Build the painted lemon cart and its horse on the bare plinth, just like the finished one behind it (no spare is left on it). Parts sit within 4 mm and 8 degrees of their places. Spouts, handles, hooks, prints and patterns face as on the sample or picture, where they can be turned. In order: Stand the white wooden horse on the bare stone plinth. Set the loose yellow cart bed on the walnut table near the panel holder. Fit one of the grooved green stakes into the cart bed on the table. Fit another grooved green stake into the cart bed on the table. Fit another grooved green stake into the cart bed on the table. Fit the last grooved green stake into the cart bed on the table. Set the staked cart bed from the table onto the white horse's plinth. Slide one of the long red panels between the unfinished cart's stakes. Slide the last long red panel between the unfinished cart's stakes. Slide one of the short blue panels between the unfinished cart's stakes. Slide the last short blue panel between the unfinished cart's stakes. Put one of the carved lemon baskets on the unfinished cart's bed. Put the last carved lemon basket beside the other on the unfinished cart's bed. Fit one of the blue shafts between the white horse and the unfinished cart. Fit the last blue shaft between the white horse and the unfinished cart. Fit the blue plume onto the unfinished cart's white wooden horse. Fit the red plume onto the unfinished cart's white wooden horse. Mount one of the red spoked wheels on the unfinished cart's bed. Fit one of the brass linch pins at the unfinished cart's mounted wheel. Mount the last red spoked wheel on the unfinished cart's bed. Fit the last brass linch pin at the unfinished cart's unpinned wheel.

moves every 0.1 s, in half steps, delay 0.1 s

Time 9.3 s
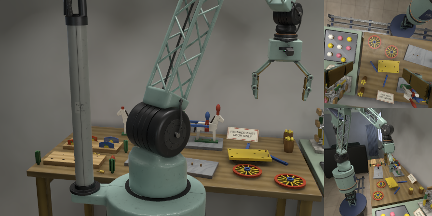C516 R619599622500600500401500517176e549446556

hold
R500494500
R500484500
R500464500
R500446500
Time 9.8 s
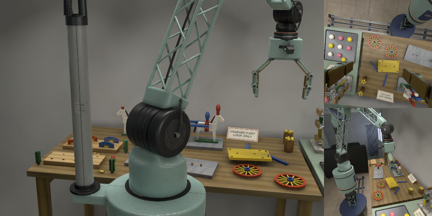C516 R619596622500600500401500517176e549446555

R500438500
R499444498
R500458500
R500472500
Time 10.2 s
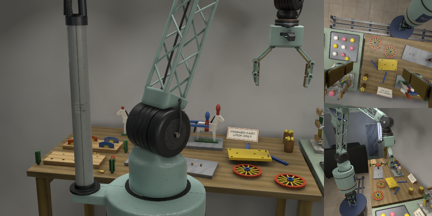C516 R619584622500600500401500517176e544443551

R500486500
R501496502
hold
hold
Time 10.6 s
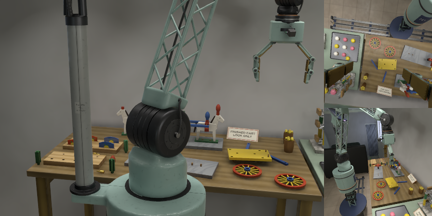C516 R619581622500600500401500517176e543442550

hold
B500499503
B500495511
B500489521
B500483532
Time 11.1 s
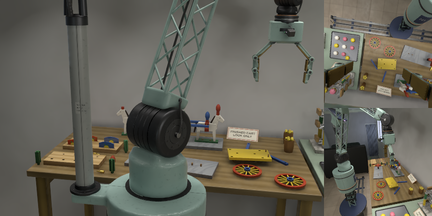C516 R618581624500600500401500516176e544442550

B499478542
B498474551
B497469559
B496465566
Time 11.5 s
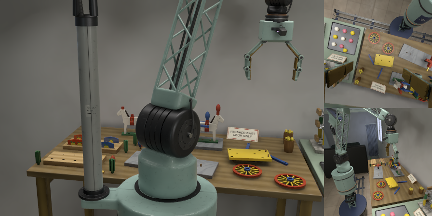C516 R611581636500600500400500504176e546442554

B494462572
B490461576
B487459579
B486459579
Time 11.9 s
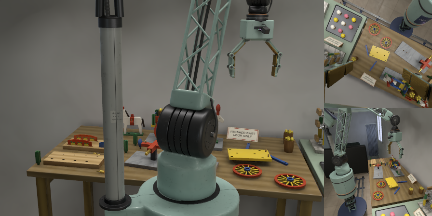C516 R595581653501600499402500482176e548442559

B483460579
B481463578
B480466574
B480469570
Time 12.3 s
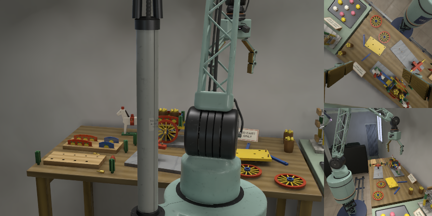C516 R574581662501600499408501460176e550442561

B480473563
B481478556
B484482548
B487486538
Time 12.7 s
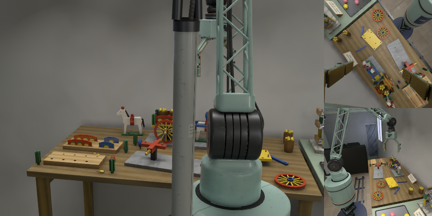C516 R555581663501600500418501443176e551442559

B490491528
B493494518
hold
hold
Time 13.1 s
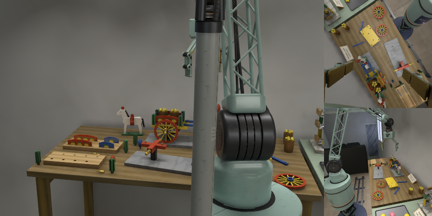C516 R545581662501600500424501435176e551442557

hold
hold
hold
hold
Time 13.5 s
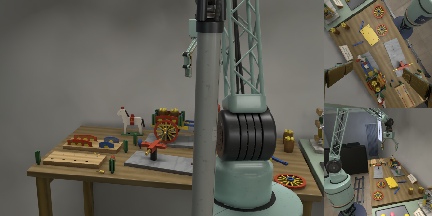C516 R545581662500600500424500435176e552442557

hold
R500508500e500508500
R500520500e500520500
R500536500e500534500
R500546500e499542503
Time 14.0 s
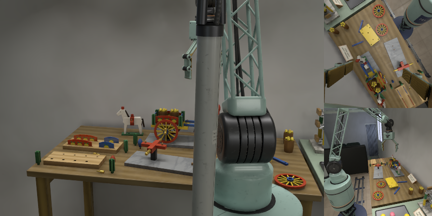C516 R545584662500600500424500435176e552444557

R500552500e500544504
R500546500e501542502
R500542500e500542500
R500540500e499542498
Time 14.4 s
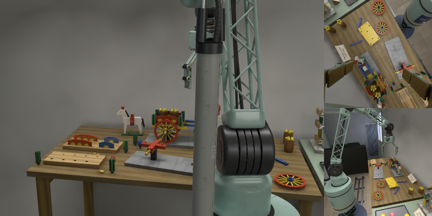C516 R545595662500600500424500435176e552453558

R500540500e499542498
R500540500e500542500
R500542500e500542500
R500542500e500542500
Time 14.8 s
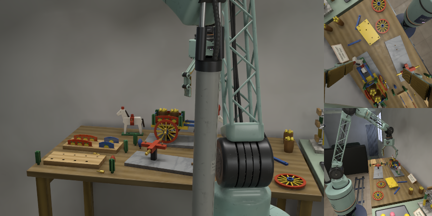C516 R545604662500600500424500435176e552462558

R500540500e500542500
R500536500e499540498
R500526500e500536496
R500510500
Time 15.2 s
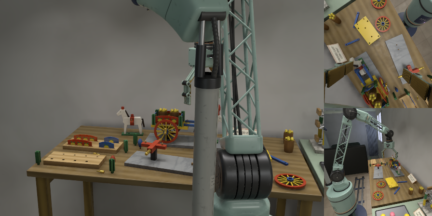C516 R545612662500600500424500435176e552471558

hold
hold
hold
hold
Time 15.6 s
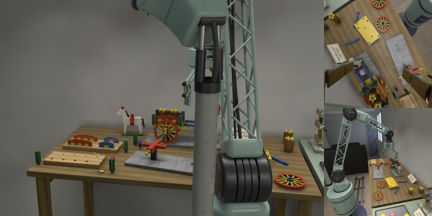C516 R545613662500600500424500435176e552474557

R494486502500500500460
R486472508502496499460
R458462525506482499460
R431466543512464497460
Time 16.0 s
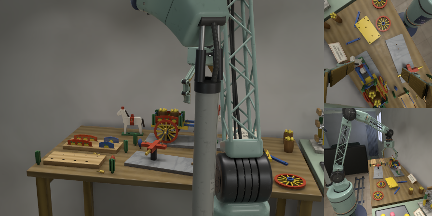C516 R543608663500600501426501433163e551473556

R413476555517446495460
R407488558523432492460
R407496558525428491460
R412500554526428489460
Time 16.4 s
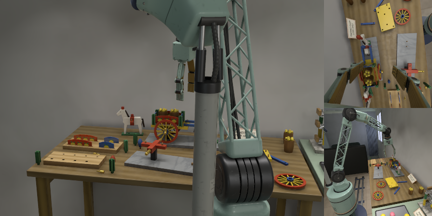C516 R524604675502599514460514409106e544474556

R418504551526428484460
R419506549527428482460
R420508548527428477462
R424508546526430475500
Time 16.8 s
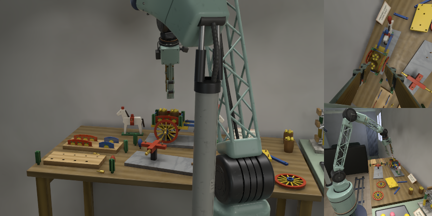C516 R507605686503595532515531406048e537475557

R423510549526432474500
R423514549526434469500
R420516548526434465500
R420518548525436463500
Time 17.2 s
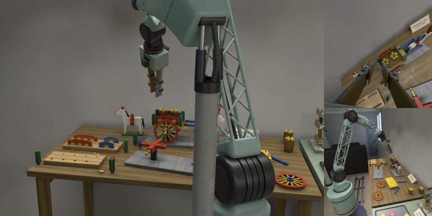C516 R490607696504587549565535432032e529477559

R419524550524440461500
R418528551524444461500
R419534549523450462500
R420542548521454463500
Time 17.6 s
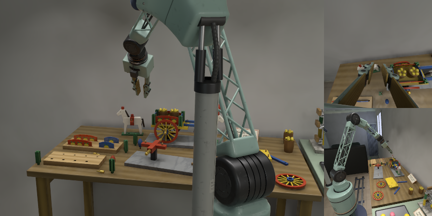C516 R473612707504577563594518472032e518482565

R433552542517464469500
R456560528514478481500
R477556517508488492500
R491542504
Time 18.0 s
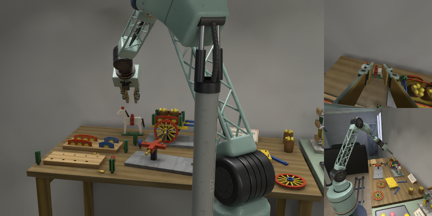C516 R461624714505570571600500494032e506491574

R500524500
R502510499
hold
hold
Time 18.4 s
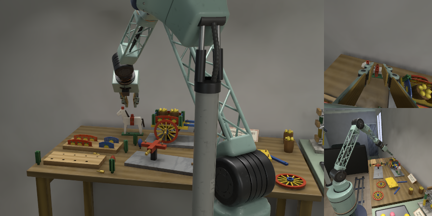C516 R460628715504570572600500495032e504493576

hold
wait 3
R500508500
R498518501
R498532501
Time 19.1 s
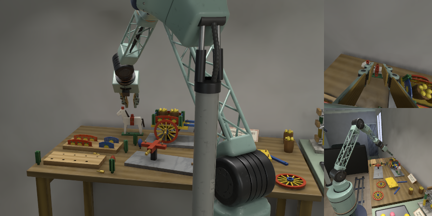C516 R460629715503570572600500495032e504494577

R499542498
R499548498
R499550498
R500552500
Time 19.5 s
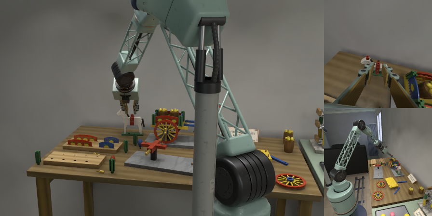C516 R460638714503570572600500495032e502497580

R500552500
R500552500
R500550500
R500544500
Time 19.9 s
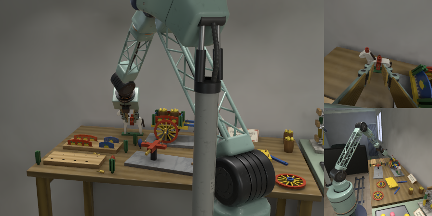C516 R460650715503570572600500495032e499502586

R500538500
R500528500
R502516499
hold
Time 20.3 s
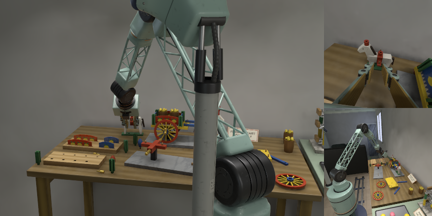C516 R460657714503569572600500495032e496507590

R500502500
hold
hold
hold
hold
hold
R500500500500500500477
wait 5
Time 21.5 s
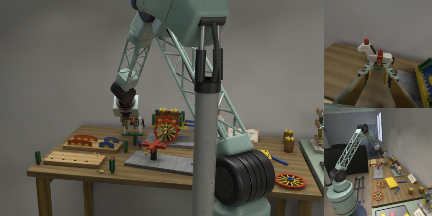C516 R460657714503570572600500495032e496507590

hold
hold
hold
hold
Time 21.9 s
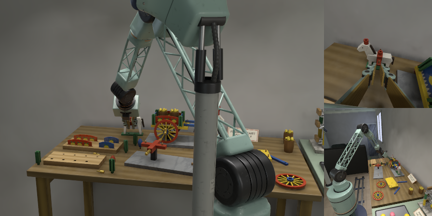C516 R460657714503570572600500495014e496507590

R500492500500500500494
R500478500
R500450496503502503500
R500420489507504506500
R499396472507514512504
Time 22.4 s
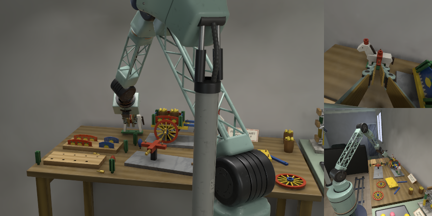C516 R460652714503569572600501495014e497504587

R502392454507530521500
R504400433507542525500
R506414414506548528500
R513430400502552530500
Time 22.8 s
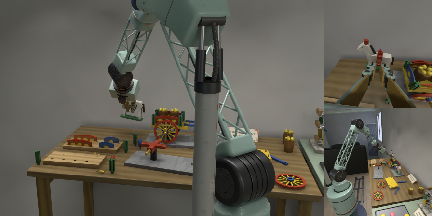C516 R460630705507566575596516477014e502492572

R523444392500556530500
R533458390496562530500
R541468388491566530500
R548476394489570531500
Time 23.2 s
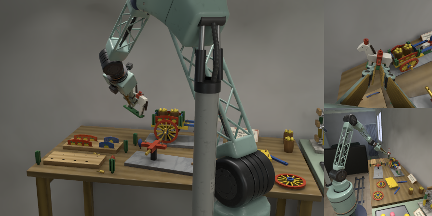C516 R465617683520568571573538443014e504482555

R554482398489572529500
R560490406488572527500
R565494415486574523500
R569498424485574522500
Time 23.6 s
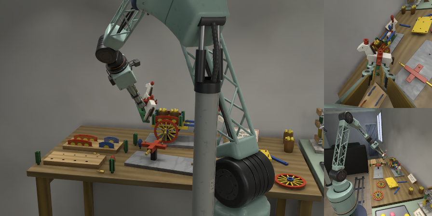C516 R476613661534578553525546415014e509476545

R573502431483574521500
R573506438482574519500
R576508445479574518500
R579512450478574514500
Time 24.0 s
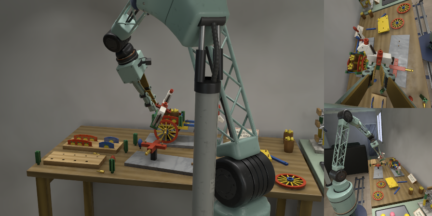C516 R491612645540588524470537412014e516474546

R579514457477574512500
R578518464476572510500
R579522470476570510500
R576526474475568509500
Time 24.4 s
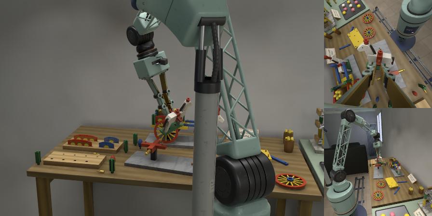C516 R508615636533594489425519437014e525475554

R574530479475564507500
R571534482473560508500
R569542488470558506500
R568548490470558506500
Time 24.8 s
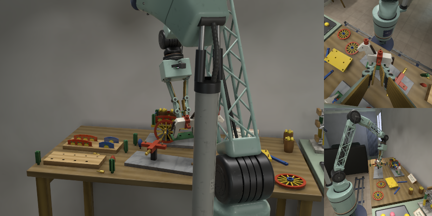C516 R523621631513591461403505478014e537480568

R561562495466558508500
R557576495462556508500
R541584499466540506500
R523576499476522504500
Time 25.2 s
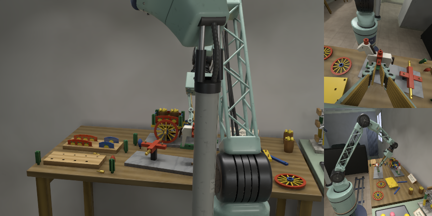C516 R537634629485578439402498522014e553493590

R508556499488508498500
R502536499
R500516500
R500504500
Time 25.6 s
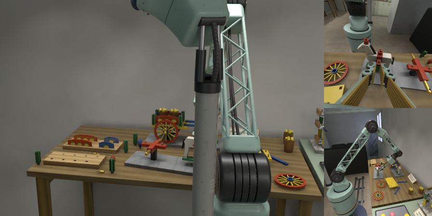C516 R540647629476569431405500533014e558505604

hold
hold
R500500500498500501500
hold
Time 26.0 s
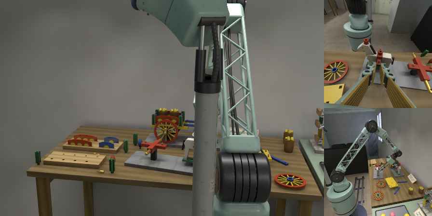C516 R540648629477570432405500532014e558504604

hold
hold
hold
R501504502
R501506502
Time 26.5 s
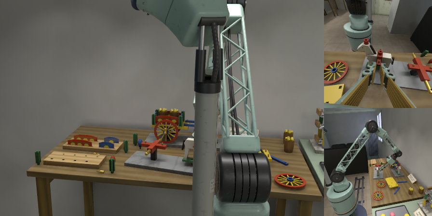C516 R540648629477570432405500532014e558505604

R501508502
R500508500
R500510500
R500510500
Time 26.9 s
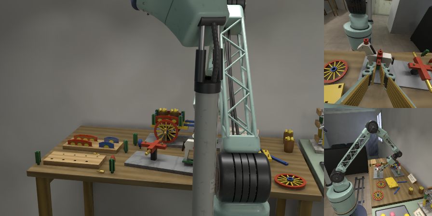C516 R540650629477569432405500532014e558506605

R500510500
R499510498
R499508498501500502500
R500506500
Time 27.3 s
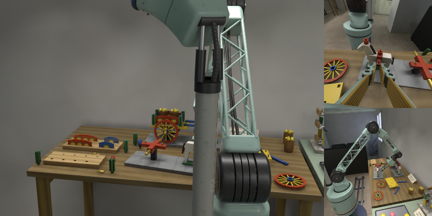C516 R540652629477570432405500532014e558507606

hold
hold
hold
R499500498502500499511
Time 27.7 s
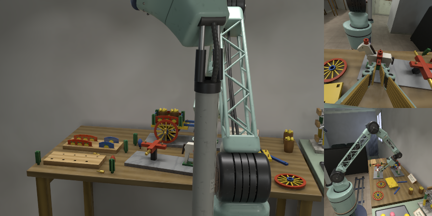C516 R540653629477569432405500532014e558507607

hold
hold
R500502500
hold
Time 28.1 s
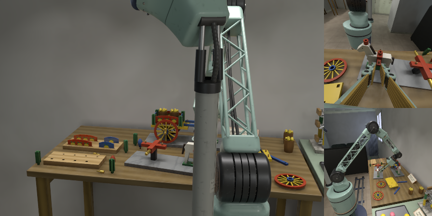C516 R540653629477570432405500532023e558507607

hold
hold
R503492507
R505484515
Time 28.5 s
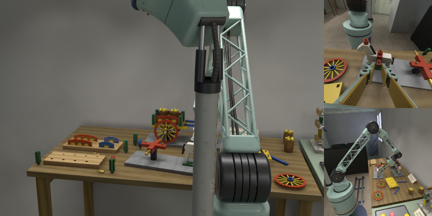C516 R540653629477570432405500532025e558507607

R507472521
R509462525
R508464518
R502476506
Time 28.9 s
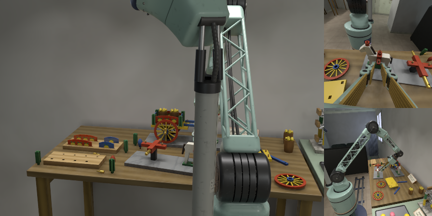C516 R542647634477570432405500532025e559506606

R500488500
R500494500
hold
hold
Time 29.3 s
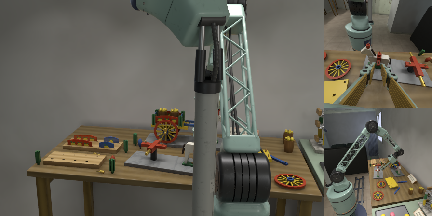C516 R542644635477570432405500532025e559505604

R503488501498500501540
R509472500499502498540
R534460503507512486540
R561456504512524473540
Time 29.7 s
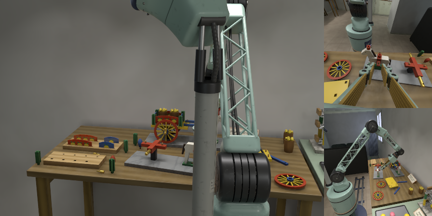C516 R543641635477570432405500533034e560504603

R584466507518538462540
R594482511522546455540
R595494509524550455540
R592502510525552457533
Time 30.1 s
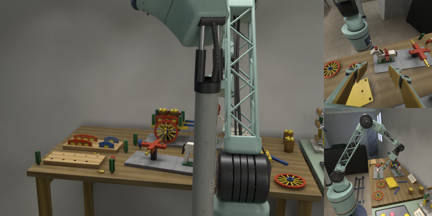C516 R559634636480582447420518557091e566492588

R590506511528554459500
R590510511530556463500
R589516509531558467500
R592524510532558469500
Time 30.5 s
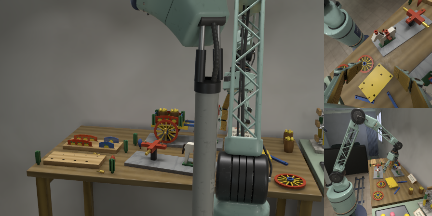C516 R579635638488595470457522587124e572482573

R591536508533556475500
R583550510529550481500
R555558507520534487500
R528560503513518490500
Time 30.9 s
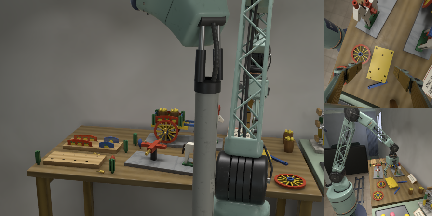C516 R598643640496600494500506600124e577478563

R510548502
R503530501
R499514498501500497500
R499506498
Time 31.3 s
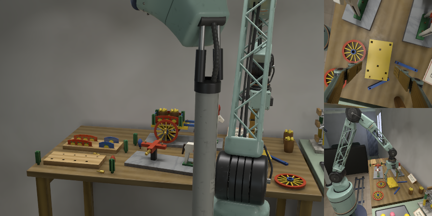C516 R602653641499600500508501600124e579480566

hold
hold
hold
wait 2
R500508500
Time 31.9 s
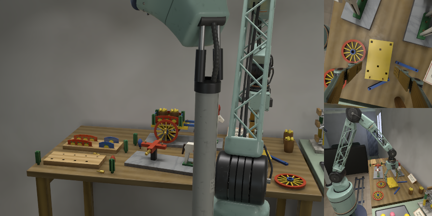C516 R602653641500600500508500600124e579480566

R500518500
R500532500
R500540500
R498538501
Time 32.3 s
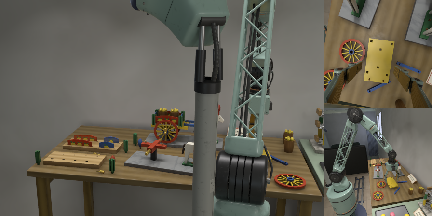C516 R602658641500600500508500600124e580481569

R500528500
R500514500
R500506500
hold
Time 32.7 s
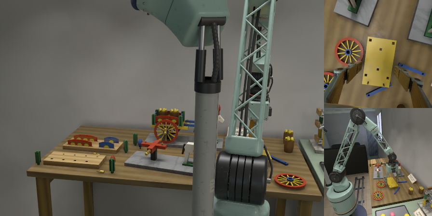C516 R602663641500600500508500600124e581484574

hold
R500500500500500500472
hold
hold
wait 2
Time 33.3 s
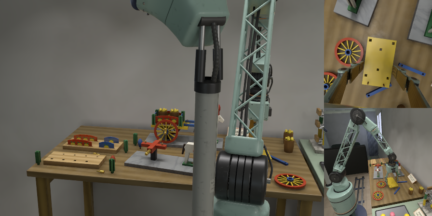C516 R602664641500600500508500600106e581484574

hold
R500498500
R500484500
R500464500
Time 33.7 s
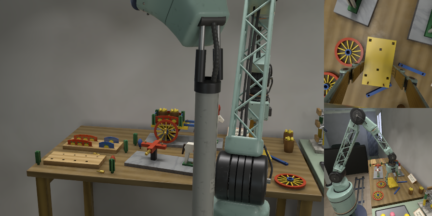C516 R602663641500600500508500600105e581484574

R495434498
R485408496
R466392493
R448392492
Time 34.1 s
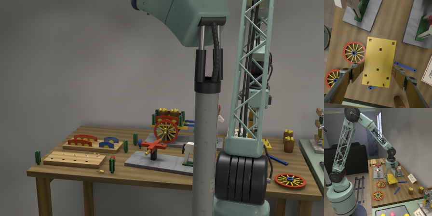C516 R599647640500600501508499600105e577478564

R429402492
R414414492
R400430496
R391442500
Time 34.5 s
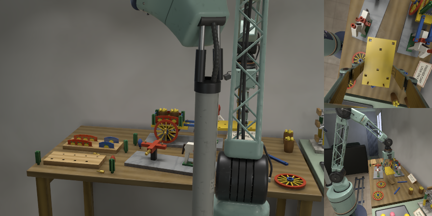C516 R583627638502600501509499600105e567470548

R386454504
R381460508
R378470516
R376476521
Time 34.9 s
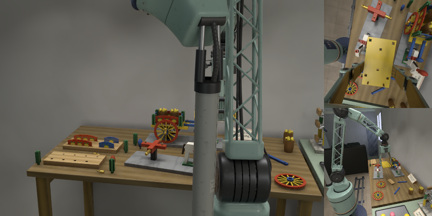C516 R559617640502600500508500600105e557468541

R377482528
R379486533501498506500
R382492539
R381496543
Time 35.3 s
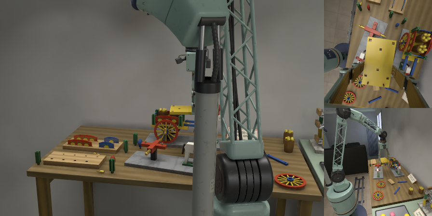C516 R533613646502600500508500600105e548469544

R383500551
R385504557
R389508561
R393512566
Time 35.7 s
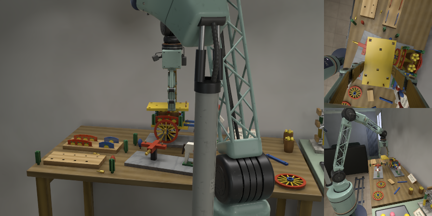C516 R508612657502600499508501600105e538474554

R396516572
R397522575
R404528581
R408534584
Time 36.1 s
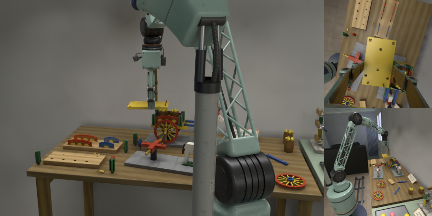C516 R486615672501600499508501600105e526483570

R415542585
R420550587
R427560588
R435572585503498503500
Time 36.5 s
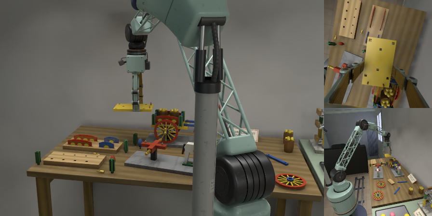C516 R469624690501600498508502600105e514497587

R445584579
R452596571
R465606559506500504500
R476614545
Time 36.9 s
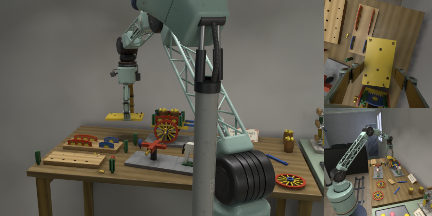C516 R457642706501600498507502600105e504517605

R487606530
R492592517
R499568507
R499546503
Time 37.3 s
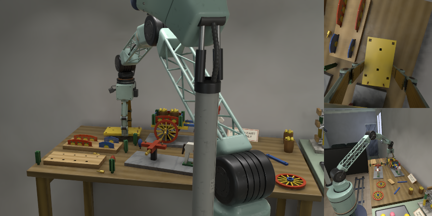C516 R454663711500600499507501600105e500530614

R500524500
R500510500
hold
hold
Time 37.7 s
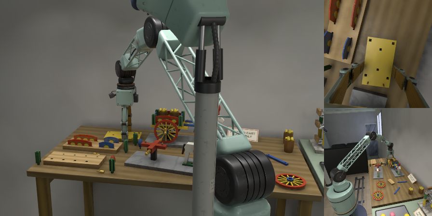C516 R454668711500600500507500600105e499532615

R500502500
R500506500
R500508500
R501510502
R501510502
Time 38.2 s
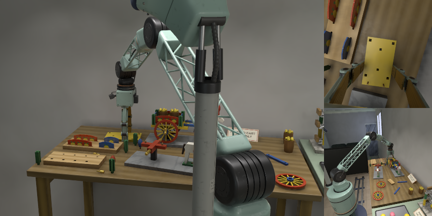C516 R455669711500600500507500600105e499532615

R500510500
R500500500
R500500500
hold
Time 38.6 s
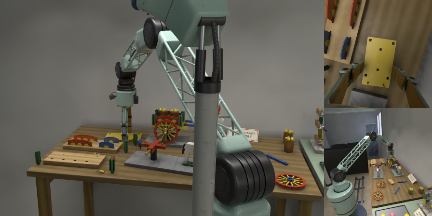C516 R455670712500600500507500600105e499533615

hold
hold
hold
R500500500500500500516
hold
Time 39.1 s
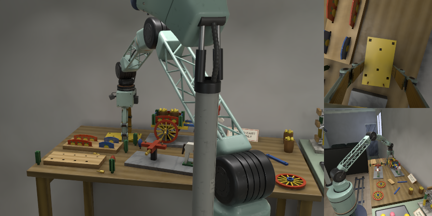C516 R455670711500600500507500600105e499533615

hold
hold
hold
hold
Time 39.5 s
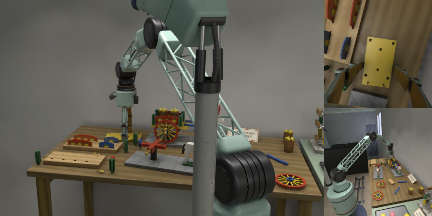C516 R455670711500600500507500600121e499532615

R500498500
R500490500
R500480500
R500468500
R500466500
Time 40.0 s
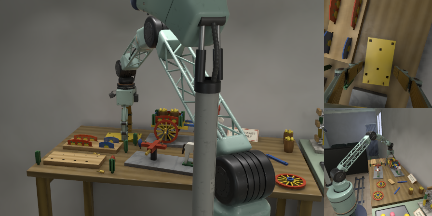C516 R455667711500600500507500600121e499532615

R500472500
R500486500
hold
hold
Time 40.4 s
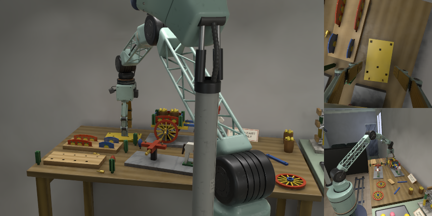C516 R455662711500600500507500600121e500529613

R502486499500500500460
R502466495500502500460
R509438481500506500460
R517420464500512500460
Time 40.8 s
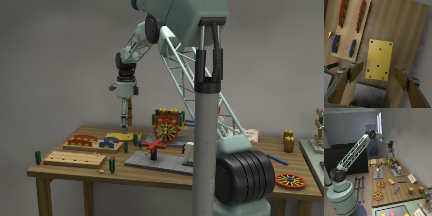C516 R455657711500600500508500600107e501527612

R529414442500516500460
R537422425498518501460
R542448416497518499460
R543478418497516497500
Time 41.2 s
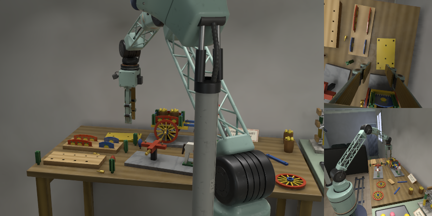C516 R462640697499600502520499598050e507511600

R529518442495510498500
R515546469495506498500
R504550489
R500532496
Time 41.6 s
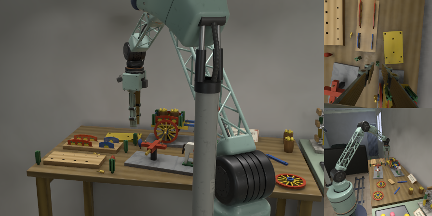C516 R467645687500600501527499596031e511502592

R502514499
hold
R500500500500500500500
hold
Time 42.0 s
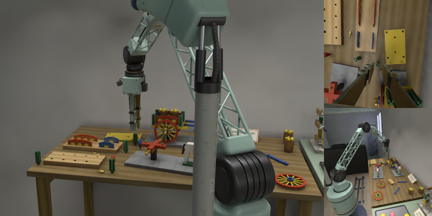C516 R467648686500600500527500596031e510504593

hold
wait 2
R500506500
R500514500
R502524499
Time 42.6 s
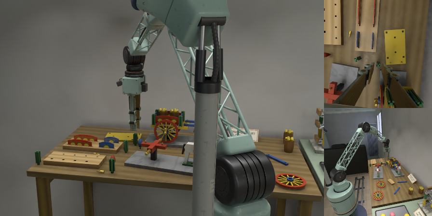C516 R467648686500600500527500596031e509504593

R502532499
R500536500
R500534500
R500526500
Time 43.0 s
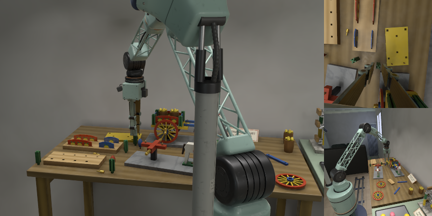C516 R467655686500600500527500596031e509506596

R500520500
R500512500
R500504500
hold
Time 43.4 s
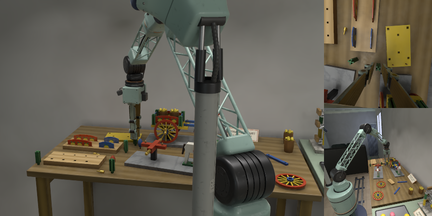C516 R467659686500600500527500596031e508508597

R500500500
hold
hold
R500500500500500500476
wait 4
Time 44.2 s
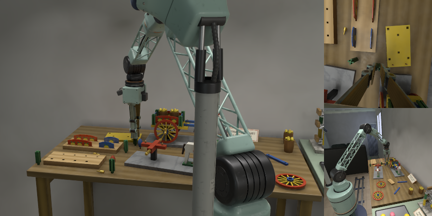C516 R467659686500600500527500596017e508508597

hold
R500492500
R500478500
R496462515500494500500
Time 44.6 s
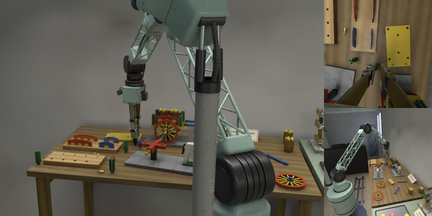C516 R467658686500600500527500596016e508508597

R484454544500482500500
R477466562498474501500
R475494563498474501500
R481518547503480501500
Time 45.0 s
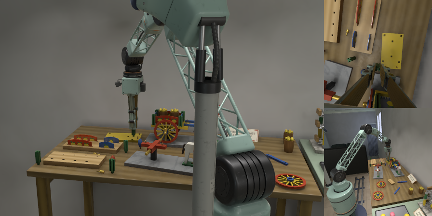C516 R464650696500600499513501599016e507510599

R491526524
R498520505
hold
R500502500500500500500
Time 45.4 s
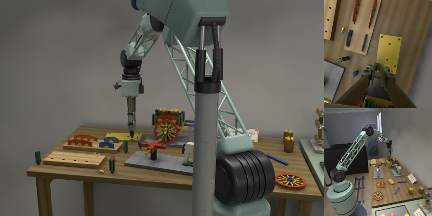C516 R462654700500600500507500600016e505516604

hold
hold
hold
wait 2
R500504500
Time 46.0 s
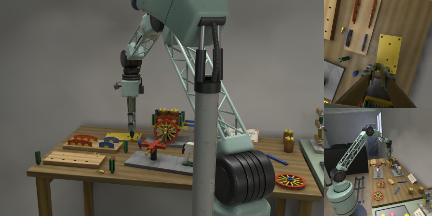C516 R462654700500600500507500600016e505516604

R500508500
R500512500
R502512499
R500514500
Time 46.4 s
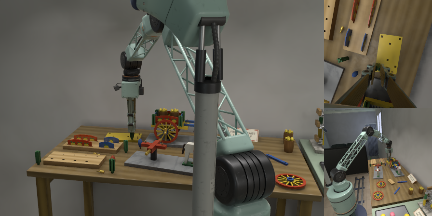C516 R462656700500600500507500600016e505517605

R500516500
R500516500
R500516500
R500516500
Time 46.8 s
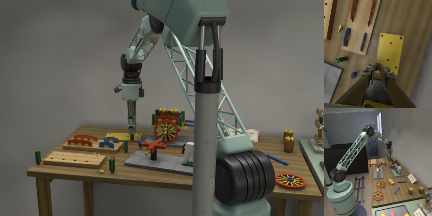C516 R462659700500600500507500600016e505518606

R500518500
R500520500
R500518500
R500512500
R500506500
R500502500
R500500500
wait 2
R500500500500500500515
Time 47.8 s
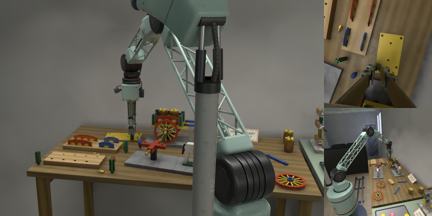C516 R462659700500600500507500600016e505518606

hold
hold
hold
hold
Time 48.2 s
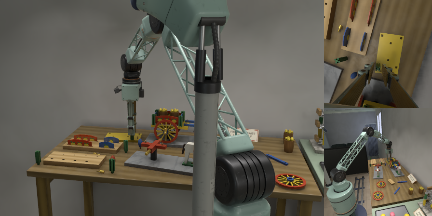C516 R462659700500600500507500600031e505518606

hold
R500492500
R500478500
R498452496500498500500
R498428490500496500500
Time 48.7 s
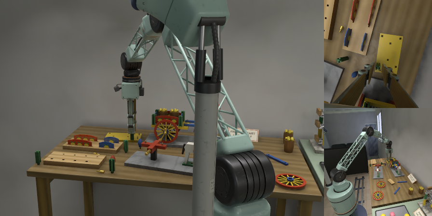C516 R462656700500600500507500600031e505517605

R496416467500488500500
R492422436500476500500
R488438407499468498500
R487458390499464498500
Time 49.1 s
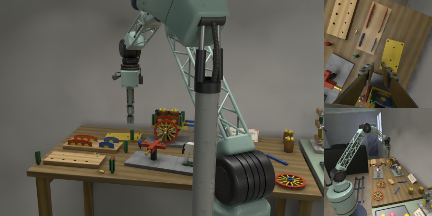C516 R461639690499600501494499600031e507506595

R485484386497464499500
R488508392496468500500
R489534415496476500500
R494554450495484498500
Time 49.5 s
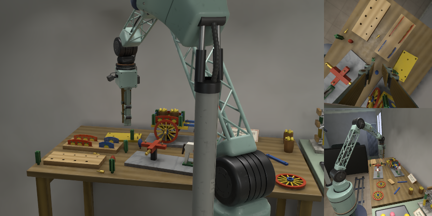C516 R458637667499600502470498595031e508493578

R498556479495492498500
R499544494
R501522497
R501510502
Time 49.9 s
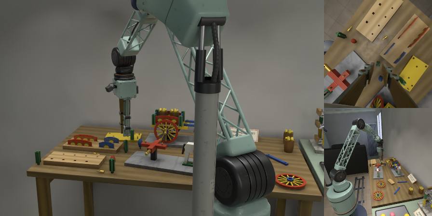C516 R458647662500600500465500593031e506494578

hold
hold
hold
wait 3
R500510500
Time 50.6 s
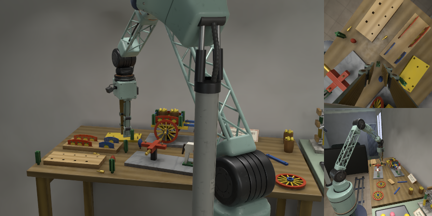C516 R458648663500600500465500594031e506495579

R500520500
R500536500
R500544500
R500544500
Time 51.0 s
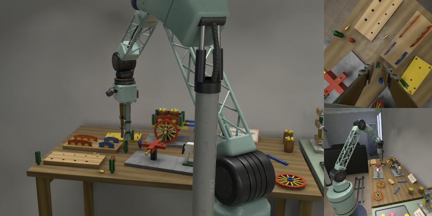C516 R458653663500600500465500594031e505496581

R500532500
R501514497
R500506500
hold
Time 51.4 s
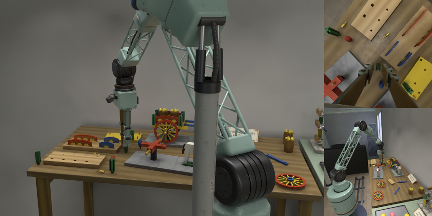C516 R458659663500600500465500594031e503499584

hold
hold
R500500500501500502476
hold
R500500500500500500500
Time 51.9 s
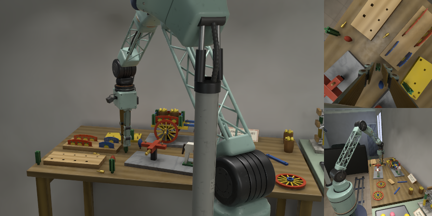C516 R458659663500600500465500594031e503499584

R500500500
hold
hold
R500498500
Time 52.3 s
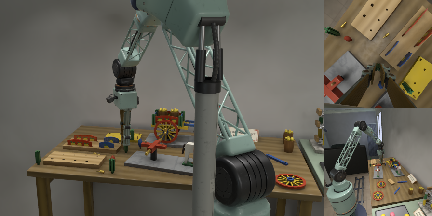C516 R458659663500600500465500594016e503499584

R500484500
R499466503
R489444516500504500500
R474432535500512500500
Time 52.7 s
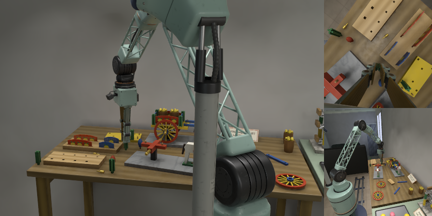C516 R457654663500600500465499594016e504498582

R453440562499520498500
R435458587499526498500
R428480601500530500500
R426494604503532501500
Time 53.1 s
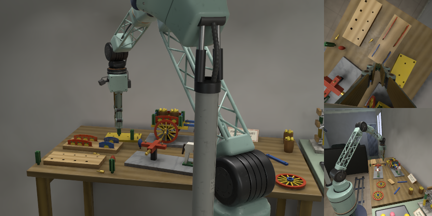C516 R447642678501600499480501598016e501502586

R425510603503532503500
R430528596505528502500
R449548573506522504500
R465558546506514504500
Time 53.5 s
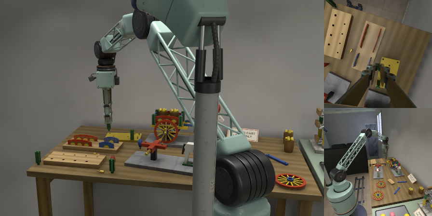C516 R432644698502600498502502600016e490522602

R483550521
R493536505
R500518500
hold
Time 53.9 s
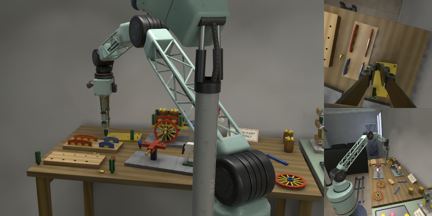C516 R429654702500600500506500600016e486530607

hold
hold
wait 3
R500506500500502500500
R499510498
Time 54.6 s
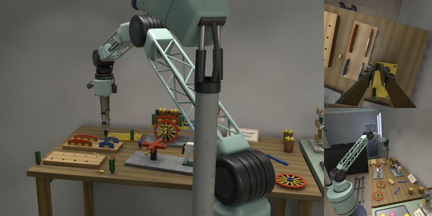C516 R429654703500600500507500600016e487530607

R499512498
R500512500
R501514502
R500516500
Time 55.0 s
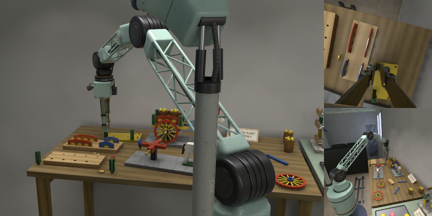C516 R429657702500600500507500600016e486531607

R500516500
R500516500
R500518500
R500518500
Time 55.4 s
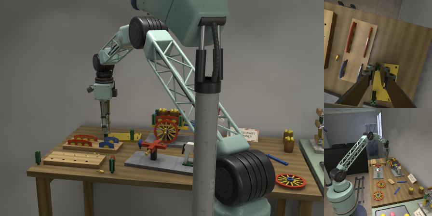C516 R429659702500600500507500600016e486532608

R500520500
hold
R499514498
R499506498
R499504498
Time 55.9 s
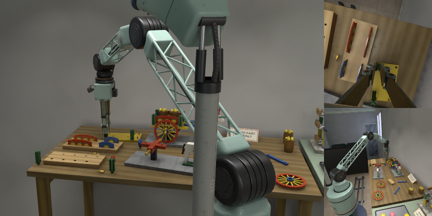C516 R429659702500600500507500600016e486532608

R500500500
hold
hold
R500500500500500500515
hold
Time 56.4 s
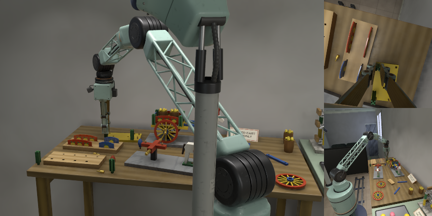C516 R429659702500600500507500600016e486532608

hold
hold
R500490500
R500476500
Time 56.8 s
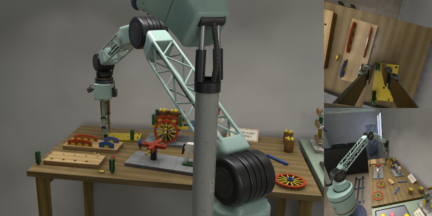C516 R429659702500600500507500600031e486532608

R500456496
R502440488
R506432465500494500500
R514434431500484500500
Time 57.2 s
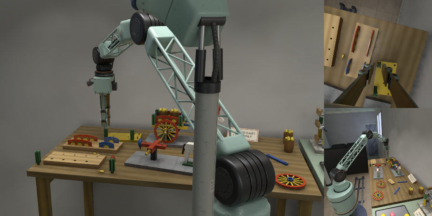C516 R429648701500600501507499600031e487527605

R520446400500476500500
R524458385497470499500
R527470377497466497500
R526478373497462497500
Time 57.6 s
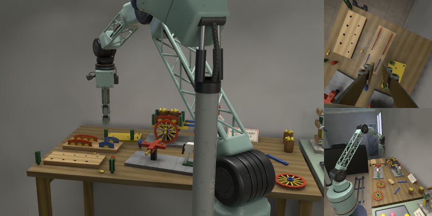C516 R434638679499600502488498599031e493508589

R527482372497460497500
R526486375495460498500
R526492375495460498500
R526494373494460496500
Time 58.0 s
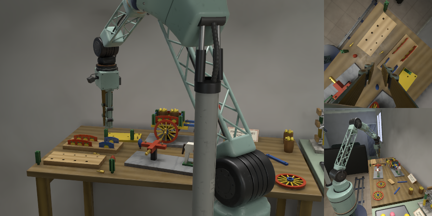C516 R439634652499600503459497591031e500491570

R526498373494462496500
R526504375494464496500
R526514380495468498500
R523524387495472498500
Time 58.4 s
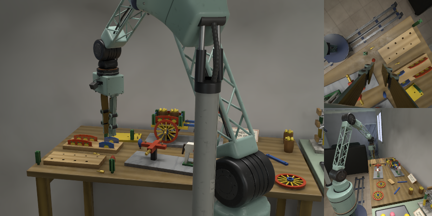C516 R445634625499600503436497577031e506480553

R519538409495480498500
R512550442495488498500
R506552473
R502540490
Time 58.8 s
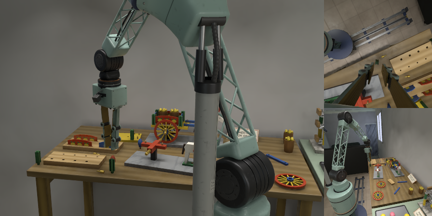C516 R448643608500600502426498568031e507476544

R501524497496500500500
hold
hold
hold
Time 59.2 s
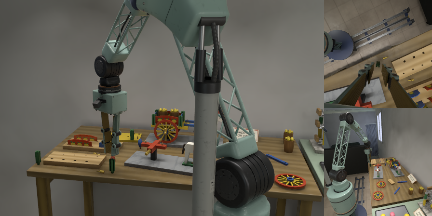C516 R448648607500600500426500568031e505478547

hold
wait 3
R500510500
R501522502
R501538502
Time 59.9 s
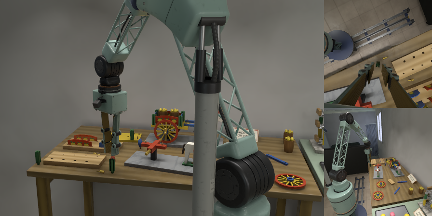C516 R448648607500600500426500568031e504479548

R502544499
R500542500
R502530499
R502516499
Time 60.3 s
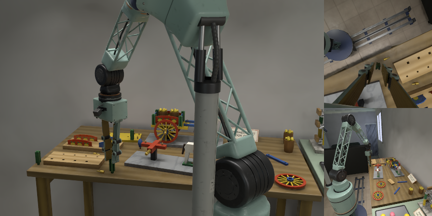C516 R449657608500600500426500568031e500482552

R500506500
hold
hold
R500500500500502500476
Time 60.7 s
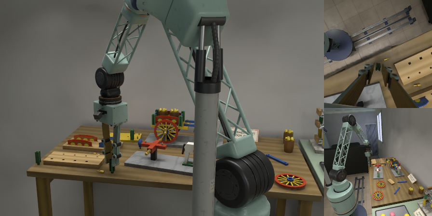C516 R449659608500600500426500568031e500483553

hold
R500500500500500500500
hold
hold
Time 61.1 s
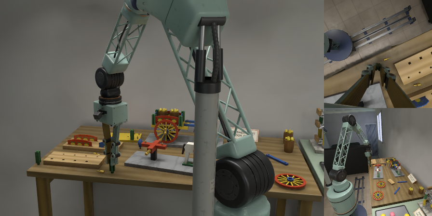C516 R449659608500600500427500568016e500483553

hold
R500492500
R500478500
R501454506
R503428516500502500500
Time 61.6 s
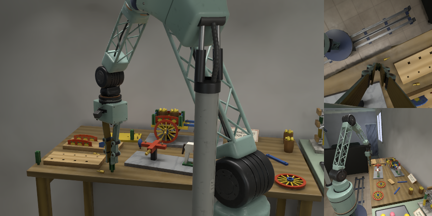C516 R449657608500600500427500568016e501482552

R506414539499508498500
R509416566499516498500
R511434591499520498500
R514450607500522500500
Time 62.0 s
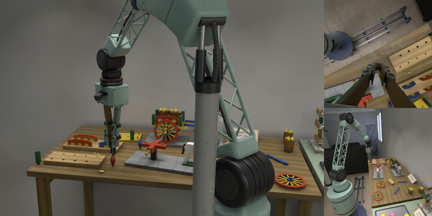C516 R450640616500600500431500572016e508478548

R514466618502524499500
R515474620502526499500
R516484622504528498500
R517490624504530500500
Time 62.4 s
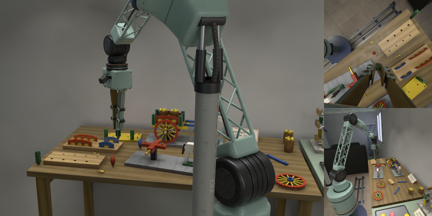C516 R453631639500600498445501583016e510482559

R517494624504530500500
R518498625504530498500
R518504625504530498500
R517508624506530499500
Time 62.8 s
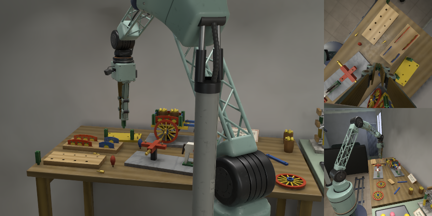C516 R456628666500600498465502594016e509491576

R517512624506528499500
R517518624506528499500
R517528624504526500500
R514534618504524500500
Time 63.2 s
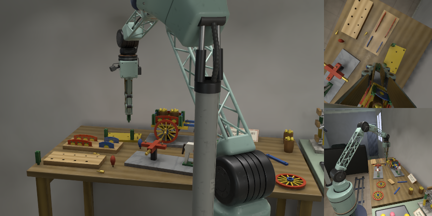C516 R460630692500600498486502599016e508505593

R514550612504524500500
R513568599504520500500
R510580574507514501500
R506580543507510501500
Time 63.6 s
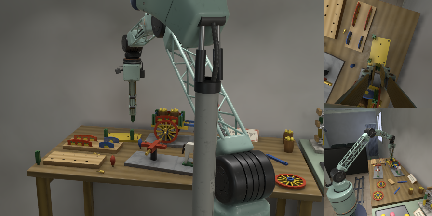C516 R463639715500600497503503600016e507524612

R502564519
R499544507
R500526500
hold
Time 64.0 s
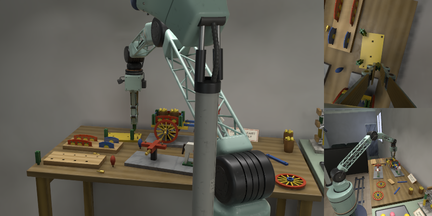C516 R464653721499600500507500600016e506531617

R500502500
hold
hold
hold
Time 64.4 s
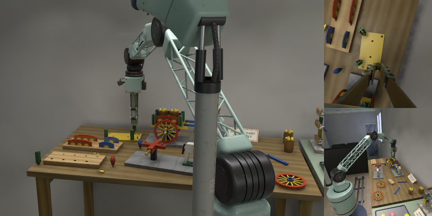C516 R464654721499600500507500600016e506531617

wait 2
R498504501
R498508501
R498512501
R500512500
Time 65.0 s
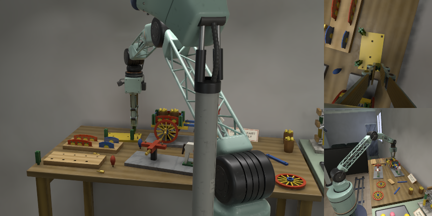C516 R464655721500600500507500600016e506531617

R500514500
R500516500
R500518500
R500520500
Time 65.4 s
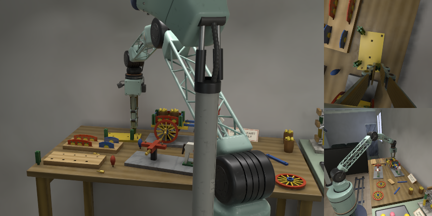C516 R464657721499600500507500600016e505532618

R500520500
R500518500
R499520498
R499518498
R499512498
R500506500
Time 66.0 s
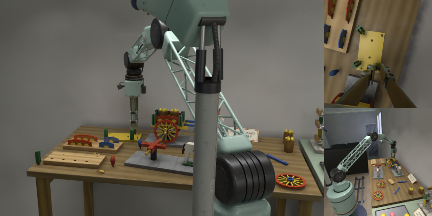C516 R464659721500600500507500600016e505533619

R500502500
R500500500
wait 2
R499500498500500500515
hold
R500500500
hold
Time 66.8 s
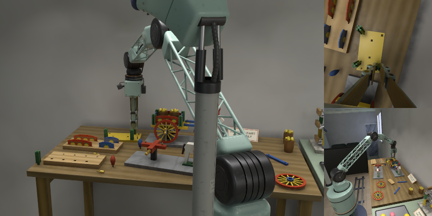C516 R464659721500600500507500600017e505533618

hold
hold
R500492500
R500476500
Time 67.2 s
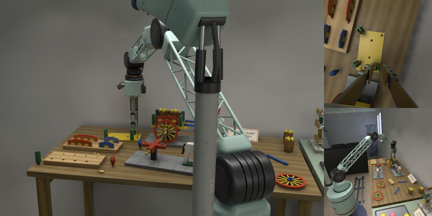C516 R464659721500600500507500600031e505533618

R497456497
R492444492
R477440477
R451444454
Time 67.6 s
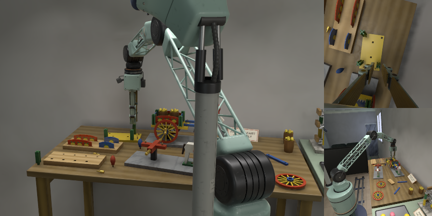C516 R462649720499600501507499600031e506529616

R428452431
R417464420499502498500
R411474416
R410480415497502499500
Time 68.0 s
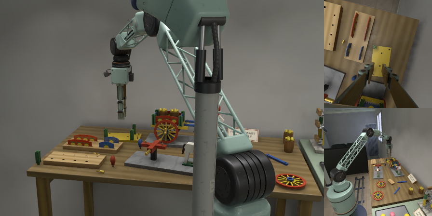C516 R447639705500600501508499600031e500520606

R410482415
R408484414496502502500
R410488415496504502500
R410490415
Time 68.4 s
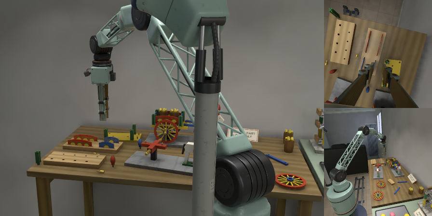C516 R427636686500600501509499600031e490514594

R410492413498502501500
R410492413498502501500
R410496415
R409500415496502502500
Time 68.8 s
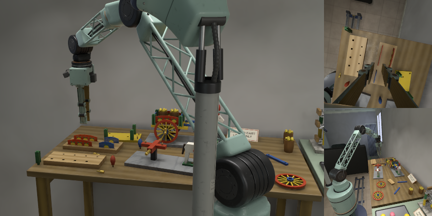C516 R408634667501600501512499599031e481510583

R410500415496504502500
R410502415
R410506413499502503500
R410510413
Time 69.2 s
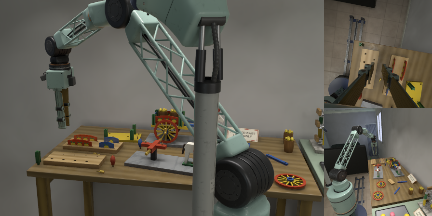C516 R388634649501600500513499599031e470511574

R414518418
R420526426498502501500
R437534440
R460544463
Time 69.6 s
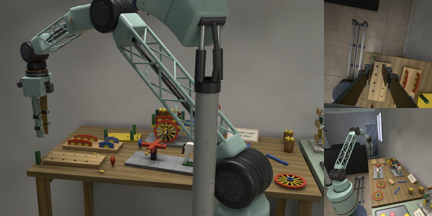C516 R370638631502600501515499599031e459514565

R481546482
R493538494
R500520500
hold
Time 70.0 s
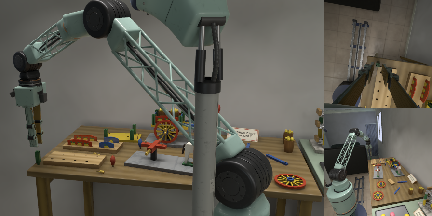C516 R366647628501600501515499599031e454518564

R502502499499500503500
hold
hold
hold
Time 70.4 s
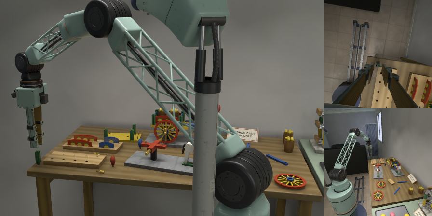C516 R366648628500600500515500599031e455517564

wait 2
R500510500500496500500
R502522499500492500500
R501536497500492500500
R501544497500494500500
R500542500
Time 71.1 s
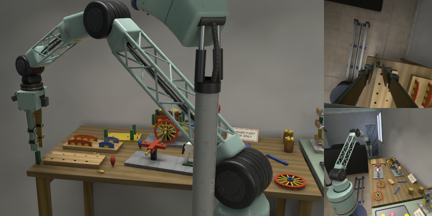C516 R366652627500600500511500599031e454519565

R500532500
R500514500
R500506500
hold
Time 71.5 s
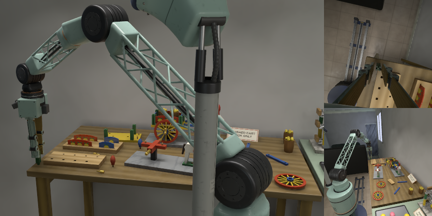C516 R366659627500600500509500600031e452521566

hold
hold
R500500500500500500476
hold
hold
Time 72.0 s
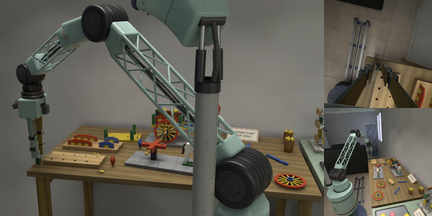C516 R366659627500600500509500600025e452521566

hold
hold
hold
R500492500
R500478500
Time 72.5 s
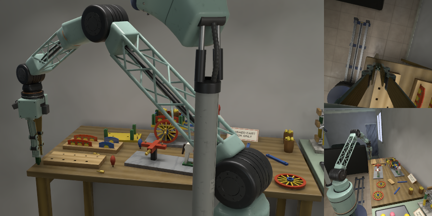C516 R366659627500600500509500600016e452521566

R506460508
R516448526
R533448551
R551458578
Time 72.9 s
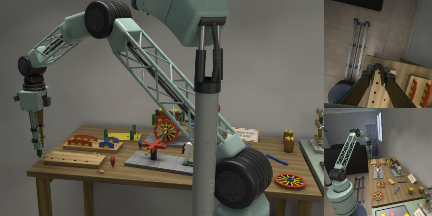C516 R369650631500600500509500600016e455518566

R564470597
R568478601
R568486601
R569490603501498497500
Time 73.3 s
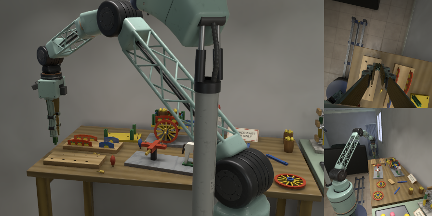C516 R382643651499600499509501600016e463518575

R569492603
R569494603
R568496601504500500500
R569500603
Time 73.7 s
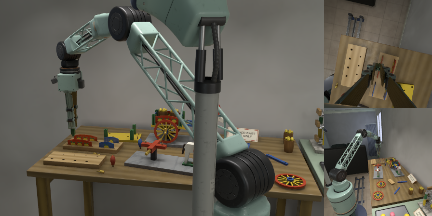C516 R397641673500600498508502600016e470522588

R569500603
R567502604502498499500
R568506601
R568510601
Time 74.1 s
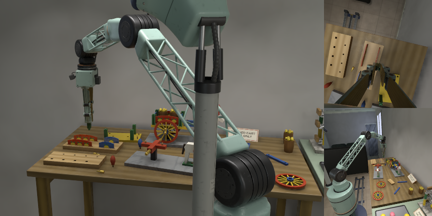C516 R412641696499600498507502600016e478530601

R565516600
R562524597
R556534583504500498500
R539544559
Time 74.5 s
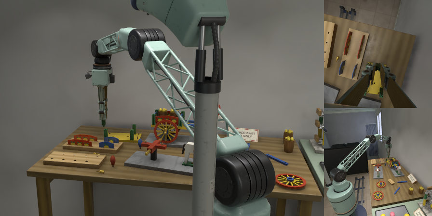C516 R426645717500600498507502600016e484544615

R520544535
R506536515
R501520502
R499510498
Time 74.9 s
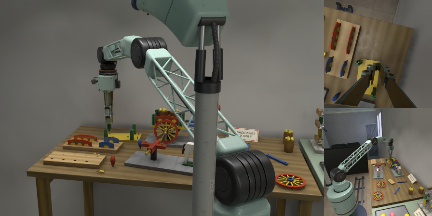C516 R431653724500600499507501600016e486552622

hold
hold
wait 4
R497504499
R497508499
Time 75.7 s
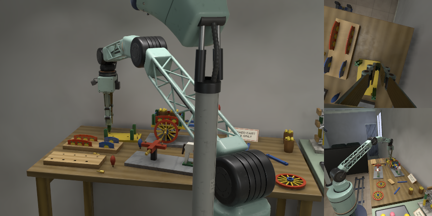C516 R431654723500600500507500600016e486551621

R499512498
R500512500
R500514500
R500516500
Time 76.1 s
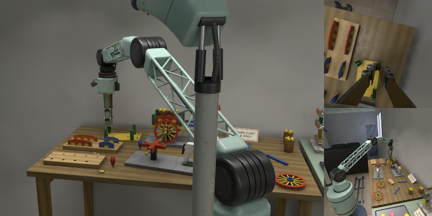C516 R430656723500600500507500600016e486552621

R500518500
R500518500
R500520500500498500500
R500518500
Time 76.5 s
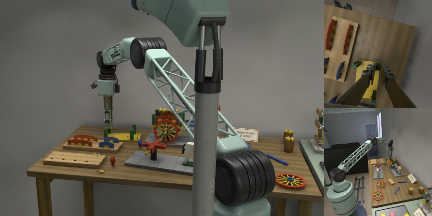C516 R430659723500600500507500600016e486553622

R500518500500500500500
hold
R500512500
R500506500
R500502500
R500500500
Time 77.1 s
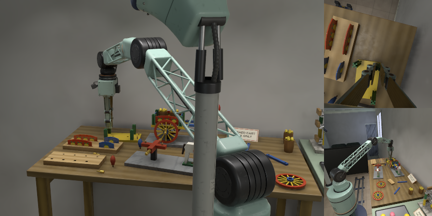C516 R430659723500600500507500600016e486552622

hold
hold
R500498500500500500511
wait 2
R500500500
R500496500
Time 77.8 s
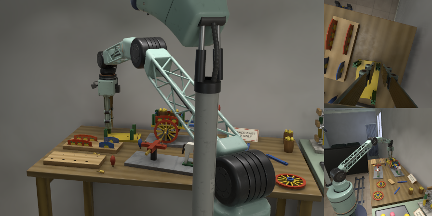C516 R430659723500600500507500600027e486552621

R500486500
R500474500
R500464500
R500464500
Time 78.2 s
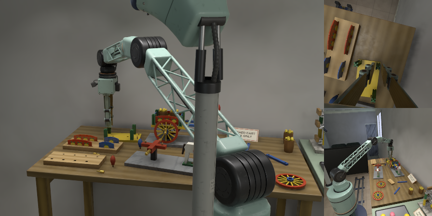C516 R430656723500600500507500600027e486551621

R500474500
R500486500
hold
hold
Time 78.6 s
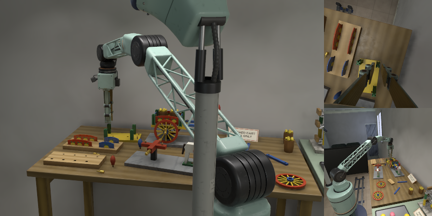C516 R430650723500600500507500600027e486550620

hold
R502486499500500500540
R510468493500500500540
R538450481500500500540
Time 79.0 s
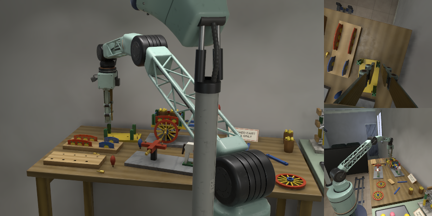C516 R430649723500600500507500600027e487550620

R566448467500500500540
R591462454500500500540
R596488450500500500540
R573524462499500498540
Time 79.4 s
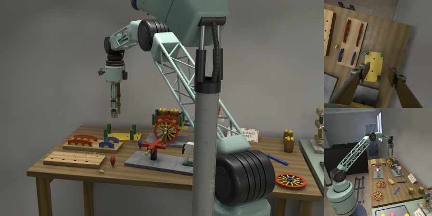C516 R443640717499600501507499600070e496531613

R542546477497500497539
R516550491497500497500
R506534499
R500514500
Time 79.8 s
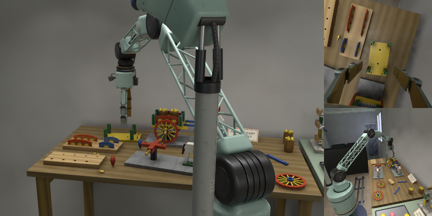C516 R454647711499600501507500600124e502523609

hold
hold
hold
hold
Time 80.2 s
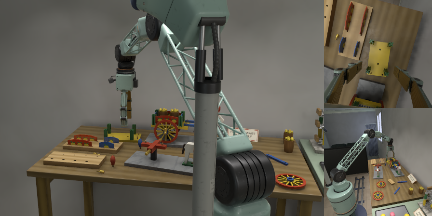C516 R454649711500600500507500600124e501524610

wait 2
R500510500
R500520500
R498534501
R500542500
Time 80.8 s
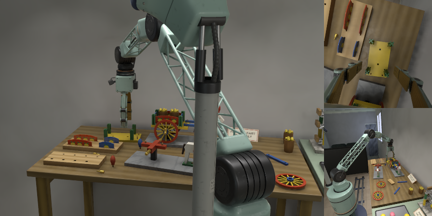C516 R454652711500600500507500600124e501525610

R500552500
R500552500
R499548503
R500544500
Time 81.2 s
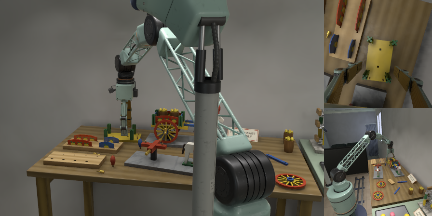C516 R454662711500600500507500600124e500529613

R500536500
R500524500
R500510500
R500504500
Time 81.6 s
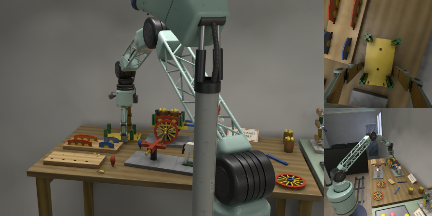C516 R454669711500600500507500600124e499532615

hold
hold
hold
R500500500500498500472
hold
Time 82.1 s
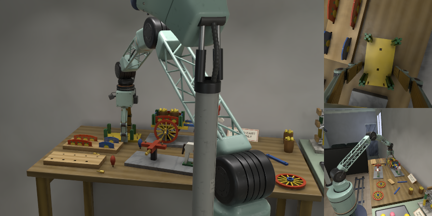C516 R454670711500600500506500600124e499532615

R500500500500500500500
hold
hold
hold
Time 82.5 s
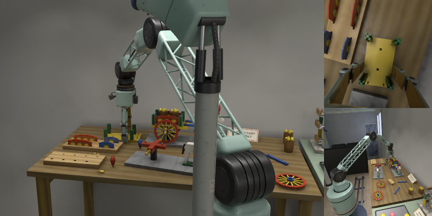C516 R454670711500600500506500600105e499532615

R500490500
R500476500
R501448497
R504416494500502500500
R512392482500504500500
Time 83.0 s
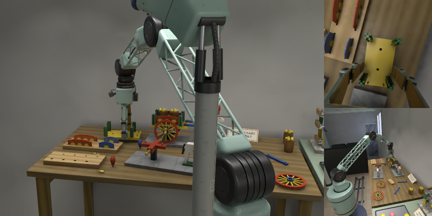C516 R454664711500600500506500600105e499530613

R519384468500506500500
R527390451497506499500
R535400435497508499500
R544414420497508499500
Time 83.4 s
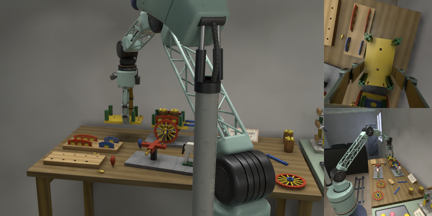C516 R458641704500600502510498600105e505515603

R550426409496508500500
R555440402495510498500
R557452396495510498500
R560462391495510498500
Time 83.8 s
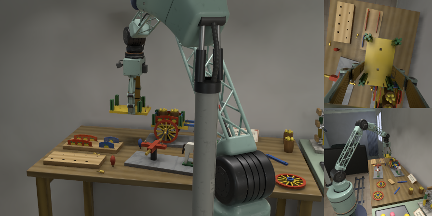C516 R468625686499600502517498599105e514495584

R561472390495510498500
R561484390495510498500
R561492389495508498500
R561506389494508496500
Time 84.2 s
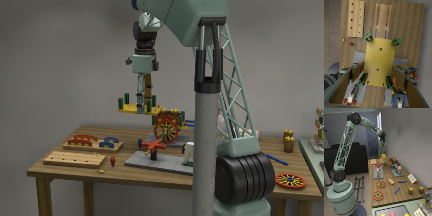C516 R481618662499600503524498597105e524480564

R560522391495508498500
R554544403495508498500
R545566419495506498500
R532582443495506498500
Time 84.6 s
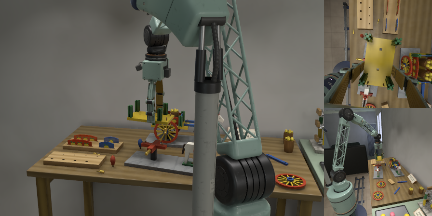C516 R494623639499600502530498595105e532472548

R519582468
R507564486
R502544495
R499522498
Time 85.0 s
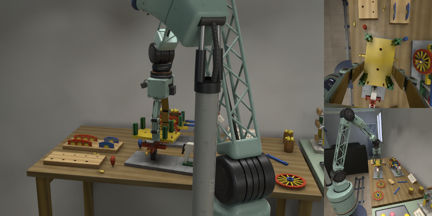C516 R498639631500600500532500595105e531473552

hold
R500500500
hold
hold
hold
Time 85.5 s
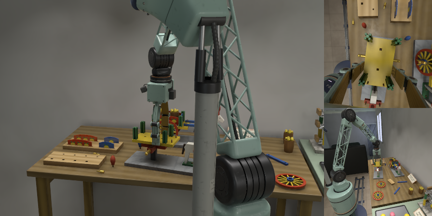C516 R498643631500600500532500595105e530474554

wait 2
R500500500
R502504499
R502508499
R500510500
R500512500
R500512500
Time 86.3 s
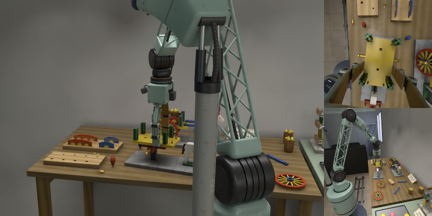C516 R499644631500600500532500595105e530475555

R500510500
R500508500
R500506500
hold
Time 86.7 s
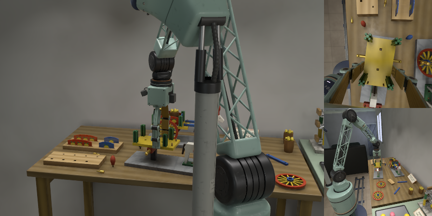C516 R499647631500600500532500595105e529476556

hold
R500500500500500500516
hold
hold
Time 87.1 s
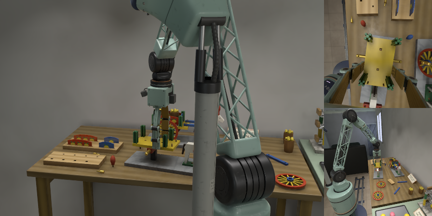C516 R499647631500600500532500595106e529476557

hold
R500498500
R500488500
R500472500
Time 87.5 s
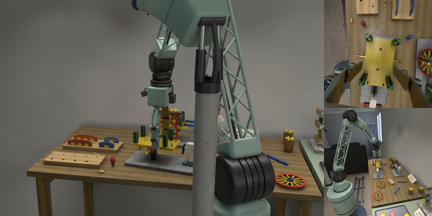C516 R499647631500600500532500595121e529476557

R499448498
R500432500
R500430500
R500440500
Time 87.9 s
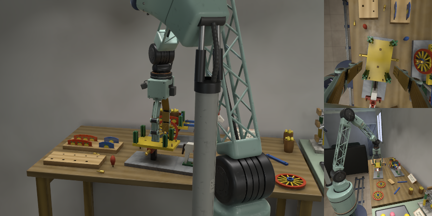C516 R499636631500600500532500595121e532473550

R500458500
R500474500
R501490502
R500496500
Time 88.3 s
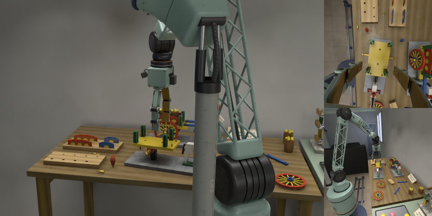C516 R499627631500600500532500595121e534470544

hold
hold
R494486502500500500460
R483472507500498500460
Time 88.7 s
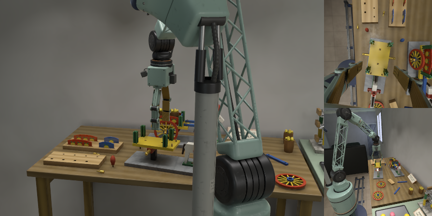C516 R499626631500600500532500595121e534470544

R456466519500498500460
R427470532
R401482543500498500460
R388494549500496500460
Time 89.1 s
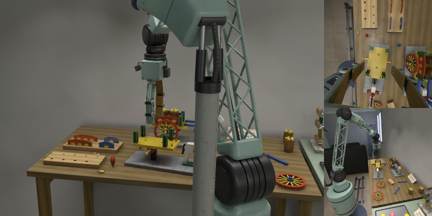C516 R490620635500600500531500595099e531471545

R381506552500494500460
R383512551501494502460
R384516550502494504462
R384520550502494504500
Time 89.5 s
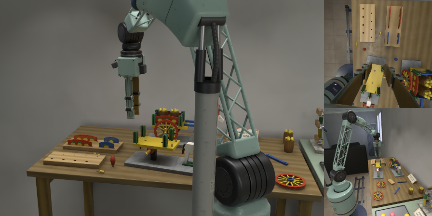C516 R465619645502600499528500596041e517479557

R384526550502494504500
R384530550502494506500
R386534550502496506500
R386536550502496506500
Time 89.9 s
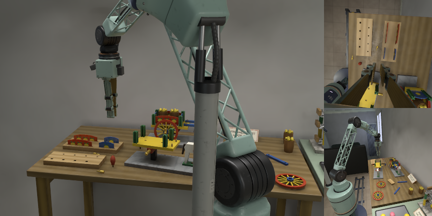C516 R441624656502600499524501597018e501490569

R386544550503494503500
R392552547503494503500
R397562545
R409568542502496506500
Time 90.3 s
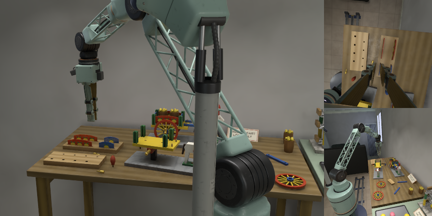C516 R417632666502600499521501598018e484507581

R434572529
R461572517
R482554508
R494536502
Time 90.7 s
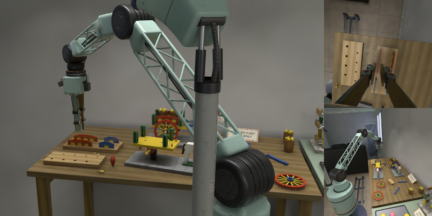C516 R402647673502600498519501598017e473522590

R500516500
hold
hold
hold
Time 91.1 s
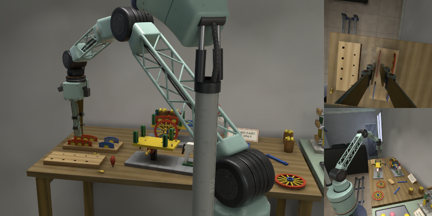C516 R401651673500600499519500598017e472523590

hold
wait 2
R501508502500502500500
R501516502
R501528502500504500500
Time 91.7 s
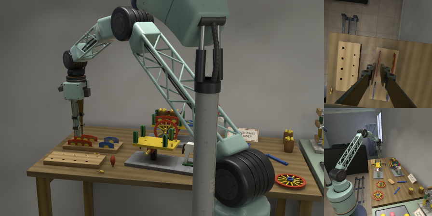C516 R402652673500600500519500598018e473523590

R500534500
R498536501
R500532500
R500524500
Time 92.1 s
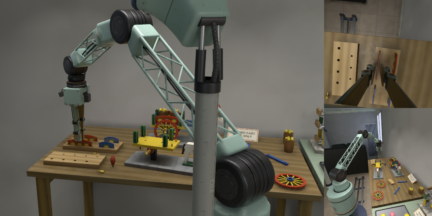C516 R402659673500600500521500598017e471526592

R500514500
R500506500
hold
hold
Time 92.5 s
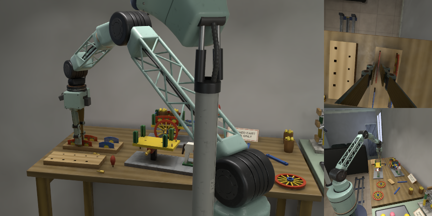C516 R402662673500600500521500598017e471527593

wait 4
R500500500500502500482
hold
hold
hold
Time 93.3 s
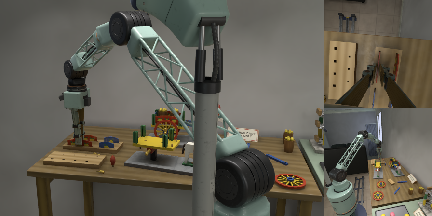C516 R402662673500600500522500598007e471527593

hold
hold
R500490500
R500474500
R506450498
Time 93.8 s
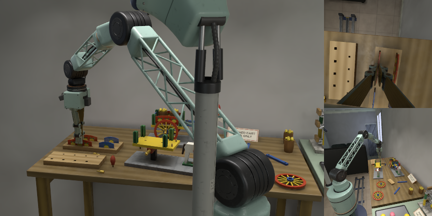C516 R402662673500600500522500598002e471526592

R513428494
R535412489
R563408479
R587412473499502498500
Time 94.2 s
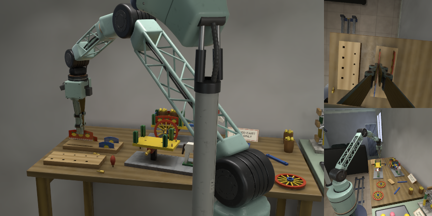C516 R405647672500600500522500598002e476518588

R599420468499504498500
R607432466497506497500
R611440465497506497500
R613446464496506495500
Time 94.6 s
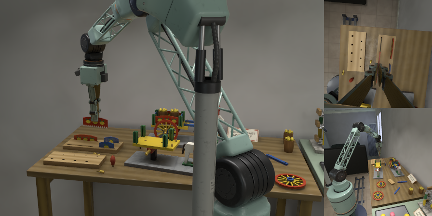C516 R426630666498600502524499597002e492499577

R617452462496504495500
R619458463496504495500
R621462463496506495500
R621468463496506495500
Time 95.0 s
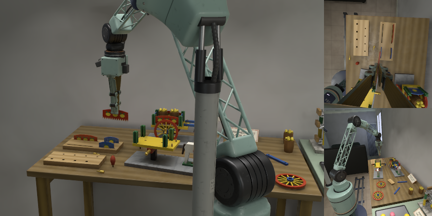C516 R450620658498600501528499596002e509485566

R625474461498504494500
R623486462498504494500
R618496461498504496500
R602512469
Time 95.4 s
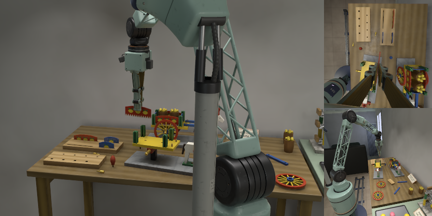C516 R477614649498600501531499595002e525476554

R578530475498502494500
R546540486
R520536496
R504524500
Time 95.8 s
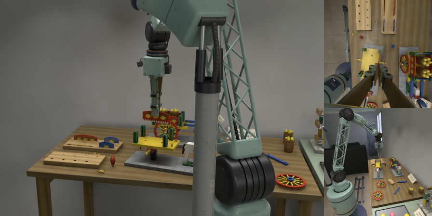C516 R494619644498600501533500594002e533472550

R500512500
hold
hold
hold
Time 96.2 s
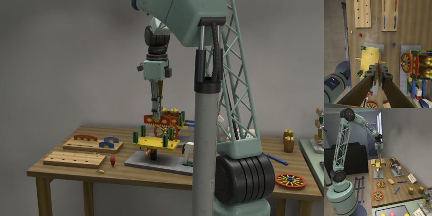C516 R494622643500600500533500594002e531473552

hold
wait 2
R498504501
R498508501
R500510500
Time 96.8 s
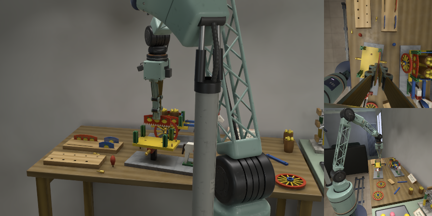C516 R494622644500600500533500594002e531473552

R500510500
R500508500
hold
hold
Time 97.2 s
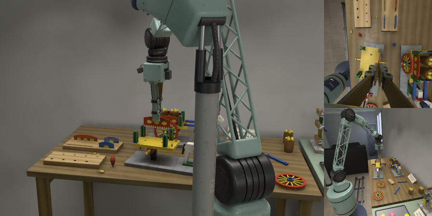C516 R494625644500600500533500594002e531474553

hold
hold
R500508500
R500516500
R500528500
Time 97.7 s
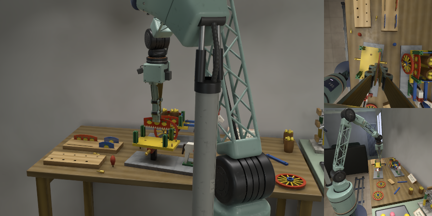C516 R494626644500600500533500594002e531474553

R500534500
R500538500
R500536500
R500528500
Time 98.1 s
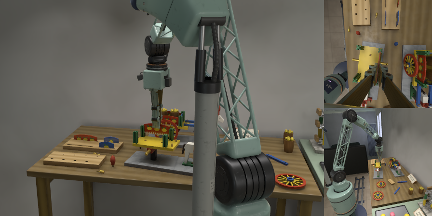C516 R494633644500600500533500595002e529476557

R500518500
R500508500
hold
hold
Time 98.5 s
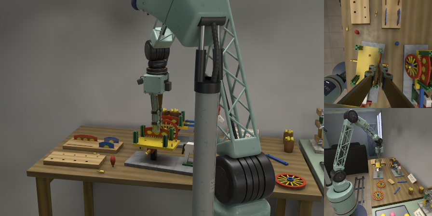C516 R494637644500600500533500594002e529477559

R500500500
hold
hold
R500500500500500500512
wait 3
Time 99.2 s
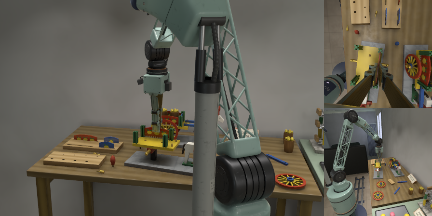C516 R494637644500600500533500594009e528477559

R500498500
R500486500
R500470500
R494452502
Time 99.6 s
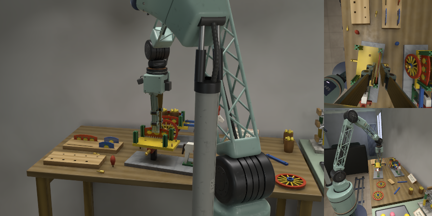C516 R494636644500600500533500594018e529477558

R484444509
R459450522
R431464537
R408482549498498501500
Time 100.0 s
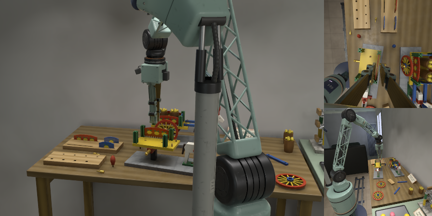C516 R490624646500600501533499595018e529475555

R395494554498496501500
R394504557500496500500
R392508558501494502500
R391514556
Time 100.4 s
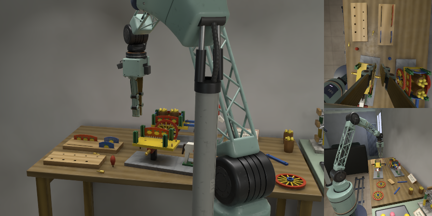C516 R469622657501600499531500595018e517482565

R392518558502496504500
R391522556503494503500
R392526558503494503500
R393530555503496503500
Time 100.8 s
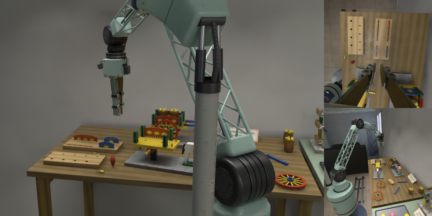C516 R446624669502600499527501596018e503495577

R394536557502496506500
R398540555502494506500
R399548555
R403558549503496503500
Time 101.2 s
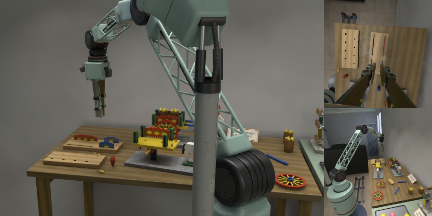C516 R424631681501600498523501597018e488511590

R417566545
R442570532504498505500
R466566517
R488548507
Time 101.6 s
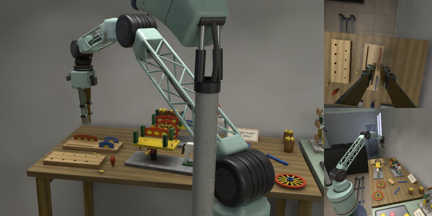C516 R407644690502600498521501598018e475531599

R497534503
R502516499
hold
R500500500
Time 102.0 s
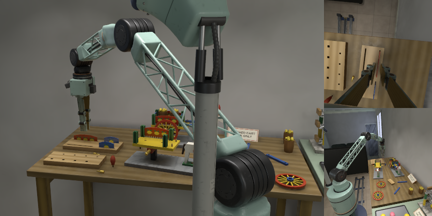C516 R405651690500600500521500598018e474533601

hold
hold
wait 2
R501506502
R501514502500502500500
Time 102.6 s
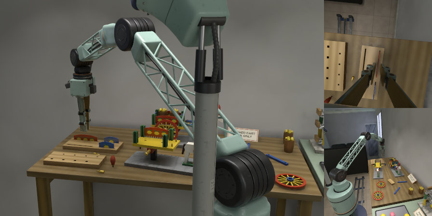C516 R405652690500600500521500598018e474533600

R501528502
R500536500500502500500
R500538500
R500532500
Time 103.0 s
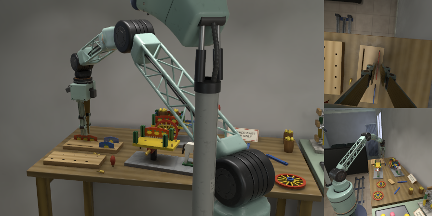C516 R405658691500600500523500597018e473535602

R500522500
R500514500
hold
hold
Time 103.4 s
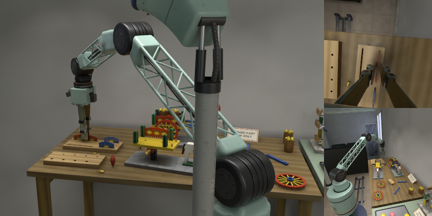C516 R405662691500600500523500597018e472537603

hold
hold
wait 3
R504500500500502500500
R506500499500504500500
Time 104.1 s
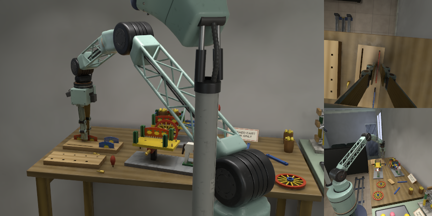C516 R405662691500600500523500597018e472536602

R506500499500504500500
hold
hold
hold
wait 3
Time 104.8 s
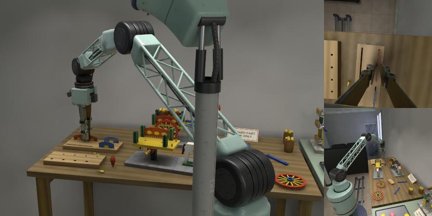C516 R406662691500600500525500597018e473536602

R500500500500500500482
hold
hold
hold
hold
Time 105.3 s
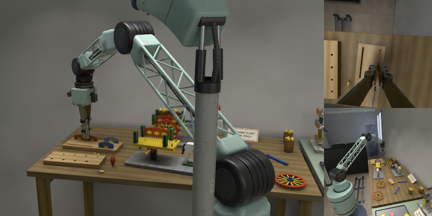C516 R407662691500600500525500597003e473536602

hold
R500492500
R500476500
R503454497
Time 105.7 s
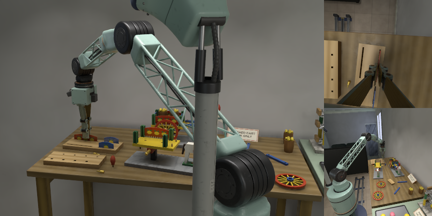C516 R406661691500600500525500597002e473536602

R508434492
R524420481
R547412462
R567416444497502499500
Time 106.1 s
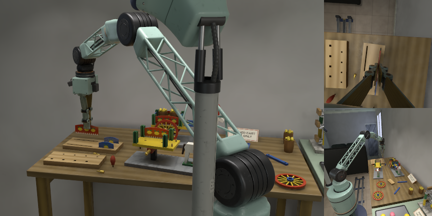C516 R410646688499600501525499597002e477528598

R576422434
R582434432497502497500
R585442430497504497500
R591448428
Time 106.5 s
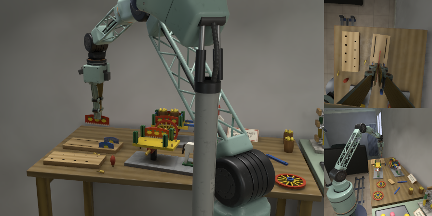C516 R427631674498600502527499596002e490506584

R592450425496504495500
R591456423
R591462423496502495500
R595468422494504496500
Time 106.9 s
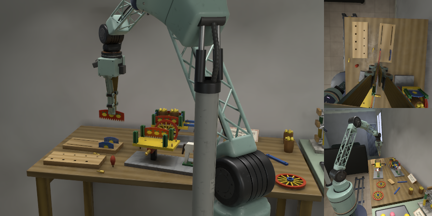C516 R446621658498600502529498596002e505488568

R595470422
R595476422497502497500
R596480421497504497500
R595490422
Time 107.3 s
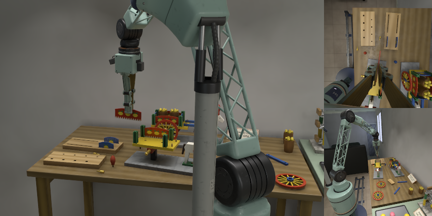C516 R467615641498600502531499595002e520476552

R592500425
R579516437496502495500
R556532454
R533540475
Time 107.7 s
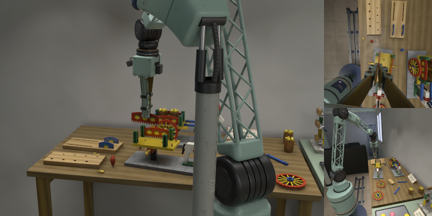C516 R485616626498600502533499594002e532468537

R513534490
R504522498
R500510500
hold
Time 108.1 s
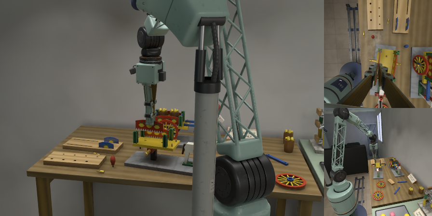C516 R488622623500600500533500594002e532469538

hold
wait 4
R502502499
R506506498
R506510498
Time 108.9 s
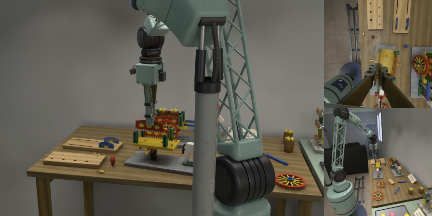C516 R488622623500600500533500594002e532469538

R502512499
R500508500
R500504500
hold
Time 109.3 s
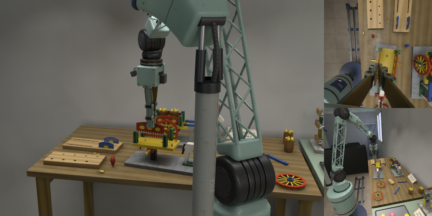C516 R488624623500600500533500594002e532469539

hold
R500508500
R500516500
R498528501
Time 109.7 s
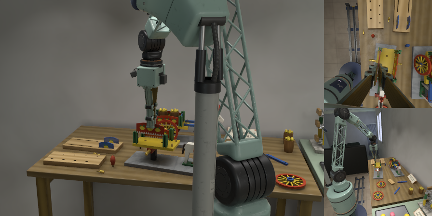C516 R488626623500600500533500594002e532469539

R500534500
R500538500
R500536500500498500500
R500528500
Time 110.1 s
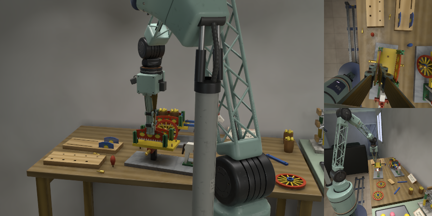C516 R488633623500600500533500594002e530471543

R500518500500500500500
R500508500
hold
hold
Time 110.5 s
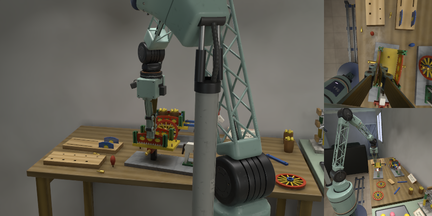C516 R488637623500600500532500595002e528472546

hold
R500500500500500500512
hold
hold
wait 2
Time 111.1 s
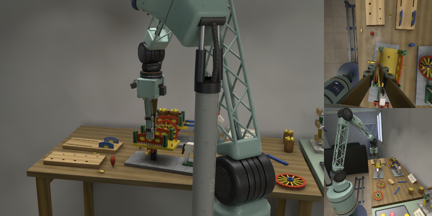C516 R488637623500600500532500595016e528472546

hold
R500490500
R500476500
R494456502
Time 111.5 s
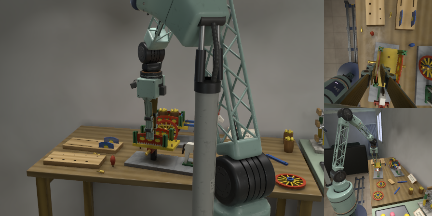C516 R488636623500600500532500595018e528472546

R487440510
R468440527
R439458551500496500500
R415484570499494498500
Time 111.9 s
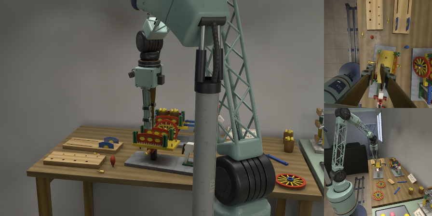C516 R485624626500600501533500595018e530470541

R403504577499494498500
R398518581500494500500
R398528581501494502500
R400536581502494504500
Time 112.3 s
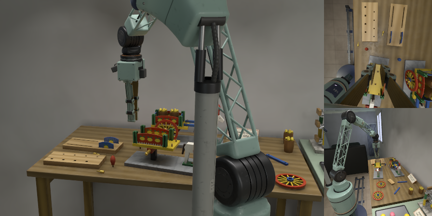C516 R466623641502600499528500596018e517478556

R403546577503494503500
R408558575504494505500
R414572568504494505500
R434580555504496505500
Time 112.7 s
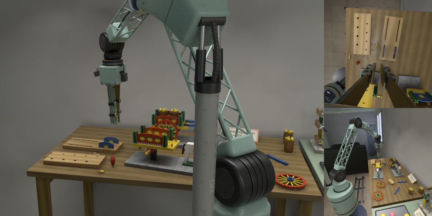C516 R445632658502600498524501597018e502492573

R456582534504496505500
R479570518
R492548506
R498528501
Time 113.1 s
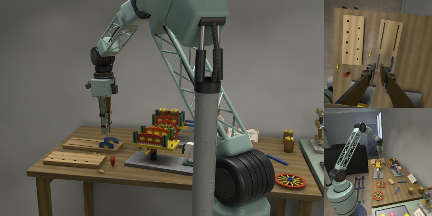C516 R435648666501600498521501598018e492504584

hold
hold
hold
hold
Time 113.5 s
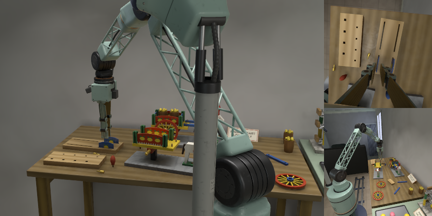C516 R434651666500600500521500598018e492505584

hold
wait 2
R499506498500502500500
R499514498500506500500
R499528498500506500500
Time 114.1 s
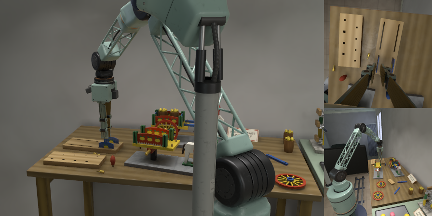C516 R434652666500600500523500597018e492505584

R501538497500504500500
R501538497
R500532500
R500522500
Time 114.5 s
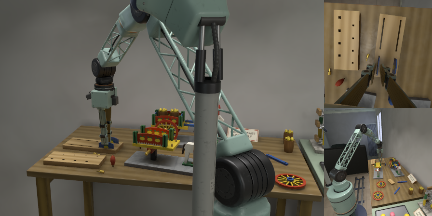C516 R434660666500600500525500597018e490507586

R500514500
R500504500
hold
hold
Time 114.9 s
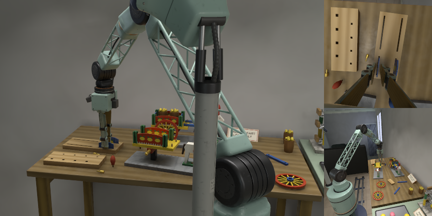C516 R434662666500600500525500597018e489509587

hold
hold
hold
hold
R500500500500502500482
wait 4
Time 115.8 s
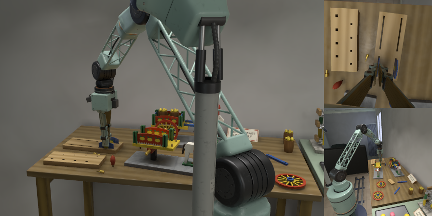C516 R434662666500600500526500597003e489508587

hold
R500492500
R500478500
R504450498500496500500
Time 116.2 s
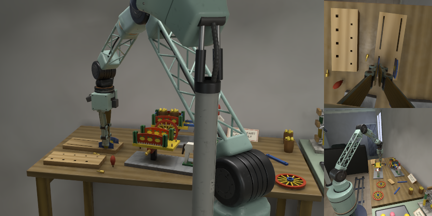C516 R434661666500600500526500597002e490508587

R507420495500488500500
R519400488499472498500
R533394477499450498500
R547402468497434499500
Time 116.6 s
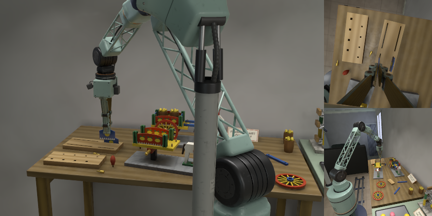C516 R437643664500600501510499599002e494501581

R556414463497428499500
R560428463497426497500
R563434459497424497500
R566440456498424496500
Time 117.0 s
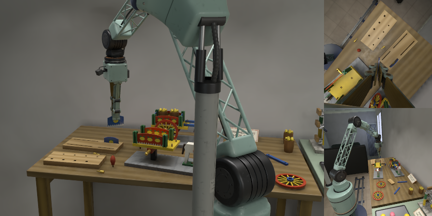C516 R449625656499600501457498590002e506488568

R571448452498426496500
R578458449498428496500
R585472445497434497500
R574498450496446495500
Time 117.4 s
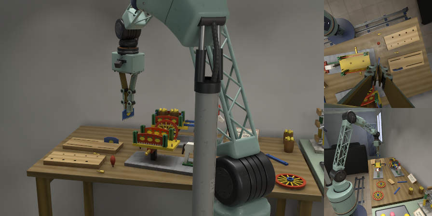C516 R465615645498600502416498554002e518477555

R553530466496462495500
R530544483496478495500
R512538493
R503522497
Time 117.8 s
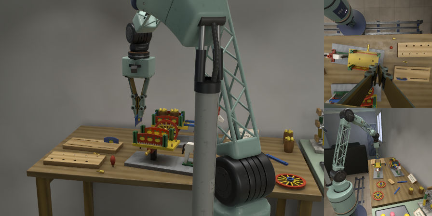C516 R475620639500600500405500532002e524474550

R500510500
hold
hold
hold
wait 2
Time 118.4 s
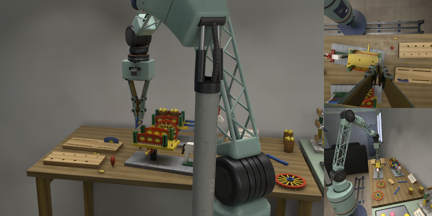C516 R475622639500600500405500532002e523475551

hold
R499504503
R500506504500502500500
R500510504
R500512500
hold
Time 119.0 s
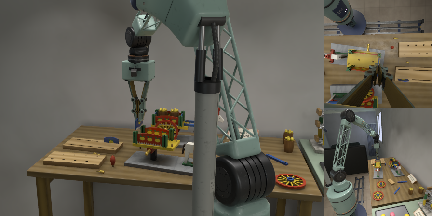C516 R475623639500600499406500533002e523475552

R500504500
R500500500
hold
hold
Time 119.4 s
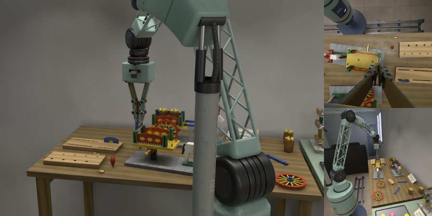C516 R475625639500600500406500533002e523476553

hold
R500508500
R500516500
R500528500
R500534500
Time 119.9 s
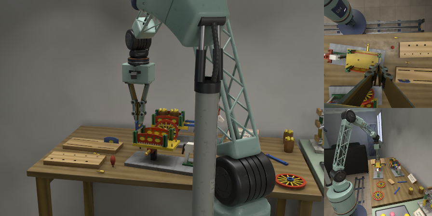C516 R475626639500600499406500533002e522476554

R500538500503500501500
R502536499
R500526500
R500518500
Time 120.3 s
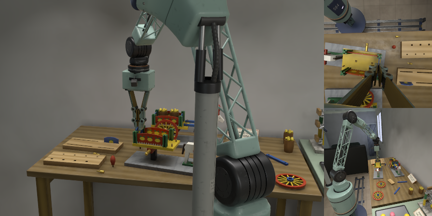C516 R475634639500600500406500533002e520478557

R500508500
R500504500
hold
hold
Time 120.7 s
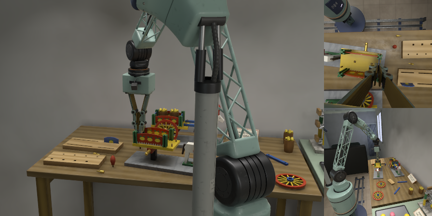C516 R475637639500600500406500533002e520478558

hold
R500500500500500500512
hold
hold
hold
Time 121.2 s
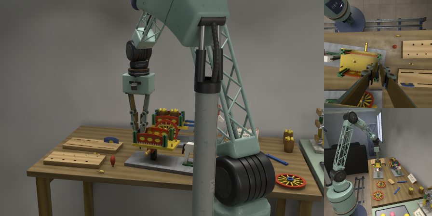C516 R475637639500600500406500533018e520478558

R500490500
R500476500
R497456503500502500500
R491440510498506501500
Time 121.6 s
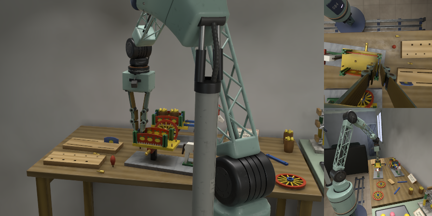C516 R475633639500600501406500533018e520478557

R476440530498520501500
R453458558499542498500
R435484576499560498500
R429506583500570500500
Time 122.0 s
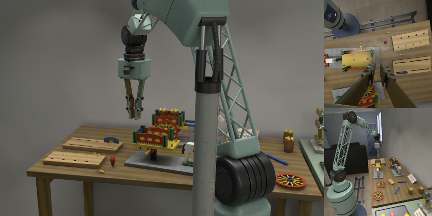C516 R468622648500600500415500553018e520478557

R433518582501574502500
R434528579501576502500
R436538578503578501500
R437546575503578501500
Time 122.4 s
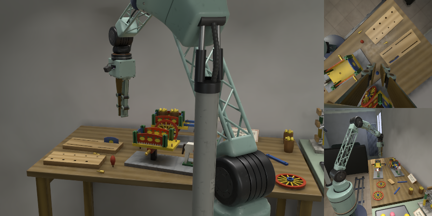C516 R454625665501600498456502590018e509489572

R438558573503576503500
R439574570505572502500
R452582556505558502500
R469582535505536502500
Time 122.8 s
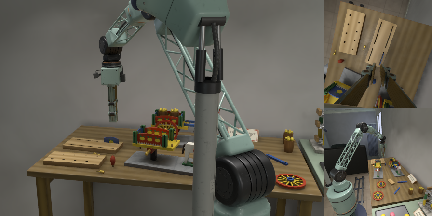C516 R441638680501600498510502600018e498504588

R487566516505518502500
R496546506
R501526502503502503500
R502508499
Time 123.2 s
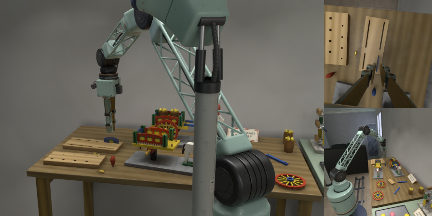C516 R438651683501600499522501598018e493513594

hold
hold
hold
hold
hold
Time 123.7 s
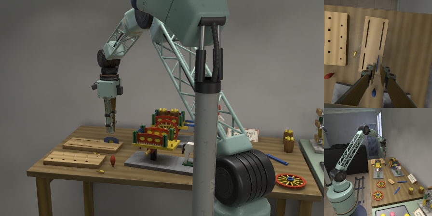C516 R438651683500600500522500597018e493512594

hold
R499506498500502500500
R499514498500504500500
R499528498500506500500
R501536497500506500500
R499538498
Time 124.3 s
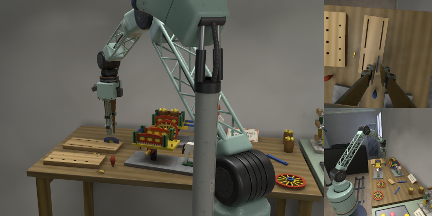C516 R438654683500600500525500597018e492513595

R500534500
R500524500
R502512499
R500504500
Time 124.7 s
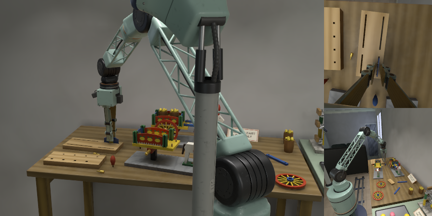C516 R438662683500600500526500596018e491516597

hold
R500500500
hold
hold
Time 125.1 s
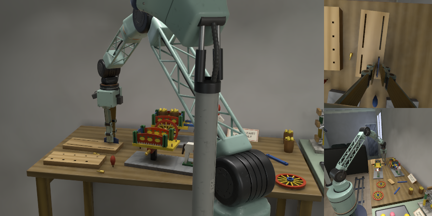C516 R438662683500600500526500596018e491516597

hold
hold
R500500500500500500482
hold
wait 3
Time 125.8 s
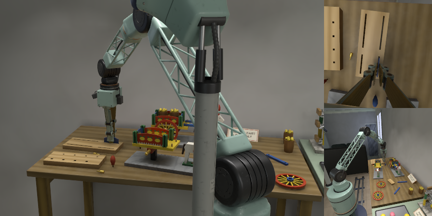C516 R438662683500600500526500596003e491516597

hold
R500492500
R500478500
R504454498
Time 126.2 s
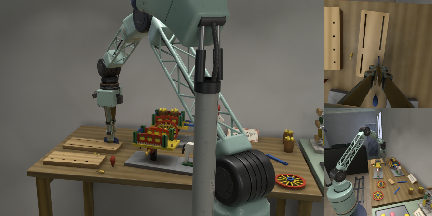C516 R438661683500600500526500596002e491516597

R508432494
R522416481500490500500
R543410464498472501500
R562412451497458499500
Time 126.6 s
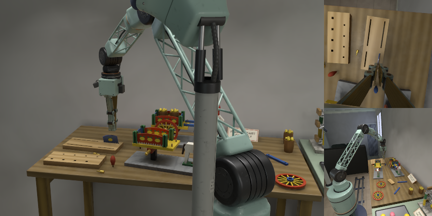C516 R442646680500600501521499598003e495509591

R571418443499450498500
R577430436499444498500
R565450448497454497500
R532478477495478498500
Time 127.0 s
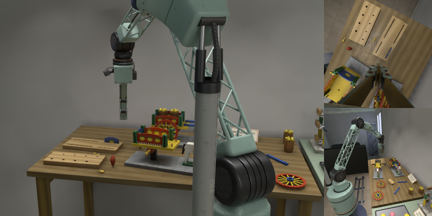C516 R457629668499600502483497599000e508492576

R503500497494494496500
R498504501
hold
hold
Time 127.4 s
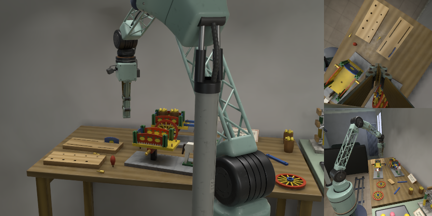C516 R459628666500600500477500597000e510490574

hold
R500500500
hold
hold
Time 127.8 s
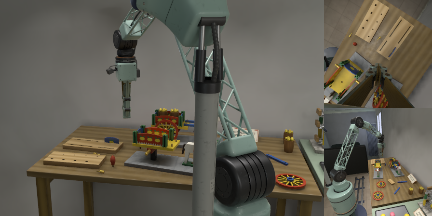C516 R459628666500600500478500597000e510490574

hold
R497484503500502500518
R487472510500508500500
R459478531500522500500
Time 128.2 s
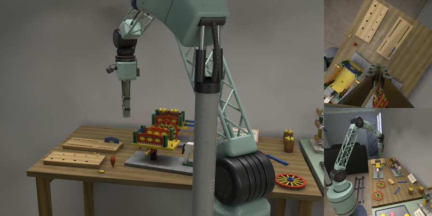C516 R459626667500600500479500598000e510490574

R432504554500538500500
R419542566500548500500
R426570561500552500500
R447586543503540501500
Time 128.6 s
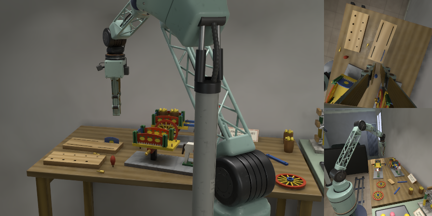C516 R445629678501600499508501600018e502498583

R471582524503526503500
R491558508
R499538503503504503500
R499516498
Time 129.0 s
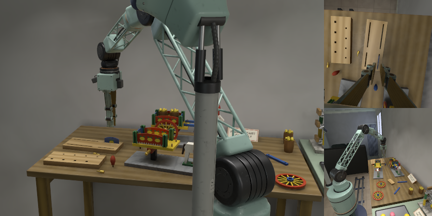C516 R439644682501600499524501597018e495509592

hold
hold
hold
hold
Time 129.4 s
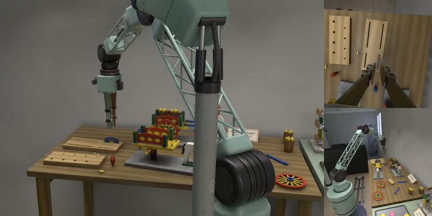C516 R439645682500600500525500597018e495509592

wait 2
R500506500
R500516500
R501530502500502500500
R499540503
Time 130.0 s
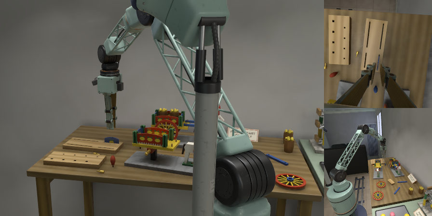C516 R439647682500600500525500597018e494510592

R498546501500502500500
R500548500
R500542500
R500536500
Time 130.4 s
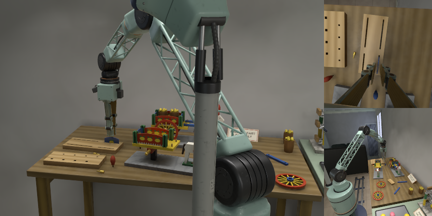C516 R439656683500600500526500597018e493514595

R500524500
R500514500
hold
R500502500
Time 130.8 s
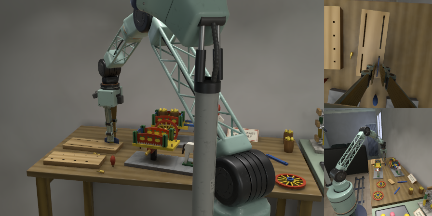C516 R439662683500600500526500597018e491516597

R500500500
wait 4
R500500500500500500482
hold
hold
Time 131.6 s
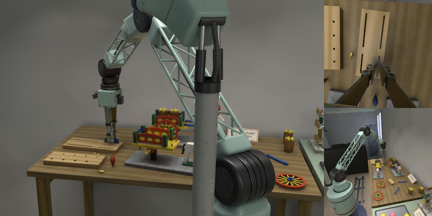C516 R439662683500600500526500597018e491516597

hold
hold
hold
R500492500
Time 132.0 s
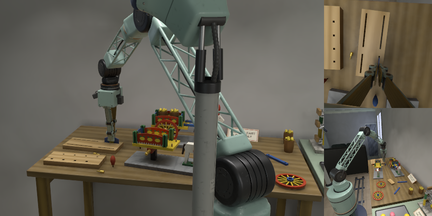C516 R439662683500600500526500597002e491516597

R500478500
R504454498
R508432494
R522416481500490500500
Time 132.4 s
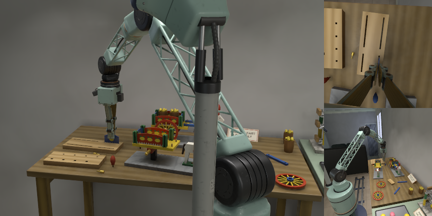C516 R439657682500600500526500597002e493513595

R541408465497472499500
R562412451497458499500
R571420443497450499500
R578430438497444497500
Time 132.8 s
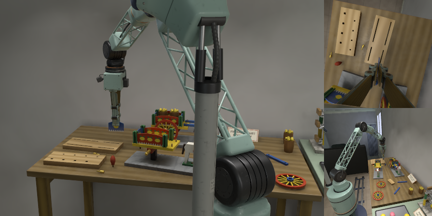C516 R447639676499600501508499600002e501500584

R583436435497440497500
R586444432496436495500
R587448429496436495500
R589456429496436495500
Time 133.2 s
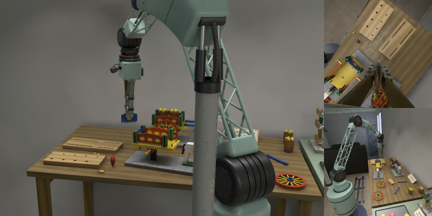C516 R465624662498600502464498593002e515485568

R593462427496436495500
R594470424496438495500
R594474424497440497500
R593484427497448497500
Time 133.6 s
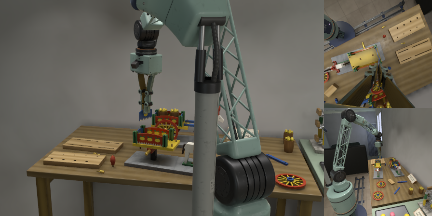C516 R484616646499600502425498566002e529474551

R590496430496454495500
R575516441496466495500
R553534457496478495500
R531540476498488494500
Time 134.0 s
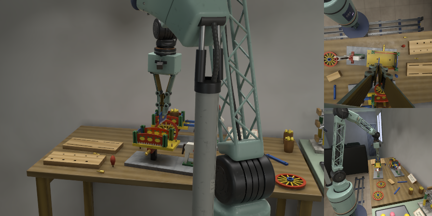C516 R503615631498600501407497538002e539467537

R513534490
R504520498
R499510503
hold
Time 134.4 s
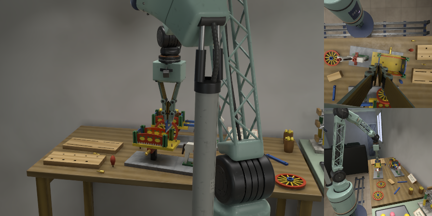C516 R507622628500600500405500533002e539468538

hold
hold
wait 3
R499504498
R499508498
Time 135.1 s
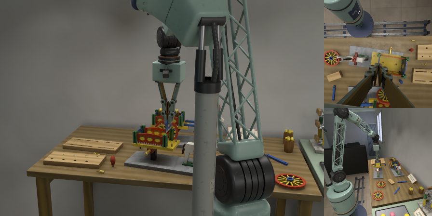C516 R507622629500600500405500533002e539468539

R500510500
R500510500
R500508500
hold
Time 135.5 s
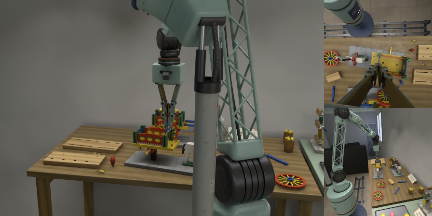C516 R507624628500600500405500533002e539468540

hold
R500500500
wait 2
R500508500
R500516500
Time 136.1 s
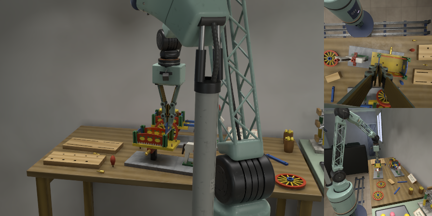C516 R506624628500600500405500533002e539468540

R500528500
R502534499
R500538500
R500536500
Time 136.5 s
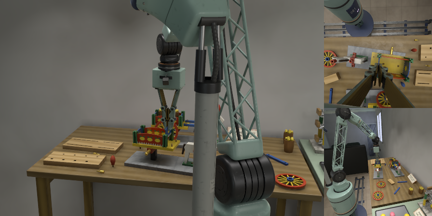C516 R507630628500600500405500533002e537469543

R500528500500500500500
R502518499
R500508500
hold
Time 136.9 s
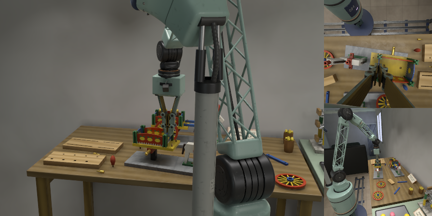C516 R507636628500600500405500533002e536471547

hold
R500500500500500500510
R500500500500500500508
hold
hold
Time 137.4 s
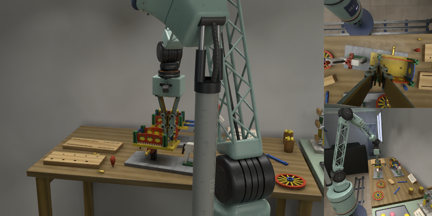C516 R507637628500600500405500533005e536471547

hold
R500492500
R500482500
R500470500
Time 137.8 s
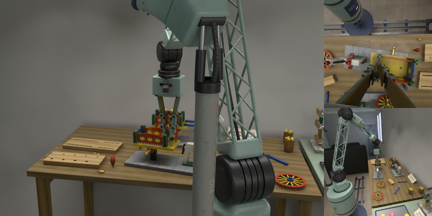C516 R507636628500600500405500533014e536471547

R500466500
R499470498
R500482500
hold
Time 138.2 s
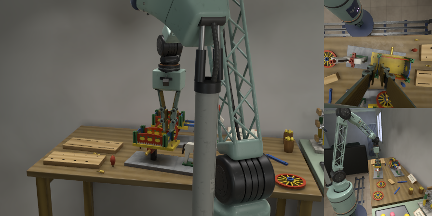C516 R507629628500600500405500533014e538469543

R501498502
hold
R500500500
hold
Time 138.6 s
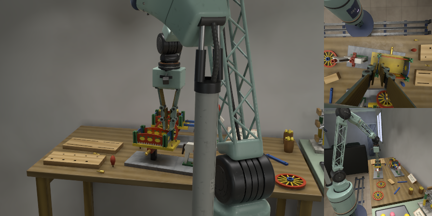C516 R507628628500600500405500533014e538469542

R500498500500500500540
R507486501500500500540
R519474505500500500540
R552466514500502500540
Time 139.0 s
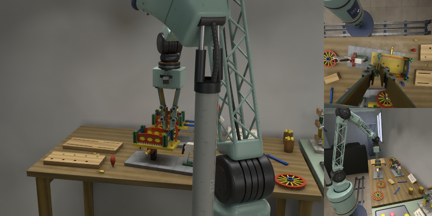C516 R507627629500600500405500533019e538469542

R585468524500502500529
R608476532500504500500
R617486534
R621494537499506498500
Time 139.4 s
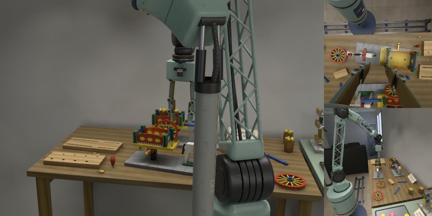C516 R523621633499600500406499534061e545467539

R623498536
R623502536500506496500
R624504535501508493500
R623506536501508493500
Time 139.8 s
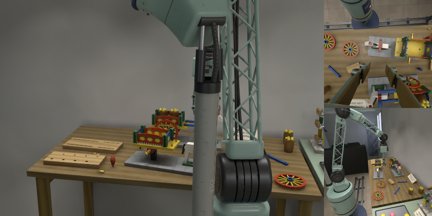C516 R549620641497600499407497538061e554469544

R623508536501506493500
R623510536502506495500
R623510536502506495500
R624514535499508494500
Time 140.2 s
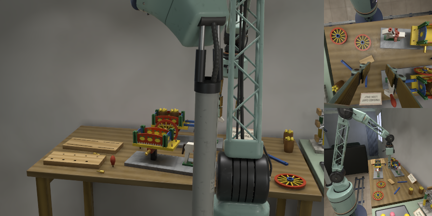C516 R576621649497600500409498542061e564471551

R623516536499508494500
R621518537502506495500
R620518535502506495500
R621522537502506495500
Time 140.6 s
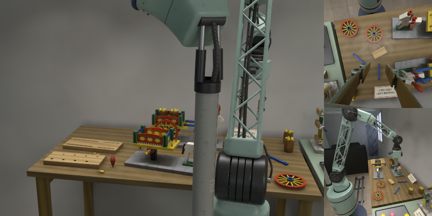C516 R602624656497600499412498547061e576477561

R621526537502506495500
R620530535502506495500
R617534534502506495500
R613542534
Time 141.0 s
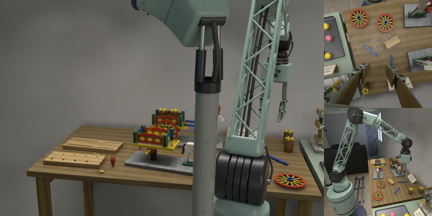C516 R628629663497600499414498551061e590484571

R600548530502504495500
R571556522
R541556513
R518548505
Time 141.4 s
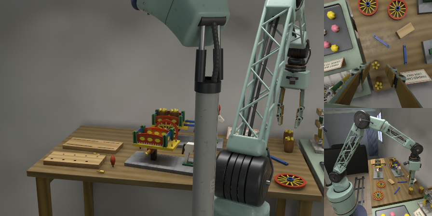C516 R649638669497600499416498553061e603494580

R503532503
R498516501
hold
hold
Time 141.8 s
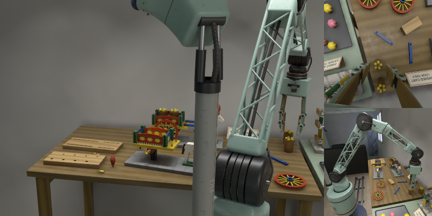C516 R651646670499600500415499553061e605497583

hold
hold
hold
hold
R500508500500502500500
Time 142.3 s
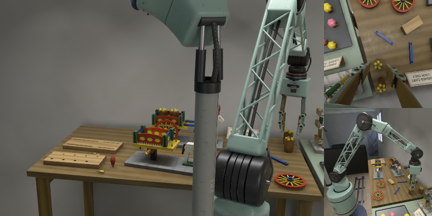C516 R651646670500600500415500553061e604497583

R501518502
R501532502500502500500
R500540500500502500500
R500536500500502500500
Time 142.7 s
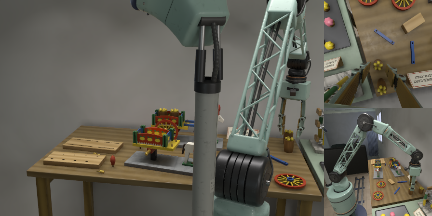C516 R651651671500600500416500555061e605498585

R500526500
R500514500
R500506500
hold
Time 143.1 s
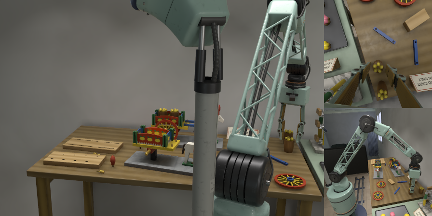C516 R651656670500600500417500555061e607501587

hold
R500500500500500500479
hold
hold
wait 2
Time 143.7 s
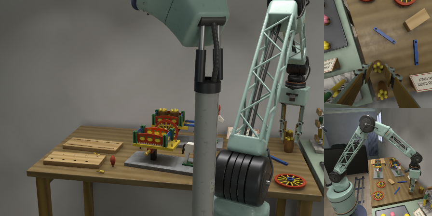C516 R651656671500600500417500555044e607501587

hold
R500492500
R500478500
R488458497
R468440492
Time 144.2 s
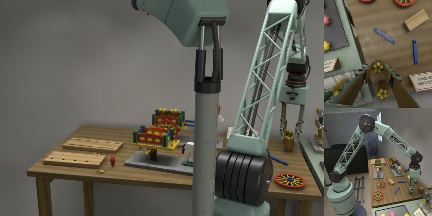C516 R651654671500600500417500555044e606500586

R443430485500492500500
R419428479498480501500
R402436475498470501500
R393442475498464501500
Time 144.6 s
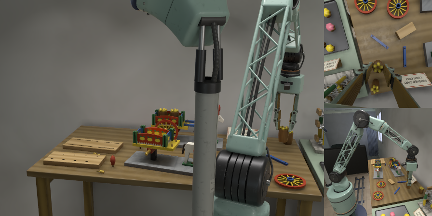C516 R640640668500600501413500549044e597491578

R390448474496462502500
R390454472497460503500
R387458471497458503500
R387460471497456503500
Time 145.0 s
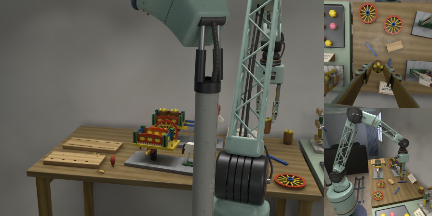C516 R616628662502600501403502523044e582481567

R387464471495454504500
R384466470495452504500
R385468472498450505500
R383470472498450505500
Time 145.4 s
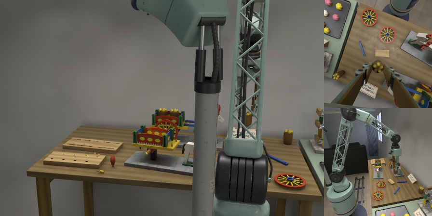C516 R592620655502600500401502489044e569474556

R382474470496450506500
R382476470495452504500
R382478470497452503500
R380478469498452505500
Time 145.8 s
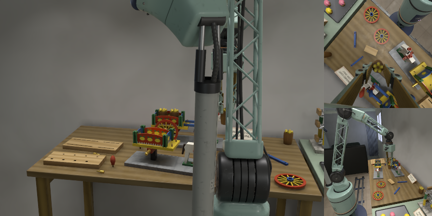C516 R567614649502600500411502454044e559470547

R381482471498452505500
R380484469498454505500
R380488469498458505500
R378490470496460506500
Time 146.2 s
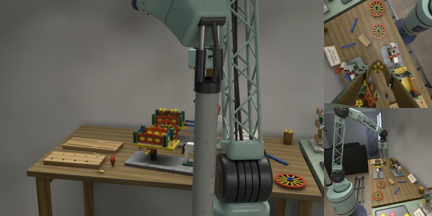C516 R541610642503600501433502426044e550467539

R378494470496462506500
R380500469496464506500
R387506471498470505500
R398516477498478505500
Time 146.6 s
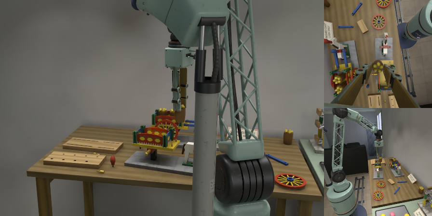C516 R515608636503600500456501410044e543467536

R422530482498486505500
R454546490
R478558494
R494568501
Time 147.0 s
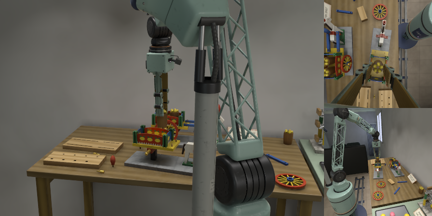C516 R499614631503600500467501406044e536468539

R501562502
R501544502
R500522500
hold
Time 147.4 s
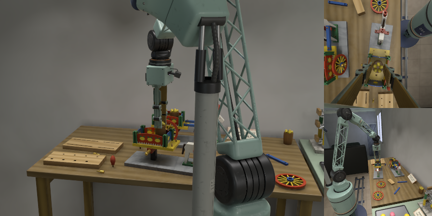C516 R498626632501600499467499406044e534471545

hold
hold
hold
R500500500
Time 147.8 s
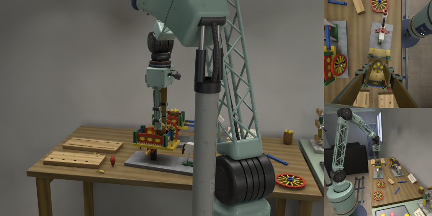C516 R498627631501600499467500406044e534471546

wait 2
R500502500
R497504499
R497508499
R500510500
R500510500
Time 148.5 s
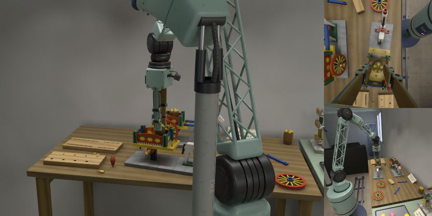C516 R498629631501600499467500406044e533471546

R500508500
R500506500
hold
hold
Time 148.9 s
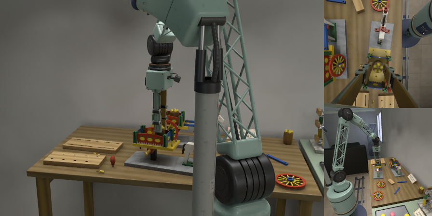C516 R498630631501600499467500406044e533471547

R500500500501498502517
hold
R500500500500500500500
hold
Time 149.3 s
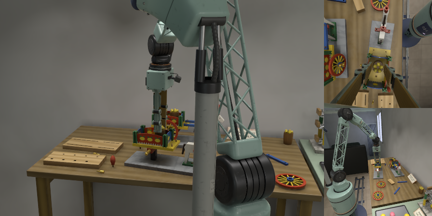C516 R498630631500600500468500405054e533471547

hold
hold
R500498500
R500486500
R502470499
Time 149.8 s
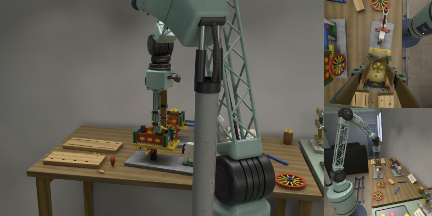C516 R498630631500600500467500405061e533471547

R510458502
R522452510
R553458521500504500500
R582468532502510499500
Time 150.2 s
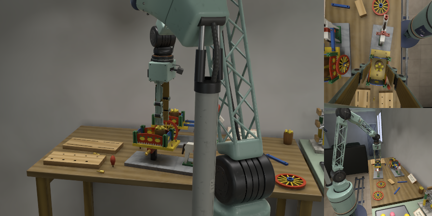C516 R501620633500600500467500406061e536469543

R603480542502514499500
R611486545504520498500
R617494547506524498500
R618498545507524497500
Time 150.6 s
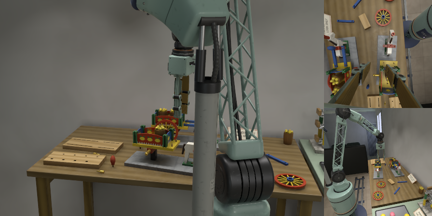C516 R523616642499600501456501410061e544469542

R618502547507526497500
R617502547507528497500
R617504547509530496500
R616506546509530496500
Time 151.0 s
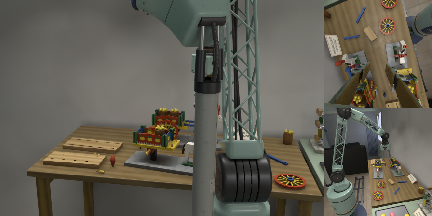C516 R548616652498600506439503421061e553469546

R616508546510532498500
R616510546510532498500
R616510546510532498500
R614514546508532499500
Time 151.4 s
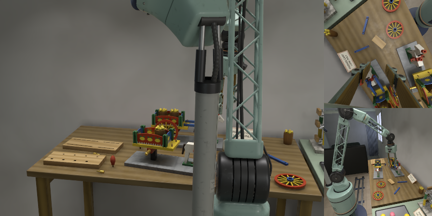C516 R573618661498599512422506437061e562471551

R617514547509532500500
R617514547509532500500
R617516547509532500500
R616520546509532500500
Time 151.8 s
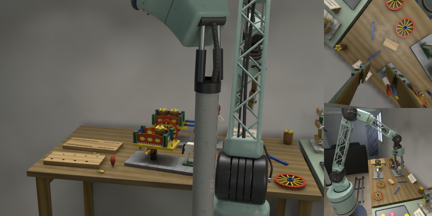C516 R598620671498599516410505457061e572475559

R616520546509530500500
R614522546509530500500
R614524546510528502500
R614526546510526502500
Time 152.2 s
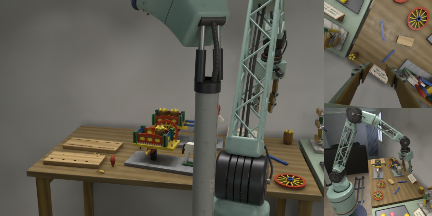C516 R622625681498598521402503478061e584481568

R614532546509524500500
R610538546509522500500
R603542542507520501500
R592548536506516499500
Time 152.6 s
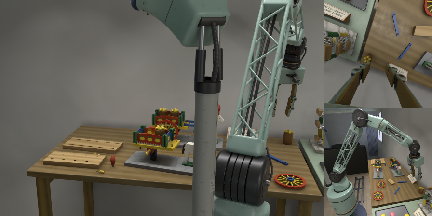C516 R646631691498597525400500495061e598490577

R564554527506510498500
R537554514
R516542506
R503532503
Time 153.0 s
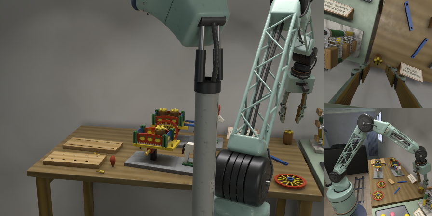C516 R659642695499596527400499501061e608499584

R498516501
hold
hold
hold
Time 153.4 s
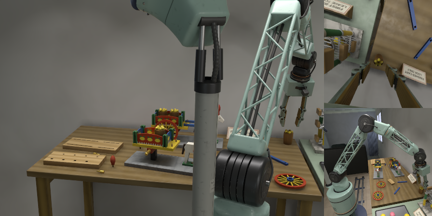C516 R659645696500596528400500501061e609501586

hold
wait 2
R500506500
R500514500500502500500
R498528501500504500500
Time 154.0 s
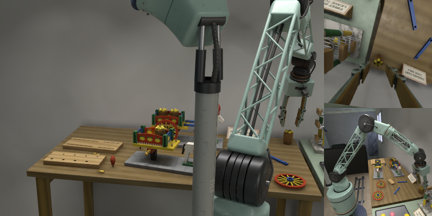C516 R659646696500596528400500501061e609501586

R498534501
R500534500
R502530499
R500522500
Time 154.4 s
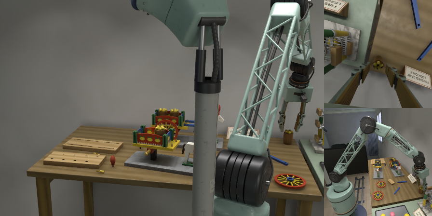C516 R659652696501596528400500503061e610503588

R500514500
hold
R500502500
hold
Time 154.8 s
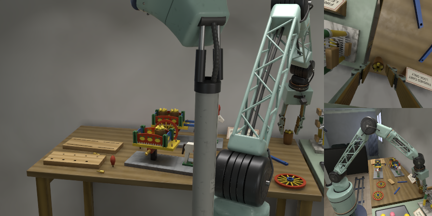C516 R659655696501596528400500503061e611504589

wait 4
R500500500500500500479
hold
hold
hold
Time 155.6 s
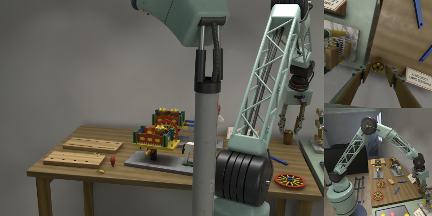C516 R659655696501596528400500503051e611504589

hold
hold
R500490500
R500474500
R487452495
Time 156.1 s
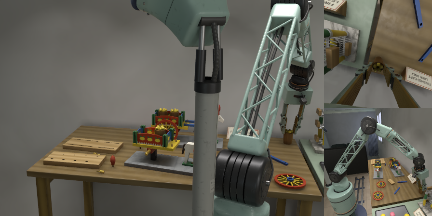C516 R659654696501596528400500503044e611504589

R464432487
R438420477498496501500
R415420470496488500500
R400430465494480501500
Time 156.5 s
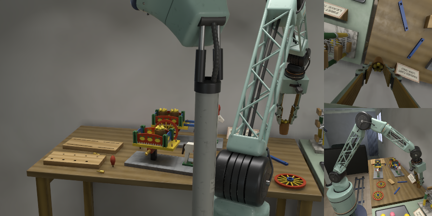C516 R649639692501596528400501501044e604496582

R393436464494478501500
R390440463494476502500
R387448462494474502500
R385450461494474502500
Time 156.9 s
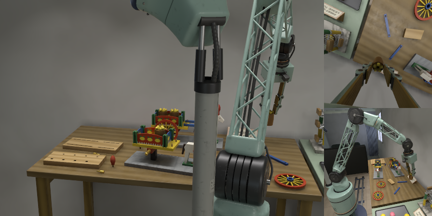C516 R626625684498597526401503485044e590484570

R383454462493472503500
R382458460493470503500
R382460460495470504500
R381464458495468504500
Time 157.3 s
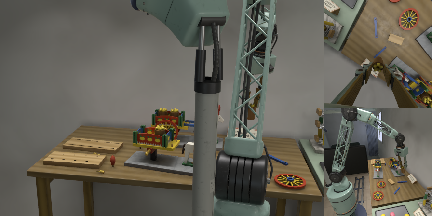C516 R601616676495597523406503465044e577476559

R379466459495468504500
R380470461495468504500
R379470459496468506500
R377472458496468506500
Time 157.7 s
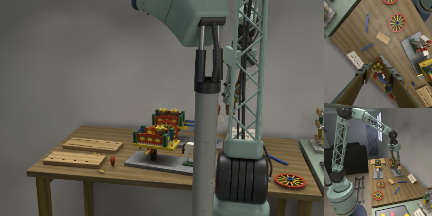C516 R575608667490598520417503445044e567471549

R378474459496468506500
R377478458498468505500
R378480459499468507500
R377482458499470507500
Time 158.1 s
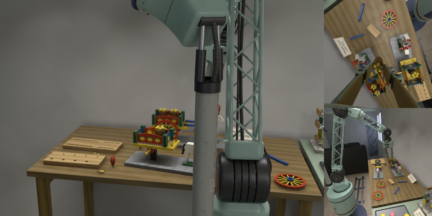C516 R549603658485598516431502427044e558467540

R377486458499470507500
R374490457499472507500
R375494458500474509500
R375500458500474509500
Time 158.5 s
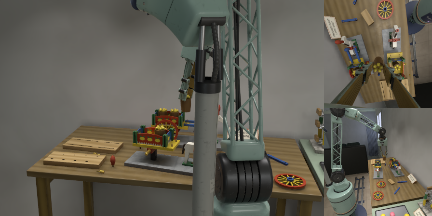C516 R523600649481597513448501415044e552465533

R377506458500476509500
R379520459499478507500
R385534461499480507500
R406552469499484507500
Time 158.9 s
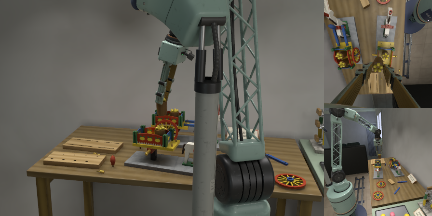C516 R497602640477597510462501407044e546465530

R438570479
R467582490501496506500
R488586497
R497570499
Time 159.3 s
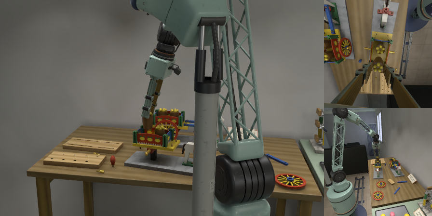C516 R485618636474596509468500405044e540467537

R502548499
R502526499
R501510502
hold
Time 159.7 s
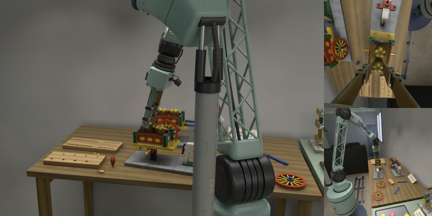C516 R485627636474596509468500405044e538469543

hold
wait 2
R500502500
R499506498
R499508498500502500500
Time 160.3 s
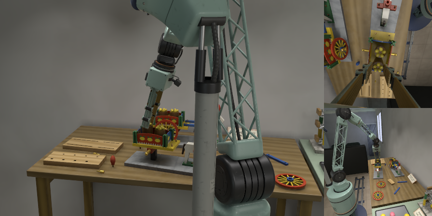C516 R485627636474596509468500405044e538469543

R500510500
R500510500
R500510500
R502506499
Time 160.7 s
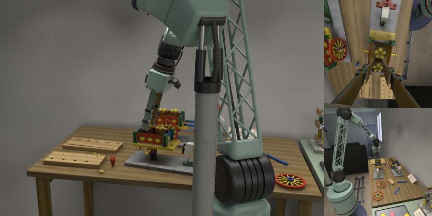C516 R485629636474596509467500406044e537470544

hold
hold
hold
R500500500500500500511
hold
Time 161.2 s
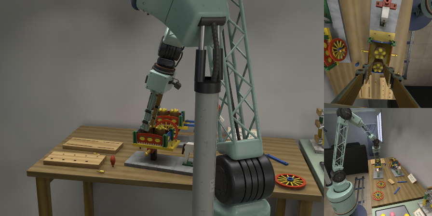C516 R485630636474596509467500406044e537470545

hold
hold
hold
hold
R500492500
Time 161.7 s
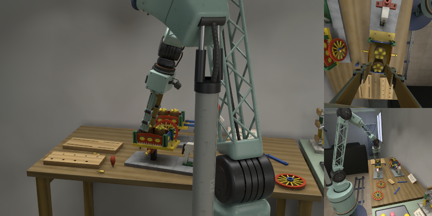C516 R485630636474596509467500406055e537470545

R500478500
R503458501
R511438504
R532430514497504499500
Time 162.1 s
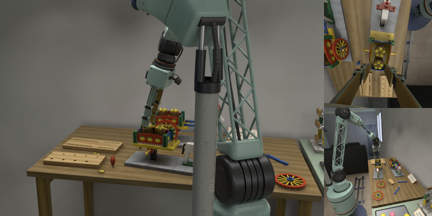C516 R486623636474596509467500406055e538469542

R561438526496512500500
R587456539493520499500
R604472544490528498500
R612486547489534496500
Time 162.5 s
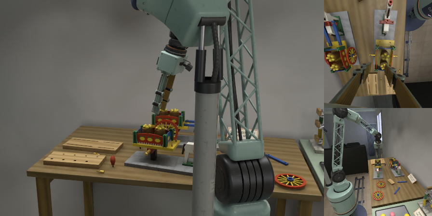C516 R500611642475596509457497410055e544467537

R615496548489536494500
R615502548488538492500
R617510549490542491500
R614514546490544491500
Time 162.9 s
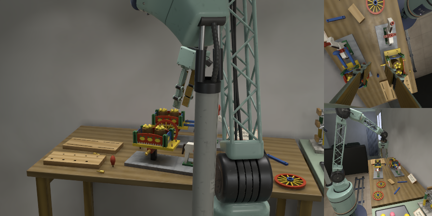C516 R525610652478597506434490425055e551468543

R614516546490544491500
R613522549492544491500
R616524546491546489500
R613528545491546489500
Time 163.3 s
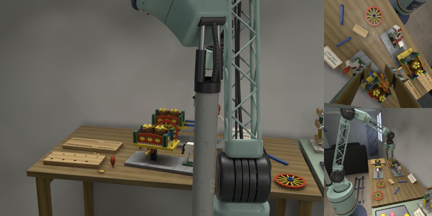C516 R549613662483599504414488451055e558472554

R613534549493546490500
R610538546495546489500
R609542544495544489500
R607552545495542489500
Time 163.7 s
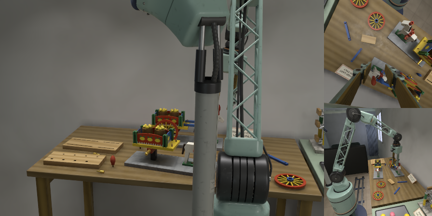C516 R573620672489599502402490484055e566478566

R604558544497542488500
R598568540497540488500
R589580535498536490500
R575592533500532491500
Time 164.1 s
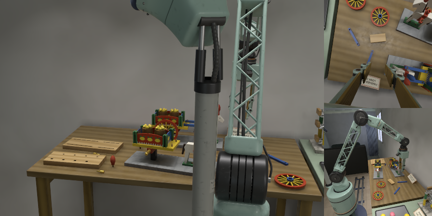C516 R595632681495600500401495514055e575487580

R561600524500530491500
R540600517500522491500
R522592510
R507568501
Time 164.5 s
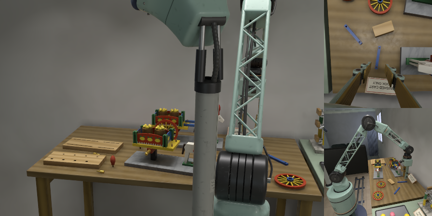C516 R606653685498600498405499532055e582498593

R502544499
R500524500
R500510500502502499500
R500502500
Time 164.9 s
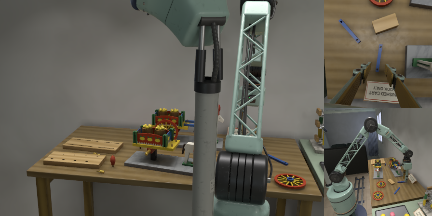C516 R606661685500600499405500532055e583502598

R500500500502500499500
hold
hold
hold
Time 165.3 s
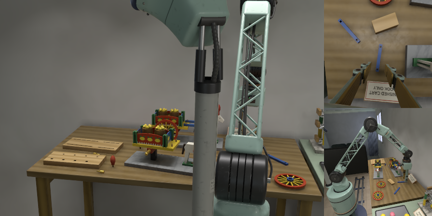C516 R606661685500600500405500533055e583502597

hold
R500506500500500500470
R501512502
R501524502
R501530502
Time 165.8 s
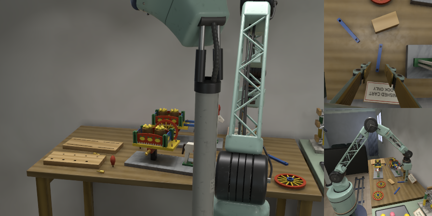C516 R606663686500600500405500533050e583502598

R500528500
R500522500
R500512500
hold
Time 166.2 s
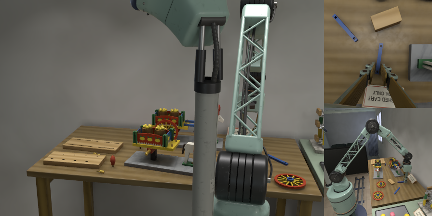C516 R607669686500600500405500533025e584505601

R500500500
hold
hold
hold
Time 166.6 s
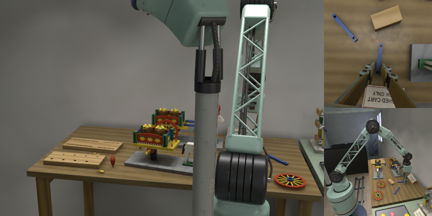C516 R607669686500600500405500533025e584505601

R500498500500500500484
hold
R500500500
hold
hold
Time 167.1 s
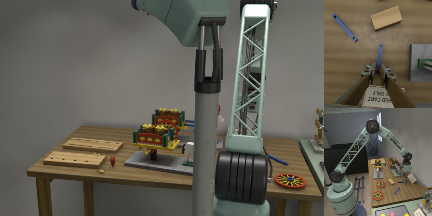C516 R606669686500600500405500533013e584505601

hold
R500498500
R500484500
R497466499
R479440487500494500500
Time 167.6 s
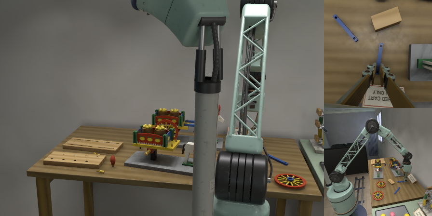C516 R606667686500600500405500533013e584504600

R458422473498484501500
R434416459497470499500
R417426449497458499500
R405436443498450501500
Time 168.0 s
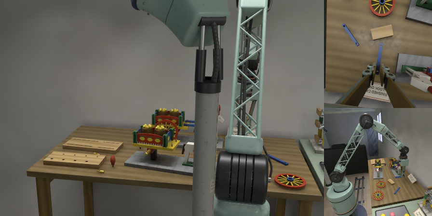C516 R596651679501600501401501517013e578494590

R401442438496444502500
R399452437494438502500
R396458436494436502500
R396462436495436504500
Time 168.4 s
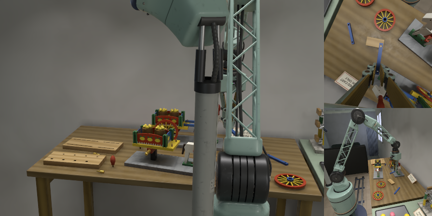C516 R575639666502600502403502474013e565482574

R393466435495436504500
R392470433495436504500
R392474432494436502500
R392482432495440504500
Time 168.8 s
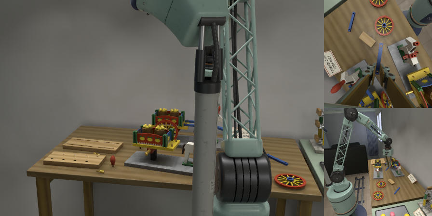C516 R552631652502600502426502432013e555475560

R391488434495444504500
R393498435495450504500
R399508439497458503500
R420526452497470503500
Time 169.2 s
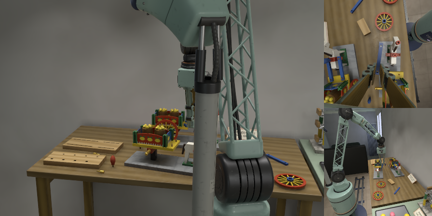C516 R529630638502600501458502409013e546470548

R445538465496484506500
R473542483496492506500
R491532493
R500516500
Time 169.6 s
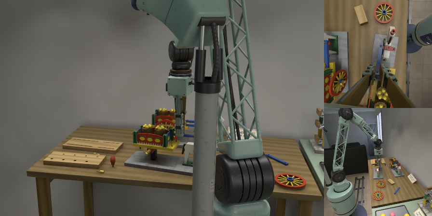C516 R519637632501600500469500405013e541471548

R500506500
hold
hold
hold
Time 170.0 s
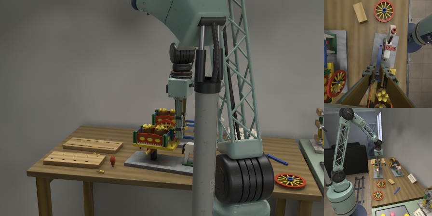C516 R519638632500600500469500405013e541471550

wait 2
R500504500
R498510501
R498514501
R498514501
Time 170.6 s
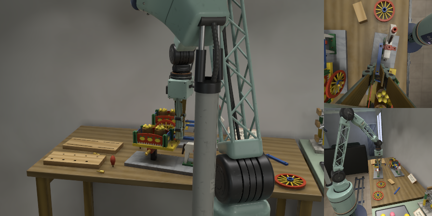C516 R519640632500600500469500405013e540472551

R500508500
hold
hold
hold
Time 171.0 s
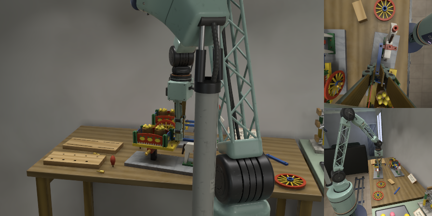C516 R519641632500600500469500405013e540472552

hold
hold
R500504500
R500510500
R500512500
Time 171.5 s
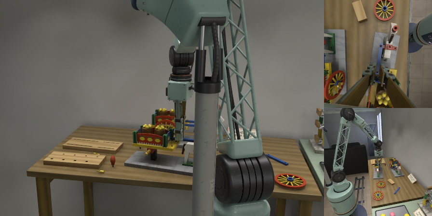C516 R519641632500600500469500405013e540472552

R500510500
R500506500
R500504500
hold
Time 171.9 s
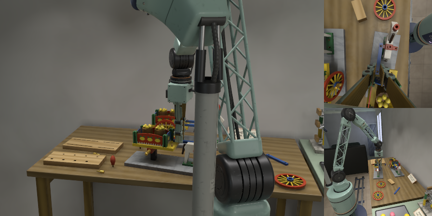C516 R519643632500600500469500405013e540473553

hold
R500502500500502500512
hold
R500500500500500500500
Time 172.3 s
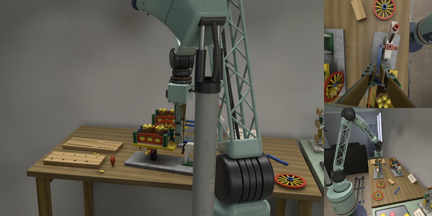C516 R519644632500600500468500405021e540473553

hold
R500492500
R500478500
R507462501
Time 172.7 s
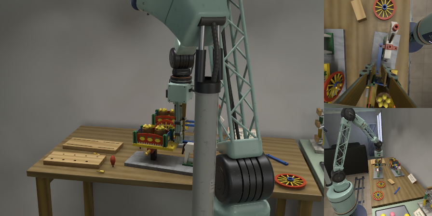C516 R519642632500600500468500405025e540473553

R521452504
R550454509500504500500
R583466514500512500500
R607480521500518500500
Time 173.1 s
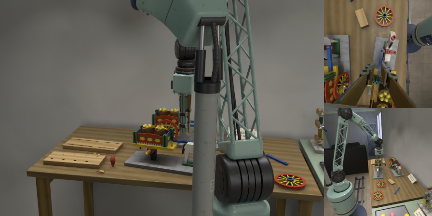C516 R526633633499600501466500406025e544470547

R618492521499520498500
R623502521498524496500
R623508521498526496500
R623512523500528496500
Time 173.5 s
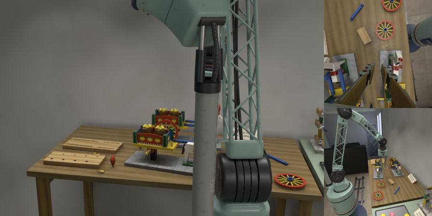C516 R552631637498600500452499412025e554470547

R623516523500528496500
R621520522499528494500
R623524521499528494500
R621526522501528493500
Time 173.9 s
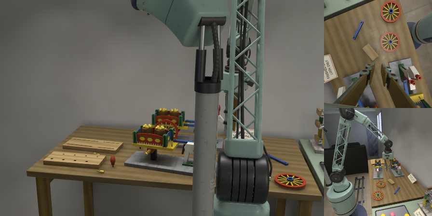C516 R578635642497600499435498424025e564472554

R620530520501528493500
R616534521501526493500
R618540521502524495500
R614550520502522495500
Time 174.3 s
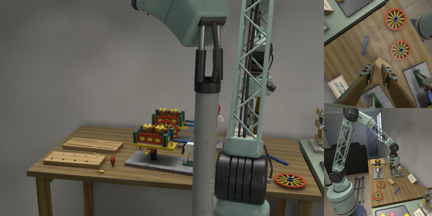C516 R603641647498600500421498439025e576477562

R604560518500520496500
R581566515499516494500
R554568509
R527558506502504495500
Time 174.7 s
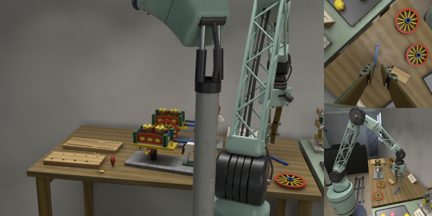C516 R623654650498600499414497450025e590485572

R510542502
R500524500
hold
hold
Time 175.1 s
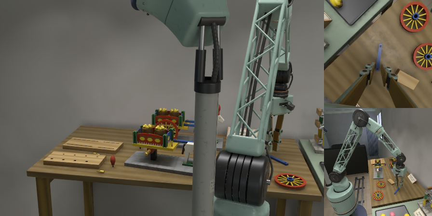C516 R625661651499600500413499451025e594490578

hold
hold
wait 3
R500506500
R500514500
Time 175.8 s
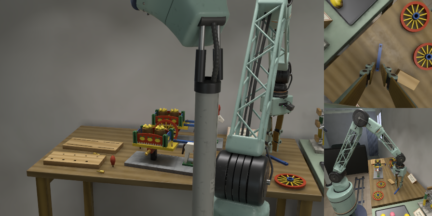C516 R625661651500600500413500450025e593490578

R500524500
R500530500
R500528500
R500520500502500499500
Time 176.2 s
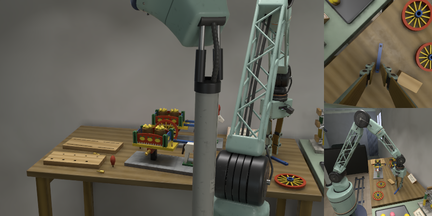C516 R625666651500600500413499450025e594492581

R500510500
R500506500
hold
hold
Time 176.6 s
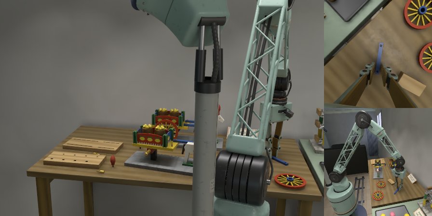C516 R625669651500600500413500450025e595493582

hold
R500500500500500500484
hold
hold
hold
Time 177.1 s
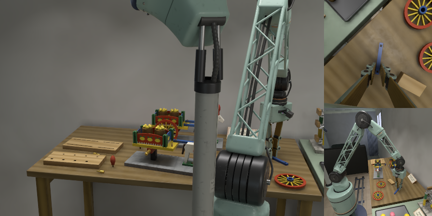C516 R625669651500600500413500450014e595493582

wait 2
R500492500
R500478500
R490452498
R474426491500496500500
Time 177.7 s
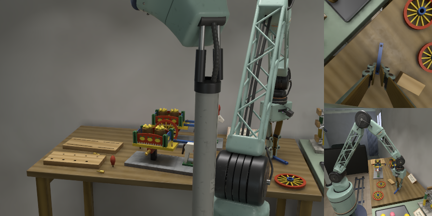C516 R625667651500600501413500450013e595492581

R452412484500492500500
R429416478498488501500
R411424476496484502500
R401430473496482502500
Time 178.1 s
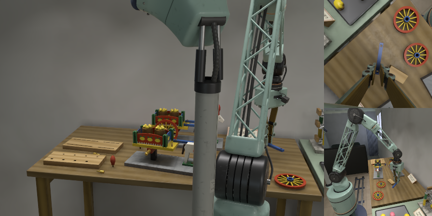C516 R616650647501600502416501446013e585482568

R398438470497480503500
R395446469497478503500
R390450467497476503500
R388456468498476505500
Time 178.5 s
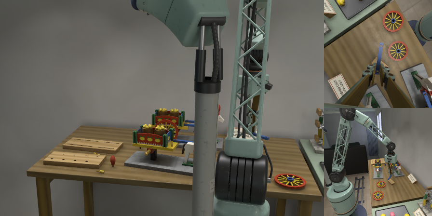C516 R594636641502600501425502434013e571473554

R387460466498476505500
R385466467496474506500
R383470466496474506500
R383476466496476506500
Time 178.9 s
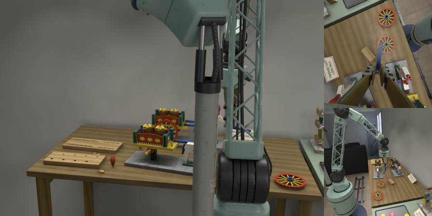C516 R570627634502600501438503421013e560468542

R383480466498476505500
R383484466498478505500
R380494465496478506500
R380502465497480508500
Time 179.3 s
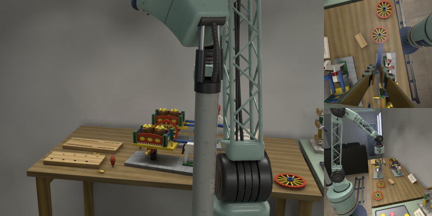C516 R545622627503600501453502412013e552465533

R385518467499482507500
R397536469499484507500
R420552476498488505500
R450564485496492506500
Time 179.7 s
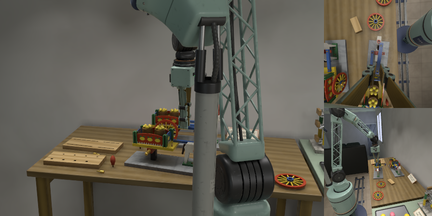C516 R521625620502600502465502406013e544465531

R475558493
R493544499
R499524498
hold
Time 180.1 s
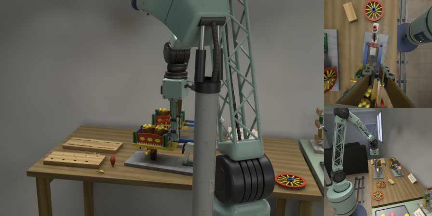C516 R514637618500600499469500405013e540468540

hold
hold
hold
hold
hold
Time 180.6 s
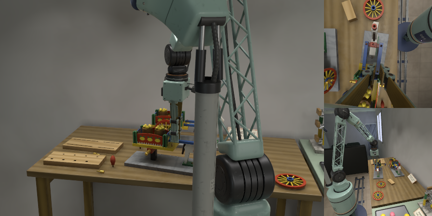C516 R514638618500600500468500405013e540468540

hold
R500504500
R500510500
R501514502
R500514500
R500510500
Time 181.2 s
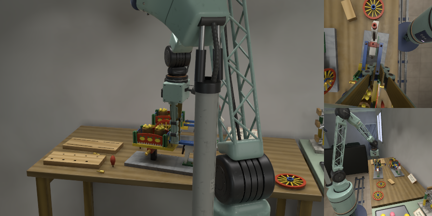C516 R514640618500600500469500405013e539469542

hold
hold
hold
R500504500
R500508500
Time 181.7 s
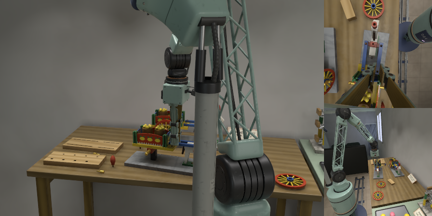C516 R514641618500600500469500405013e539469543

R500510500
R500510500
R500508500
hold
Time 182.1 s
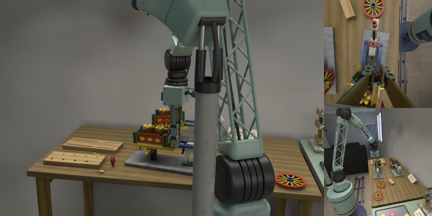C516 R514643618500600500468500405013e539470544

hold
hold
hold
R500500500501500502510
hold
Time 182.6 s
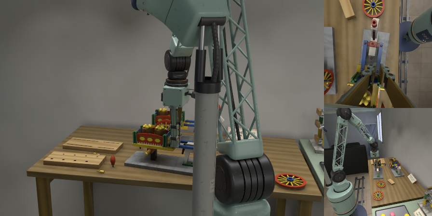C516 R514643618499600500469500405013e539470544

hold
hold
R500492500
R500476500
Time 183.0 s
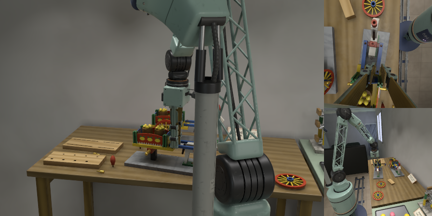C516 R514643618499600500469500405023e539470544

R499448503
R494416507
R485402522499498498500
R471404543499496498500
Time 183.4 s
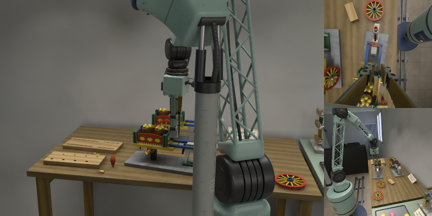C516 R513629619499600501469500405023e541467536

R453426568499494498500
R437450586498492501500
R428480601498492501500
R426502606500494500500
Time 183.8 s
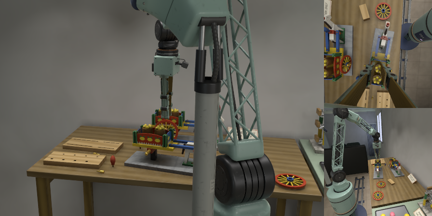C516 R502615634500600500473500404023e539468538

R426518604503494501500
R427532604503492501500
R428546601503492503500
R430562596503494503500
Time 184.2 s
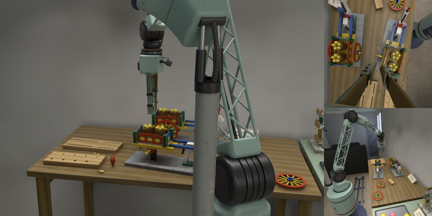C516 R487619656501600499478499402023e528477559

R442578582503494503500
R451594567505494502500
R466598547506496504500
R481592526
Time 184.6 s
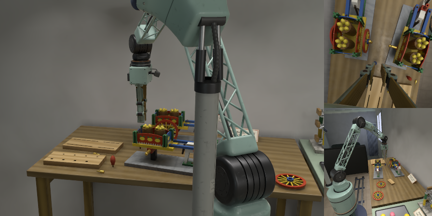C516 R475636673501600498482498402023e517491579

R494572511
R497548503
R500526500
R499510498
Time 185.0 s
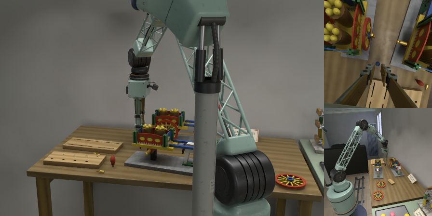C516 R474650675500600499483499402023e513498587

hold
hold
hold
hold
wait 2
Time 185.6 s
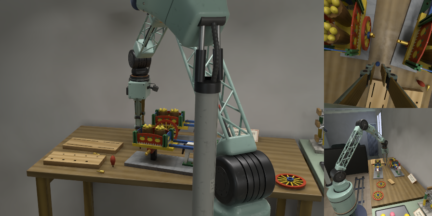C516 R474650675499600500483500402023e513497587

R501506502500498500512
R499514503
R499528503
R500538500
R500544500
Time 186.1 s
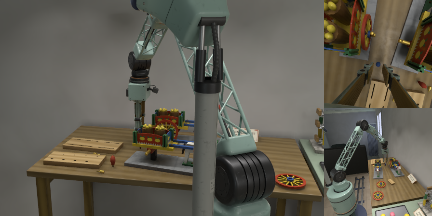C516 R474653675500600500484500401035e513499589

R500542500
R500532500
R500520500
R500510500
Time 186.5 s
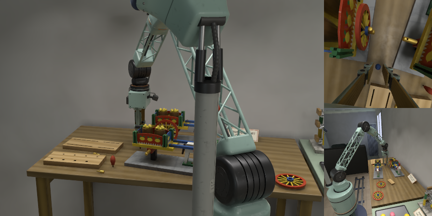C516 R474662675500600500484500401035e511502592

R500506500
hold
hold
hold
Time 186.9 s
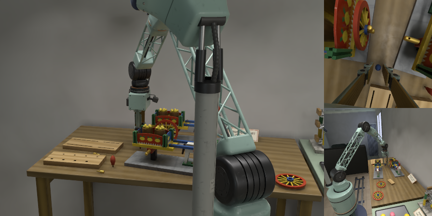C516 R474664675500600500484500401035e511503593

R500500500500500500475
hold
hold
hold
hold
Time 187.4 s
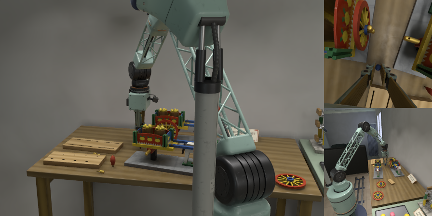C516 R474664675500600500484500401020e511503593

hold
R500492500
R500478500
R503452497
R510424489499502498500
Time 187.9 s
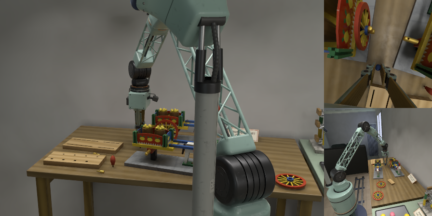C516 R474662675499600500484500401019e511502592

R525404478
R540402463500504500500
R555408450498506501500
R565416439497506499500
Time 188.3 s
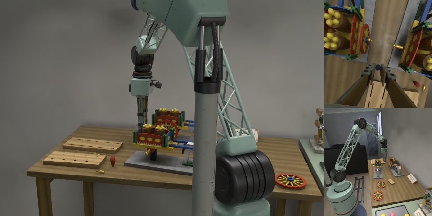C516 R479643671499600502482501402019e518491580

R574428435495506498500
R578438429495506498500
R582448427495506498500
R584454422497508497500
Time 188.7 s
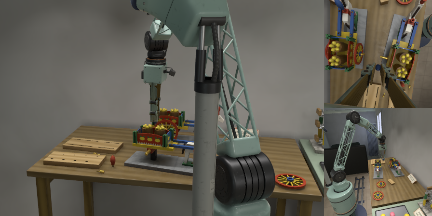C516 R494627657498600502477502403019e530478562

R586462421496508495500
R588468420496506495500
R590478421494506496500
R590486417495506498500
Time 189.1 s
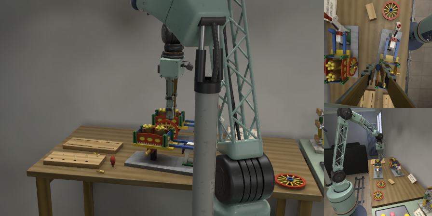C516 R512618640498600502472502404019e541469543

R586502421497506497500
R580518428
R565536443496504495500
R541550465
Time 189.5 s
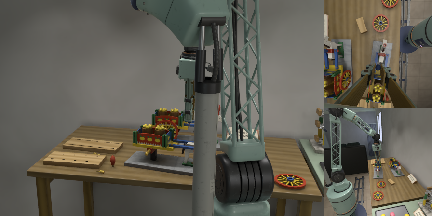C516 R530618623497600502468501405019e549464528

R521552482
R508540492
R501522497
hold
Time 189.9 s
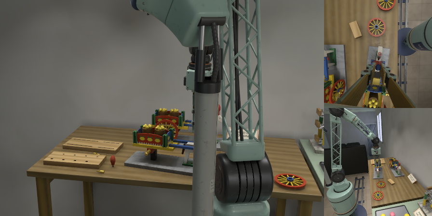C516 R536628618499600500467500406019e550465531

hold
hold
hold
hold
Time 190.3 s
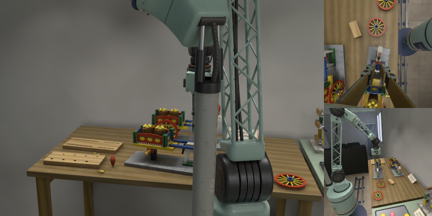C516 R536629618499600500467500406019e550465531

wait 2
R501504502
R501508502
R501512502
R500514500
R500514500
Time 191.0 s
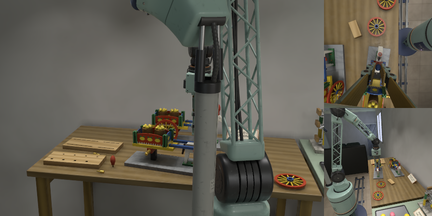C516 R536630618499600500467500406019e550465533

R499512498
R500512500
R500514500
R500518500
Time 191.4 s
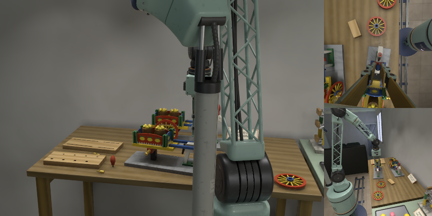C516 R536632618499600500467500406019e549466534

R500522500
R500522500
R498522501
hold
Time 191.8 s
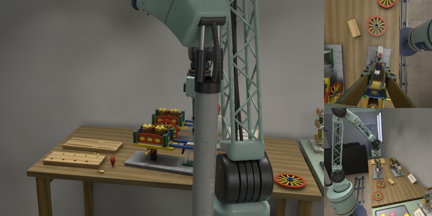C516 R536634618499600500467500406019e549466535

hold
R500512500
R500506500
R500502500
R498500501
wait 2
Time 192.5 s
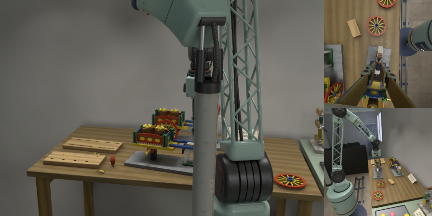C516 R536634618500600500467500406019e549466535

R500500500500500500516
hold
hold
hold
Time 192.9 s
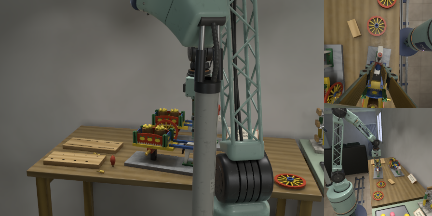C516 R536634618500600500467500406032e549466535

hold
hold
R500490500
R500474500
R497450499
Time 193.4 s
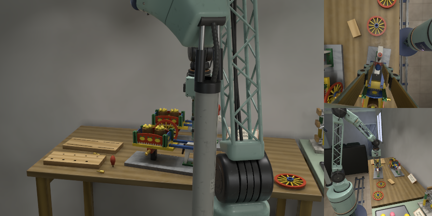C516 R536633618500600500467500406035e549466535

R493426499
R472418501500496500500
R441430504500490500500
R408454505498484501500
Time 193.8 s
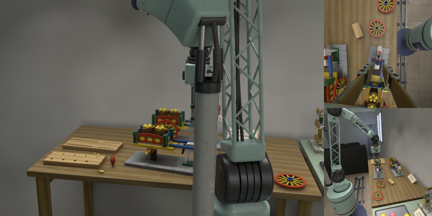C516 R534619618500600501468501405035e550464524

R385474506498478501500
R372494508498474501500
R365506506499472503500
R368516507497470503500
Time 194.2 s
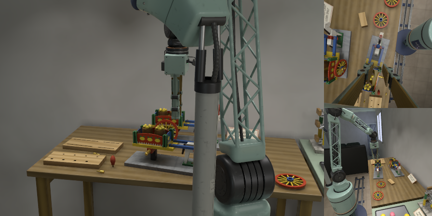C516 R511612620501600501483501402035e544464525

R367524506498468505500
R370534507498470505500
R372540506501470506500
R374550507501470506500
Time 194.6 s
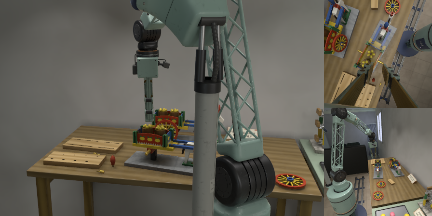C516 R483616621503600500505500400035e531468535

R380560504501470506500
R391574506501474506500
R406588504499478507500
R427594503501482506500
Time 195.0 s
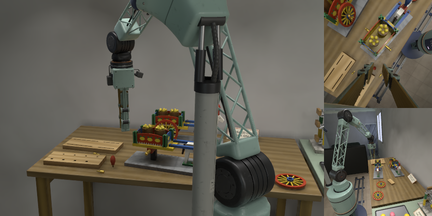C516 R458628622503600500526500403035e514475546

R457592501501488506500
R482572499
R496550500
R499528498
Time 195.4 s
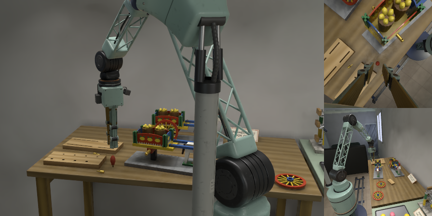C516 R448647623501600499534499406035e503483556

hold
hold
hold
hold
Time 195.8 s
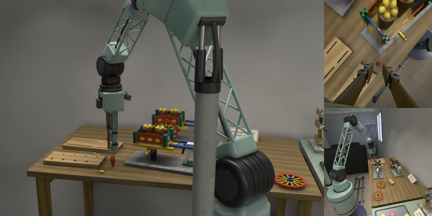C516 R448650623500600500534500406035e502484557

hold
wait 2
R498508501
R498516501
R498528501
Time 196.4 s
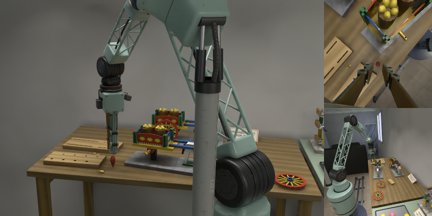C516 R447651623499600500534500406035e502484558

R498538501
R498544501
R498540501
R500530500
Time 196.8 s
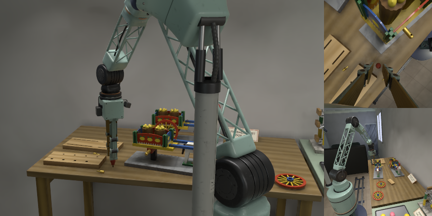C516 R447659623500600500534500406035e498487561

R500522500
R502512499
hold
R500502500
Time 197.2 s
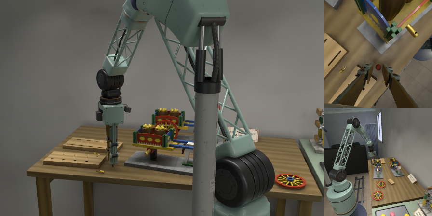C516 R447664623500600500534500406035e496489564

hold
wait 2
R500500500499500498475
hold
hold
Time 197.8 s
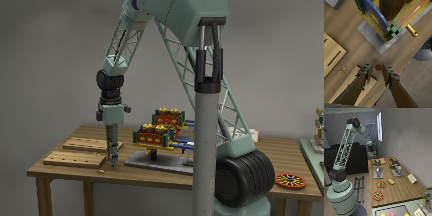C516 R447664623500600500534500406033e496489564

hold
hold
hold
R500496500
R500484500
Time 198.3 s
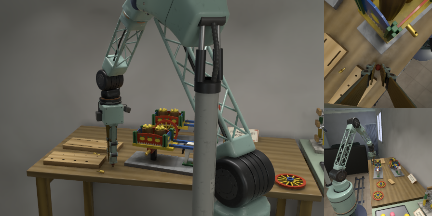C516 R447664623500600500534500406019e496490564

R500466500
R504436505
R509410511500502500500
R522392521500508500500
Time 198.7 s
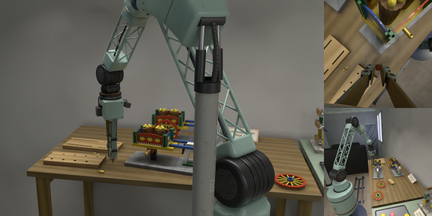C516 R447656623500600500534500406019e499486560

R535390531500512500500
R549396542499514498500
R560406548499516498500
R573416551499518498500
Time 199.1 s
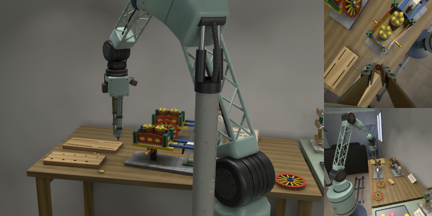C516 R454633629499600501527501404019e511478552

R583422551499520498500
R592432547499520498500
R600438544500520496500
R608446534500522496500
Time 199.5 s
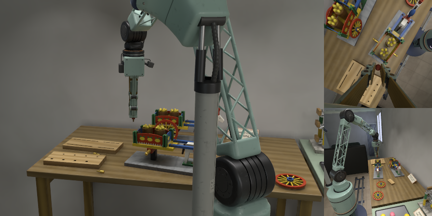C516 R471616640498600500514500401019e524474550

R613454523500522496500
R619462512500520496500
R619468498500520496500
R621476482500522496500
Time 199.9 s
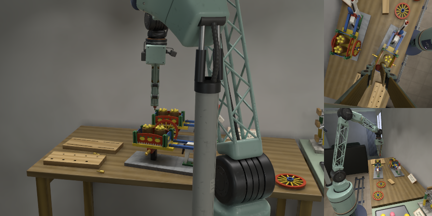C516 R495605645498600500498500400019e535470545

R619482468500522496500
R616490456499520494500
R610498443499518494500
R605508430498518494500
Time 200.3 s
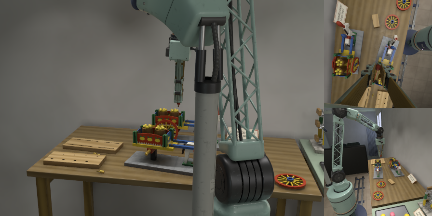C516 R520601639497600501483500402019e546466534

R597518423498516494500
R586534421498514494500
R571548423498512494500
R547560442498508494500
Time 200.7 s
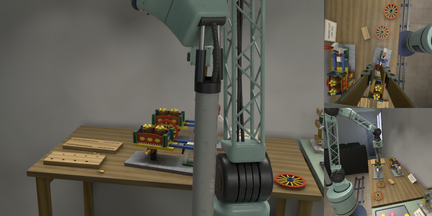C516 R541605623498600502471501404019e553463519

R526564465496504495500
R511552484497502497500
R504534494
R501514497
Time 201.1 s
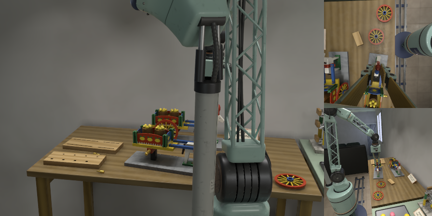C516 R548617615499600500467500406019e554462519

hold
R500500500
hold
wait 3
R500504500
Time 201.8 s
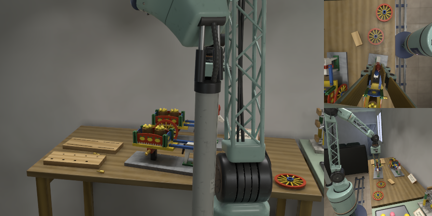C516 R548619614499600500467500406019e554463520

R501508502
R501512502
R500512500500498500500
R500514500
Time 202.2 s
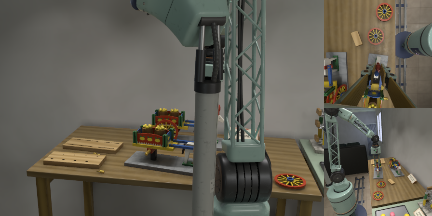C516 R548621614499600500467500406019e554463521

R500514500
R498512501
R498514501
R500518500
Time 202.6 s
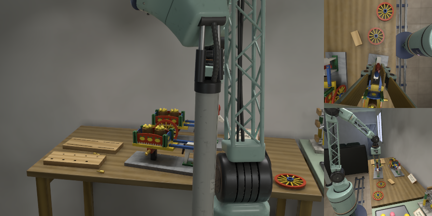C516 R548622614500600500468500405019e554463523

R499520498
R497522499
R497522499
hold
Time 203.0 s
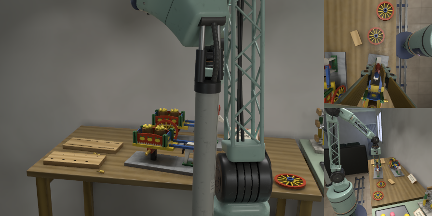C516 R548624614500600500468500405019e554463524

hold
R500512500
R500506500
R498502501
R497500499
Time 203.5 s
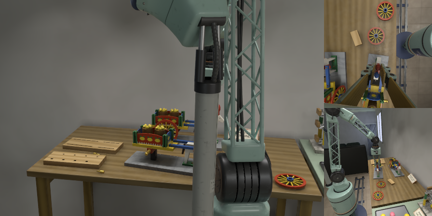C516 R548624614500600500468500405019e554463524

hold
R500500500
hold
hold
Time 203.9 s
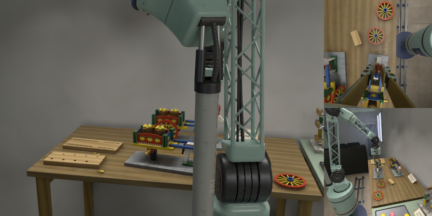C516 R548624614500600500468500405019e554463524

R500500500500500500512
hold
hold
hold
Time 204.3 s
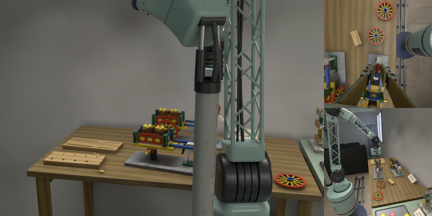C516 R548624614500600500468500405027e554463524

R500498500
R500488500
R499476498
R499462498
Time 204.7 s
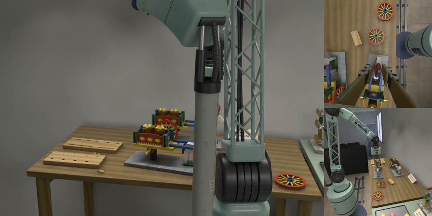C516 R548622614500600500468500405031e554463523

R500454500
R501462502
R500478500
R499492503
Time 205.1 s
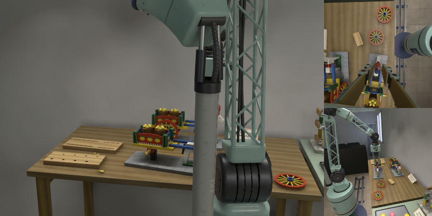C516 R548614614500600501468501405031e554462517

hold
R500500500
hold
R502498499500500500540
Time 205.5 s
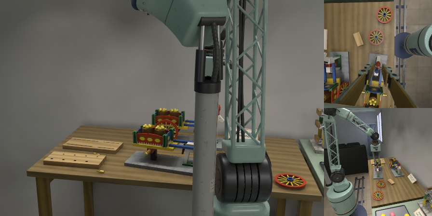C516 R548613614500600500468500405031e554462517

R504486498500500500540
R513474494499502498540
R540470487492506497540
R571476478484512494540
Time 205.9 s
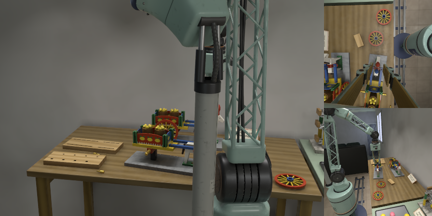C516 R550609613500600500467500406047e554462514

R598494470475522487540
R612510462466528478540
R617528464461530471540
R616534460458532468540
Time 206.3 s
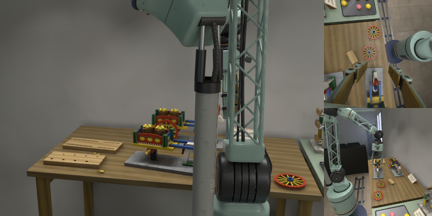C516 R571609607507598481451487414093e557463521

R611542465457532462537
R606546467458532459500
R597550467462528458500
R593552468465524459500
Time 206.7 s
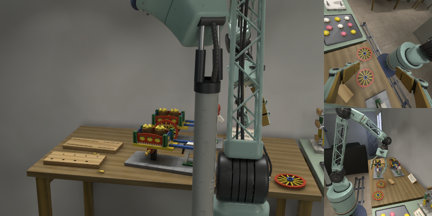C516 R594617599520584450427478435137e563470547

R584554472467518460500
R578558475472516460500
R574562474474514461500
R569570479476510465500
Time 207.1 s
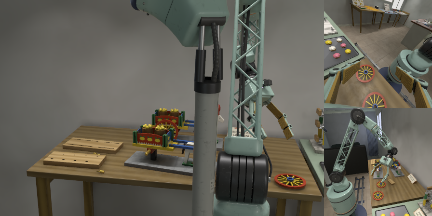C516 R612629593530564429413487452137e571483574

R564576481479508468500
R548576486485506476500
R532574488491502484500
R515562494
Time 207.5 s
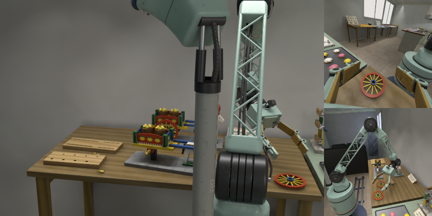C516 R624645589534547419408498460137e580501598

R504542498
R500522500
hold
hold
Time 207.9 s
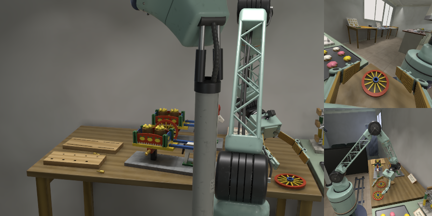C516 R625653589536545419409499459137e582509606

R500500500
hold
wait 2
R500508500
R501516502
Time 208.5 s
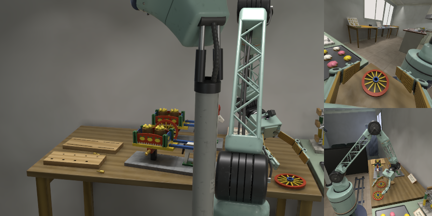C516 R625653589536546419409500459137e582508605

R501528502
R499536503
R499544503500498500500
R499546503
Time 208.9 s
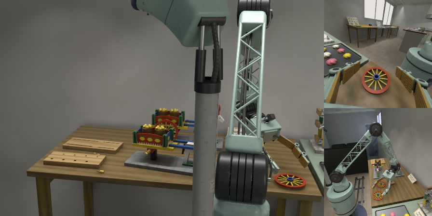C516 R625658589536546419409500459137e583512609

R500542500
R500534500502500499500
R500522500
R500514500
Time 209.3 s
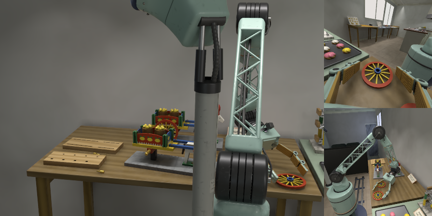C516 R625667589537545419409500458137e584519615

hold
hold
hold
hold
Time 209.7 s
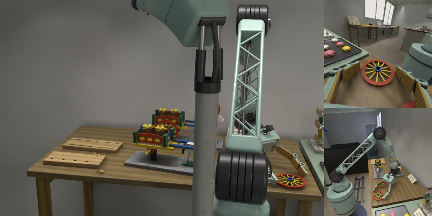C516 R625669589537546419409500458137e584520616

hold
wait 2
R500500500500500500473
hold
hold
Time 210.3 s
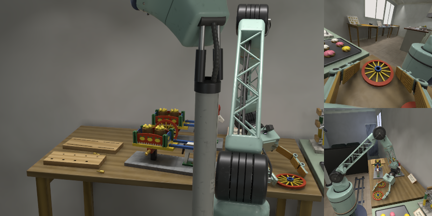C516 R625669589537546419409500458136e584520615

hold
hold
hold
R500492500
R500476500500500500504
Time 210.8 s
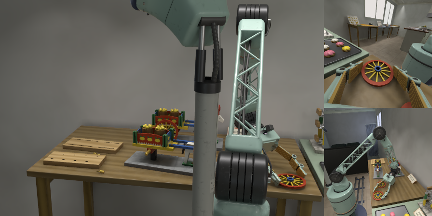C516 R625669589537546419409500458117e584520615

R494448502501500502500
R488420507500498504500
R474400516497494514500
R455394526494490527500
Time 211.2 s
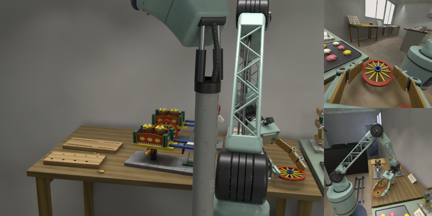C516 R624659590537547420410499457117e582512608

R437400536492486536500
R424412546492482541500
R414426553491480545500
R406438559491478550500
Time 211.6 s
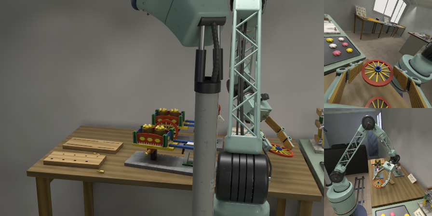C516 R612637597534555423419476447117e572496593

R400448561493476553500
R398456562495474554500
R396462563496470556500
R395468563499468557500
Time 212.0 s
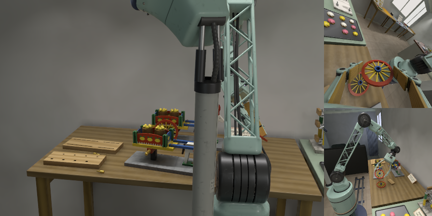C516 R591625610527563427445448435117e562490586

R393474564500466559500
R391478565502466560500
R390484568504464559500
R391488565506462559500
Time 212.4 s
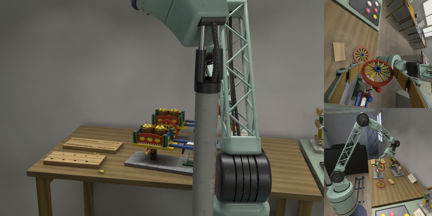C516 R568618624518572433490434426117e554489584

R389494566507460556500
R390498568511460554500
R390506568512460552500
R390512568513462549500
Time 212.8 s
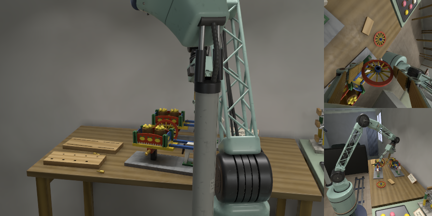C516 R544616638508580440539443428117e547490586

R390524568513462549500
R393534566514462546500
R398550562516464541500
R405566557517466539500
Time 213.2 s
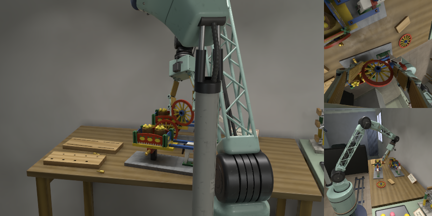C516 R521620652497585447575467443117e540495592

R420586548518468536500
R440602537516472532500
R460604524513480525500
R478594514511490515500
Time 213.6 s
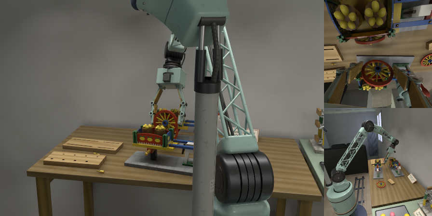C516 R504637662489588453592492463117e534504601

R492572506508496508500
R499548503
R501526502
R500510500
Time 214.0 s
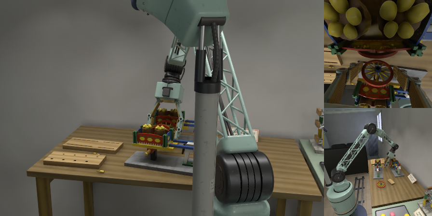C516 R501653664485588456595500468117e533509607

hold
hold
hold
hold
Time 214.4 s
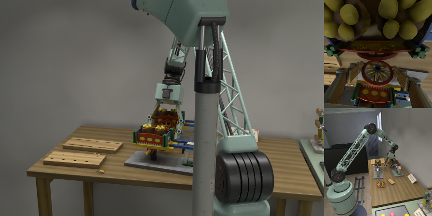C516 R501654664485589457595500467117e533509607

hold
R497500497
R497498493
R496498491
R498500490
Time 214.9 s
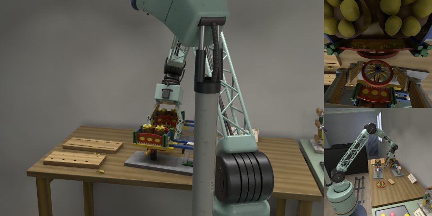C516 R501654663485589457595500467117e532509606

R497500493497500499500
R497498493
R497500493
R497502493
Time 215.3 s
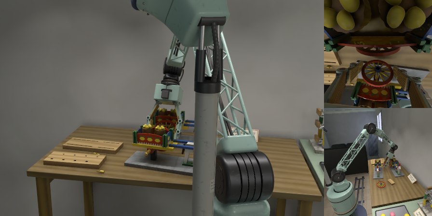C516 R500654661486588456595499468117e532509606

hold
hold
hold
R498500494
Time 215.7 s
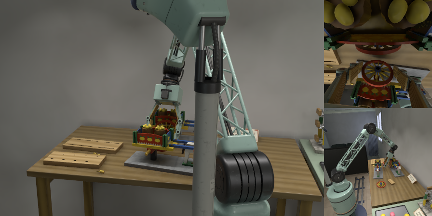C516 R500654660486588455595499468117e532508606

R495500489
R492500482
R491502475
R491502474
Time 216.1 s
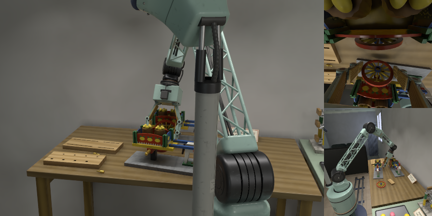C516 R499654657485589456595500467117e531507604

R492502477
R493502483
R495502489
hold
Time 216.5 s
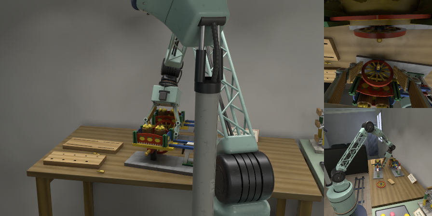C516 R497654653485589456595499467117e531504601

R498502496
hold
hold
R500502500500500500518
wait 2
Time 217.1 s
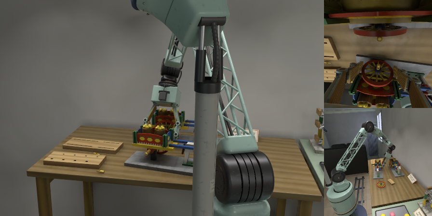C516 R497654653485588456595499467117e530504601

hold
hold
hold
R500498500
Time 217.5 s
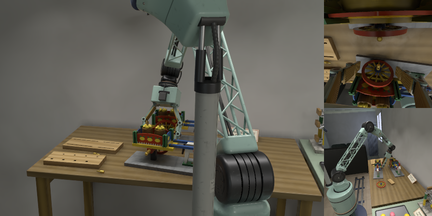C516 R497654653485588456595499467135e530504601

R500488504
R503476512
R507456521
R509440526
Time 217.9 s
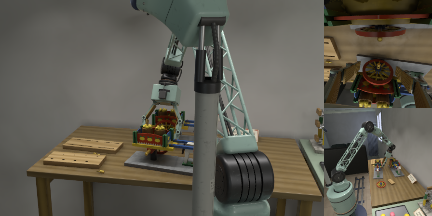C516 R497651654485589456595499467135e531504600

R507434517
R503442507
R501458502
R501474502
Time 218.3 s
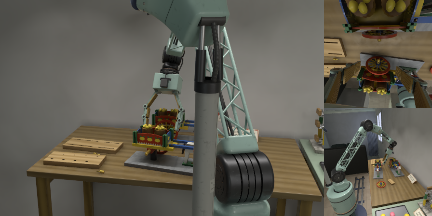C516 R499638657485589456595500467135e533500597

R500490500
hold
hold
R497486499500500500460
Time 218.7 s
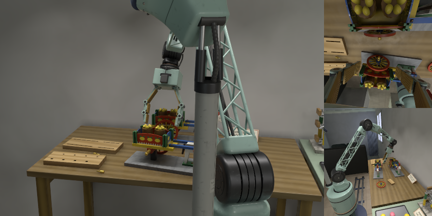C516 R499635657485589456595499467135e533499596

R493468499500500500460
R480448498504500498460
R458438499507500497460
R426446495511502495460
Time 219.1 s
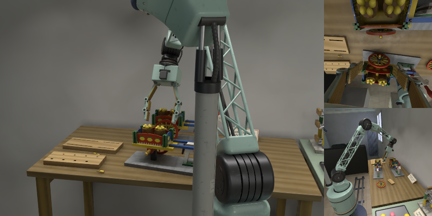C516 R497629658486589457594499467109e533497593

R400468496513502494460
R385492496517502493464
R380510495519504494500
R380522495522504495500
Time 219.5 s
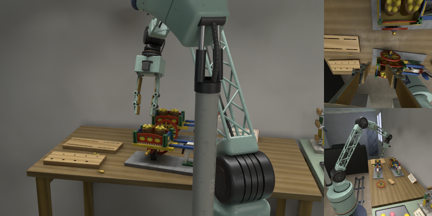C516 R477621657490594466594498466052e522493584

R383532496522504495500
R382542495522506495500
R387554497522506495500
R394564496523504497500
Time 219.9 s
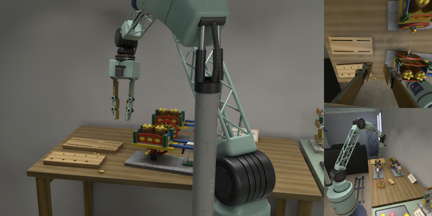C516 R452627656495598480593497463045e508494579

R401572497523504497500
R415582496521504498500
R431592497517502499500
R458588499512502502500
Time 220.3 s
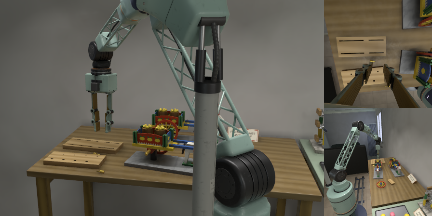C516 R431643655500600494592497460045e492500577

R480576500
R496554500
R500536500503500503500
hold
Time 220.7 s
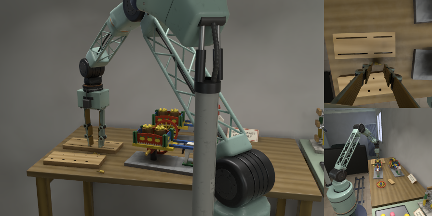C516 R424659655501600499591499459045e484506580

R500504500
hold
hold
hold
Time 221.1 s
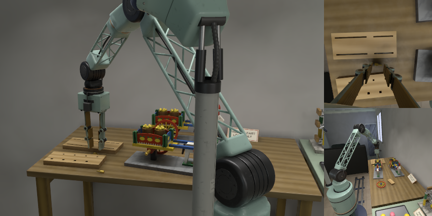C516 R424661654500600500591500459045e484506580

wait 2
R500508500
R500518500
R498532501500502500500
R498536501
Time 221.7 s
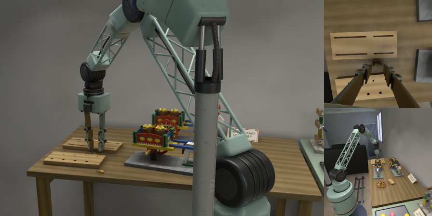C516 R424662654500600500591500459045e484507581

R500532500
R502518499
R500506500
hold
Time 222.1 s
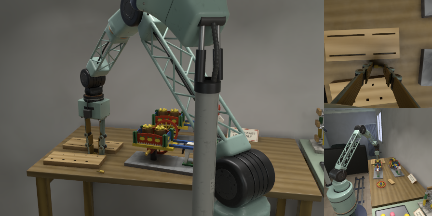C516 R424669654500600500591500459045e482510583

hold
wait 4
R500500500500500500481
hold
hold
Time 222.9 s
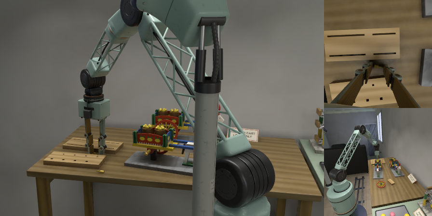C516 R424669654500600500591500459043e482510583

hold
hold
hold
R500492500500500500504
R500480500
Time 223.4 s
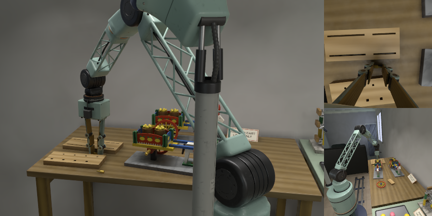C516 R424669654500600500591500459032e482510583

R505460507500498500500
R513444520498494501500
R530442544498488501500
R547456569498482501500
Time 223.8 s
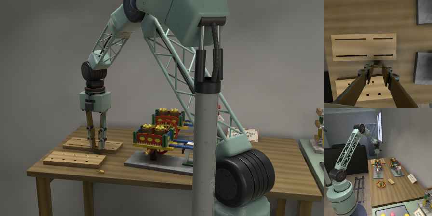C516 R426659658500600500592500462032e485506581

R561472589499474498500
R565484598500470500500
R566496602502468499500
R570502600504468498500
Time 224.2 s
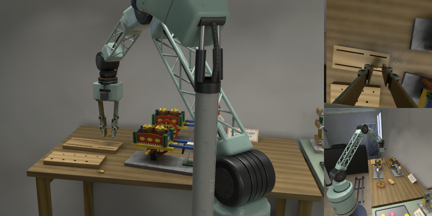C516 R439653676499600498598500481032e493508590

R569510599504468498500
R566522596504470498500
R556536583504476498500
R542550562504482498500
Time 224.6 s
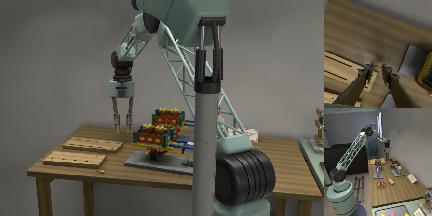C516 R453656697500600498600500504032e500517603

R526552539504488498500
R510544518
R502530504
R502516499
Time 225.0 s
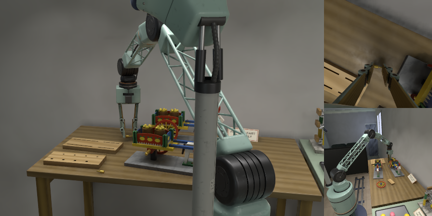C516 R458665704500600499599500511032e501525611

hold
R500500500
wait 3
R500502500
R500506500
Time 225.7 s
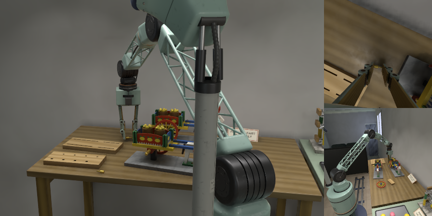C516 R458667704500600500599500511032e501525611

R500510500501500502500
R500510500
R500508500
hold
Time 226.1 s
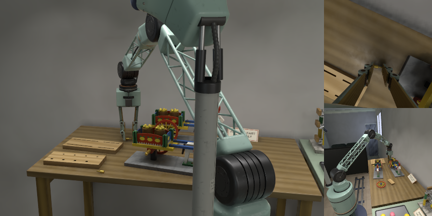C516 R458668704500600500599500511032e501526611

hold
R500500500
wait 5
R500500500500500500511
hold
hold
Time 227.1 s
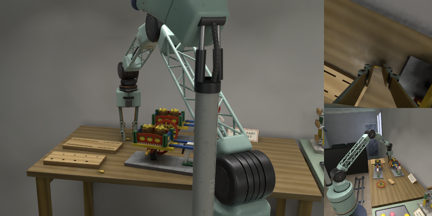C516 R458669704500600500599500511037e501526611

hold
R500492500
R500480500
R500472500501508497500
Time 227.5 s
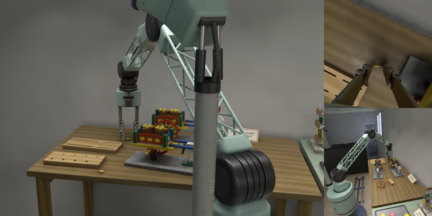C516 R458668704500600500599500511044e501525611

R500478500500520496500
R499486498501536493500
R500492500503554488500
R497492499505564487500
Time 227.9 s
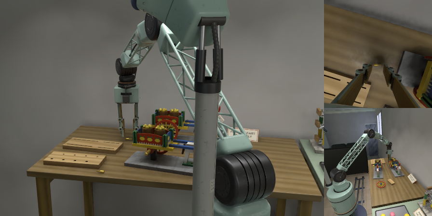C516 R458663704503600501599497490044e501524609

R498494501507568486500
R500492500509568485500
R498494501511568484500
R497496499511568486500
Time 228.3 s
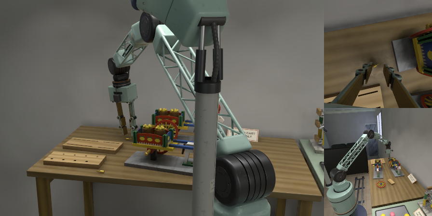C516 R458662704514599502581490442044e496526609

R496496500513568485500
R498494501518570486500
R497496499520570485500
R499496498520568485500
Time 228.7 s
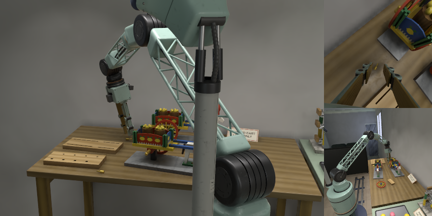C516 R457661704525597503540492409044e490529609

R497498499522568486500
R498496501527568486500
R497494499527566486500
R496496500529566487500
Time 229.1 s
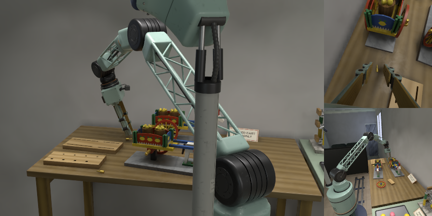C516 R457659704535593504489508401044e485534609

R498498501531566486500
R497496499533568486500
R498496501536566487500
R497496499538566488500
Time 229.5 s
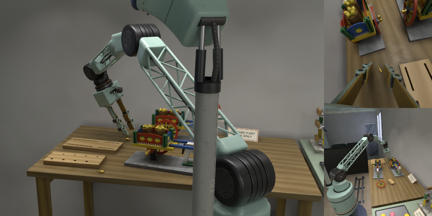C516 R456659704546589505445532423044e479539609

R497496499540564487500
R497496499542564486500
R497496499543562488500
R498498501545562487500
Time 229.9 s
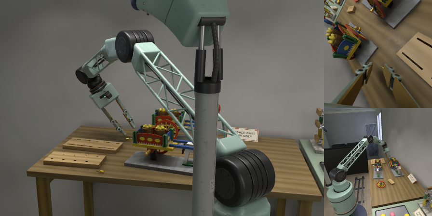C516 R456657704556583506422555471044e473544609

R498496501547560488500
R496498500549558487500
R496494500551556487500
R496496500554556488500
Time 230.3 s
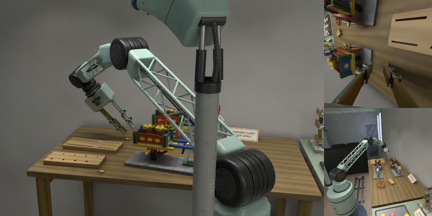C516 R455656704565576507426561528044e468551609

R497496499554554488500
R497496499554552489500
R496498500558550488500
R493496499560548487500
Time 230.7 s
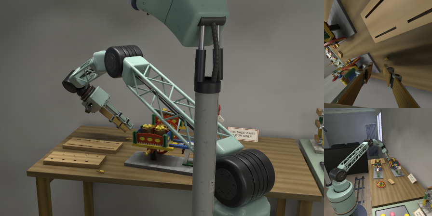C516 R454655704573567508452544576044e463559610

R493500499556544489500
R497506499552538490500
R500510500542530492500
R498512501528520494500
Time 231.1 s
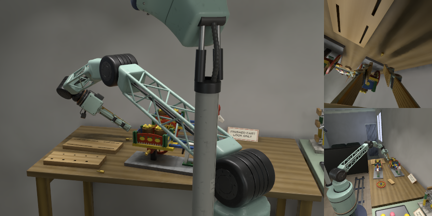C516 R453655704580559509482509598044e458568610

R500518500515512495500
R499522498
R500520500
hold
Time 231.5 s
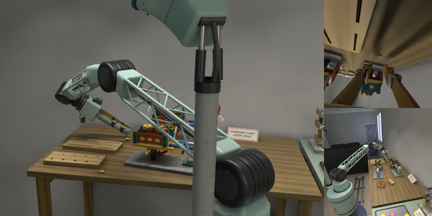C516 R453660704583556509490500599044e456574611

hold
R500500500
hold
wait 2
R499508503500498500480
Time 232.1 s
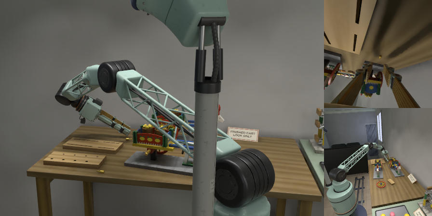C516 R453660704583556509490500599044e455574611

R500518504
R500530504
R500536504
R501532502
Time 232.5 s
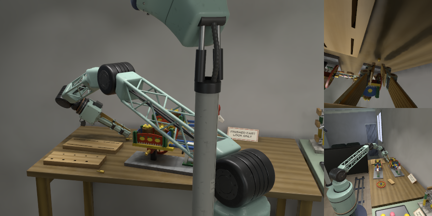C516 R453665705583556509489500599024e455576612

R500520500
R500508500501498502500
hold
hold
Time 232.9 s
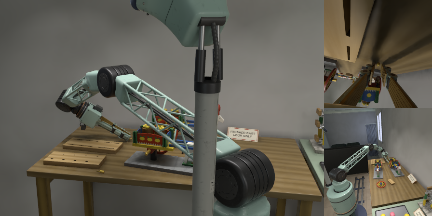C516 R453669705582556510488500599024e455579612

hold
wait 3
R500500500500500500483
hold
hold
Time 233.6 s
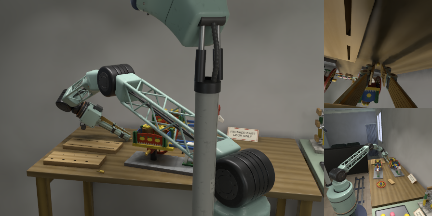C516 R453668705582556510488500599024e455578612

hold
hold
hold
R500492500
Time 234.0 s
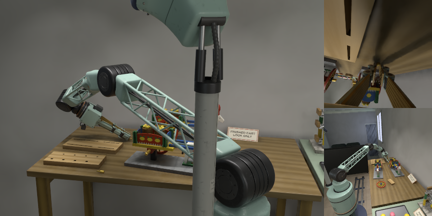C516 R453668705582556510488500599011e455578612

R500476500500500500504
R506454493493498505500
R518430481481496512500
R530422469472494521500
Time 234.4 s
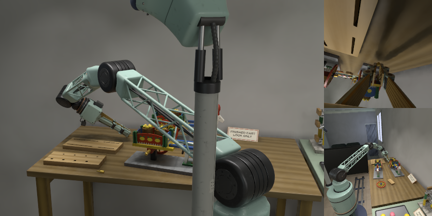C516 R454662704581557509486503599011e456574611

R536432462465490530500
R538446462461488535500
R543452459456488539500
R548456455451484543500
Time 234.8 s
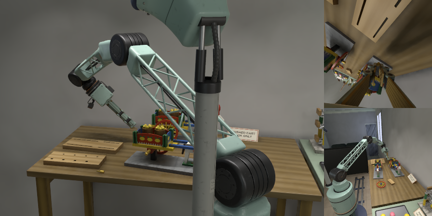C516 R462648696568574501474523594011e468547607

R552458449451480548500
R553462446451476552500
R556466443452474556500
R558470442454474559500
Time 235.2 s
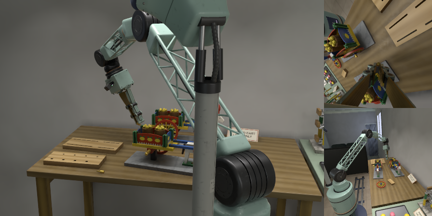C516 R473640685542589482447540575011e489525604

R560472441457472562500
R565478439460472563500
R568484436464472563500
R571496432470474561500
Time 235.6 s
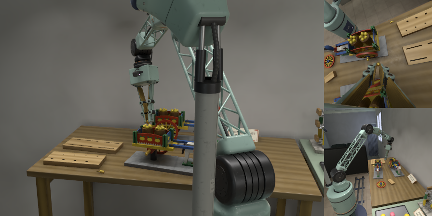C516 R486635671507592462417527550011e513510602

R566510436476476554500
R551532452483484540500
R531542471488490523500
R514538487492494508500
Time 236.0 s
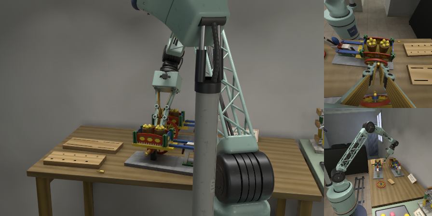C516 R498638659482584449406501534011e532505603

R503526497
hold
hold
R500500500
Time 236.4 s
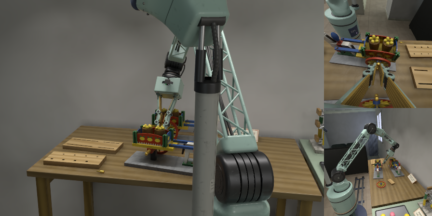C516 R499643658482582446405500532011e533509606

hold
hold
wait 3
R501504502
R503508501
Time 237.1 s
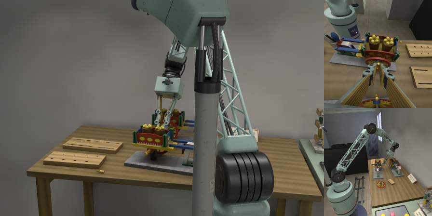C516 R499643658482583447405500532011e533509606

R503512501
R501512502
R501512502
R500510500
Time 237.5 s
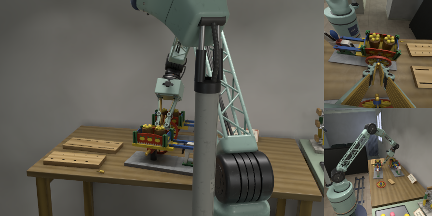C516 R500645659482582446405500532011e534510607

R500510500
R500512500
R500512500
R500510500
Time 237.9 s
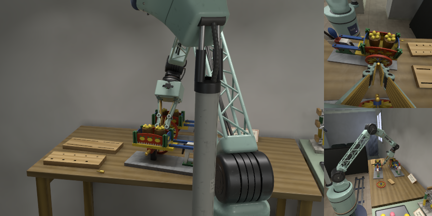C516 R500648659482583447405500532011e533511608

R500510500
R500508500
hold
R500500500
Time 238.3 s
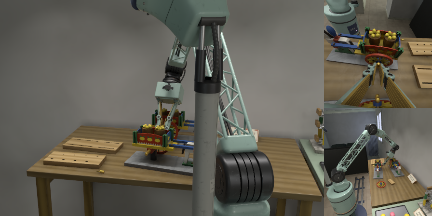C516 R500649659482582446405500532011e533512609

hold
hold
hold
hold
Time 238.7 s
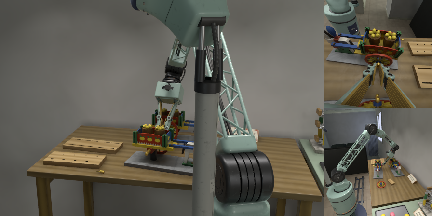C516 R500649659482583447405500532011e533511609

hold
hold
hold
hold
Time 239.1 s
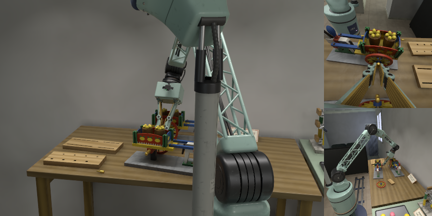C516 R500649659482583447405500532011e533512609

hold
R500500500500500500511
hold
hold
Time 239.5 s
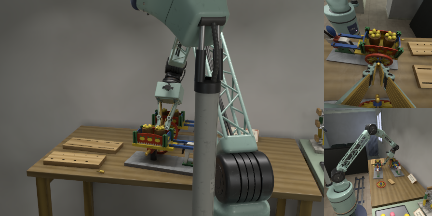C516 R500649659482583447405500532011e533511609

hold
hold
hold
R500498500
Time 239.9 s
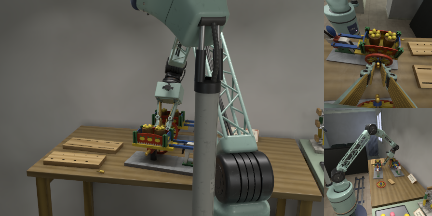C516 R500649659482583447405500532022e533511609

R502492506
R503482512
R505472517
R506468519
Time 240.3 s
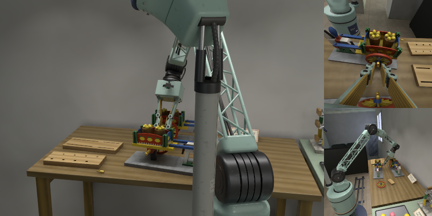C516 R500647660482583447405500532022e534511609

R506474513
R502484506
hold
R500498500
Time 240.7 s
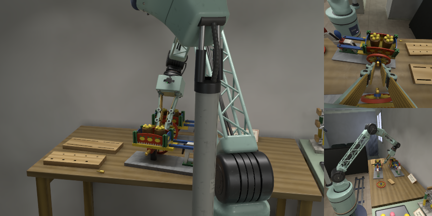C516 R501642663482583447405500533022e534511608

hold
hold
R502484499501500502540
R507466495501500502540
R528446484498500501540
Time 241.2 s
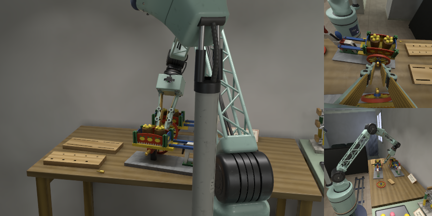C516 R501639662481583447405499532022e535510608

R551438471494500501540
R580444454490500502540
R599462442486500504540
R610482437483500505540
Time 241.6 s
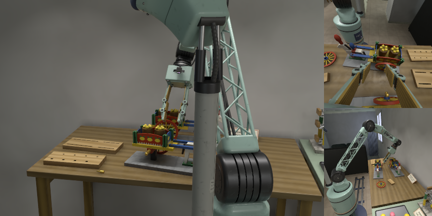C516 R514628655480580444406499533062e541502601

R612494436483498505540
R614504435480498504540
R612510436480498504540
R612518436479496502534
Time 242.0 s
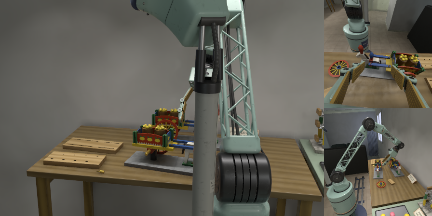C516 R538627641475572436406498534111e556499598

R611522434479496502500
R610528437481496502500
R610534437482496504500
R606542438482496504500
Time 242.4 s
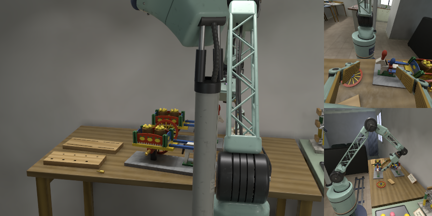C516 R562632627472563427406498534138e570501600

R605552441483496501500
R596566445485496500500
R581576451487496501500
R555582467
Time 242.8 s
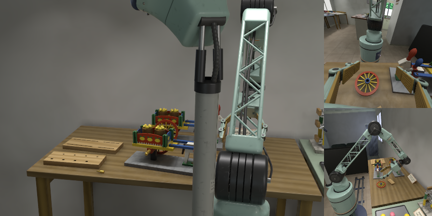C516 R583643615469553421406498535138e586509605

R531578482497494497500
R513558494
R504540500
R500516500
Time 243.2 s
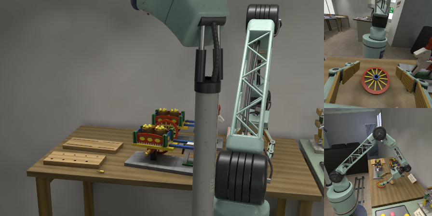C516 R589658611470549418406499534138e593520613

R500506500
hold
hold
hold
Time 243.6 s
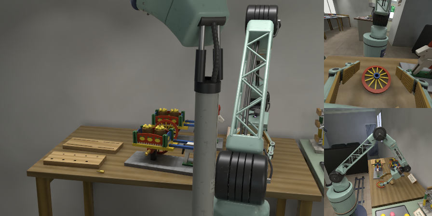C516 R589659611472551419405500533138e593521614

hold
hold
R500506500
R501512502
R500524504
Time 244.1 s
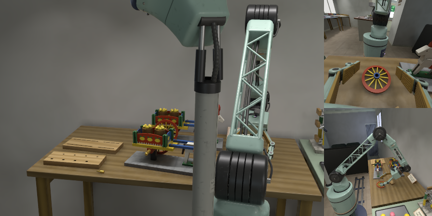C516 R589660611472551419405500533138e593521614

R499534503500498500500
R501536502
R500528500
R500520500
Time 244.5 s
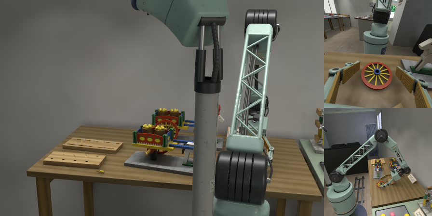C516 R589666612472550418405500532138e593526617

R500512500
R502506499
hold
R500500500
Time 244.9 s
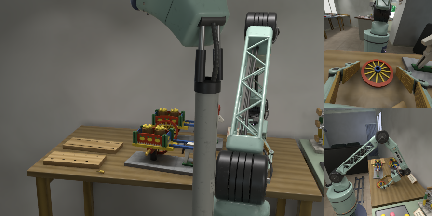C516 R589669612473551418405500532138e594527619

hold
hold
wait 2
R500500500500500500473
hold
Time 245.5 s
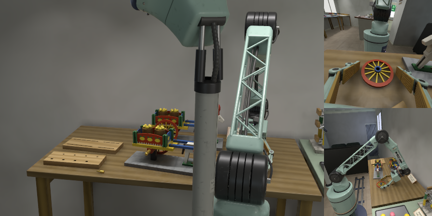C516 R589669612473551418405500532138e594527618

hold
hold
hold
hold
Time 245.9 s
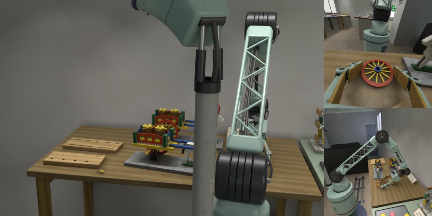C516 R589669612473551418405500532118e594527618

R500492500
R500476500
R498446501
R497416503502500499500
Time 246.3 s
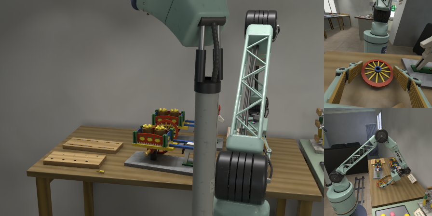C516 R589665612473551419405500532118e593526617

R492392508506500498500
R488384512512500497500
R479382518517500495500
R471382524521500493500
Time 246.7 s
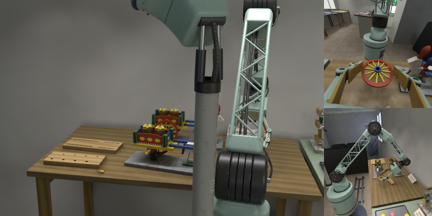C516 R587642614474559423405500531118e588509604

R460386533523500492500
R450390539525500491500
R436400543525502493500
R423410544527502492500
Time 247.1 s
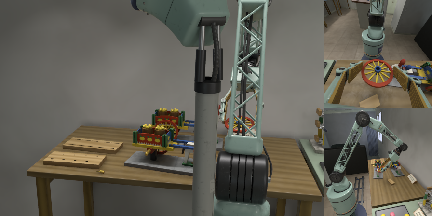C516 R578618621480574436405501531118e576489583

R412422547531502491500
R400432546534500492500
R392446538535500491500
R384458529536502493500
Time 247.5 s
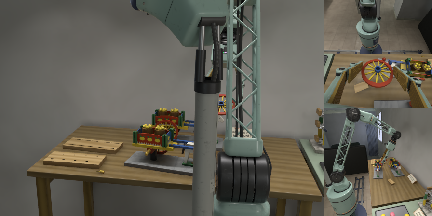C516 R558602631487588455405502530118e563477565

R377470519536502493500
R380482509536502493500
R385492498534502494500
R394500487533502496500
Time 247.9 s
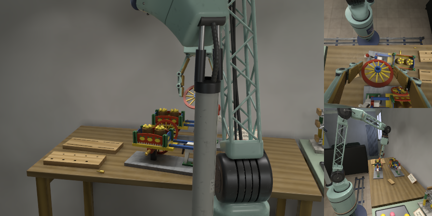C516 R533596634496597478405503531118e551469546

R397508479533500496500
R405516472531500495500
R411522465527500497500
R418528462525500498500
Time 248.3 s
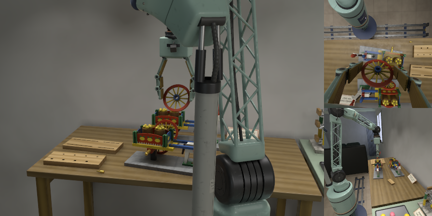C516 R512598629503600501405502532118e545465529

R426536456524498496500
R432544453523498497500
R436550454523500497500
R442558453521500498500
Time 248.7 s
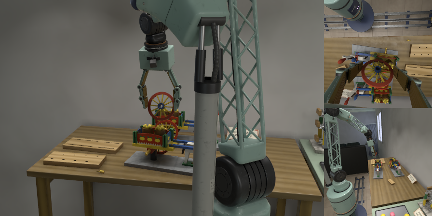C516 R496606620508598519405501532118e542463517

R446568451520498496500
R455574456518498496500
R464578463516498497500
R471580469514498498500
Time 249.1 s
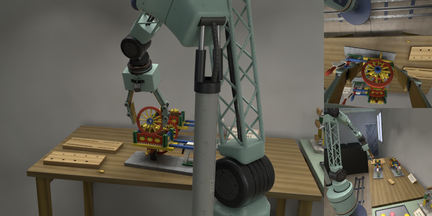C516 R486621611513593535405501532118e536463515

R477582473512498497500
R484584479512500497500
R489582485512500497500
R493582488508500499500
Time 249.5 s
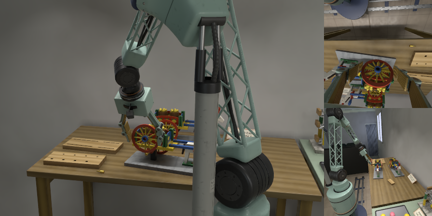C516 R482638605516588545405500532118e522467522

R494578492504500498500
R498562496
R501540497
R502520499
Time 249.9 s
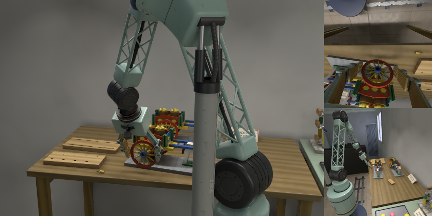C516 R481653604517586548405501532118e506473532

hold
hold
hold
hold
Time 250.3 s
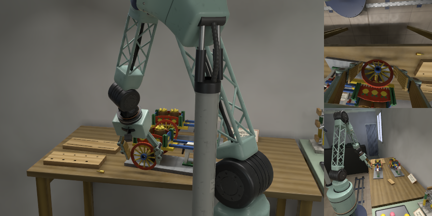C516 R481655604516586548405500532118e504474533

R501500502
R502498504500498500500
R505498507
R506498508
R505500511502500499500
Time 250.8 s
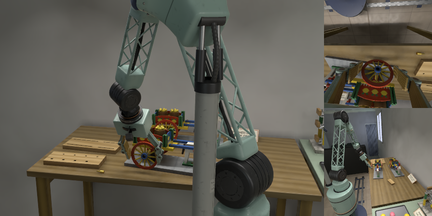C516 R481654605516586548405500531118e505474534

R502500510
R500500500500500500500
hold
hold
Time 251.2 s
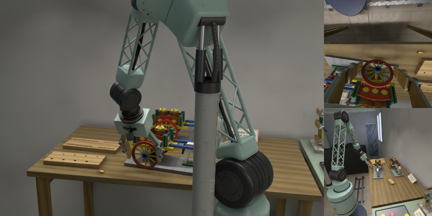C516 R482654606516586548405500531118e505474534

hold
hold
hold
hold
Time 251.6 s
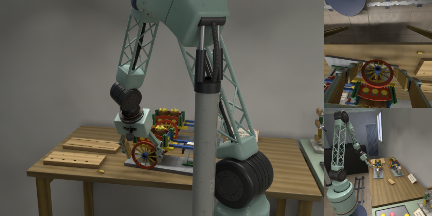C516 R482654606516586548405500531118e505474534

R501500502502500499500
R501500508
R501500508501500497500
hold
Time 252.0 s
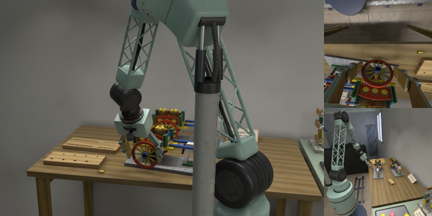C516 R482654607517586549405501531118e505474535

hold
hold
hold
hold
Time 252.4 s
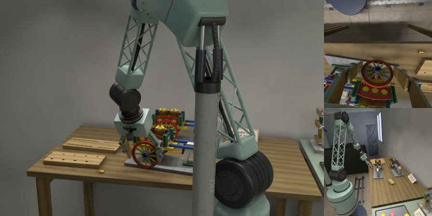C516 R482654607517586549405501531118e505474535

R502500504
R505500511
R506500519
R509500525
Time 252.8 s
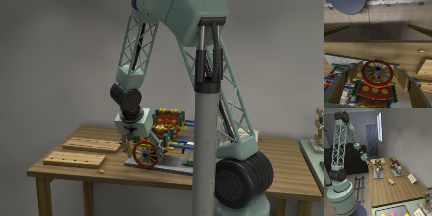C516 R483654609517586549405501531118e505474535

R509500526
R509502525
R505502517
R504502509
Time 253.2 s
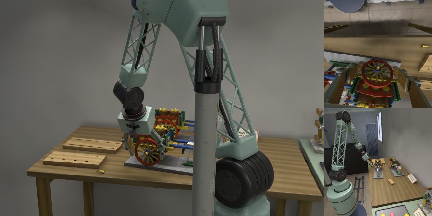C516 R484654614517586548405501531118e507475538

R502500504
hold
R501502502500502500500
hold
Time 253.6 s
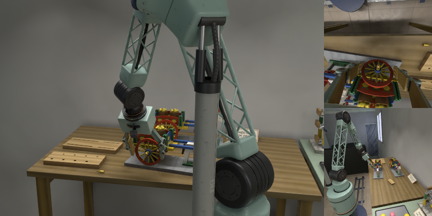C516 R485654615517586549405501531118e507475539

R500500500
R500500500500500500517
hold
hold
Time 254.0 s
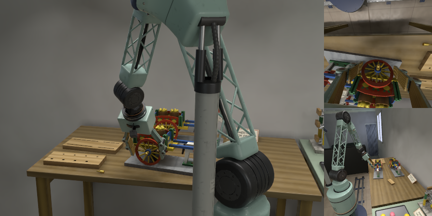C516 R485654615517586549405501532119e506475539

hold
hold
hold
R499498498
R497490493
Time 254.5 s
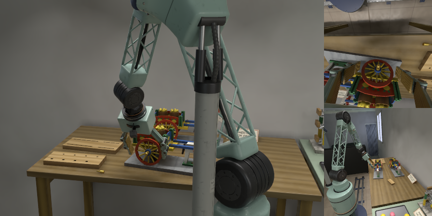C516 R485654615517586549405501532135e506475539

R496476486
R492450477
R490430472
R493426479
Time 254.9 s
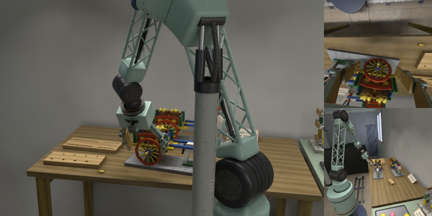C516 R483647611517586549405501532135e510472533

R498436494
R500454500
R500472500
R501490502500500500500
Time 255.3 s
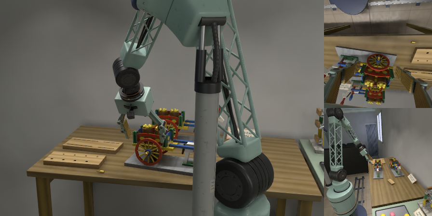C516 R483634609517586549405501532135e521467523

R500496500
hold
hold
R501484502
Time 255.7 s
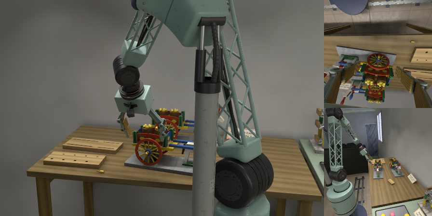C516 R483633609517586548405501532135e522466522

R500468500
R502466499
R498482501
hold
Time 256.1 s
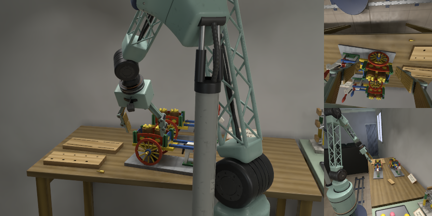C516 R483628609517586548405500532135e526465518

R500500500
hold
hold
R484500503500500500460
R466500506500498500460
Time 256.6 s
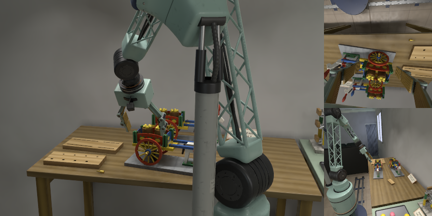C516 R483627609517586549405501532135e526465518

R451502508499488498460
R445500509497474499460
R442500508496452500460
R441500506495434498460
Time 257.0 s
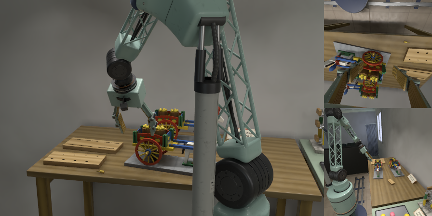C516 R473627611514586549403502523107e522466520

R444500502497426497460
R446500502499424498460
R447502499501434513460
R446504495498448531467
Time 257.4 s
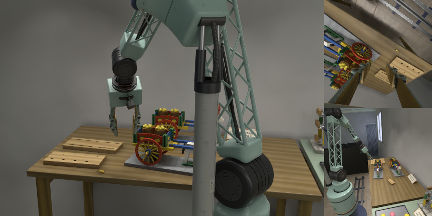C516 R461628612492587548404506472056e526465519

R454504490494462535500
R466504491496474530500
R472506495496482526500
R474508496498484525500
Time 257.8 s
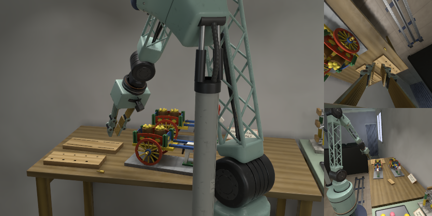C516 R451629610462584540417488445023e530465522

R475512493499482522500
R474518491506466515500
R473528492518450507500
R474538491526444504500
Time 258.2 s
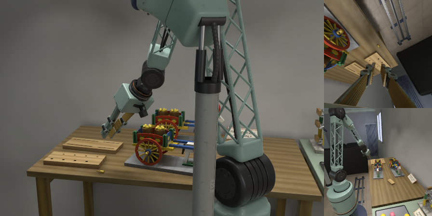C516 R445632609445577532430478432023e529467530

R482546493528444503500
R487554495527446506500
R492564497522454506500
R495568498516466506500
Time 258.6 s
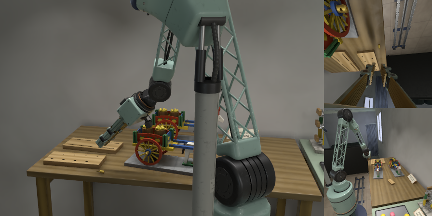C516 R441641608432570522464493407023e523474549

R497556499508482503500
R500538500503494501500
R501516497
R502506499
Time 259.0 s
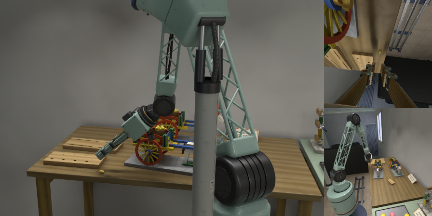C516 R440653607427566515480500402023e517483566

hold
hold
hold
hold
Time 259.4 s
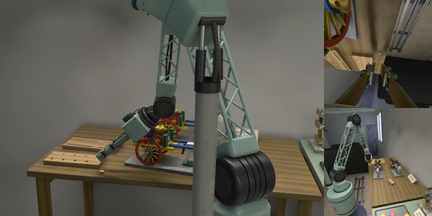C516 R440653607427567515479500402023e517483566

hold
R498510501
R498520501500502500500
R496536502500504500500
R497546499500504500500
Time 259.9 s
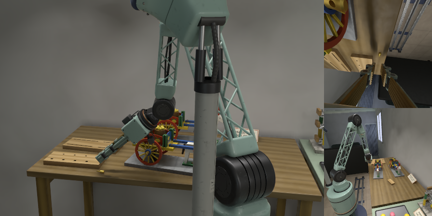C516 R440656607427567516479500402023e515485568

R498552501500504500500
R499544498
R502532499
R500520500
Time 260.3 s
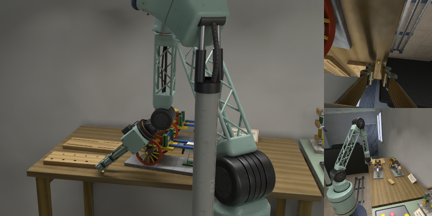C516 R439666607427566518477500403023e509492578

hold
hold
hold
R500500500
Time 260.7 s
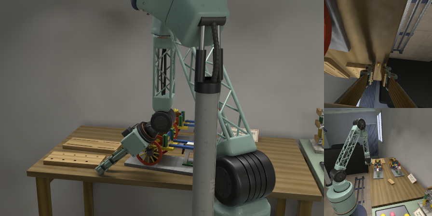C516 R440668607427566518477500403023e508495580

hold
hold
hold
R500500500500500500484
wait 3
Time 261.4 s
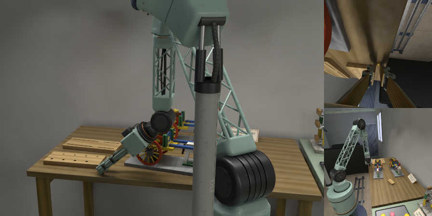C516 R440668607428567518477500403012e508494580

hold
hold
R500492500
R500476500
R504456500507496495500
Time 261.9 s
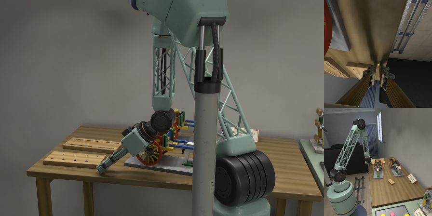C516 R439667607427566518476500403011e508494580

R511442500519488488500
R520436500529478476500
R529440501536470467500
R535446500541466458500
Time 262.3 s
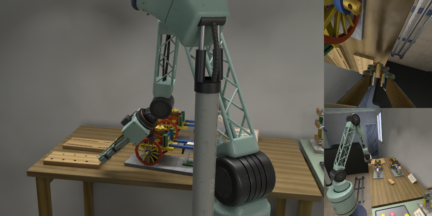C516 R443655607433572520490518402011e515483564

R540450502542464451500
R545454502541466445500
R550458504534480444500
R554460505528494444500
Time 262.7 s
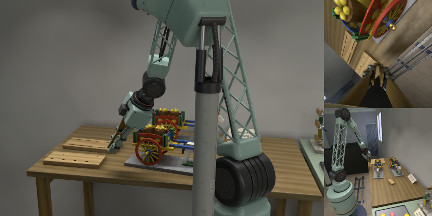C516 R452644608455584528525543413011e523471540

R558460503526496440500
R563466503527490436500
R564474503524482431500
R565480504523474429500
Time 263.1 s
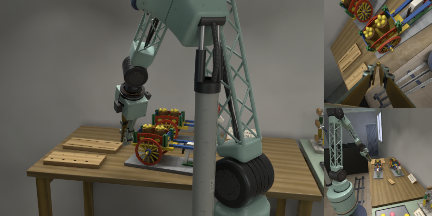C516 R465637608490589544550542425011e525466524

R563494503519470428500
R558510503514472431500
R549524503507478436500
R531534502504484448500
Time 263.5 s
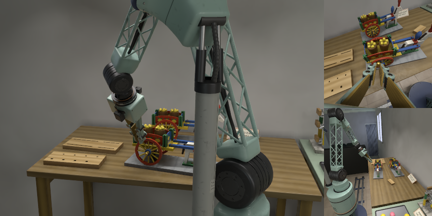C516 R478636609521581555581517444011e515468523

R515538500501490467500
R506536498499496483500
R502526499
R500514500
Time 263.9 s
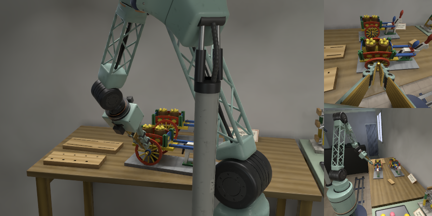C516 R481643609534574557586500449011e499475530

hold
hold
hold
hold
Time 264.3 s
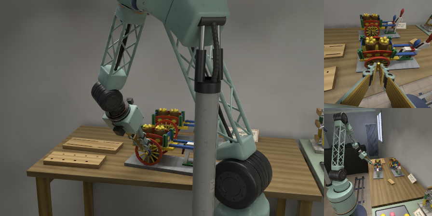C516 R481644609534575557586500449011e497476531

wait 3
R499504498
R497508499
R498510501
R500512500
R500512500
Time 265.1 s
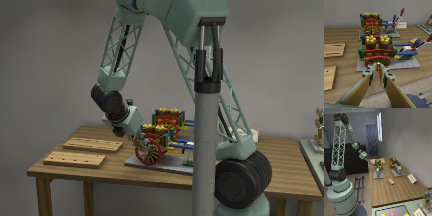C516 R481646609534575557586500449011e496477532

R500512500
R500500500
hold
hold
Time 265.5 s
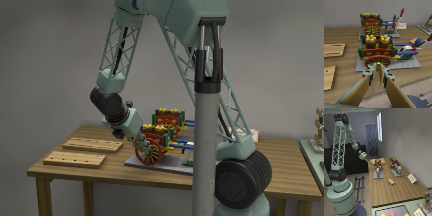C516 R481647609534574558586500449011e495477532

hold
hold
hold
hold
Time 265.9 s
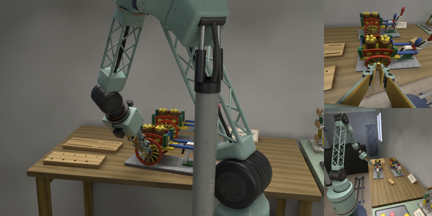C516 R481647609534575557586500449011e495477532

hold
hold
R500504500
R500508500
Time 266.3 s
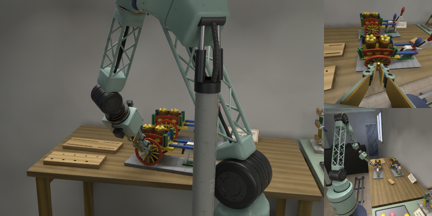C516 R481647609534575557586500449011e495477532

R500500500
hold
hold
hold
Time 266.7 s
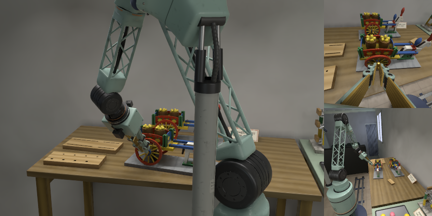C516 R481646609534575557586500449011e495477532

hold
hold
hold
hold
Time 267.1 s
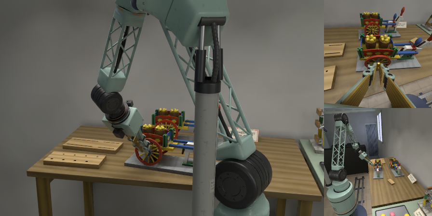C516 R481647609534575557586500449011e495477532

hold
R500496500
R500494500
R499494498
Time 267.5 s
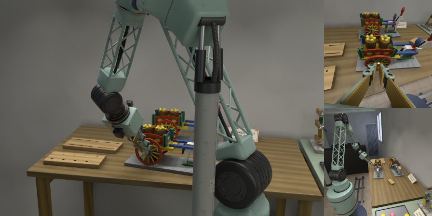C516 R481646609534575557586500449011e496477532

R498498496502502499500
hold
R499500498
hold
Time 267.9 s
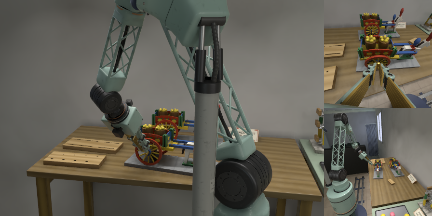C516 R481646609535574557586500448011e496477532

hold
hold
R500504500
R500508500
R500510500
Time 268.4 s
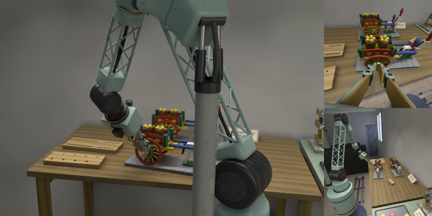C516 R481646609535574557585500448011e495477532

R500510500
R500500500
hold
hold
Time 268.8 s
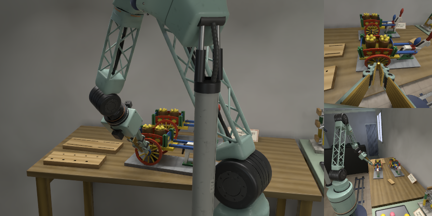C516 R481646608535574558585500448011e494478532

hold
hold
hold
hold
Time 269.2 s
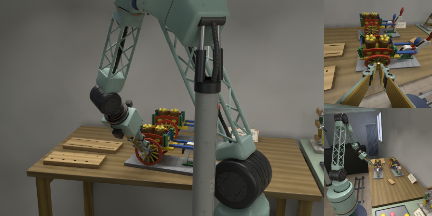C516 R481646609535574557585500448011e495477532

R500504500
R500508500497498499500
R500514500
R500500500498500501500
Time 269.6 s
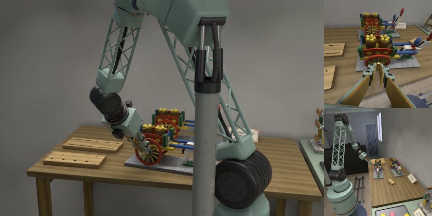C516 R481647609535574558586499449011e494478532

hold
hold
hold
hold
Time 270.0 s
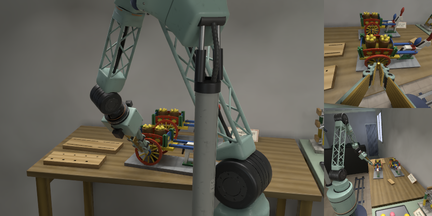C516 R481646609534575557586500449011e495477532

hold
R500498500
R501494502
R502494504
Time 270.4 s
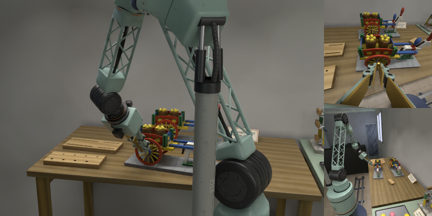C516 R481646609535574557586500449011e495477532

R503496507
hold
R501500502
hold
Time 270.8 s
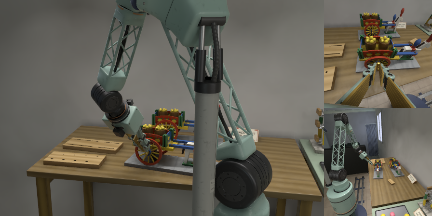C516 R481645610535575557586500448011e496477532

hold
R500502500
R500506500
R500508500
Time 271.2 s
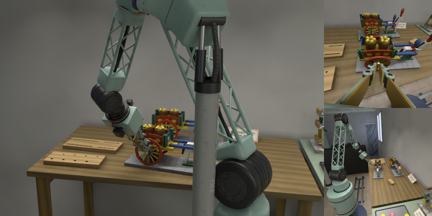C516 R481646610534575557586500449011e496477532

R499510498
R500500500
hold
hold
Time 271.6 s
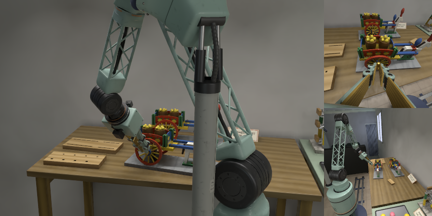C516 R481646610535574558586500449011e495478533

hold
hold
hold
hold
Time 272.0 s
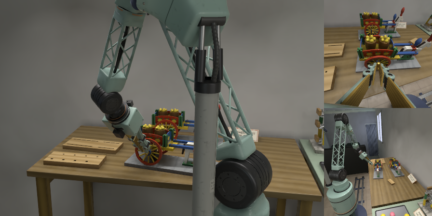C516 R481646610534575557586500449011e495477533

R499502498
R499506498
R499510498
R498512501499500503500
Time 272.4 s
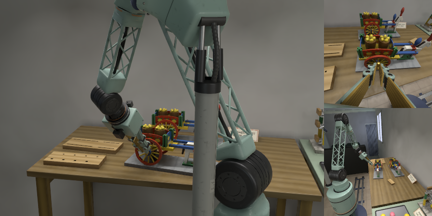C516 R481647609535574557586499448011e495478533

R498512501
R498512501
R498512501
R498510501
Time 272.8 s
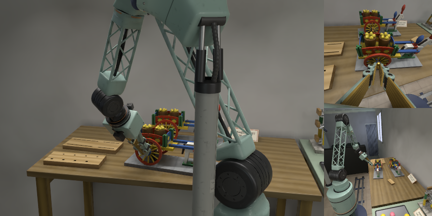C516 R481650609534575557586500449011e493479534

hold
R500500500
hold
hold
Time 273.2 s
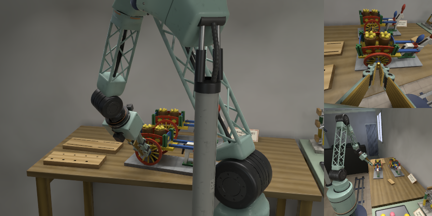C516 R481650609534575557586500448011e492479535

hold
hold
hold
R498500501500500500540
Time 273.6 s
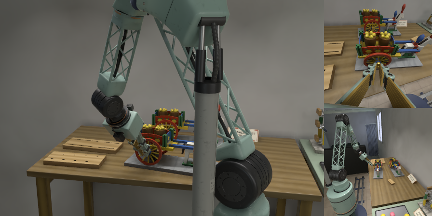C516 R481650609534575557586500448011e493479535

R498500501500500500540
R500500500500500500540
R500500500500500500537
hold
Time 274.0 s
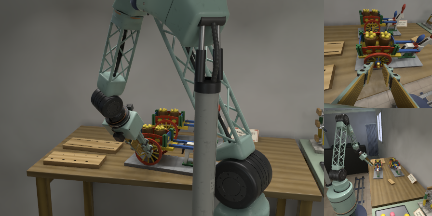C516 R481650609534575557586500448044e492479535

R500500500
hold
hold
R498494496
R492482486
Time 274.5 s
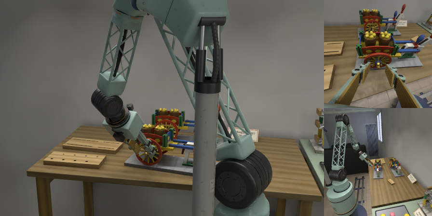C516 R481650609534575557586500448060e492479535

R476468480
R447454479
R423444483
R406436489
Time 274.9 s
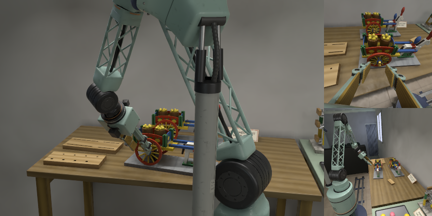C516 R475644606534575557586501449060e495476529

R410432493
R431432497
R458438499
R481456502
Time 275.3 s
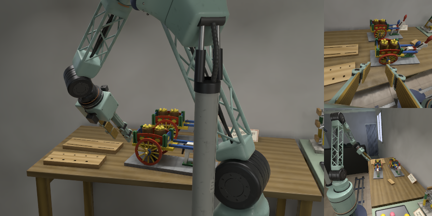C516 R457629604534575556585500448060e496475523

R492474501
R499488503
hold
hold
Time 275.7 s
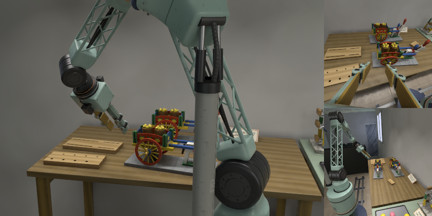C516 R455623604534575556586500448060e499473520

hold
hold
hold
hold
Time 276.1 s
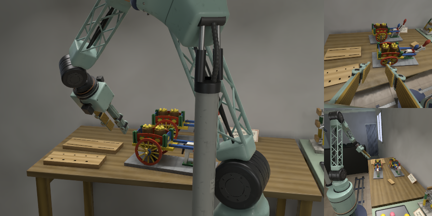C516 R455623604534575557586500448060e499473520

hold
hold
hold
hold
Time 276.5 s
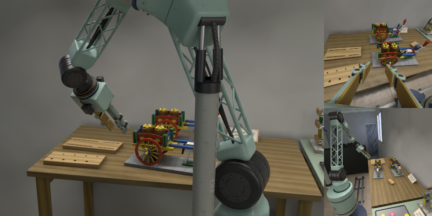C516 R455623604534575557586500448060e499473520

done
